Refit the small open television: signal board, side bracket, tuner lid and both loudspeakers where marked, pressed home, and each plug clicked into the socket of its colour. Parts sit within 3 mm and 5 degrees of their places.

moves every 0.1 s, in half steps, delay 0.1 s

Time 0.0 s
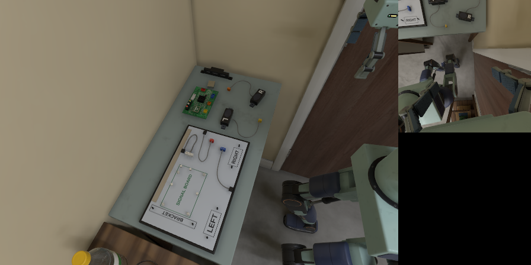C556 R602614386500600501518499598138e639520309

hold
R484506502501502501500
R458514506504504501500
R431522511507504501500
R417528514509506503460
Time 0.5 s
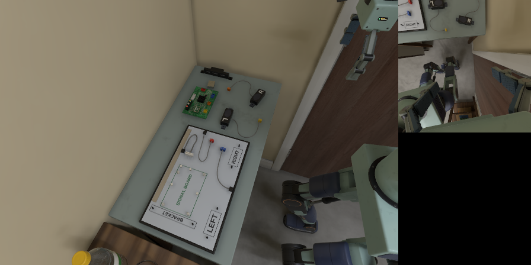C556 R595616386499600503520498598138e636520310

R410534518509508506460
R407538521507508507460
R407540524509508508460
R410538524507508510460
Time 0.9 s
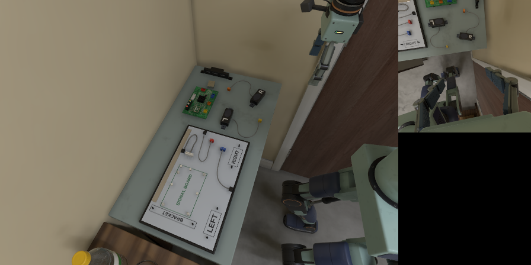C556 R575624390496600508526493596106e616518313

R411538523506508511460
R408538525506508511460
R410538524506506511474
R408538523506506514500
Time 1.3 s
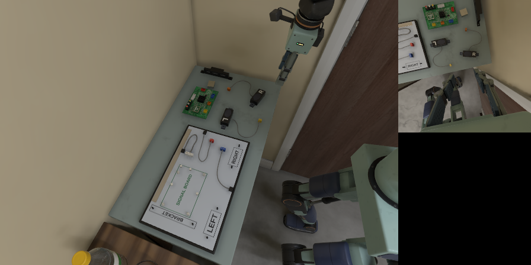C556 R555633395490599512532491594048e593521315

R407538521504506515500
R404536521503504514500
R406536520503504514500
R404536518503504514500e445532522
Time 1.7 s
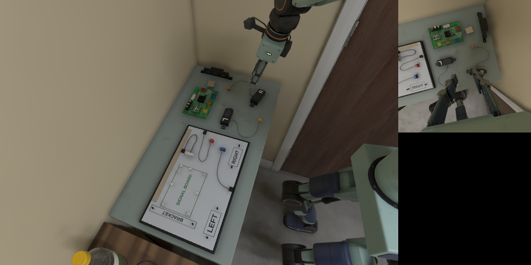C556 R535642400482597515536492593044e579527319

R407536518502502516500e449534523
R406538520503502517500
R408540520503502517500
R408540520502502518500
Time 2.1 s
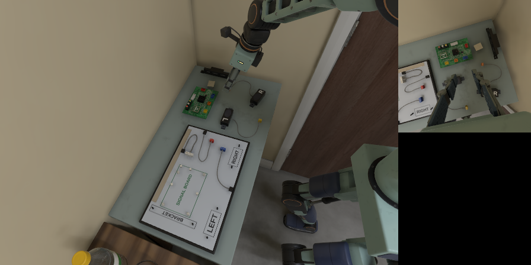C556 R514650403472595517539495592044e567535325

R415540518500502517500
R428536517500502514500
R445528514502502513500
R465518510
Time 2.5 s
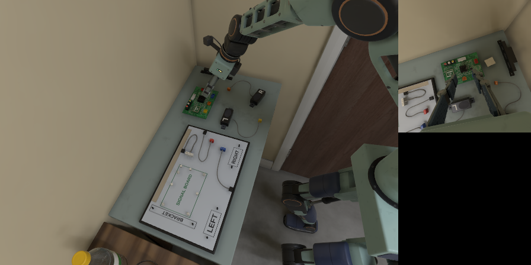C556 R497659407463591517541499591044e559543332

R482508507501500504500
hold
R499500501
hold
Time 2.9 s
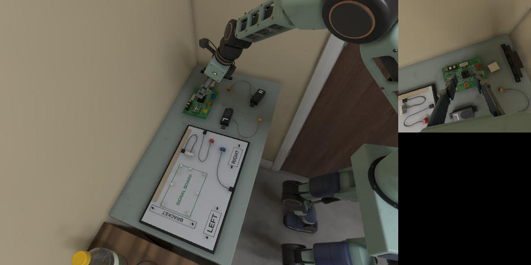C556 R494661408460590518541500591044e557546334

R500500500
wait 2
R496522501500494503500e495512514
R492546503500490503500
R494554503499492501500
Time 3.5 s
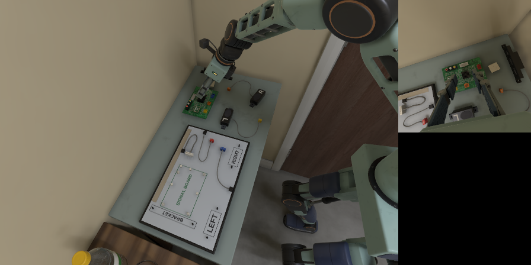C556 R493662408459590517539500592044e557547336

R497542500
R500524500
hold
hold
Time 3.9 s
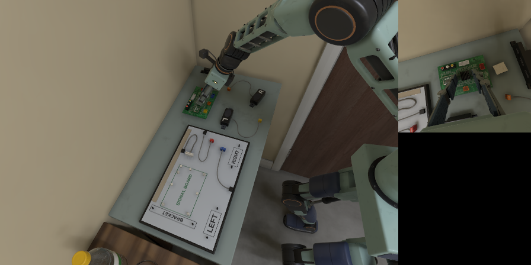C556 R492672408458590515536501593044e556551341

hold
R500500500500500500460
R500500500500500500460
R500500500500500500460
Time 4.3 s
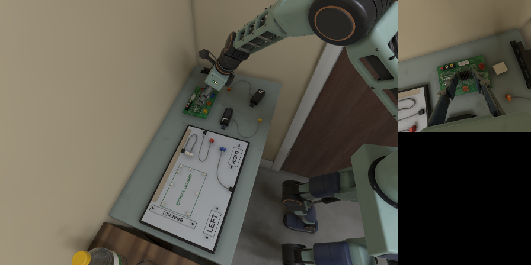C556 R492672408458589515536501593042e556551341

R500500500500500500468
hold
hold
hold
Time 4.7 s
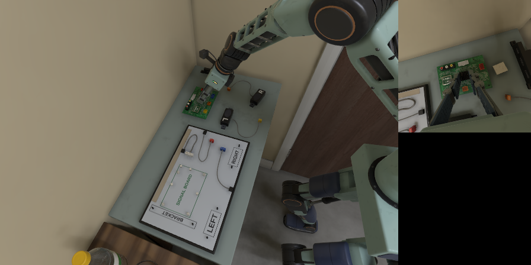C556 R492672408458589515536501593025e556551341

hold
hold
hold
R500470497
R498442490
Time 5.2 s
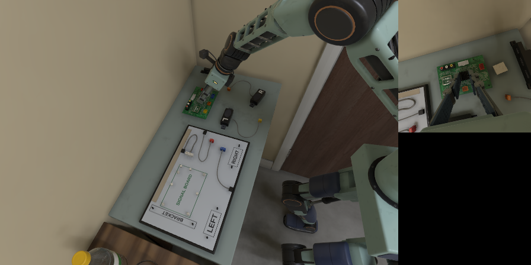C556 R492672408458589515536501593025e556551341

R495436459
R488452427
R484468407
R483484400
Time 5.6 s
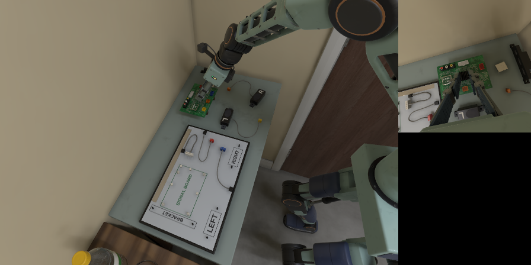C556 R492661402458589515536501593025e559543332

R483496400e508478438
R483500400e505482438
R484500398
R483498400
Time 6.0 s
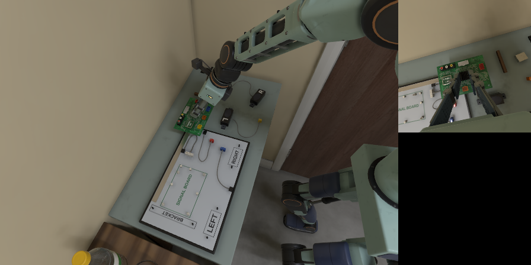C556 R487658378458589516536501593025e561537318

R484502401
R483504397
R483506397501498499500
R483506400
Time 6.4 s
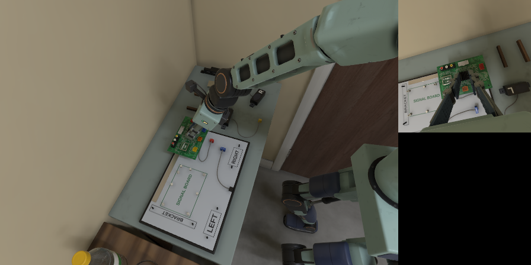C556 R484658355458589515536501593025e563535306

R484510398
R484512401e499512426
R484514407
R485514413
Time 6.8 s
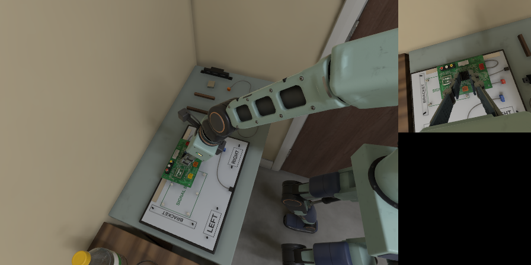C556 R481661333459590516536500593025e563536290

R488512435
R492508456
R497504480
R500500494
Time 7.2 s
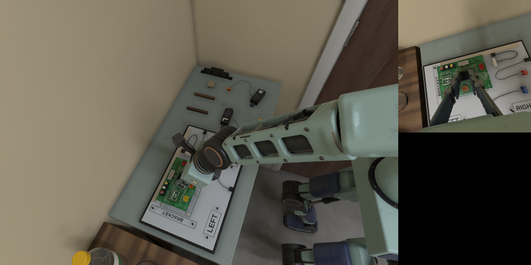C556 R478663318459590516536500593025e563539279

hold
hold
hold
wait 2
R507510496500502500500
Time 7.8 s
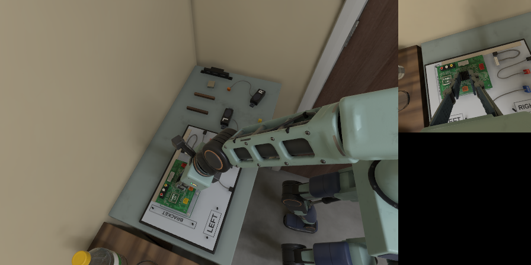C556 R478663317459590516535500594025e564539279

R514520494499502501500
R511520494
R504516499
R500516500
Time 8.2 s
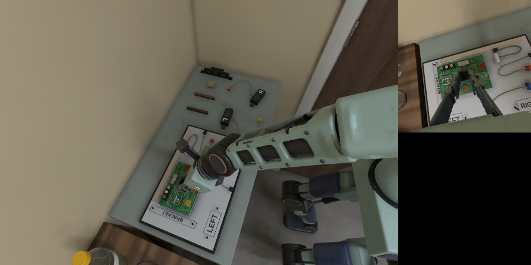C556 R480667316458589516536501593025e563539281

R499514499
hold
R500504500
hold
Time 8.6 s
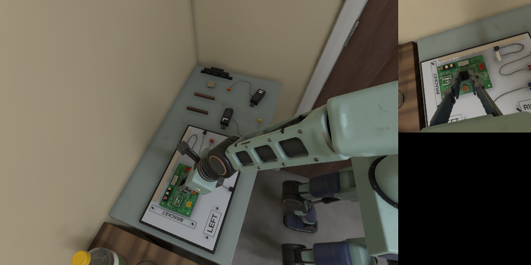C556 R480669316458590515536501593025e561540282

hold
hold
R500512500
R500522500
R500530500
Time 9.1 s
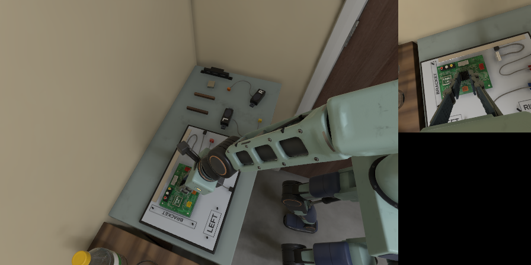C556 R480669316458589515536501593025e561540283

R500538500
R499538499
hold
hold
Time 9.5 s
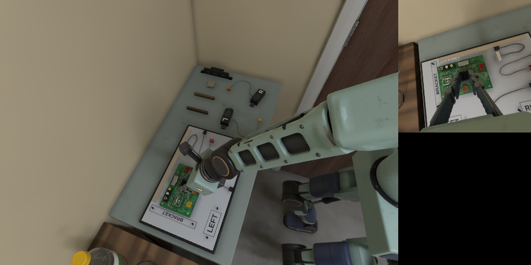C556 R480669316456588516536501593025e561539285

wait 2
R499528499
R499516499
R499506499
R500496500
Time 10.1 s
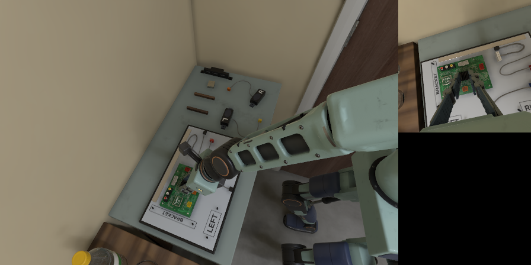C556 R480669316457589516536501593025e561539284

hold
R500494500
hold
hold
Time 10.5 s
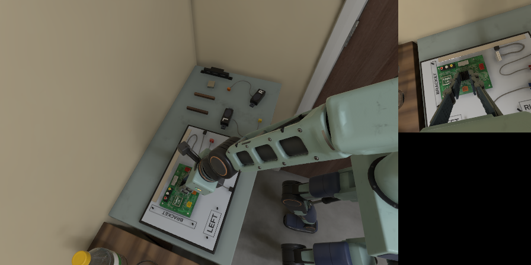C556 R480669316458589516536501593025e562539283

hold
R500498500500500500500
hold
hold
hold
R500500500
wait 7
R500500500500500500513
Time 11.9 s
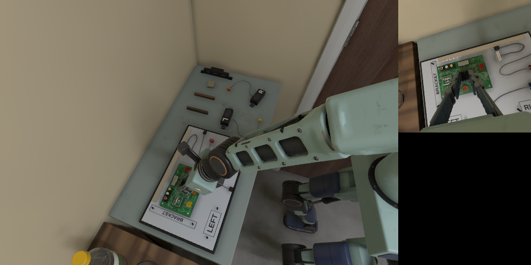C556 R480669316458589515536501593025e561539283

hold
hold
hold
R501498501
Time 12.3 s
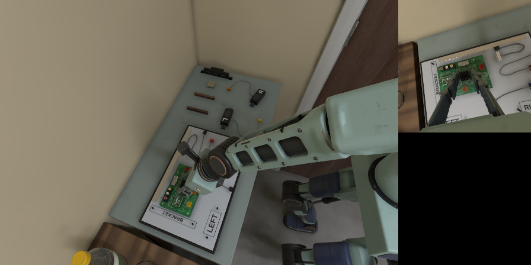C556 R480669316458589515536501593038e561539283

R503472506
R503442514500502500540
R510442541499508499540
R518458576500516497540
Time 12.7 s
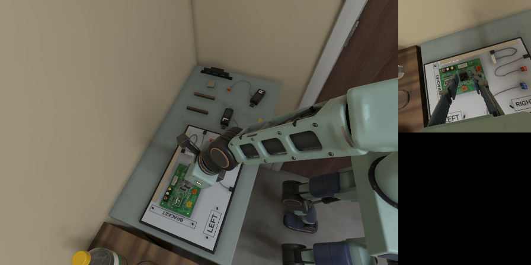C556 R481661319458589516537501593042e565537281

R521476596500526497540
R521488596499534499540
R521498596500538497540
R523500594499540496540e464532488
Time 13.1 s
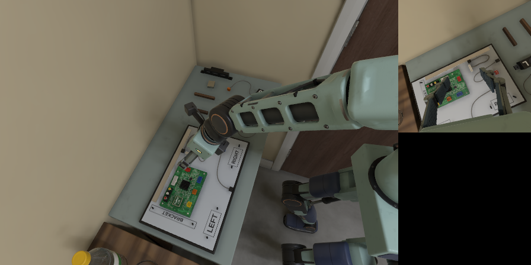C556 R485656339464590523556501583094e565536283

R521500596499540496531e459536491
R520500594500540497500e458536501
R521500596499540499500e455538509
R520500594499540499500e455540518
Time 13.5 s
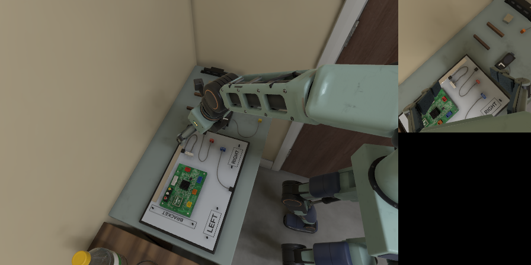C556 R490656360475592531578501562132e557543282

R520498594499540499500e454542525
R521498593499538499500
R520500594499538499500
R520500594496540499500
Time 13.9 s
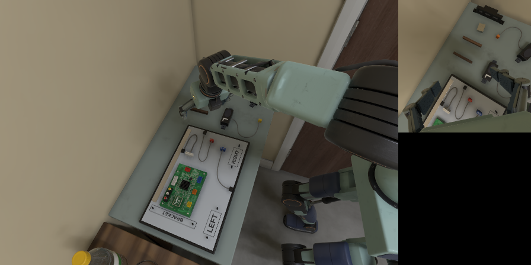C556 R494656381486593535593500536132e547552288

R521500596496540499500
R520500594497538500500e464550560
R520504594499538501500
R520508594499538501500
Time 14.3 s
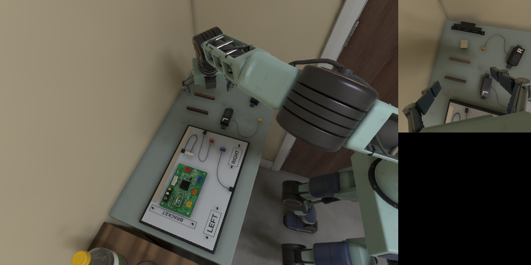C556 R498656399496594535599500510132e538563301

R520512592497538500500
R520516592497538500500
R520520594499536501500
R520524594499532501500
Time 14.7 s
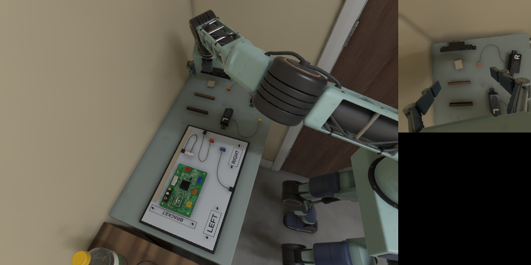C556 R503659423508595531597499477132e533575319

R520528589499524501500e511558595
R520530583500516503500
R514526566500508503500
R509516545
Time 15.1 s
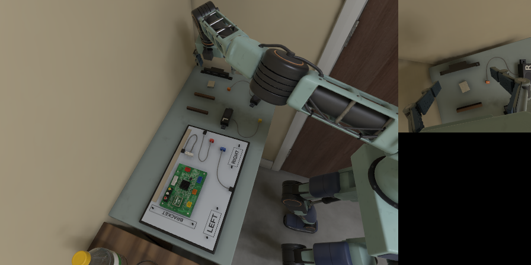C556 R508666441513595528592499461132e536587341

R505508524
hold
hold
hold
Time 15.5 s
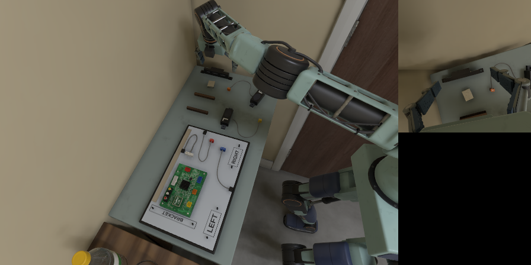C556 R508667446512595528592500461132e539590348

hold
R490516507
R482534513
R486542512
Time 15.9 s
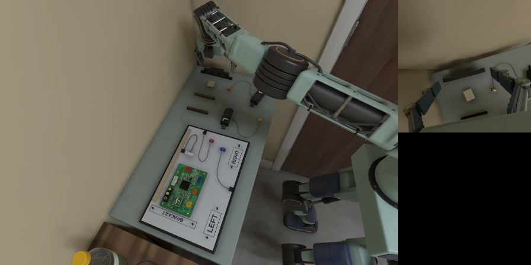C556 R507669447512595528592500461132e539591349

R493534504
R499518501
R500508500
hold
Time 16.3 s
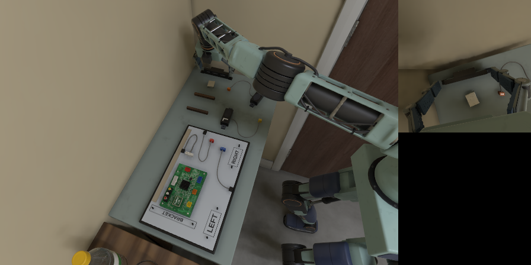C556 R506676448512595528592500461132e540597352

R499500499
hold
R500500500501500499460
R500500500501500499460
R500500500500500500460
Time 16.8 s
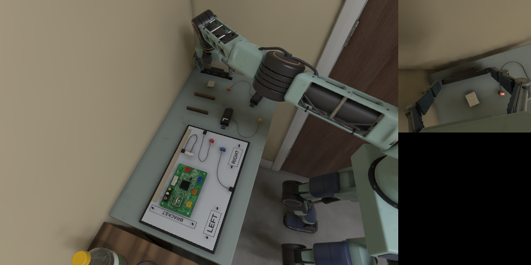C556 R506676448512595529592500461130e540597352

R500500500500500500460
R500500500500500500490
R500500500500500500490
R500500500500500500490
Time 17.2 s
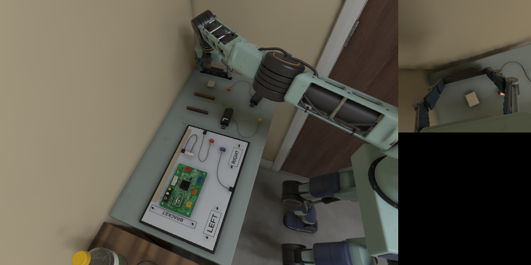C556 R506676448513595529592500461115e540597352

hold
hold
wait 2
R500468500
R497434492
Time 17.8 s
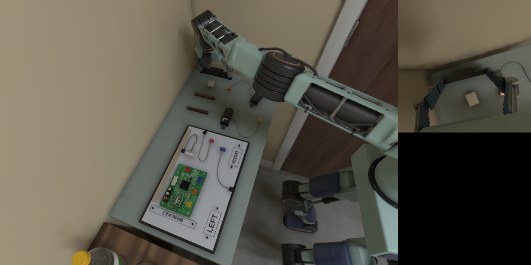C556 R506676448513595529592500461114e540597352

R492422462e485452458
R486432434e473448427
R476454410e472452408
R474476397499500499500e475462403
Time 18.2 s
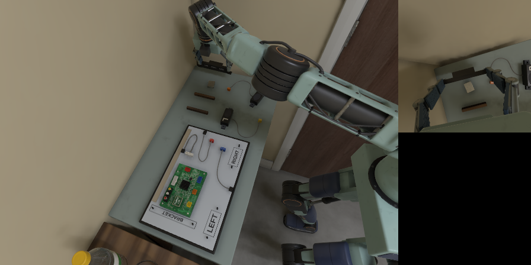C556 R504661440512595529592501461114e537587342

R473492390e477474400
R473498390499498499500e484478401
R476500390e490480404
R474500391e494484411
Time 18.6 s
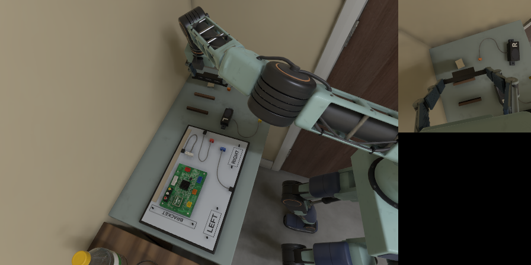C556 R498658417511595529592501462114e532579320

R473502390e500488414
R473502393e504490421
R473500393e507494421
R474500394e510496423
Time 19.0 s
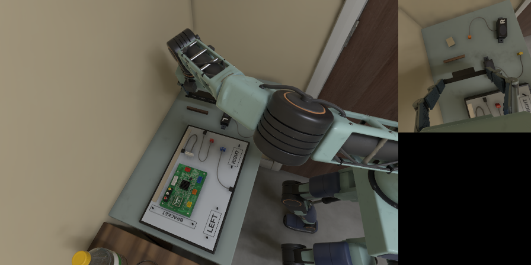C556 R492658393511595529593500462114e532576300

R474502391e514494428
R473500393499498499500e517496430
R473500393e519502432
R472500392e520504436
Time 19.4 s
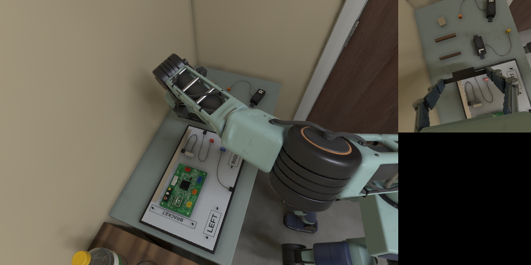C556 R487658372512595529593500462114e535575283

R474500391e520504442
R473500393499500501500e520504445
R473502393e520504450
R473502393497498500500e519510454
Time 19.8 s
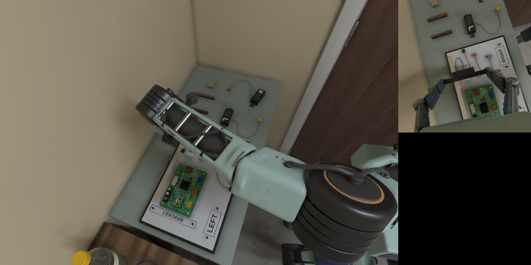C556 R481658345511595529593500463114e540576270

R473502393
R473502393
R473508393
R473514393
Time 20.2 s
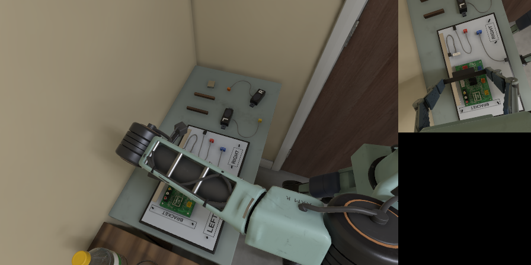C556 R475658321511595528593500464114e544578260

R474522400
R477526411e504532479
R483526434
R488520458
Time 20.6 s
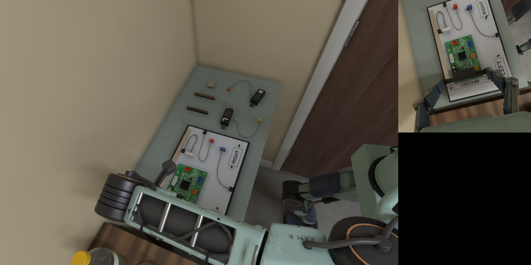C556 R470663299512595528593500464114e545584255

R494510480
hold
hold
R501500501
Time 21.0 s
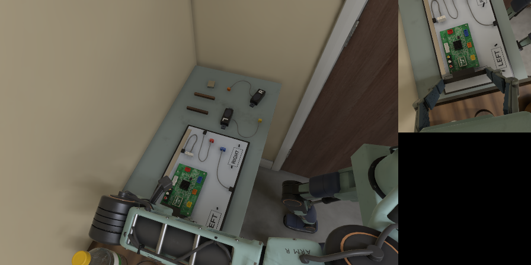C556 R468665293511595528593499464114e545586254

hold
hold
hold
R503512503501498501500
R506522503
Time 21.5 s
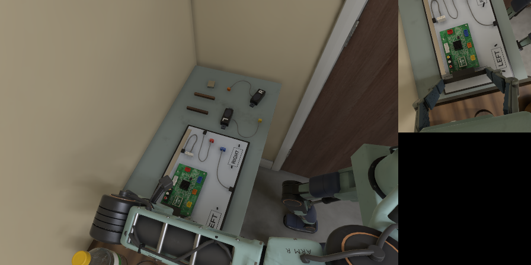C556 R469665293511595528593500464114e545586254

R506524500503498500500
R503518500503500500500
R500518503
R501522501
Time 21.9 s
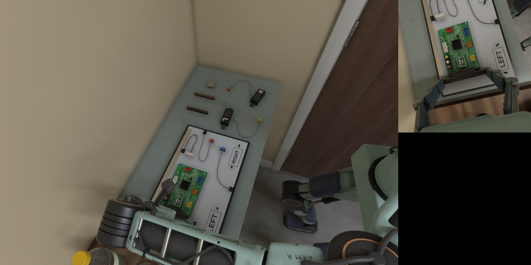C556 R469669293511595529594500465114e546588252

R500522500
hold
hold
hold
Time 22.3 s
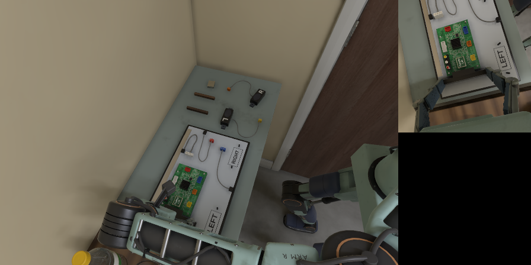C556 R469672294511595529593500464114e545589253

hold
R500506500
R500510500
hold
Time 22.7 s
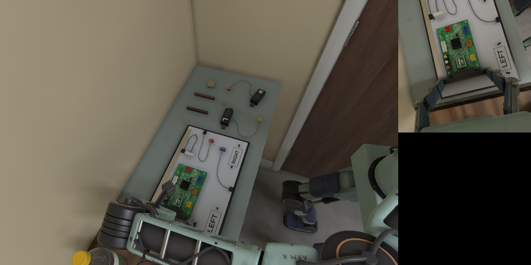C556 R469672294511595530593500464114e545589253

hold
hold
R500504500
R501498501
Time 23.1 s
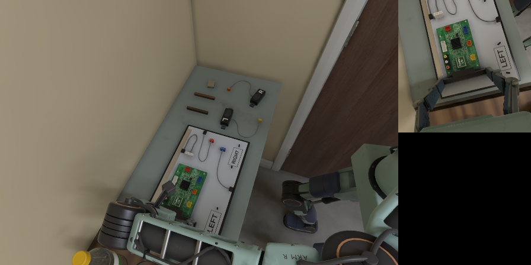C556 R469672294511595530593500464115e545589253

R501496501
hold
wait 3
R500500500500500500500
hold
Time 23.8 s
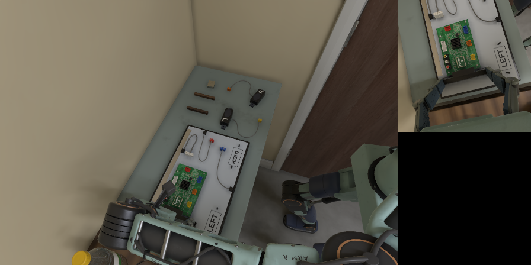C556 R469672293511595530593500464114e545589252

hold
hold
R500500500500500500511
hold
hold
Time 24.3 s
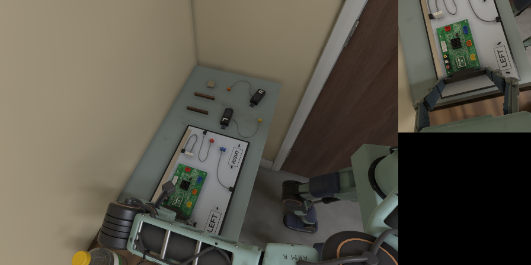C556 R469672293511595530593500464116e545589253

R500498500
R501486501499500501500
R503458506
R506436523499498501460
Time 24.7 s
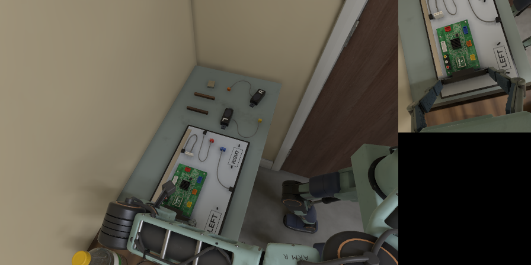C556 R469671294511595529593500464126e546588252

R512438554499498501460
R520454583497500500460e500464520
R523474600497500500460
R523488603497498500460
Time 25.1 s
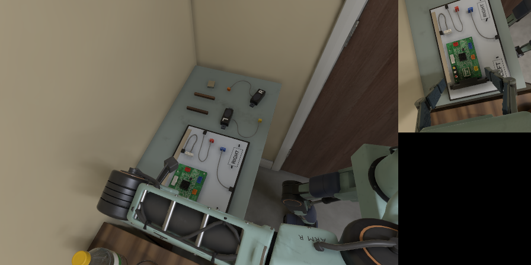C556 R472658304510596528594501465103e547579255

R524496604496496501460
R524500604496496501469e484478543
R524500604496498501500e481486546
R523500606496498501500e480486553
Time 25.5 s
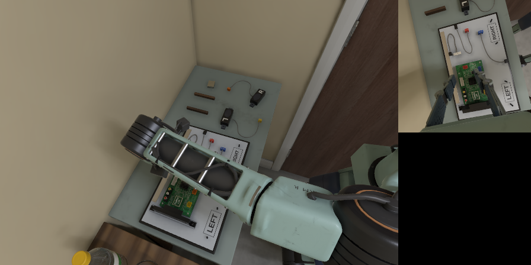C556 R477657327508597525595500467046e544573264

R523498606496496501500e480486558
R523498603496496501500e480488561
R524500604496498501500
R524500604496498501500
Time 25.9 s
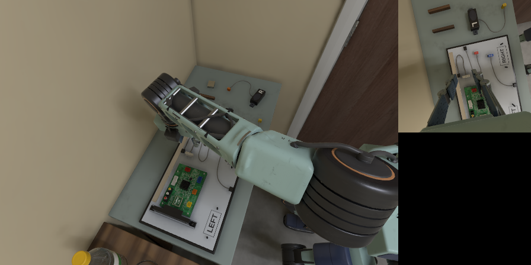C556 R482657351507598521595500470044e539570276

R523498606496496501500
R523498603496496501500e486500575
R524500604496498501500e487506579
R523504603496496501500e490508582
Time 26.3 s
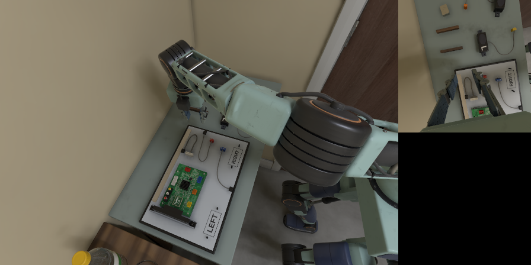C556 R487656374505598518596500472044e536569294

R523506603497496503500e493510585
R524510604497498503500e497516589
R523516603496498501500e500524595
R521522604496496501500e504530599
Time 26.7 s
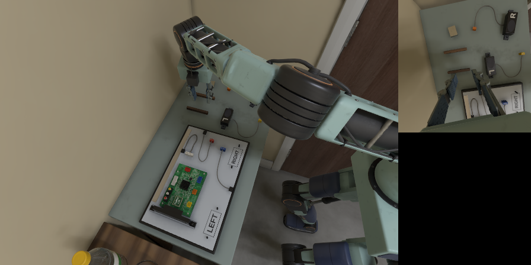C556 R492658397504599514596500474044e534571313

R521526602496496501500e511534597
R524530599497498503500e516538596
R520532592e518542587
R515530579
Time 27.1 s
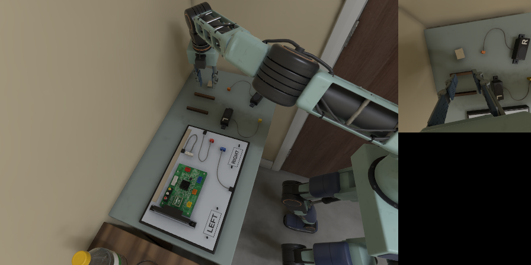C556 R497663419503599511597499476044e536579336

R512524556500498500500
R508514535
R503504517501500501500
R500500503
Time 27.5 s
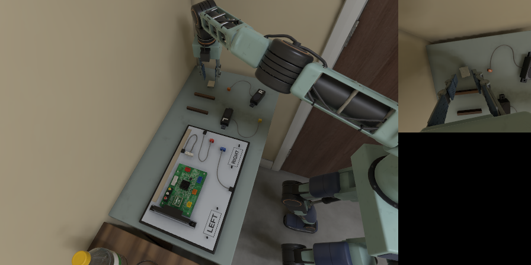C556 R500668433503599510597499477044e540587350

hold
hold
hold
R500516500
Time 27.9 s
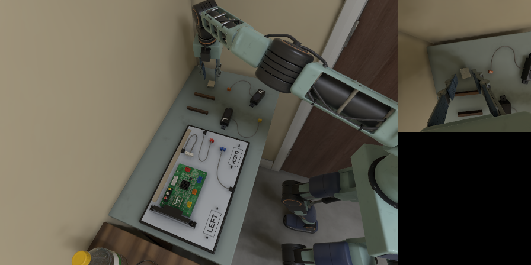C556 R500669433502599510597500476044e540587349

R500534497500498500500
R500538497
R500528497500498500500
R500514500
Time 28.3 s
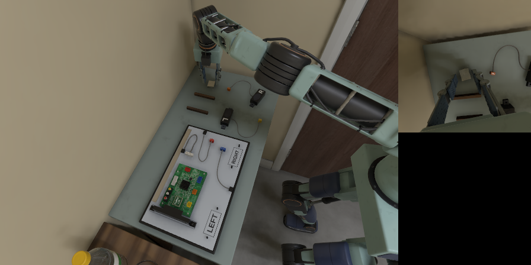C556 R500674433502599510597500477044e540589349

R500506500
hold
R500500500500500500460
R500500500500500500460
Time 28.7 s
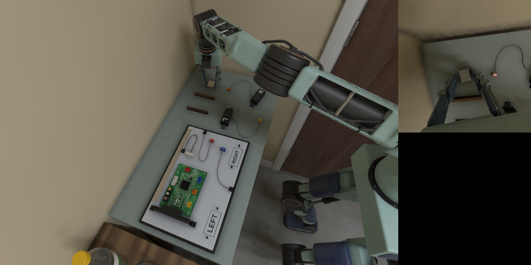C556 R500676433502599510598500478044e539590349

R500500500500500500460
R500500500500500500462
hold
hold
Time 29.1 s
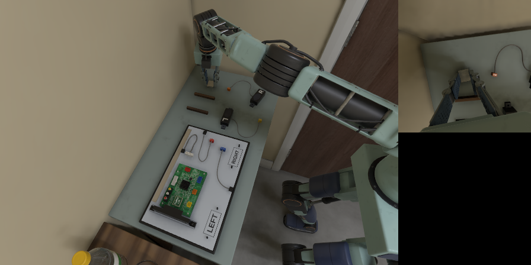C556 R500676433502599510598500478027e539590349

hold
hold
hold
hold
R499468499
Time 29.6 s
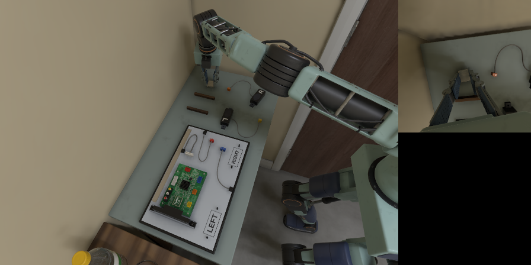C556 R500676433502599510598500478027e539590349

R497436492
R494424463e491454463
R488432435500502500500e482448432
R480452411
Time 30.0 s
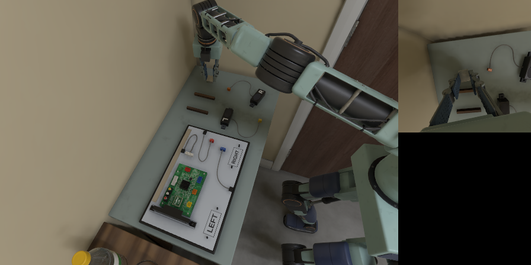C556 R499665430502599510598501478027e539583345

R479474398500504497500
R479492396
R477498394499504499500e489476411
R479500393499506499500e493480412
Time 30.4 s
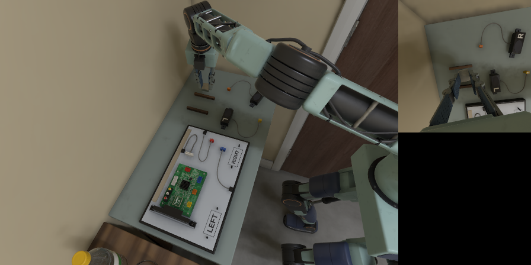C556 R495658408502599511597500476027e535573325

R479500393e497482414
R479500396499504499500e503484419
R477500394e507486421
R476500396500504500500e510490423
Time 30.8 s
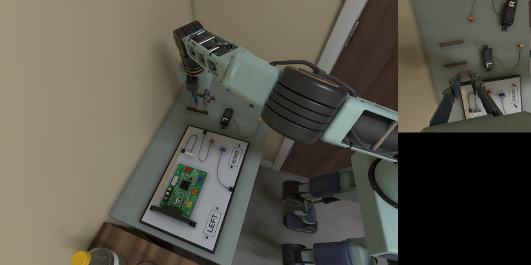C556 R490658385503599511596500472027e535569305

R477500394500504500500e513490426
R479500393499504499500e514494428
R477500394499504499500e516498432
R476502396499504499500e517500436
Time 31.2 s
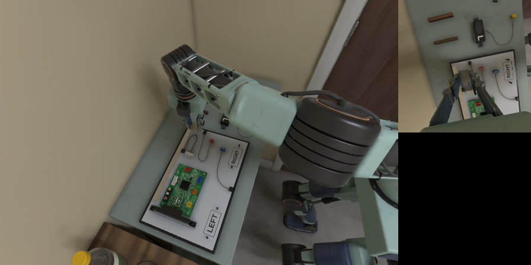C556 R485658361503599511595501470027e538566288

R477502394e519502437
R477504394499504501500e519504440
R477506394e520506445
R477510394500504500500e519510449
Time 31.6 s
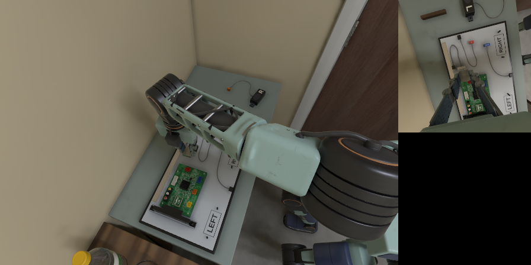C556 R480659338503599511594500467027e542567274

R477514397e515516453
R479518401499502499500e514518457
R482520413e512518464
R483518434499502501500e508516474
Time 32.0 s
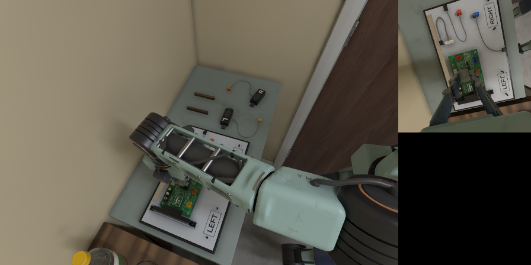C556 R476662315504599511594500465027e545570263

R489514453
R495506476
hold
hold
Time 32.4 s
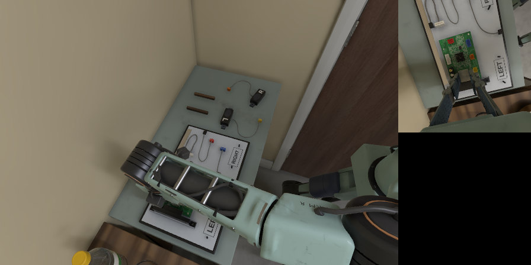C556 R473665304504599510593500464027e547573259

hold
hold
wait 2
R499512501
R499522501
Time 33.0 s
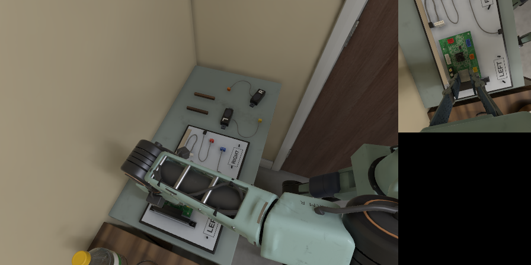C556 R473665304504599510593500464027e547573259

R499522501
R499516501
R500514500
R499518499
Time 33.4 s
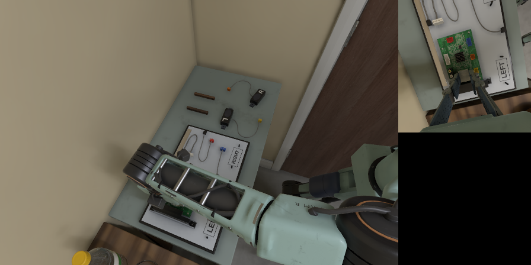C556 R473668304504599510593500464027e546574259

R499520499501500501500
hold
hold
hold
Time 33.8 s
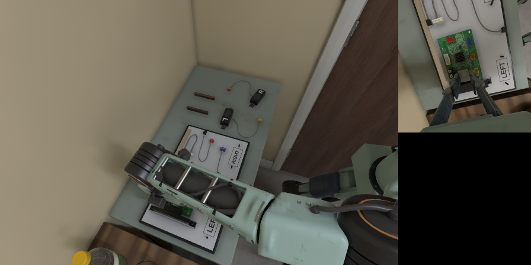C556 R473668304503600509593501464027e546574260

hold
R500502500
R500486500
R500482500
hold
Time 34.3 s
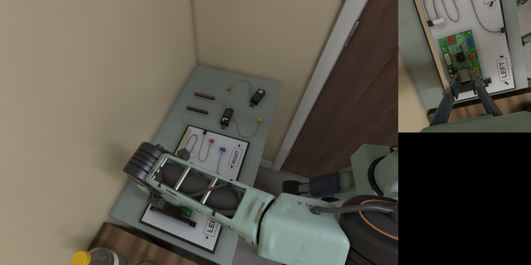C556 R473667304503599510593501464027e546573259

hold
hold
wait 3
R500510497
R500520497499500499500
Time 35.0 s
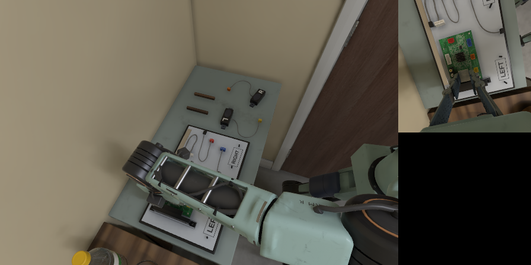C556 R473666304503599510593501464027e547573259

R501524499
R500518500
R500510500
hold
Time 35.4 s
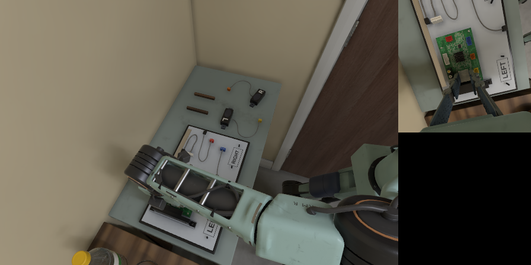C556 R473670304504599510593500464027e546574260

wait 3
R500514500
R500522500e497514494
R500532500e497518494
R500536500e496518496
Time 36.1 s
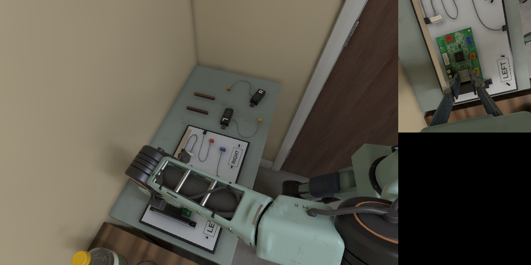C556 R473670304503599510593500464027e545575259

R500538500
hold
hold
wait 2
R500528500
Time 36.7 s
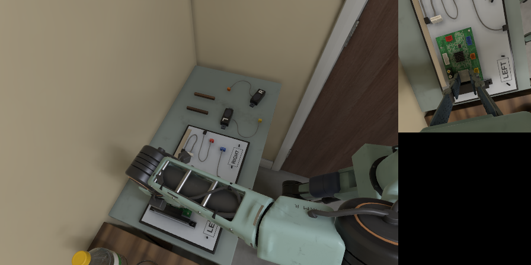C556 R473670304503599510593501464027e545576259

R500518500
R500508500
R500498500
R500496500
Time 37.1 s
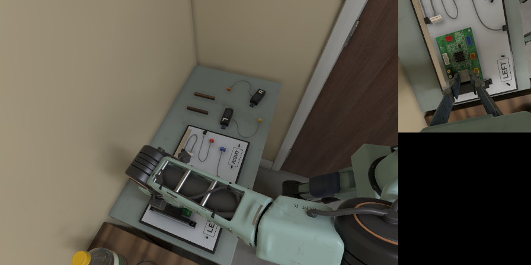C556 R473670304503599510593500464027e546575259

R500496500500500500500
hold
hold
hold
R500500500
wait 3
R500500500500500500510
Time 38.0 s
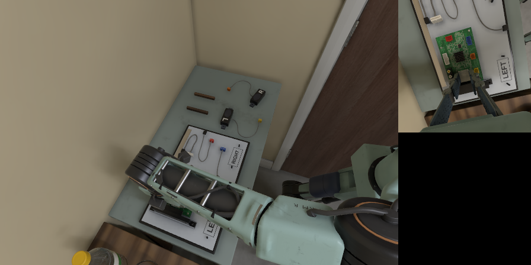C556 R473670304503599509593500464027e546575259

R500500500500500500508
hold
hold
R501488501
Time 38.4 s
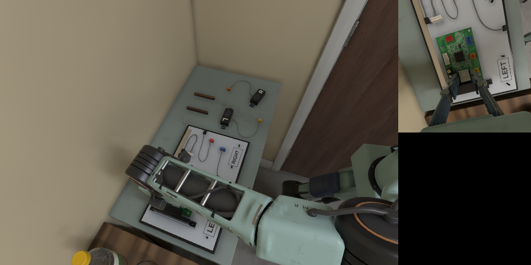C556 R473670304503600510593501464035e546575259

R503460506
R510442518500500500515
R526444548501500499500
R539460574506500497500e506472514
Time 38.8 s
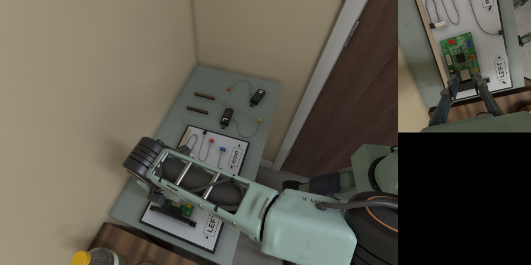C556 R474662306503599510593501464035e547570260

R544480587506500497500e502482516
R547492590507500496500e496488518
R548498591507500496500e495490520
R547500590508500497500e493492521
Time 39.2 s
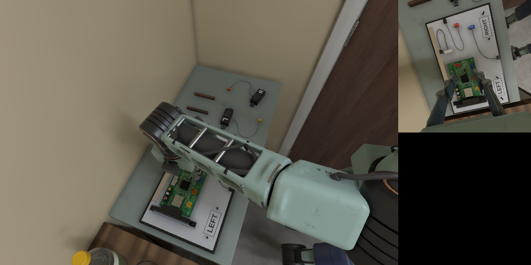C556 R483657324505599514593500464050e548565264

R548500591508500497500e490494524
R547500590507500496500e489496526
R548502594507500496500e486498528
R547504590508500497500
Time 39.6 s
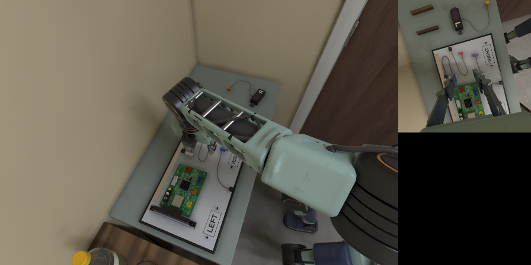C556 R494657344507598519593500464050e546563269

R548508588510500496500
R547514590510500496500
R547520590508500497500
R545524586506500497500e478512543
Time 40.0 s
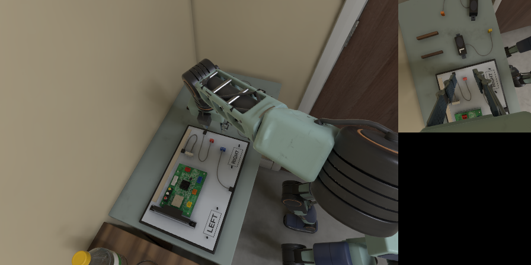C556 R504659364510596525593500465050e543563277

R541526579506500497500e478516543
R534526569e484512540
R526520551
R515514528
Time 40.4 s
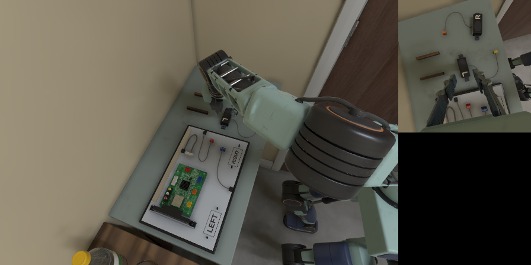C556 R513664382511595528593499465050e538566288

R506506511
hold
hold
R500500500
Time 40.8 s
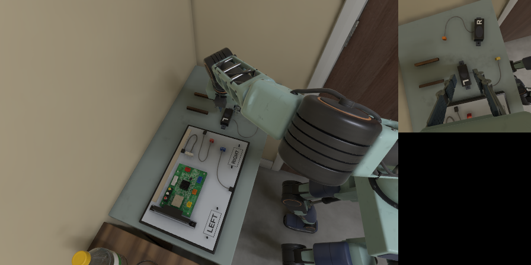C556 R515666386511595528594500465050e537566291

hold
hold
R496518501
R493534502503498500500
R494536500
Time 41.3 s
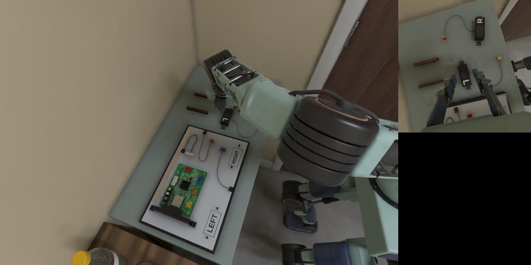C556 R515667386511595528593500465050e537567291

R500526500
R501516501
R499506501
hold
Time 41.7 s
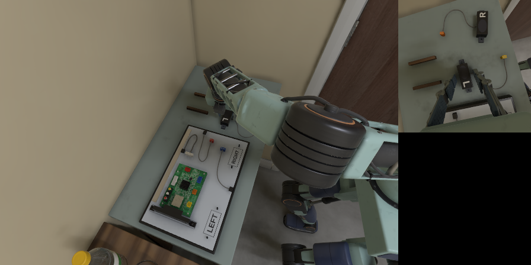C556 R514674386511595530594500465050e535570291

hold
R500500500500500500460
R500500500500500500460
R500500500500500500460
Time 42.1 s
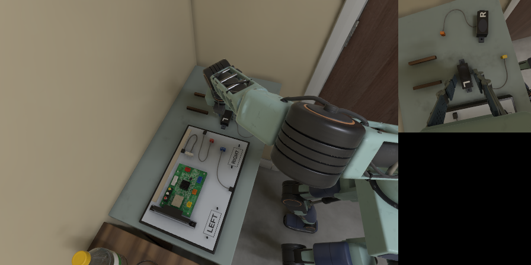C556 R514674386511595530594500465045e535570291

R500500500500500500460
hold
hold
hold
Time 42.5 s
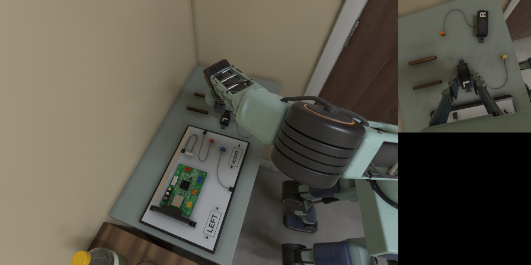C556 R514674386511595530594500465031e535570291

hold
R501474499
R503448497500498500500
R508432494499488501500e525458485
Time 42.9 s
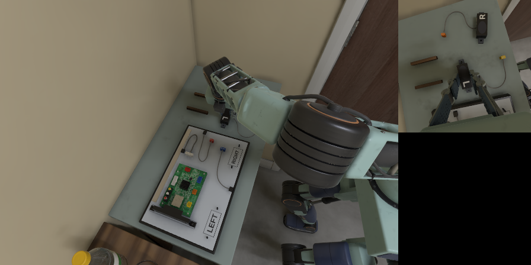C556 R514670386511595530594500466030e536569291

R514428494500474500500e537442482
R521432490499456499500e554422488
R524438487500442497500
R530440487501434499500
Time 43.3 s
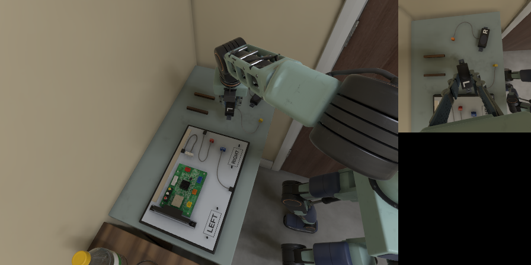C556 R517655384503595531600500490030e544556288

R531442485500434500500
R532444484499434499500
R534446485500432497500
R534446485500432497500
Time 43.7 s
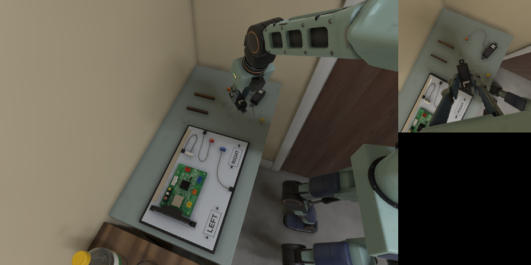C556 R524642381487595530592500540030e565535292

R534446485499434499500e617440544
R531446480499434499500e621452545
R529448476500434500500e629464553
R521454473500438500500e634476572
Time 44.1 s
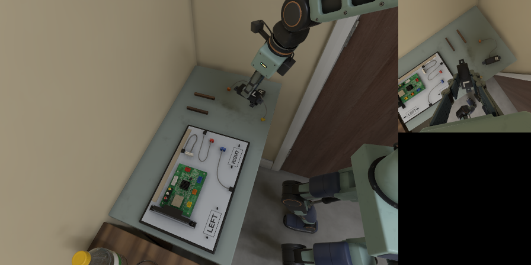C556 R532630377475595520560499580030e592521301

R514462472499444499500e627492584
R505462466499442499500e607504573
R497460458500436500500
R485466449500432500500
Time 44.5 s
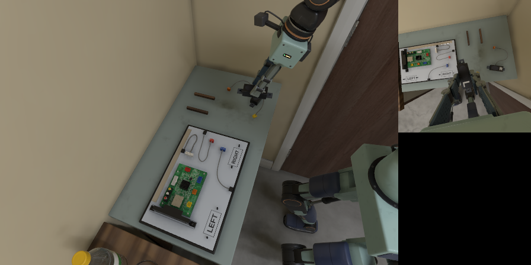C556 R534621370469595507518499598030e619518317

R474478447500432500500e522512552
R462488444499436501500e504516562
R452496443497440500500e485516564
R442502436500456500500
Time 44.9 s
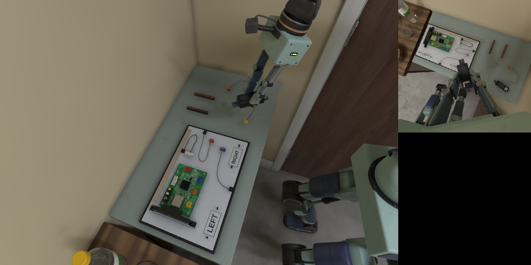C556 R529616360469595493474499597030e626521329

R434506427500478500500
R432506426
R438506432
R445504441500500503500
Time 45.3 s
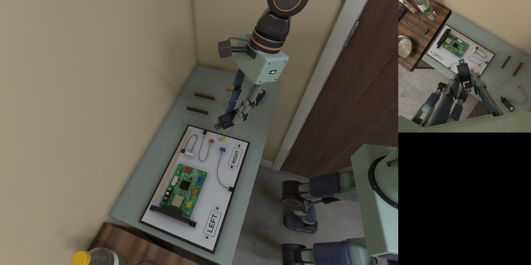C556 R514618343472595486455499589030e616522334

R454504450
R464504460
R473502471
R483508480
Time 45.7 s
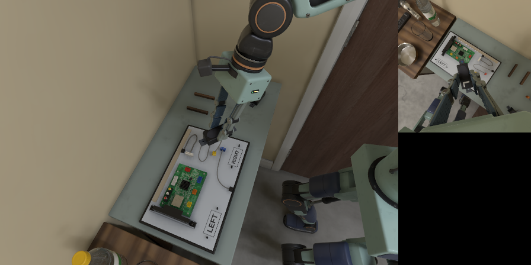C556 R505619333471595486455499589030e608523335

R493520490
R498528482
R498526462
R498524445
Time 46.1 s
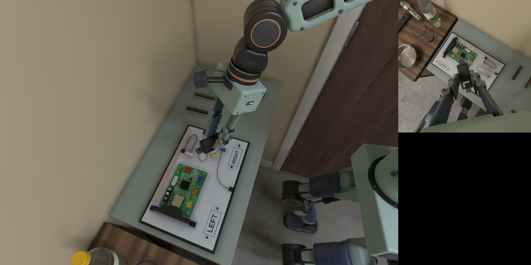C556 R503623329471595486455499589030e605524336

R496524432
R495528428e477496475
R496534429
R495538434500498500500
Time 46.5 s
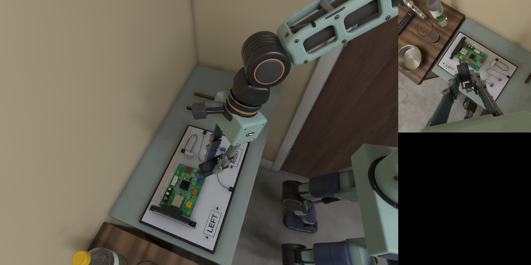C556 R502629314471595486455499589030e601523332

R498544439500494500500
R496548446500482500500
R497546458500462500500
R495546468497446500500
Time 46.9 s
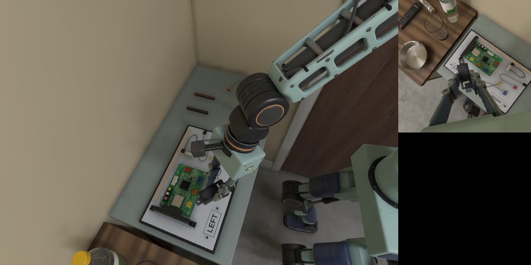C556 R501639301472595484446498584030e593525332

R497546472497442500500e446550564
R495550473500442500500
R495552476500444500500
R497552480500454500500
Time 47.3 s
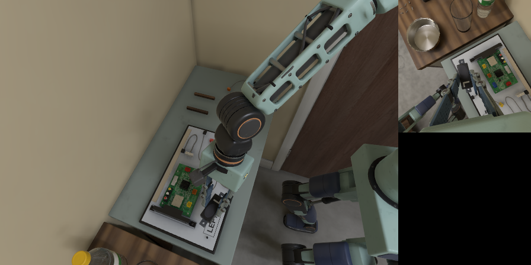C556 R500650294483595473415499553030e580535346

R500554483499472501500
R500548486499488501500
R500538492500496500500
R500522497
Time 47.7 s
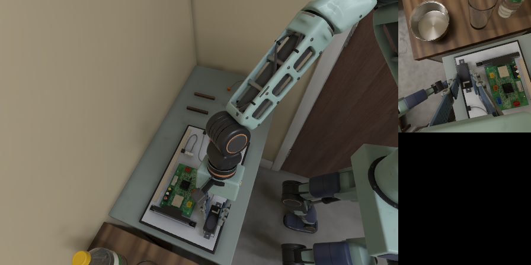C556 R500661291488595470407500536030e570546352

R499508499
hold
hold
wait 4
R499508501
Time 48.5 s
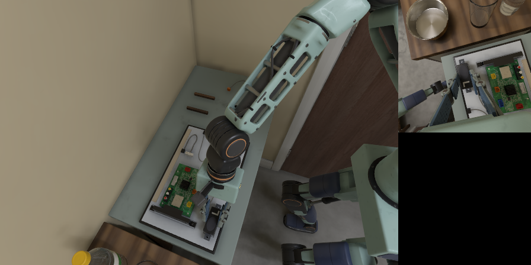C556 R500663291488595470407499536030e568547352

R497516503
R499518501
R500516500
R501516501
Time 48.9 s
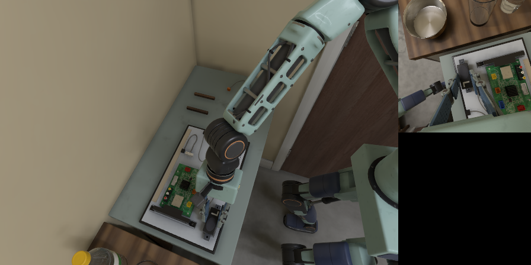C556 R499666291488595470407500536030e567548352

R501518501
R501516501
hold
R501510499
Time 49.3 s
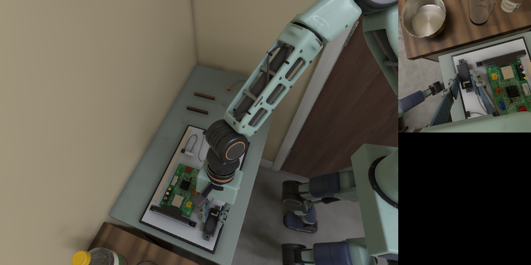C556 R499668292487594469407499536030e566549353

R501508499503498497500
hold
hold
R501516499
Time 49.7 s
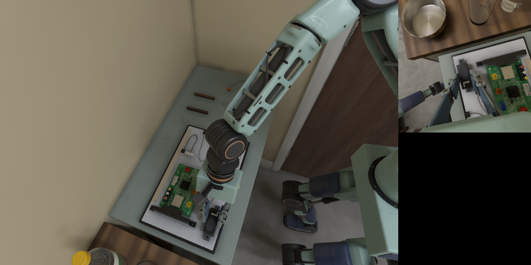C556 R499668292487594469407500536030e566550353

R501524499
R501528499
R501532499
R501534499
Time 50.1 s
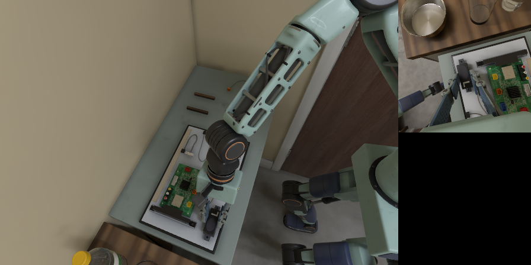C556 R499668292488594469407499536030e565550353

hold
hold
hold
hold
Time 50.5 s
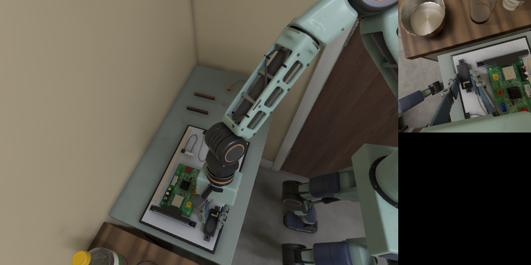C556 R499669291488595470407499536030e565550352

R501520501
R501512501e499498496
R501504501
R503498500
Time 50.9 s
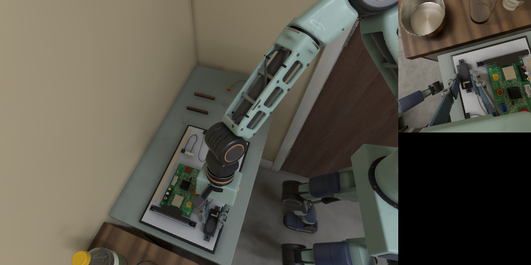C556 R499669291488595470407499536030e565550352

R503496500500500500500
hold
hold
hold
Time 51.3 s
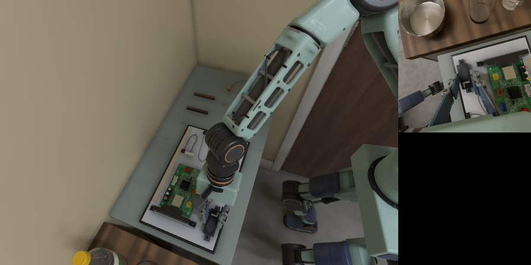C556 R499669291488595470407499536030e566549351

hold
R500500500500500500500
hold
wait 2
R500500500500500500511
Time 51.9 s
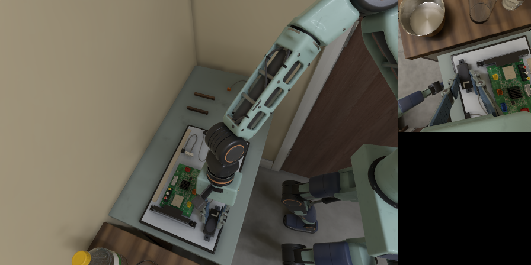C556 R499669291488595470407499536030e565549351

hold
hold
hold
R501488501
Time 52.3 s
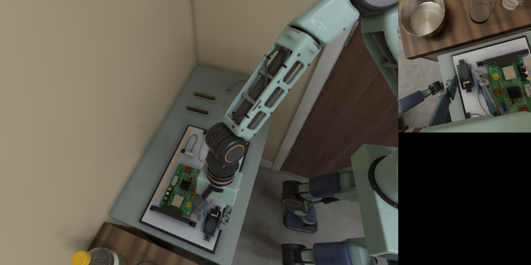C556 R499669291488595470407499536042e565549351

R503460506
R509440523501500499508
R522444555503500497500
R534462580506502497500
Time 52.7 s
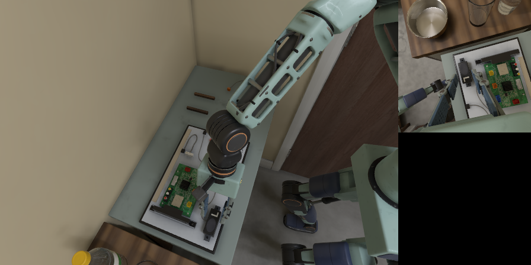C556 R501660295488595471407499536045e571546352

R538480593510506496500
R541490596515508493500e549474498
R540496597517508491500e541474492
R540500597517506491500e537478494
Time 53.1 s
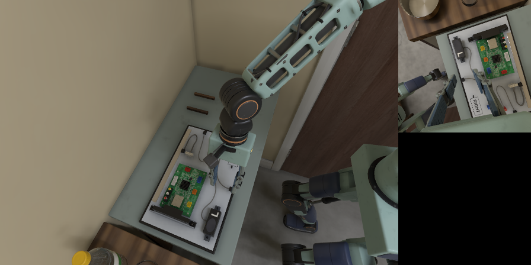C556 R509656315490597480408499540050e584540355

R540502597517506491500e531482494
R541500596517508491500e530484492
R540498594517508491500e527486493
R538500596517508491500e521490493
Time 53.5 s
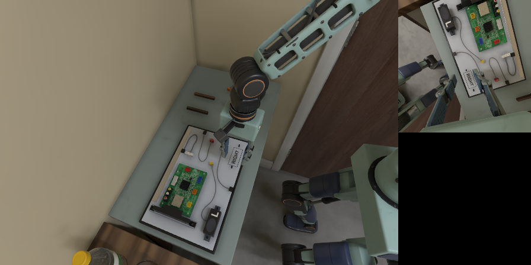C556 R518655337495600492411499545050e592536354

R537500594515508490500e515492496
R540500594515508490500e514494497
R540500597517508491500e513496498
R538502596517506491500e509500503
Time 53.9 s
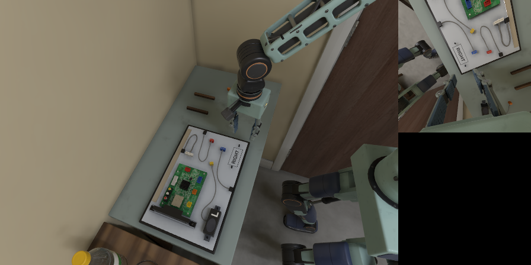C556 R527656358502600503414500551050e596534354

R538504596515506490500e507506513
R540508597515508490500e509516528
R538512596517508491500e510524535
R538518596517508488500e510530541
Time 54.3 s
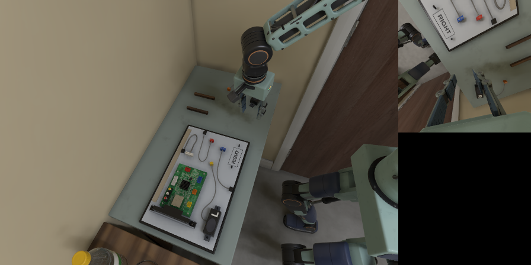C556 R535657379510598515417500555050e599536357

R535522593515506490500e511538549
R537526591514506491500e513538546
R534528583508504494500e516536541
R528526572506502497500e522538541
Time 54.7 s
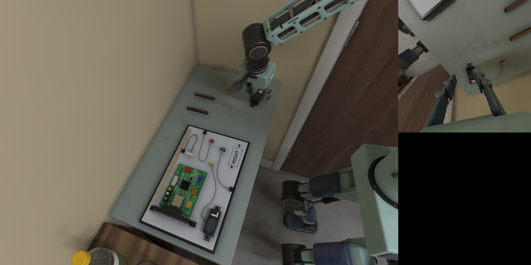C556 R543662399517596523420500559050e602544367

R522520555e520530531
R513512532
R506504514
hold
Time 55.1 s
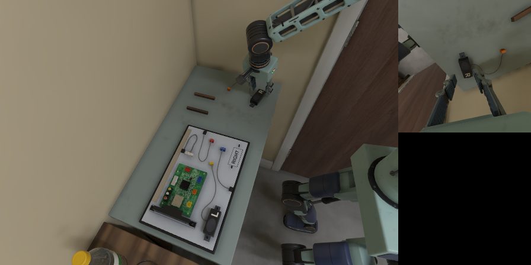C556 R547666410518595525420500560050e605550374

hold
hold
hold
R499486501496514504500
R499474501492530509500
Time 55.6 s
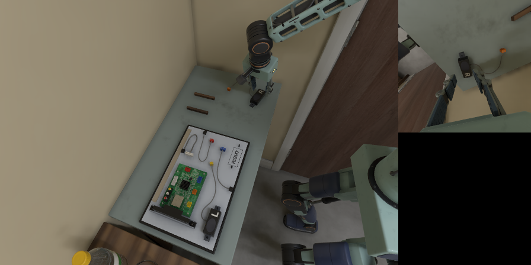C556 R548665410518595524421500561050e606550374

R501478504485550516500
R500490506481564523500
R499498507483572529500
R499500504486574531500e545496499
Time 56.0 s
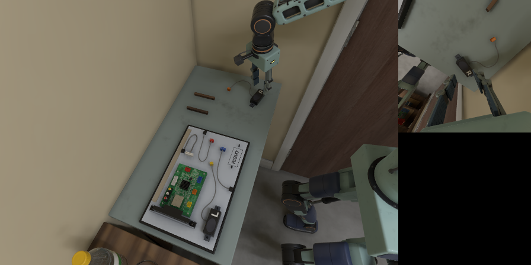C556 R547661411510599506452499588050e611551375

R501502501491574533500
R504506501496576533538
R504508499500574534500
R503508497506572534500
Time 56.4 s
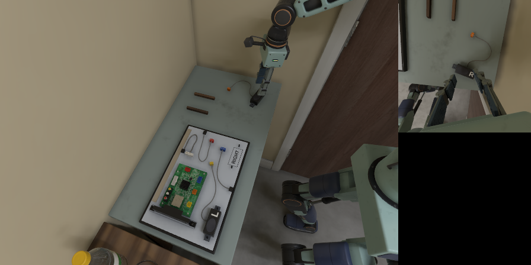C556 R548662412487599502508499600054e621549374

R504508496510570530500
R503508494513564527500
R500514497510544518500
R499516499504526510500e470484482
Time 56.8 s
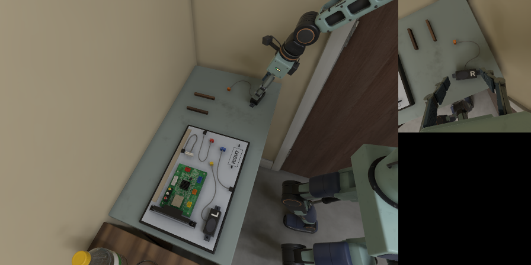C556 R549664411471594520554499584088e622539363

R499512499501510504500
hold
R500500500500500500500
hold
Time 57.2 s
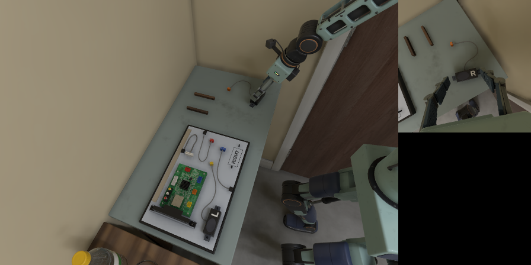C556 R548666411469592523560500580088e618537360

hold
hold
R500516503
R501532504e495518523
R501534504e495518523
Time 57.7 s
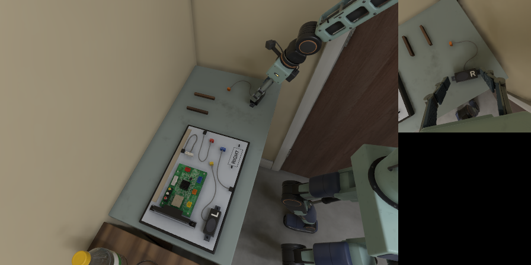C556 R548668411470592523560500580088e618537361

R501526501e492512514
R500514500e494508509
Re501504504
R500500500
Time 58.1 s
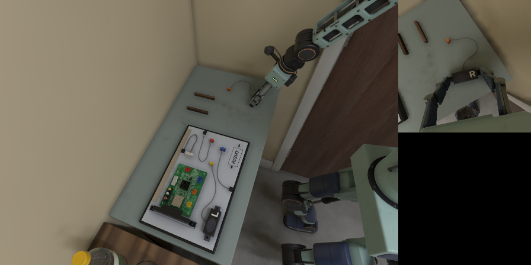C556 R549673412469592523560500580088e616540365

hold
hold
R500500500500500500460
R500500500500500500460
R500500500500500500460
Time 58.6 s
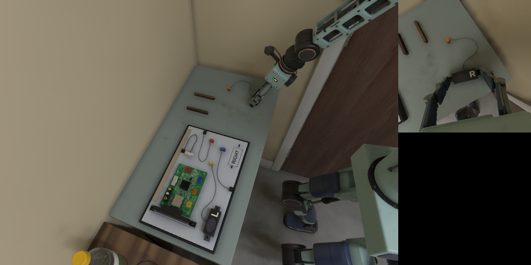C556 R549673411469592523560500580088e617541365

R500500500500500500460
R500500500500500500460
R500500500500500500490
R500500500500500500490
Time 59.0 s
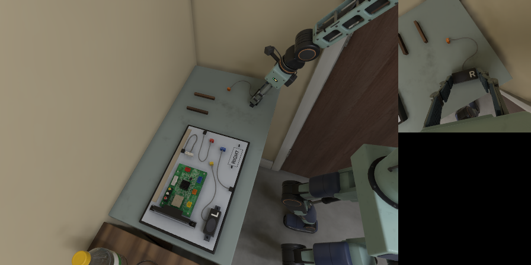C556 R549673411470592523560500580069e617541365

R500500500500500500490
hold
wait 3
R497470494e531494494
R493442485e548484479
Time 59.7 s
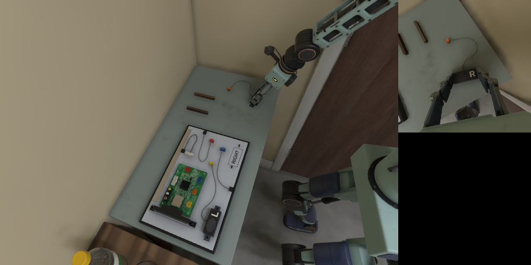C556 R549673411470592523561500580068e617540365

R487444454500496500500e523470461
R475466420499492501500
R467480404500488500500
R469492400500486500500
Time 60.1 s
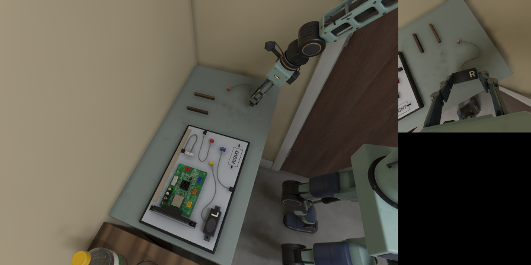C556 R546664404469592523559500581068e621534357

R467500399500486500500
R466502400500486500500
R465502399499486499500e463482464
R463502400497486500500e474490478
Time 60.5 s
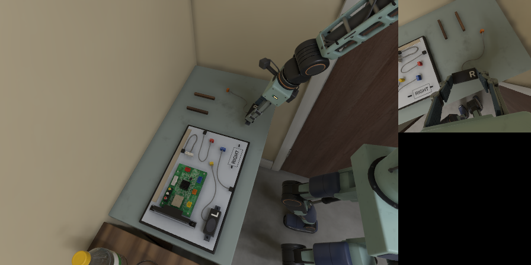C556 R538662379466592520549499587068e611527345

R462504404499486501500e477498489
R458506406500486500500e479506507
R458506412500490500500e479514524
R456504419499492501500e473514522
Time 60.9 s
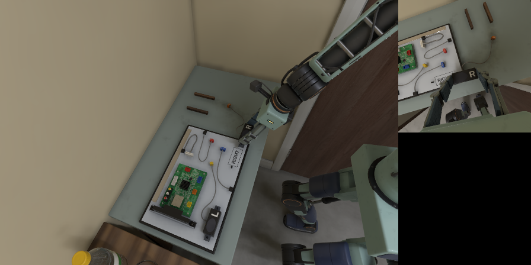C556 R529662358465592517540499592068e605526342

R465502438e472510509
R475502457e475506503
R488502480e487504502
R496500496e497502500
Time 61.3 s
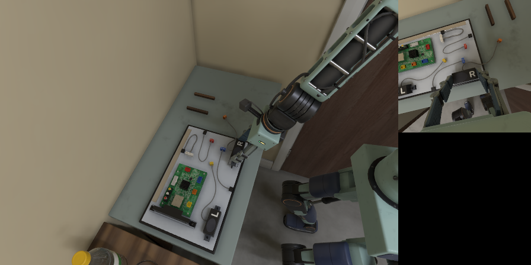C556 R522663343464592515537499593068e599529345

R500500500499498501500
hold
hold
hold
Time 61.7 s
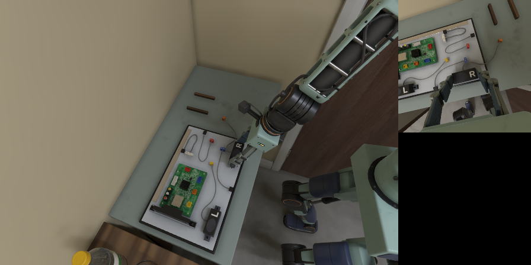C556 R521663342463592514536500593068e599529345

hold
R499508504
R497516506
R499518504499502501500
R500516500e489510514
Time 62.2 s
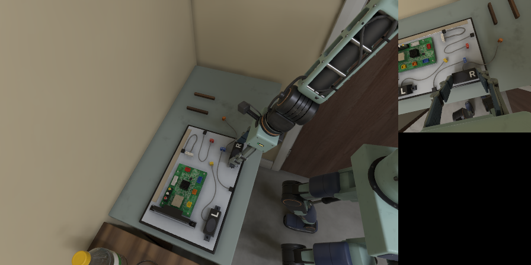C556 R521665343464592514536500593068e597530347

R501516499e487510513
R500518500
R500516500
hold
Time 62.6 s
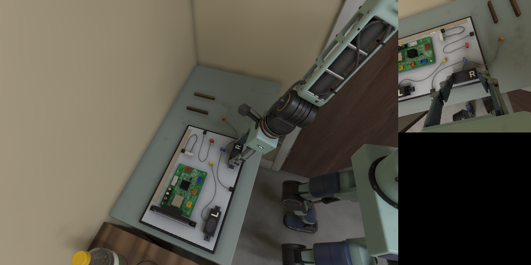C556 R521667343462591515537500593068e596532350

hold
hold
hold
hold
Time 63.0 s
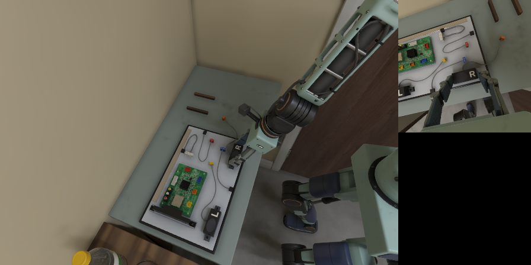C556 R521668343462592513537502593068e596532351

hold
hold
R500516500
R500524500
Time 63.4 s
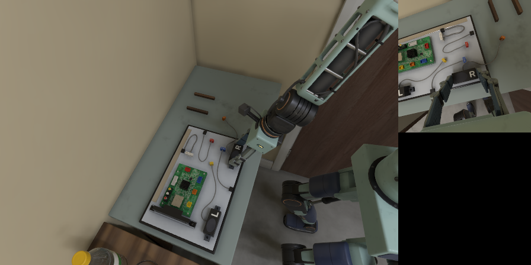C556 R521668343462592513537502593068e596532351

R500530500503500497500
R501528499
R500526500
R500526500
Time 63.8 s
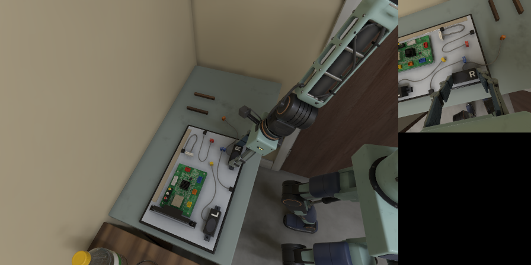C556 R521670343461591514537501593068e595535354

hold
hold
hold
R501518499
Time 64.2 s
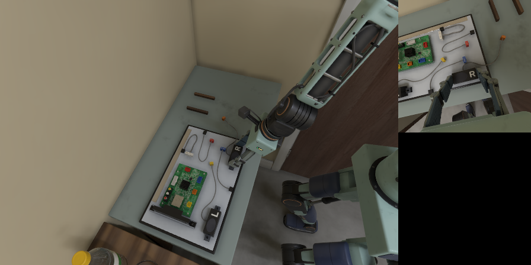C556 R521670343462591515536500593068e594535354

R501510499e493502499
R503504500e497496492
R500496500
hold
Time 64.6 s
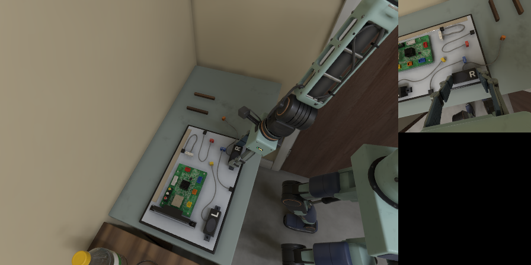C556 R521670343462591515536500593068e595534352

hold
R503496500
hold
hold
R500500500500500500500
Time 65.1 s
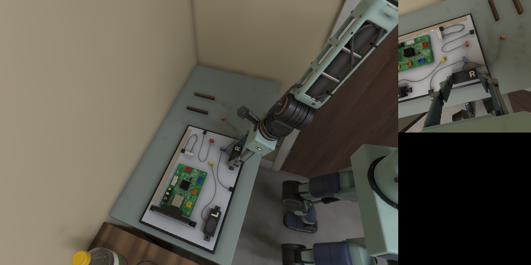C556 R521670343463592515537500593068e594534351

hold
hold
hold
R500500500500500500511
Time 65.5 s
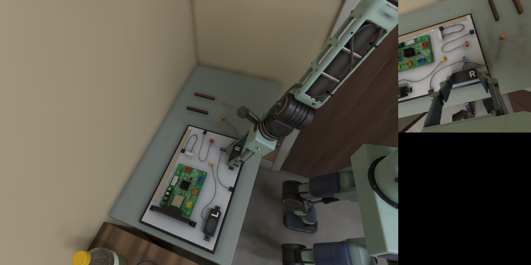C556 R521670343463592515537500593068e594534352

hold
hold
hold
R499490499500502500500
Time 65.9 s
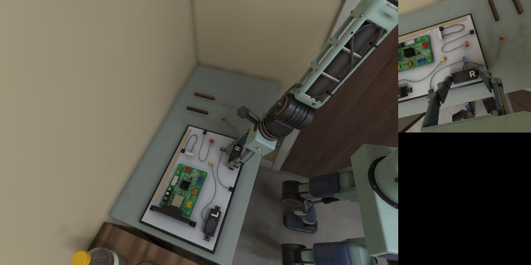C556 R521670343463592515537500593079e594534352

R490464496500508500500
R477452492500524500460e502472446
R462466485500552500460e464492465
R452488481500572500460e429518490
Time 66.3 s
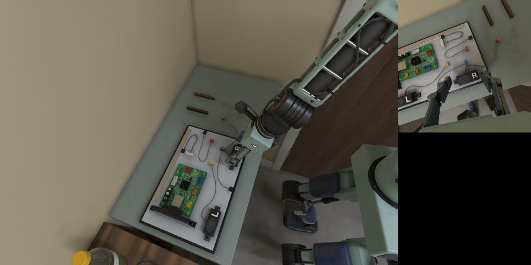C556 R518662342465592520549500587073e595530345

R447498482501580499460e410542513
R450500482501580499500e407560530
R452502484500576500500e410566527
R453506485501566501500e418568521
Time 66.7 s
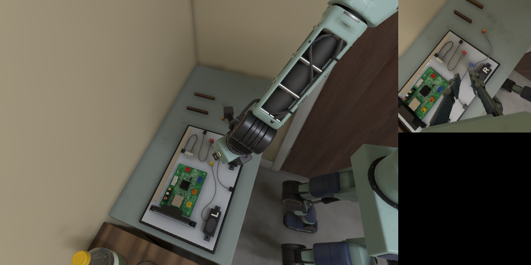C556 R506661338483592535590500544027e578537346

R463514489503540500500e439558516
R476516493500518500500
R489508497
hold
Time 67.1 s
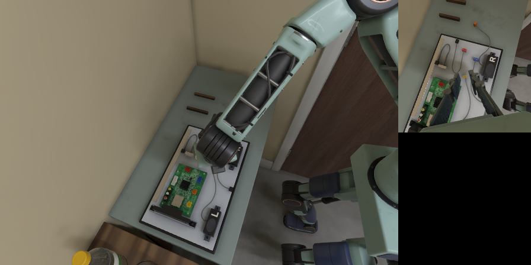C556 R499664335494592538598499518027e564550350

hold
R500500500501500501500
hold
hold
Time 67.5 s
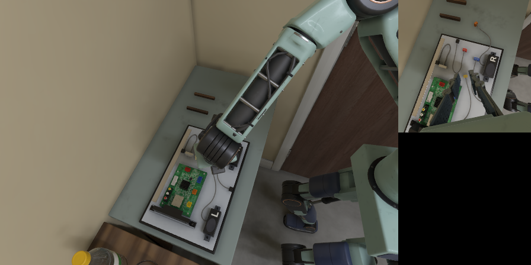C556 R499664335493592539598499518027e564550350

hold
R499516499499508501500e489520514
R497532497499514504500e479538524
R497536500500512503500e480534517
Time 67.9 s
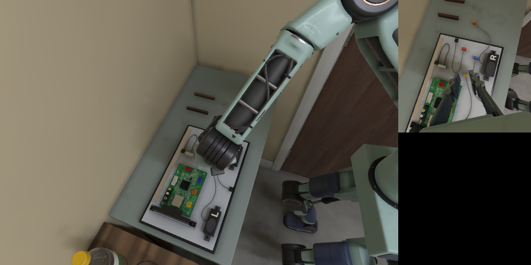C556 R499666335494592539599500514027e563551351

R500528500
R501516499
R500506500499500501500
hold
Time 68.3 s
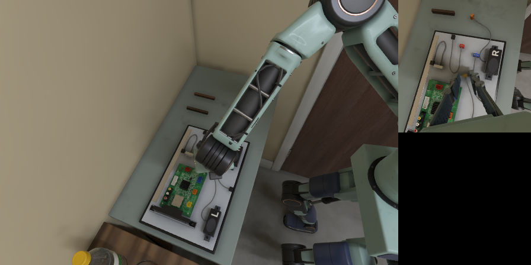C556 R499671335495592539599501510027e559557353

R500500500
hold
R500500500500500500473
hold
hold
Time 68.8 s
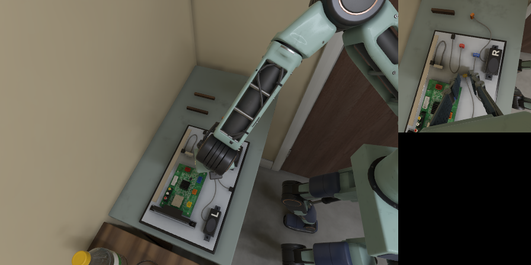C556 R499671335494592538599502510026e559557353

hold
hold
hold
hold
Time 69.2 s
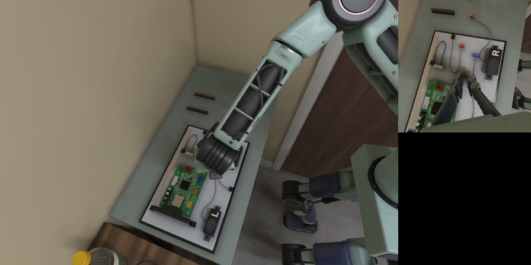C556 R499671335494592538599502510011e560557353

hold
hold
hold
R496472490500498500500
R488448478500492500500
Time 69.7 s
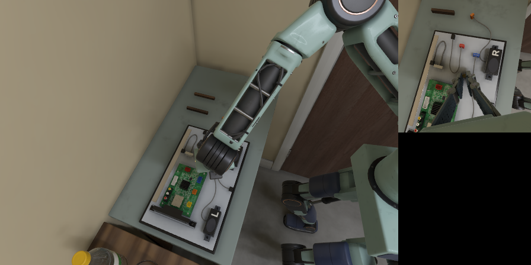C556 R499671335494592538599502510010e560557353

R481454459500470500500
R474476447501444499500
R471488441501432499500
R472496440499428499500
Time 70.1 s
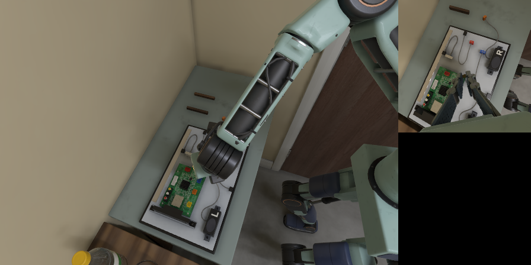C556 R495663327486592537594501533010e561552351

R471500441499428499500
R469502440499428499500
R471504444499434499500
R472506445499440499500
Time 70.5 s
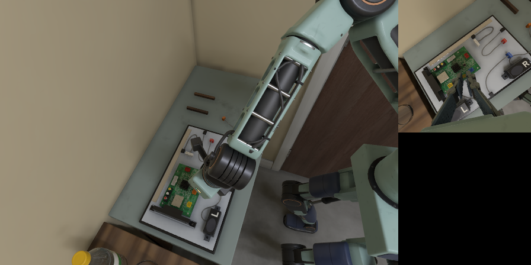C556 R489662314470592524564500577010e562554352

R475508454500460500500
R480510461500482500500
R488506478
R497502494500500500500
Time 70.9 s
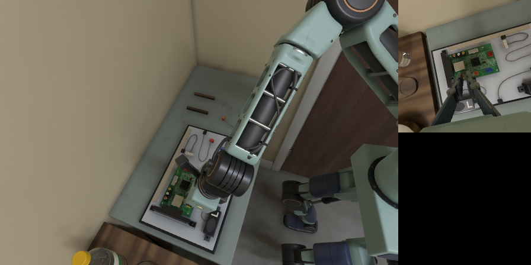C556 R483664303465592514537500593010e558558352

hold
hold
hold
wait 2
R501512499499500501500
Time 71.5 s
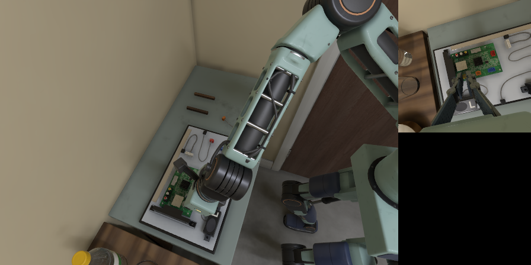C556 R483664302465592514537500593010e557558352

R503524497497500503500
R503526497
R501518499
R500510500
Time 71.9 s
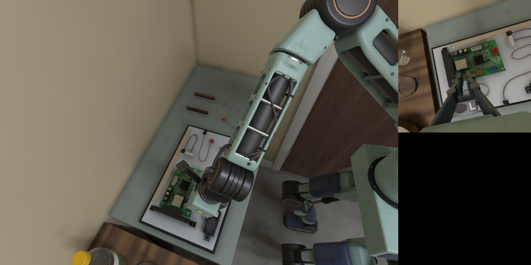C556 R483668302463592513537501593010e556560352

hold
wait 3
R500510500
R500518500
R500524500
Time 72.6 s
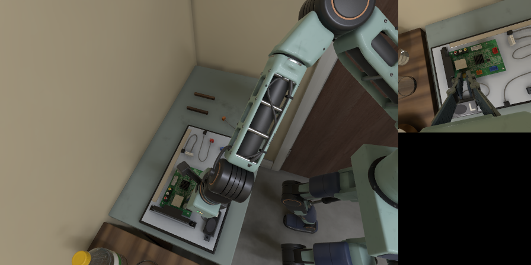C556 R483669302463592513537501593010e556560352

R500528500
R500528500
hold
hold
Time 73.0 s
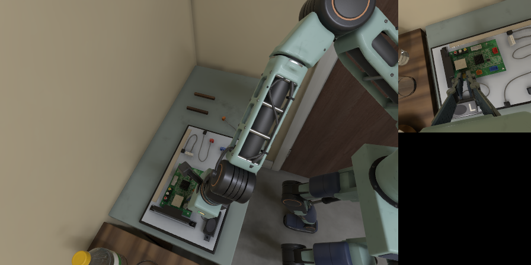C556 R483669302462591514537501593010e556560352

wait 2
R500520500
R500512500
R500504500
R499498499
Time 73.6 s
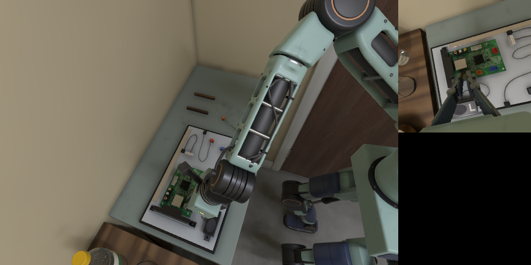C556 R483669302462592514537501593010e556560352

R499496499
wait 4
R500500500
hold
hold
hold
R500500500500500500510
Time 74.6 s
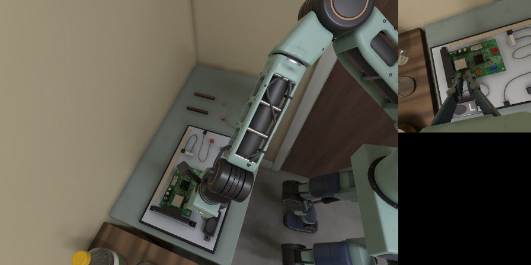C556 R483669302463592513537501593010e556560353

R500500500500500500508
hold
hold
R503490503
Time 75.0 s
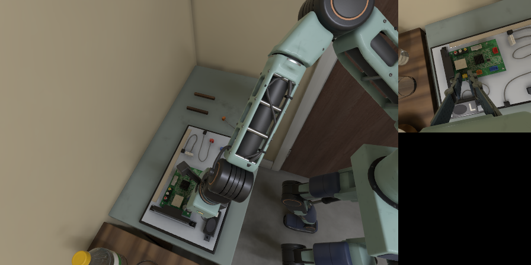C556 R483669302463592513537501593019e556560353

R507462513500502500500
R516448527499514496514
R525460546496536490500
R531480558493556487500
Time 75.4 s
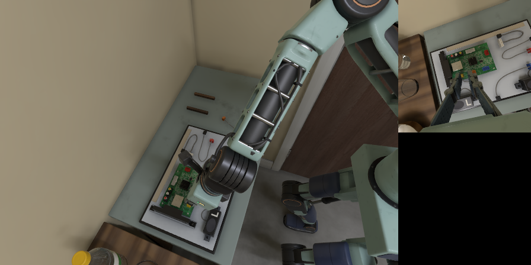C556 R486661306466593515544502590023e561556354

R532492562491566486500
R533496563488570486500
R532498562486570489500
R533500563484568490500
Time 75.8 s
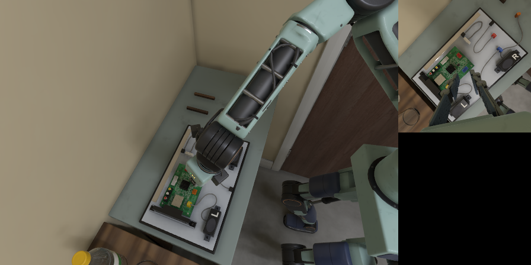C556 R493659320485597519582501557033e565554356

R532504562486566492500
R533506563484568493500
R533508560483566497500
R533510560484564499500
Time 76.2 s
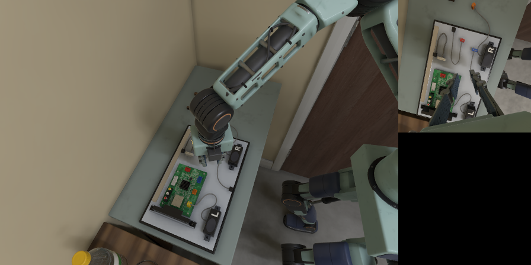C556 R500660334498599510600501509033e572554362

R535516562486558500500
R531518555487544502500
R528518546493526502500
R519514532
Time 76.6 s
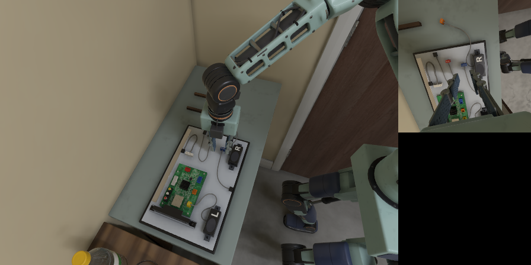C556 R507663347500600500595500470033e582554369

R509508514
hold
R500500500
hold
hold
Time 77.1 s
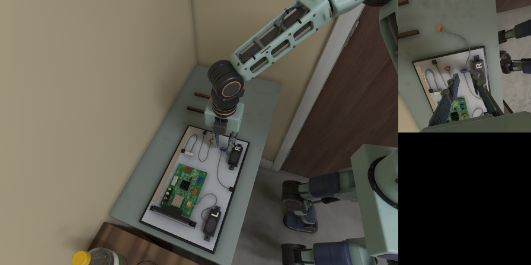C556 R509665350500600500595500469033e585554371

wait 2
R500514506500504500500
R499526510500508500500
R499528507
R500524503500502500500e496516510
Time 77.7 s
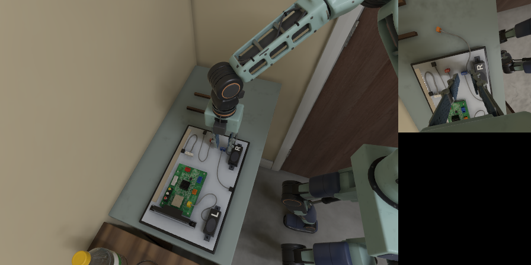C556 R509667351500600500594500466033e584556371

R500514500
hold
R500500500
R500500500499500501467
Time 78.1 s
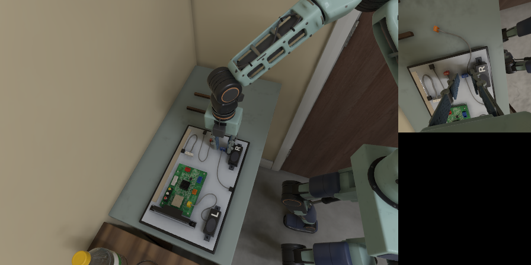C556 R509671351500600500594500465033e583558372

hold
R500500500500500500500
hold
hold
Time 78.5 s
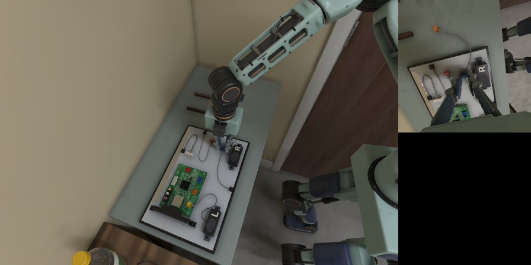C556 R509671351500600500594500465017e583558373

hold
hold
hold
hold
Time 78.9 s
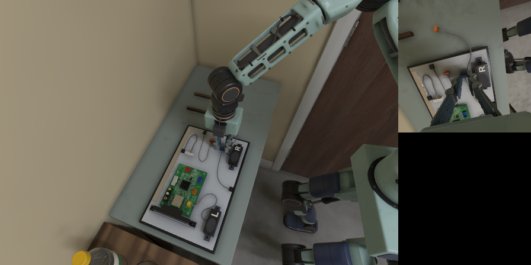C556 R509671351500600500594500465017e583558373

hold
R496472493500498500500
R488446483500490500500
R478452471500464500500
R471476464500436500500
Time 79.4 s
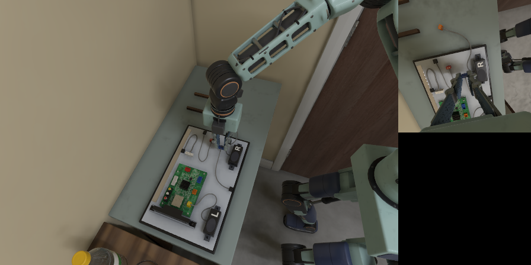C556 R507663349499600500596501472017e584556371

R470490459499422499500
R470494459500420500500
R470500459500422500500
R468500461500420500500
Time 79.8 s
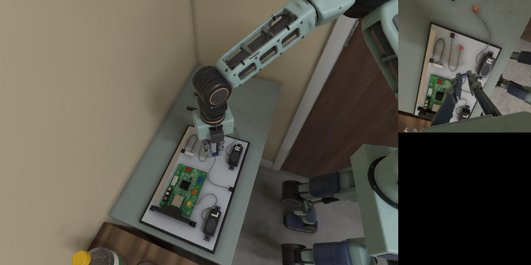C556 R501661340500600500596500529017e578560371

R471502461500420500500e465536502
R471502461500420500500
R471504461500424500500
R471506461500432500500
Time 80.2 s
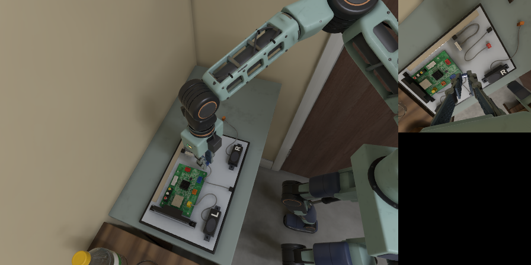C556 R494661331500600500562500578017e570567371

R473508465500456500500
R477510469500480500500
R487508482499494501500
R497502494499498501500
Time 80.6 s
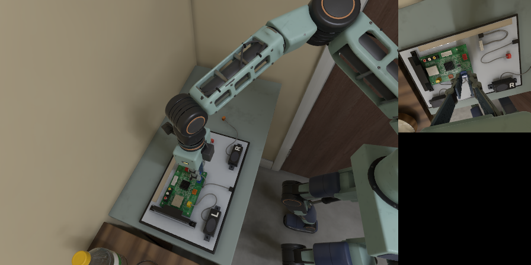C556 R489663323501600500538499593017e562572368

hold
hold
hold
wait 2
R501514499
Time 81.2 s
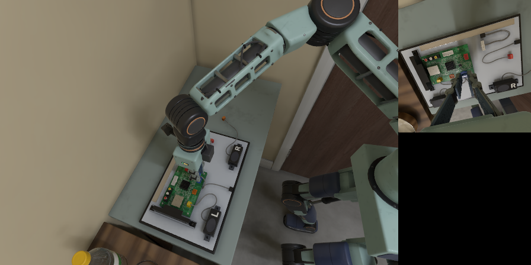C556 R489663323500600500537500593017e562572368

R501528496499500501500
R501528496
R501518499
R500510500
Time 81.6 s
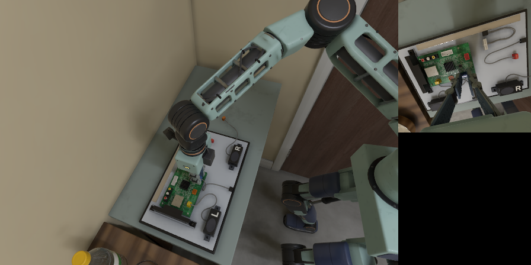C556 R489668323500600499537501593017e561574368

hold
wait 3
R500512500
R500518500
R500524500
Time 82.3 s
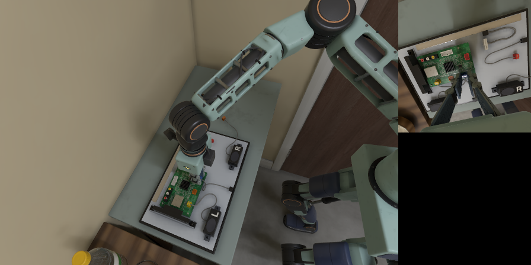C556 R489668323499600499537501593017e561574368

R500530500500500500500
hold
hold
hold
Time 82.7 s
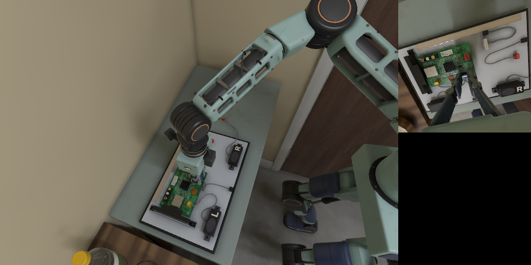C556 R489668323499600500537501593017e561574368

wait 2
R499522501
R499514501
R499506501
R499500501
R499498501
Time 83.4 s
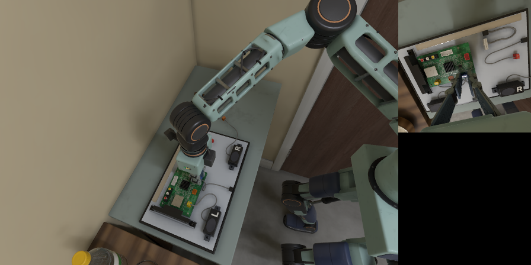C556 R489668323499600499537501593017e561574368

hold
hold
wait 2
R499498501500500500510
R499498501500500500508
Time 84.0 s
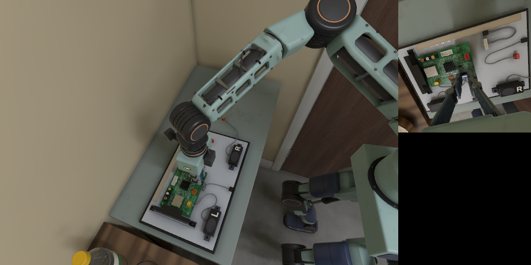C556 R489668323499600499537501593017e561574368

R500498500
hold
R499488504500502500500
R496466513500506500500e509492503
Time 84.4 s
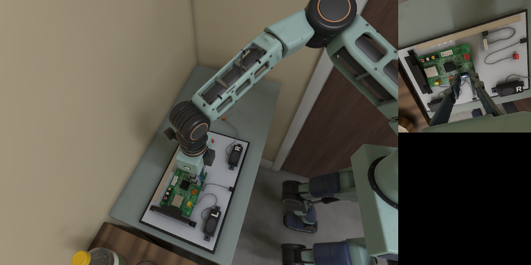C556 R489668323499600499537501593025e561574368

R492460523500526500518
R488476530500554500500
R488492533501574499500
R488500533501580499500
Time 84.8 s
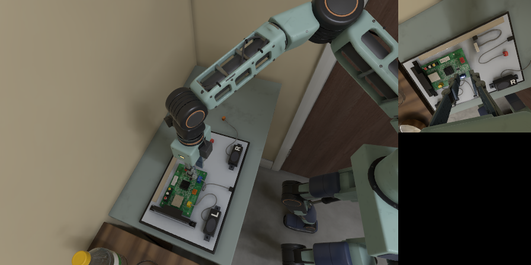C556 R487661327499600499556501583035e563571368

R488500533500580500500
R488500533501580501500
R489502534501580501500
R488504533500580500500
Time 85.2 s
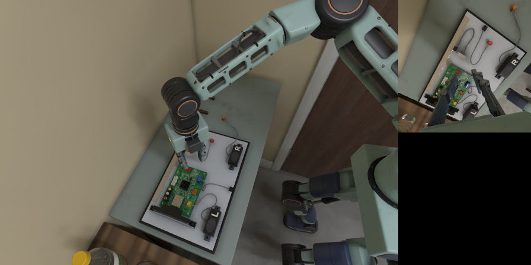C556 R485661335500600500593500535043e564567366

R488506533500578500500
R489506531500574500500e496500496
R491508530500556500500e496506501
R489514531500534500500
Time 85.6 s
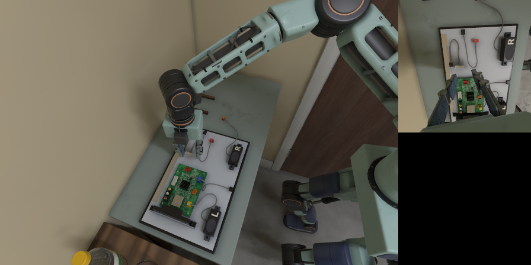C556 R482662342500600500598500478043e563566365

R490512521501514501500
R496506510
hold
hold
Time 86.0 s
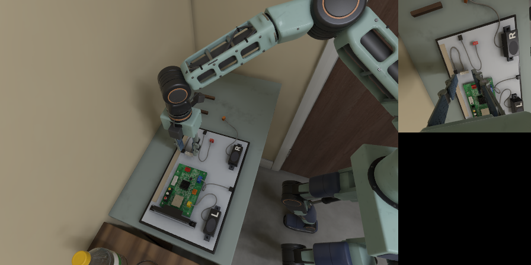C556 R480664346500600500593500462043e562568365

hold
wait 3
R500514503
R500528503499498501500
R500530500
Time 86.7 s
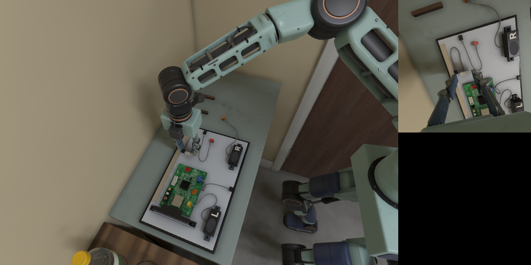C556 R480665347499600500593501463043e562568365

R500522500
R500512500
R500506500
hold
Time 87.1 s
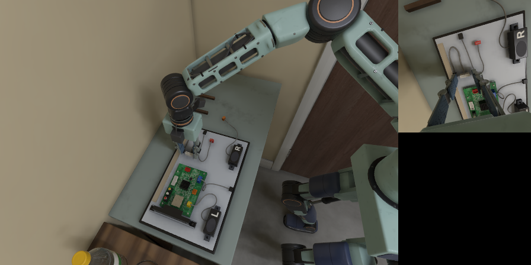C556 R480670347499600500593501463043e561570366

R500500500500500500460
R501500501500500500460
R501500501500500500460
R500500500
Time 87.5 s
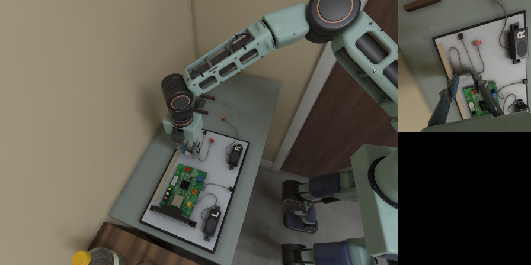C556 R480671347499600500593501463032e561570366

hold
hold
hold
hold
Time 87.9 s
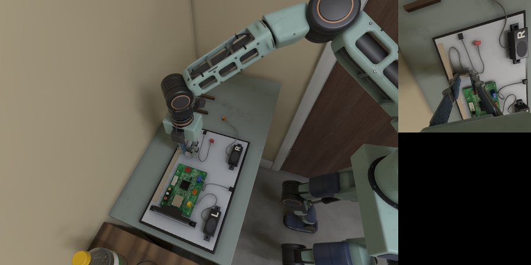C556 R480671347499600500593501463027e561570366

R497472494500498500500
R491448486500490500500
R487452476500462500500
R484474468500434497500
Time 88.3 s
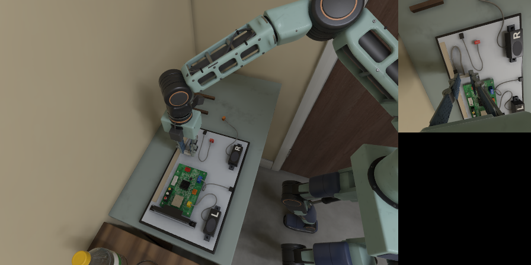C556 R480665345499600500594501466026e562568365

R484488465500422497500
R484494465500418500500
R483498466499418501500
R484500465499418499500
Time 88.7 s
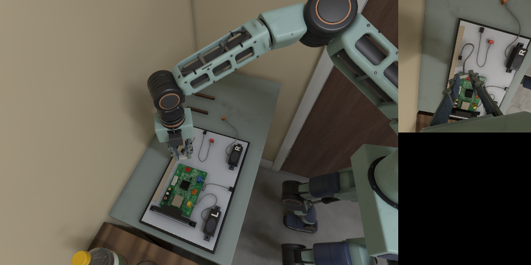C556 R476661338500600500598500521027e558571364

R482502463500420500500
R484502465500420500500
R483502466500424500500
R484504468500432500500
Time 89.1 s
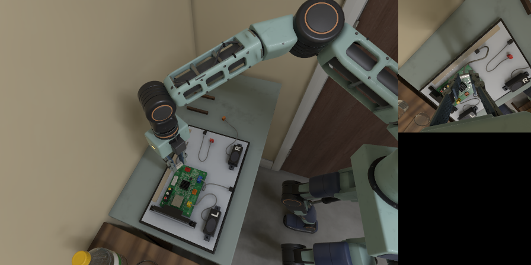C556 R473661331500600500573500568027e553575361

R485508466500452500500
R485510469500478500500
R490508479500492500500
hold
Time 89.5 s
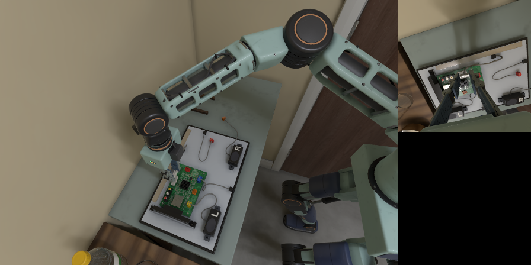C556 R470662324501600500538499592027e549579358

hold
hold
hold
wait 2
R500514497497500503500
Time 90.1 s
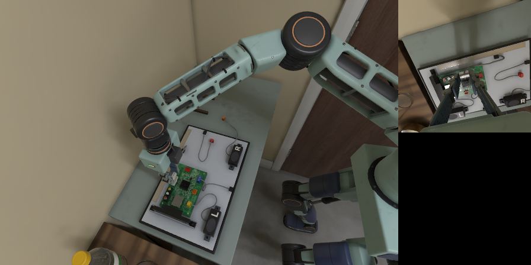C556 R469663323501600500537499593027e548579357

R500526494
R500526497497500503500
R500518497
R500510500
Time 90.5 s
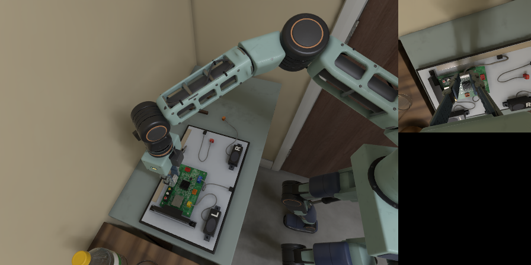C556 R469667322499600499537501593027e548581358

hold
hold
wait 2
R499510499
R499518499
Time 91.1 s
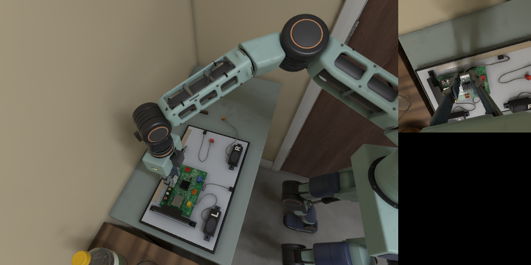C556 R469668322499600499537501593027e548581359

R499524499
R499528499
hold
hold
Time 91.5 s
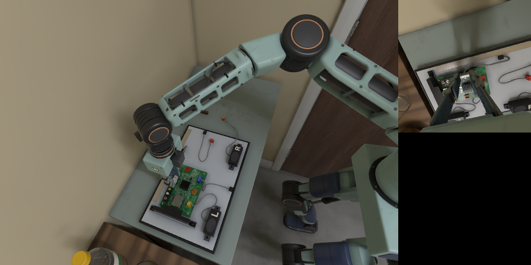C556 R469668322499600499537501593027e548582358

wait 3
R499520499
R499512499
R499504499
R499498499
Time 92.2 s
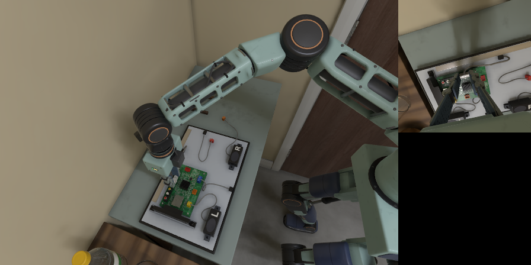C556 R469668322499600499537501593026e548581358

R499496499
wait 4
R500500500500500500500
hold
hold
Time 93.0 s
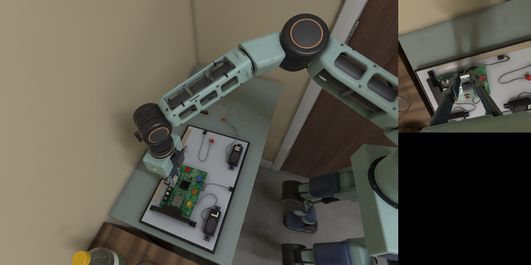C556 R469668322499600499537501593027e549581359

hold
R500500500500500500510
R500500500500500500508
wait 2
R503490503
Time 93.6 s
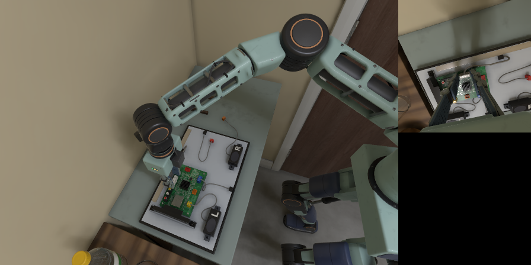C556 R469668322499600499537501593035e549581359

R509464508500496500500
R519450521500484500494
R530464538499460499500
R539484549499440499500
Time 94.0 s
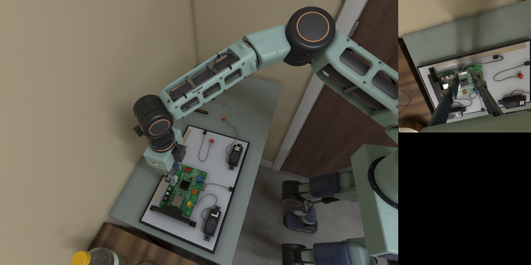C556 R471662324499600499532501595029e552577360

R539494549500432500500
R539496546501430499500
R540500545501428499500
R540504548501426499500
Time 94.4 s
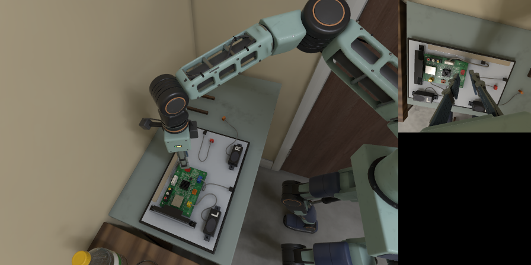C556 R480659335499600499484501599029e561577369

R539504546499428499500
R539504546499428499500e541494526
R539506546501428499500
R540510545503430500500
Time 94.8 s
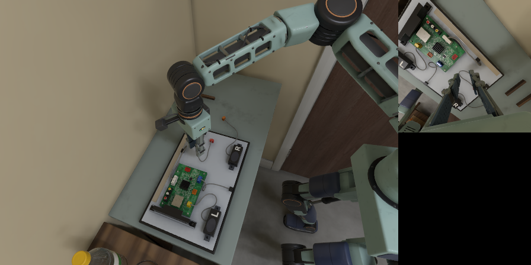C556 R489660345500600499434501575029e570577377

R539516546500434500500e544506526
R537516545500448500500e540490516
R532516536500470500500e531488511
R523514525500488500500
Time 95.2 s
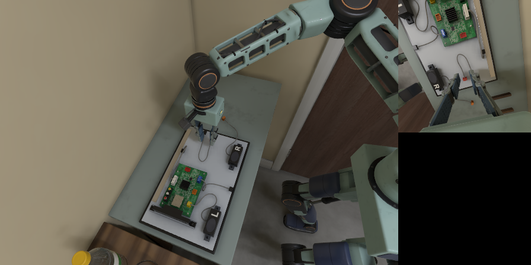C556 R497663355499600500407499537029e580577382

R510508513
hold
hold
R500500500
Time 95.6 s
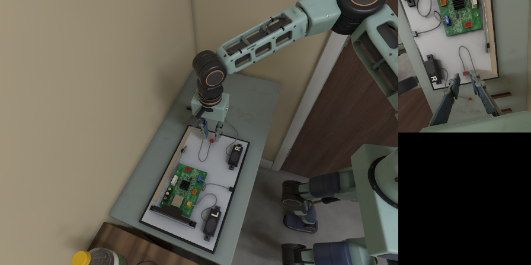C556 R500665359499600500405499532029e583576383

hold
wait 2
R500514503500508497500
R500528506500514497500
R500530506500512497500
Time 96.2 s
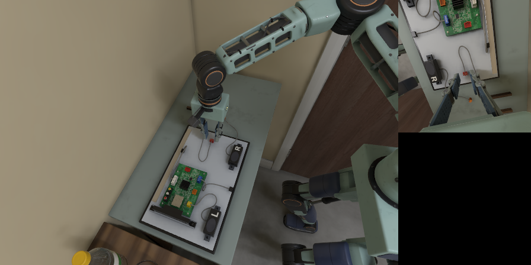C556 R500665359499600500405500533029e582577383

R500522503
R500512500
R500506500
hold
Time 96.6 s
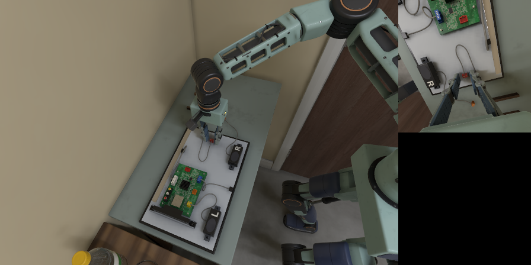C556 R500671360501600500408501539029e581579383

hold
R500500500500500500471
hold
hold
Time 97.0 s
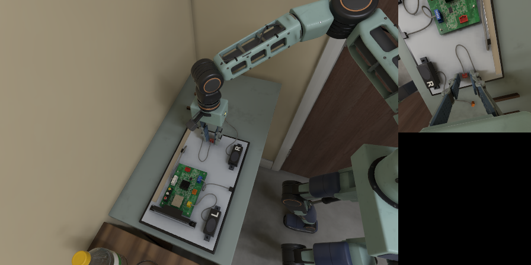C556 R500671360501600500408501539029e581579383

hold
hold
hold
hold
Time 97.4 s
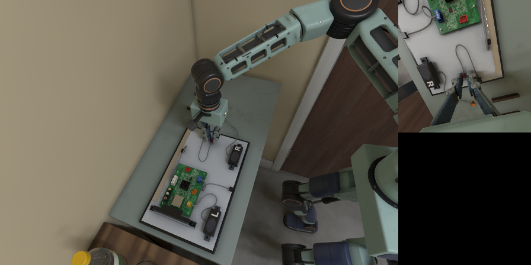C556 R500671360501600500408501539013e581579383

hold
R494472494500506500500
R488446486500516500500
R484454479500544500500
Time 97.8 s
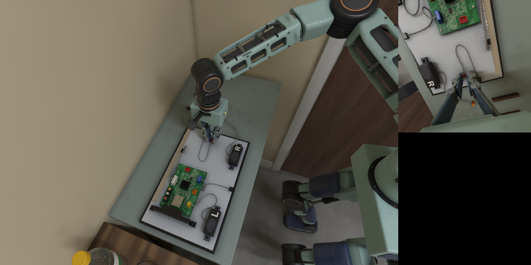C556 R499669359501600500409501541013e581578383

R481478476500572500500
R481490476501586499500
R483492478503586500500
R484496479501588501500
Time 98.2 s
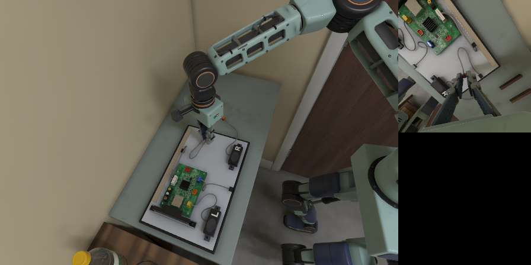C556 R496662354501600499438501578013e577571378

R484498479500590500500
R484498479500588500500
R483498478500588500500e481484476
R486500478501590501500e481484476
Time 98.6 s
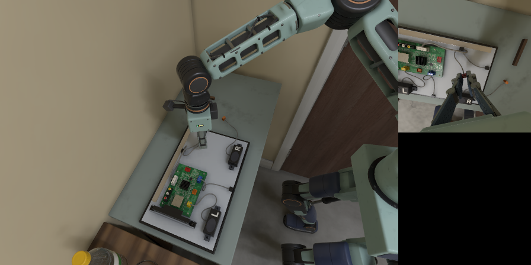C556 R492661349501600499500501600013e573566373

R484500479501590501500
R484500476500590500500
R484502479500588500500
R483502480503590500500
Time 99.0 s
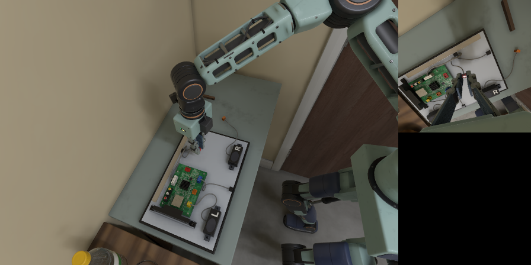C556 R489661345500600499556501583013e568562367

R483500478501590501500
R484502476500590500500
R484502479500590500500e483494478
R483502478501586501500e483502486
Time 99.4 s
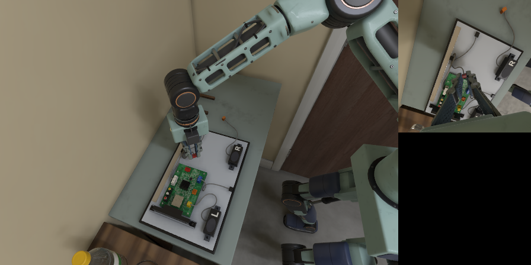C556 R485662340500600499598500521013e564559360

R481504476501576501500e483514495
R480508472501552501500e479518493
R481510473500528500500
R487504482
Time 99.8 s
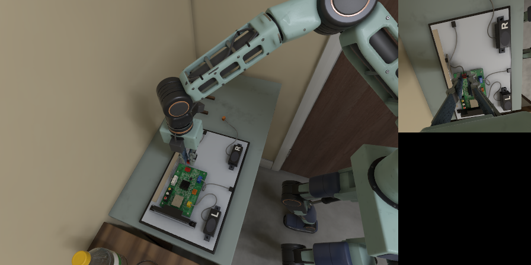C556 R481663334500600500595500467013e560561358

hold
hold
hold
hold
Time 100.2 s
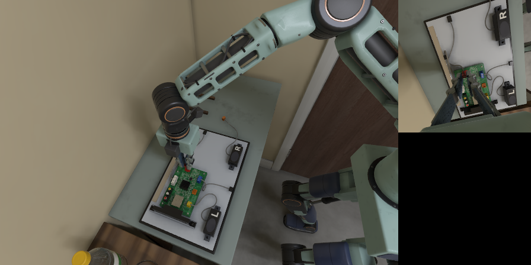C556 R479663332500600499593500463013e558562356

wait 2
R501514499501500501500
R501528499501500504500
R501528499
R500520500
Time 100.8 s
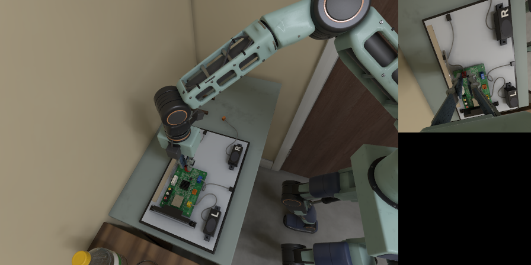C556 R479665332499600500593501463013e558562357

R500510500
hold
hold
hold
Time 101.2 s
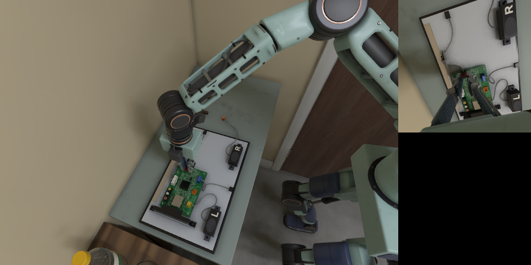C556 R480669332497600500593503463013e558563357

hold
R500508500
R500512500e497514509
Re499514510
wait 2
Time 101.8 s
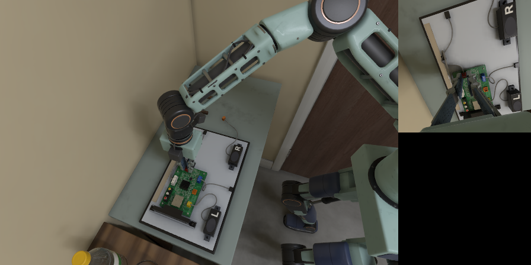C556 R480669332497600500593503463013e558564358

R500506500
R500498500
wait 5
R500498500500502500510
R500498500500502500508
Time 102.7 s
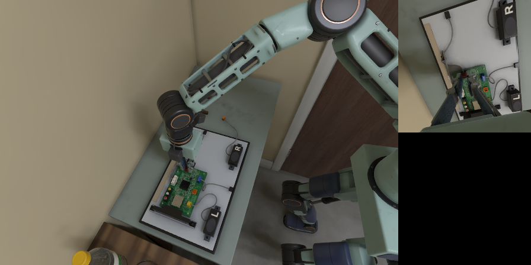C556 R480669332497600500593502463013e558564358

hold
hold
R503484503
R506458511500498500500
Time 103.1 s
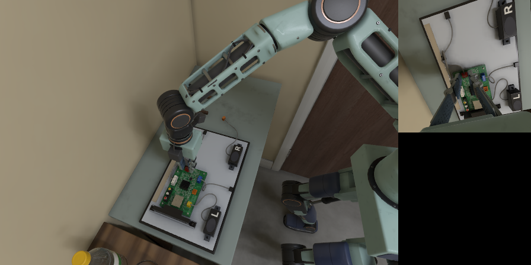C556 R480668332497600500593503463021e558564358

R520450531504488499506
R535462556510472496500
R543480570514458494500
R546490576517452494500
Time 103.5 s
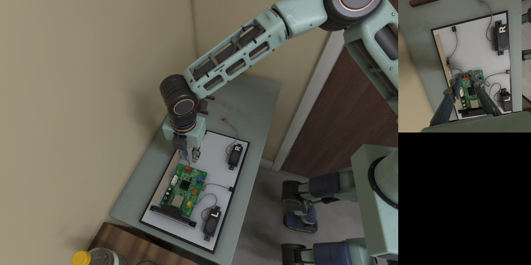C556 R484660338498600504596503472027e564559360

R549496573520450497500
R548500571520450500500
R546502570520450500500
R548506571518450501500
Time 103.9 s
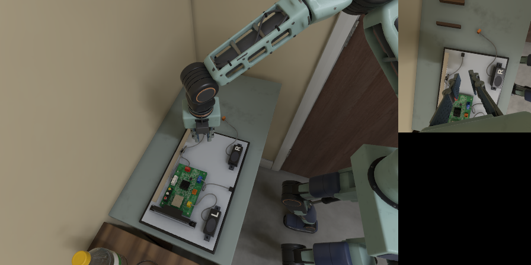C556 R493658353497599515600502505027e574553364

R546512570518450504500
R548518569517452505500
R546522567516454507500
R543526564513462507500
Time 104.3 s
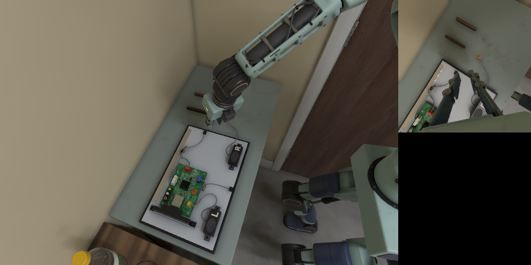C556 R505661370485595528588501547027e589549367

R536528555509474506500
R527526541503488503500
R517518525501496501500
R509510511
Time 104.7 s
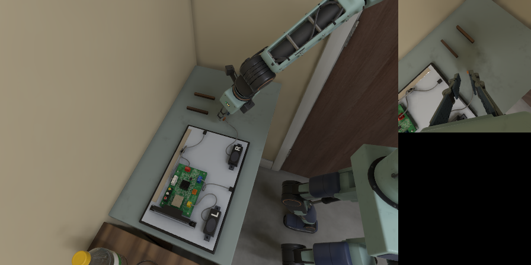C556 R512667382474592530576501564027e600549371

R501502501
hold
hold
hold
hold
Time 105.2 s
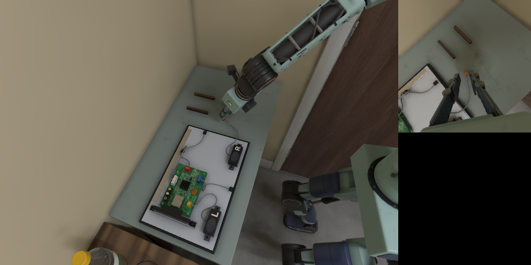C556 R514668384474592530576500565027e600549372

hold
R496516504500508497500
R493532510500514497500
R494534509499512499500
R499528504500506500500
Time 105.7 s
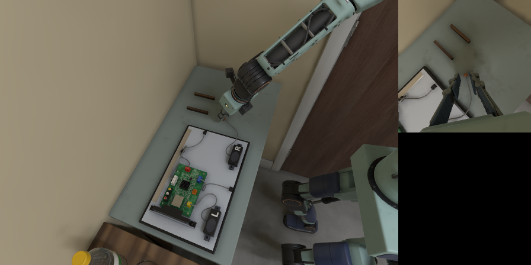C556 R512672385477592531580499560027e597552373

R500516500
R500506500
hold
hold
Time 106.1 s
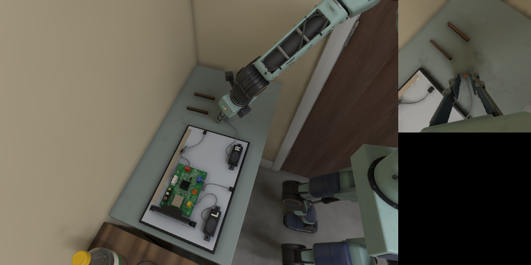C556 R513675385478592532581499558027e595554375

R500500500500500500473
hold
hold
hold
hold
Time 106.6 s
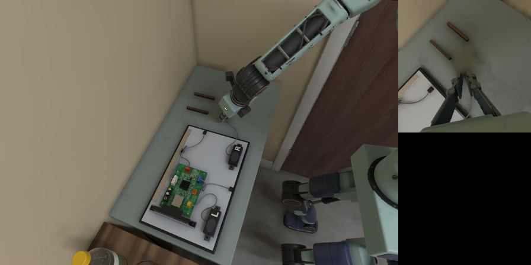C556 R513675386478592532581499558011e595554375

hold
hold
hold
R497472494
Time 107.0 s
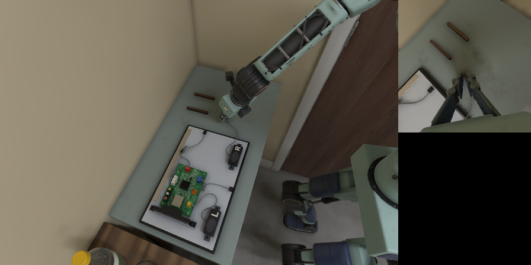C556 R513675386478592532581499558011e595554375

R494446486500498500500
R487440459500494500500
R478454434500488500500
R470468416500482500500e478476471
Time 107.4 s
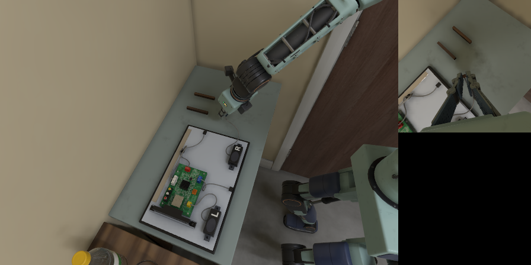C556 R511666381477592531580500560010e597549371

R468484410499478499500
R468496410499476499500
R468500410500476500500
R466500409500476500500
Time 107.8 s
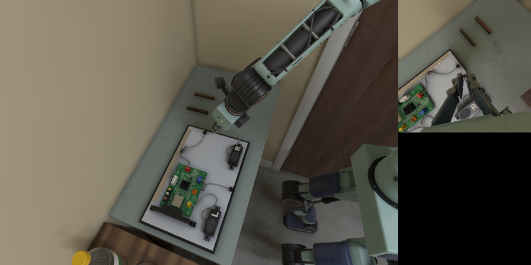C556 R504662362473592527570499572010e591546366

R468500410499476499500
R469502411499476499500
R468502410499476501500
R468502407499474501500
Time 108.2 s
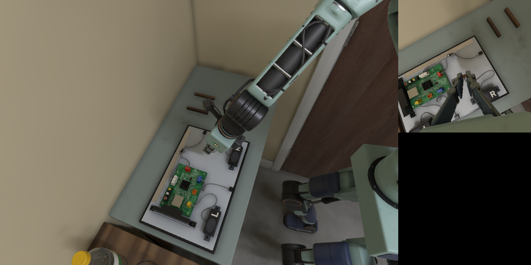C556 R497662342469592522555499583010e582548363

R468504410500476500500
R469506414500480500500
R472508423500486500500
R479506441
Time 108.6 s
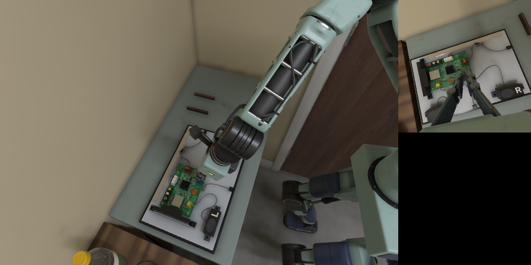C556 R491663324466592517541498591010e571551358

R485506458499498501500
R493502479
hold
hold
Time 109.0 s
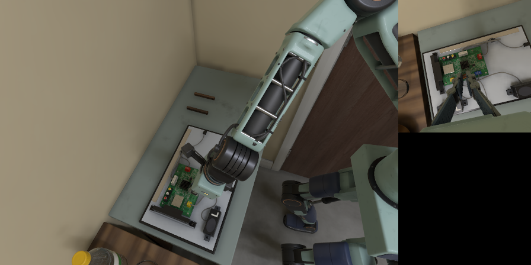C556 R487664312465592515537499593010e564553354

hold
hold
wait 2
R500514500499498501500
R499526499e492508500
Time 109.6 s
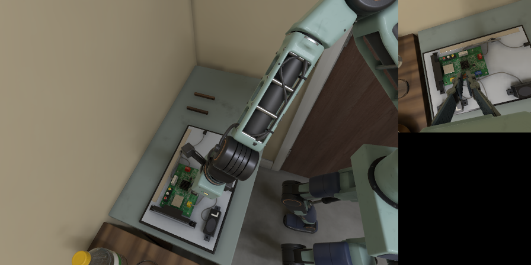C556 R487664312465592515537499593010e565553355

R500526497499500501500
R501518499
hold
R500510500
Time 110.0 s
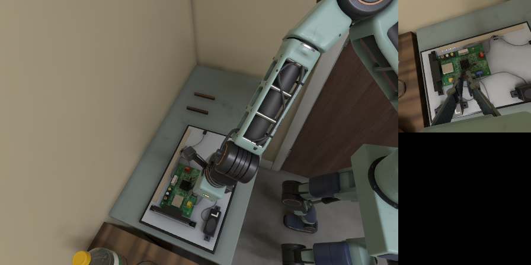C556 R487668312463592514537500593010e563554355

hold
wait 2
R500500500
R500490500
R500480500
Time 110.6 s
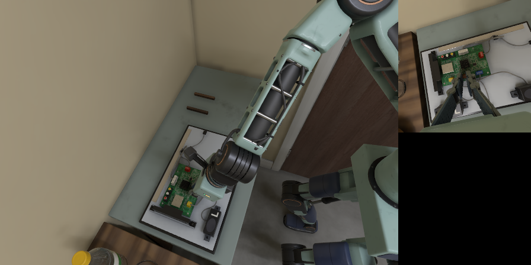C556 R487668312463592514537500593010e563554355

R501480501
R500488500
hold
hold
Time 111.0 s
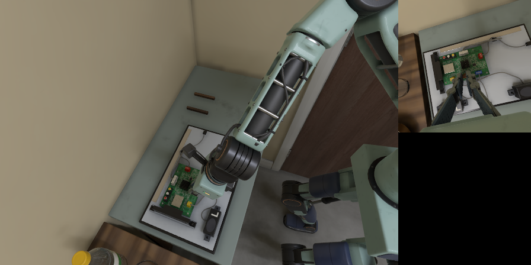C556 R487664312464592514536500593010e565553355

hold
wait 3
R499512501
R499524501
R499524501499500501500
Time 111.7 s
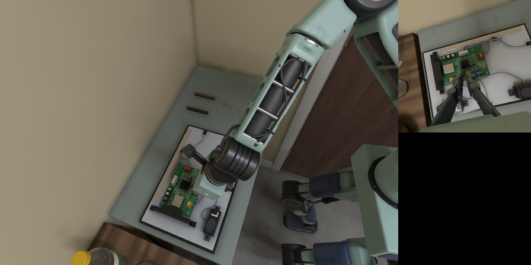C556 R487665312464592514537500593010e564553355

R500516500
R500510500
hold
hold
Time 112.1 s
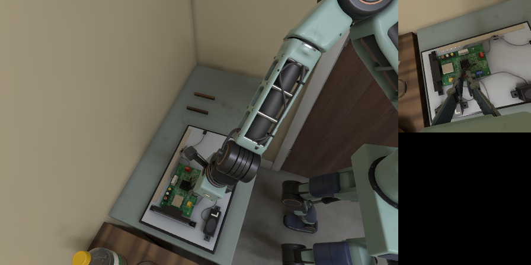C556 R487668312462592514537501593010e563555355

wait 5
R500508500
hold
R499506499
R497506500
R499508501
hold
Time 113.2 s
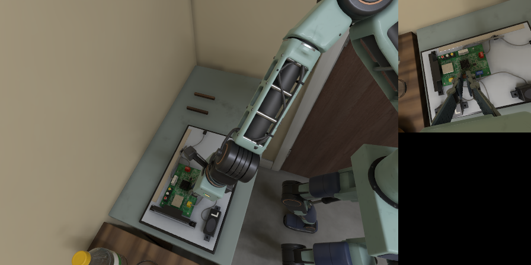C556 R487668312463592514537501593010e563555355

R500506503
hold
R501506501
R503506503
R504508501
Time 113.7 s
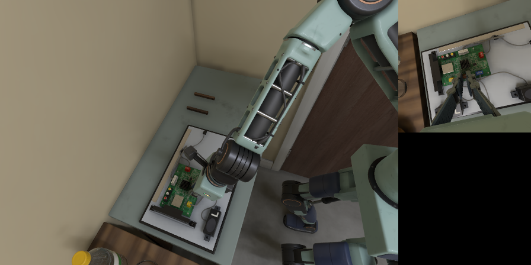C556 R487668312462592514536501593010e563555355

R504508499
R503506497500500497500
hold
R503508497
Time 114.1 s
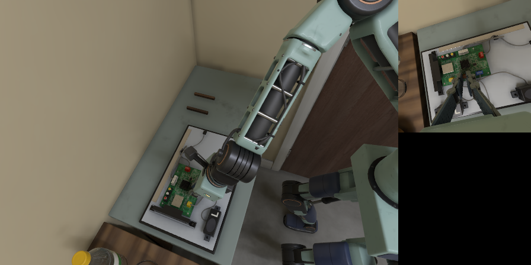C556 R487668312462592514536501593010e563554355

R501508496
R500508494
hold
R499508496
R496506496
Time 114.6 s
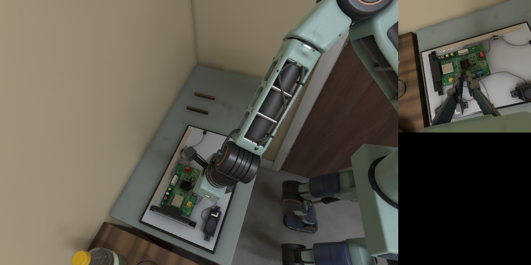C556 R487668312463592514537500593010e563555355

hold
R496508499
R494506500
hold
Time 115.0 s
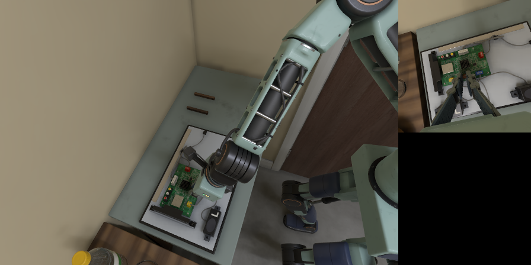C556 R487668312463592514537500593010e563555355

R496506501
R496506504
hold
R497506506
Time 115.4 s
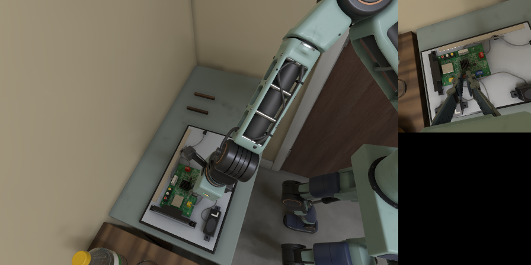C556 R487668312463592513536501593010e563555355

R500506506
R502506507
R502506507
R503506506
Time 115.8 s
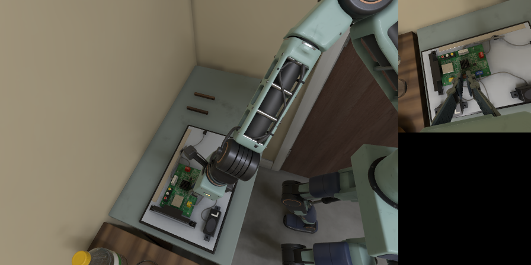C556 R487668312463592513536502593010e564555356

R504506504
R506506503
R507506501
R507508498
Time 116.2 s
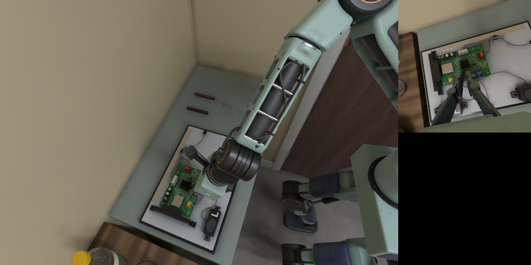C556 R487668312462592513536501593010e564554356

R504506501
R501506501500498497500
hold
R501506501
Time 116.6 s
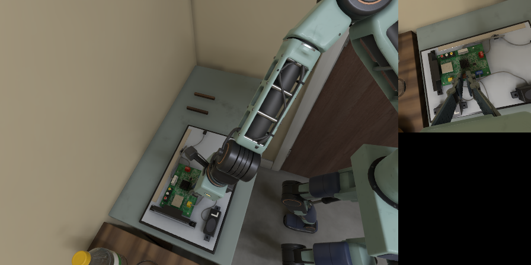C556 R487669312462592513536501593010e564555356

R501508501500500500500
R501510501
R501510501499500499500
hold
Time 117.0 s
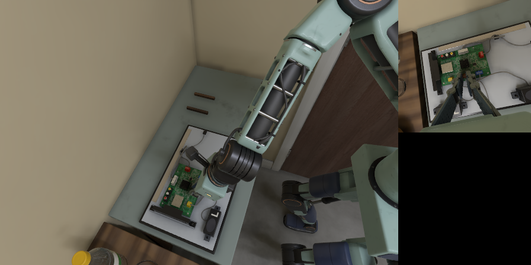C556 R487669312462591513535502594010e564555356

R501510501499500499500
R501510501499500499500
hold
R503508500
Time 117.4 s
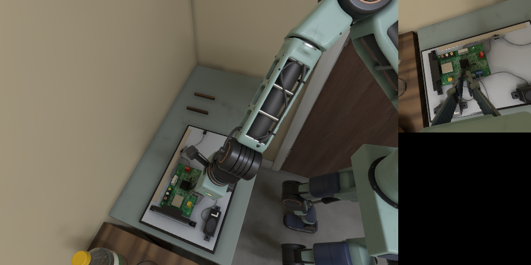C556 R487669312461591512535503594010e564555356

hold
R500508500
hold
R500506500
R499506501
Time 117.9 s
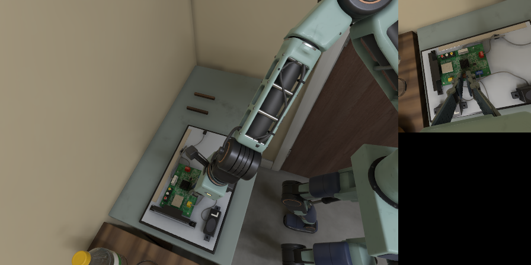C556 R487669312462592512535502594010e564555356

R500508503
R503508503
R503506503
hold
R504508501
R506508500
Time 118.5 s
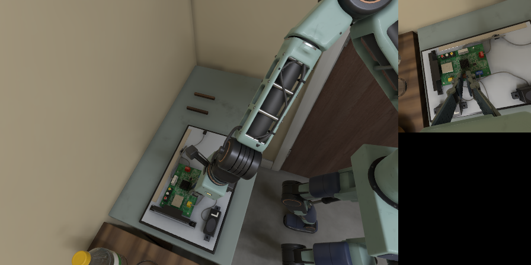C556 R487669312462592512535503594010e564555357

hold
R504506499
R506508497
R504508496
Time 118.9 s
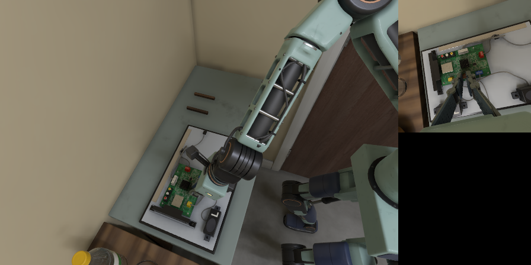C556 R487669312461591512535502594010e564555356

R501508496
hold
R500506494
R499506496
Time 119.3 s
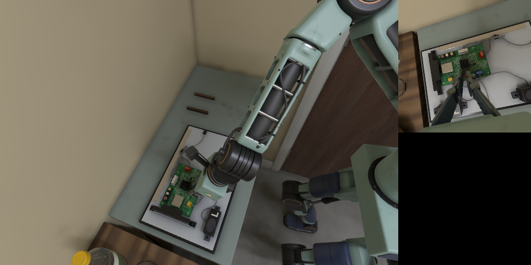C556 R487669312462591513536502593010e564555356

R499508499
R496508499
R497506500
R496506501
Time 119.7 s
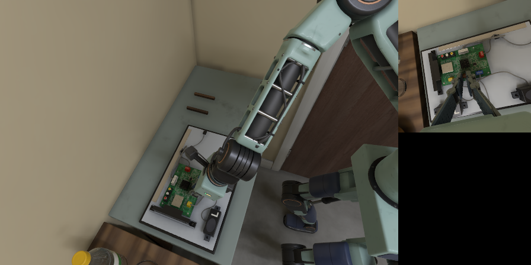C556 R487669312462592512536502593010e564555356

R497506503
R497508506
hold
R500506506
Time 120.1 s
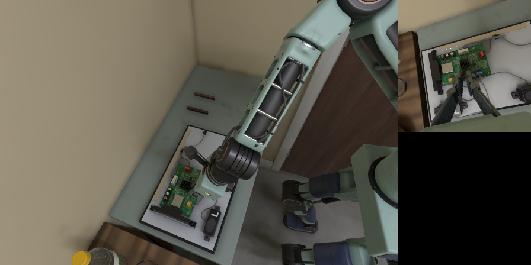C556 R487669312462592512535502594010e564555357

R500506508
R502508510
R503508508
R506506508
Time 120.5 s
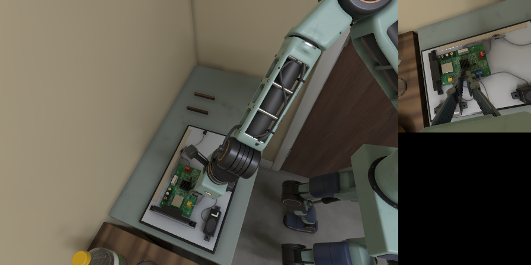C556 R487669312462592511535503594010e564555357

R507508507
hold
R510508507
R511508505
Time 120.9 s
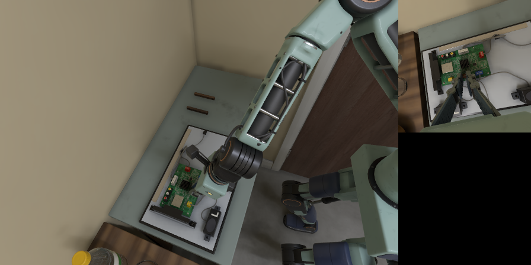C556 R487669312461591511535503594010e565555357

R510508504
R511508503
R508508500
R506508500
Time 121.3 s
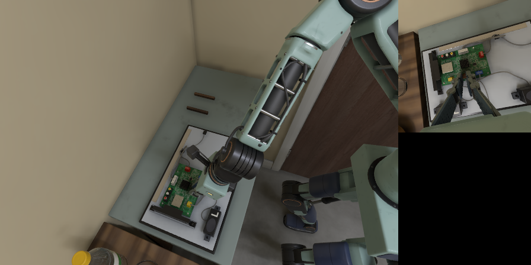C556 R487669312460591512535503594010e565555357

R503508500499498496500
R500508500
R500508500500500497500
R499508499
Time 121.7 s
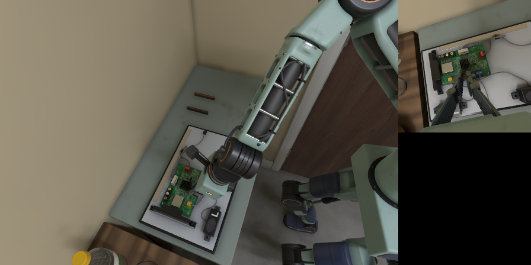C556 R487669312461591511534503594010e564555357

hold
hold
hold
R499506499
R497506497
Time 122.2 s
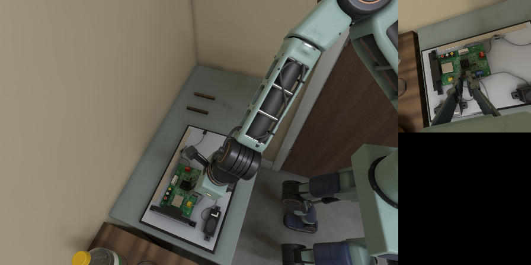C556 R487669312462592512535502594010e564555357

hold
R496508496
R493506496
R490506496
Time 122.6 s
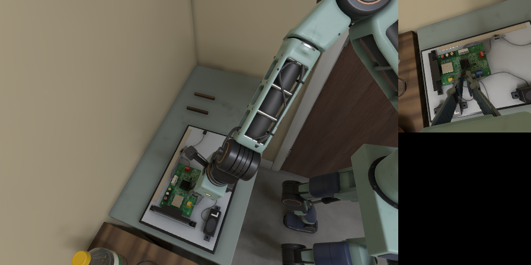C556 R487669312462592512535502594010e564555356

hold
R487506496
R490506499
R497502500500500500500
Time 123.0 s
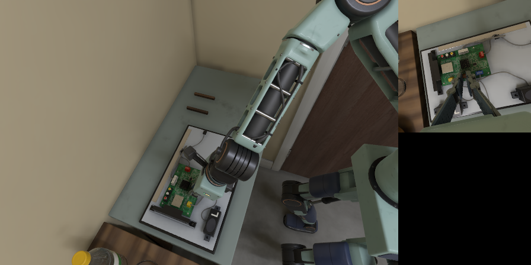C556 R487669312463592513535501593010e563556356

hold
hold
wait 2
R499510499
R499518499
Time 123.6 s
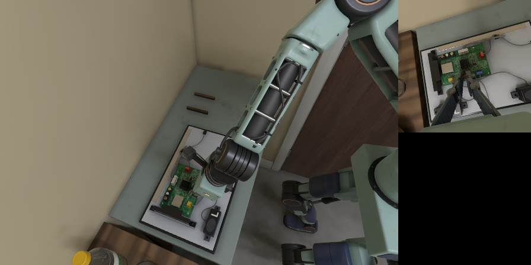C556 R487669312463592513536501593010e563556356

R497524500
R497530500
hold
hold
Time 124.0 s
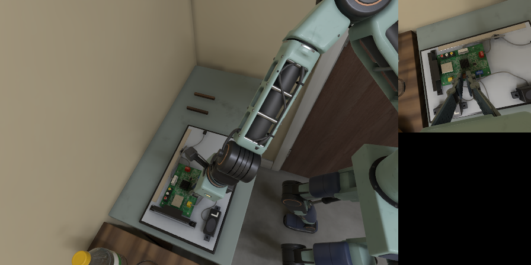C556 R487669312462592513536501593010e563556356

hold
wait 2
R497522500
R497516500
R497508500
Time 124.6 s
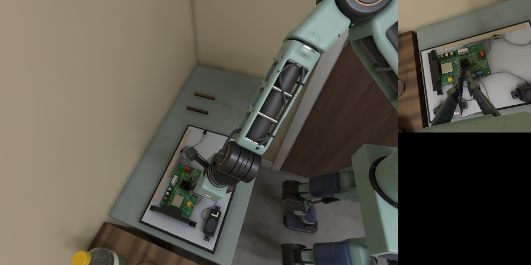C556 R487669312462592513536501593010e563556356

R497500500
hold
hold
hold
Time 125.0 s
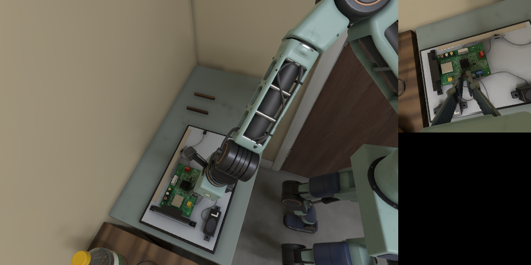C556 R487669312463592513535501593010e563556356

R497498500
hold
hold
R497498500500500500510
R497498500500500500508
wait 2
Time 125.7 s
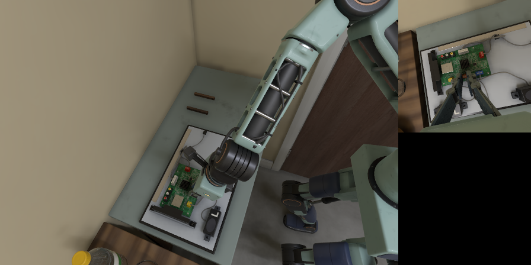C556 R487669312463592513535501593018e563556356

R501484499
R504450499
R521424501501500501540
R545414499503500503540
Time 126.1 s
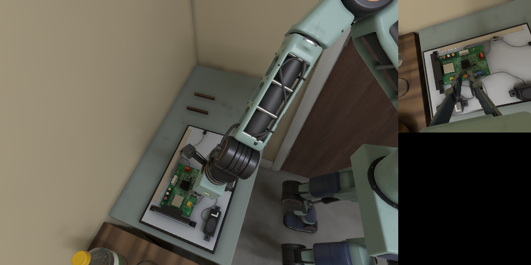C556 R487664312463592513535501593019e566553356

R565416499503502503540
R575428497503502503540
R571446499501502501540
R554466499501500501540
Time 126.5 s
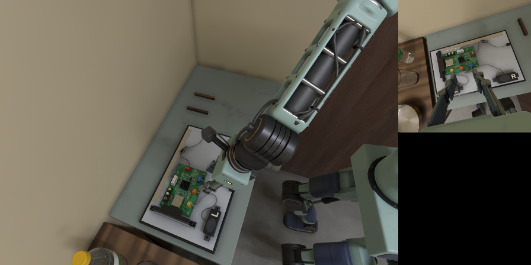C556 R500645312461591515536500593054e584538353

R534480500500500500527
hold
R503500500
hold
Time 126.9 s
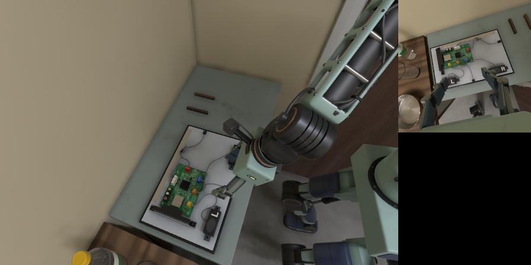C556 R508640311460590515536501593095e594534351

hold
hold
hold
hold
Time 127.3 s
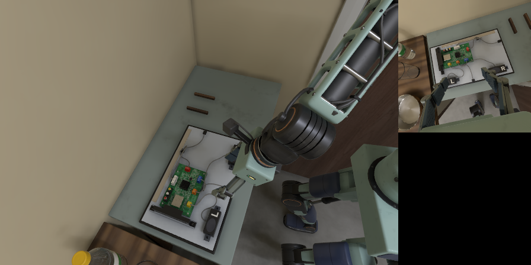C556 R508640311460591515536500593095e594534352

hold
hold
hold
hold
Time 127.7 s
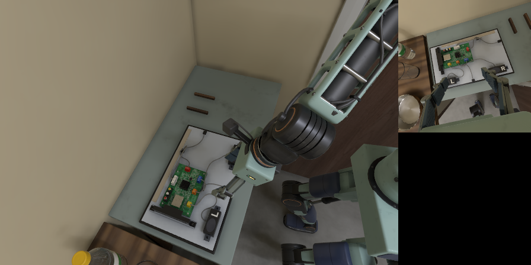C556 R508640311460591515536500593095e594534352

done
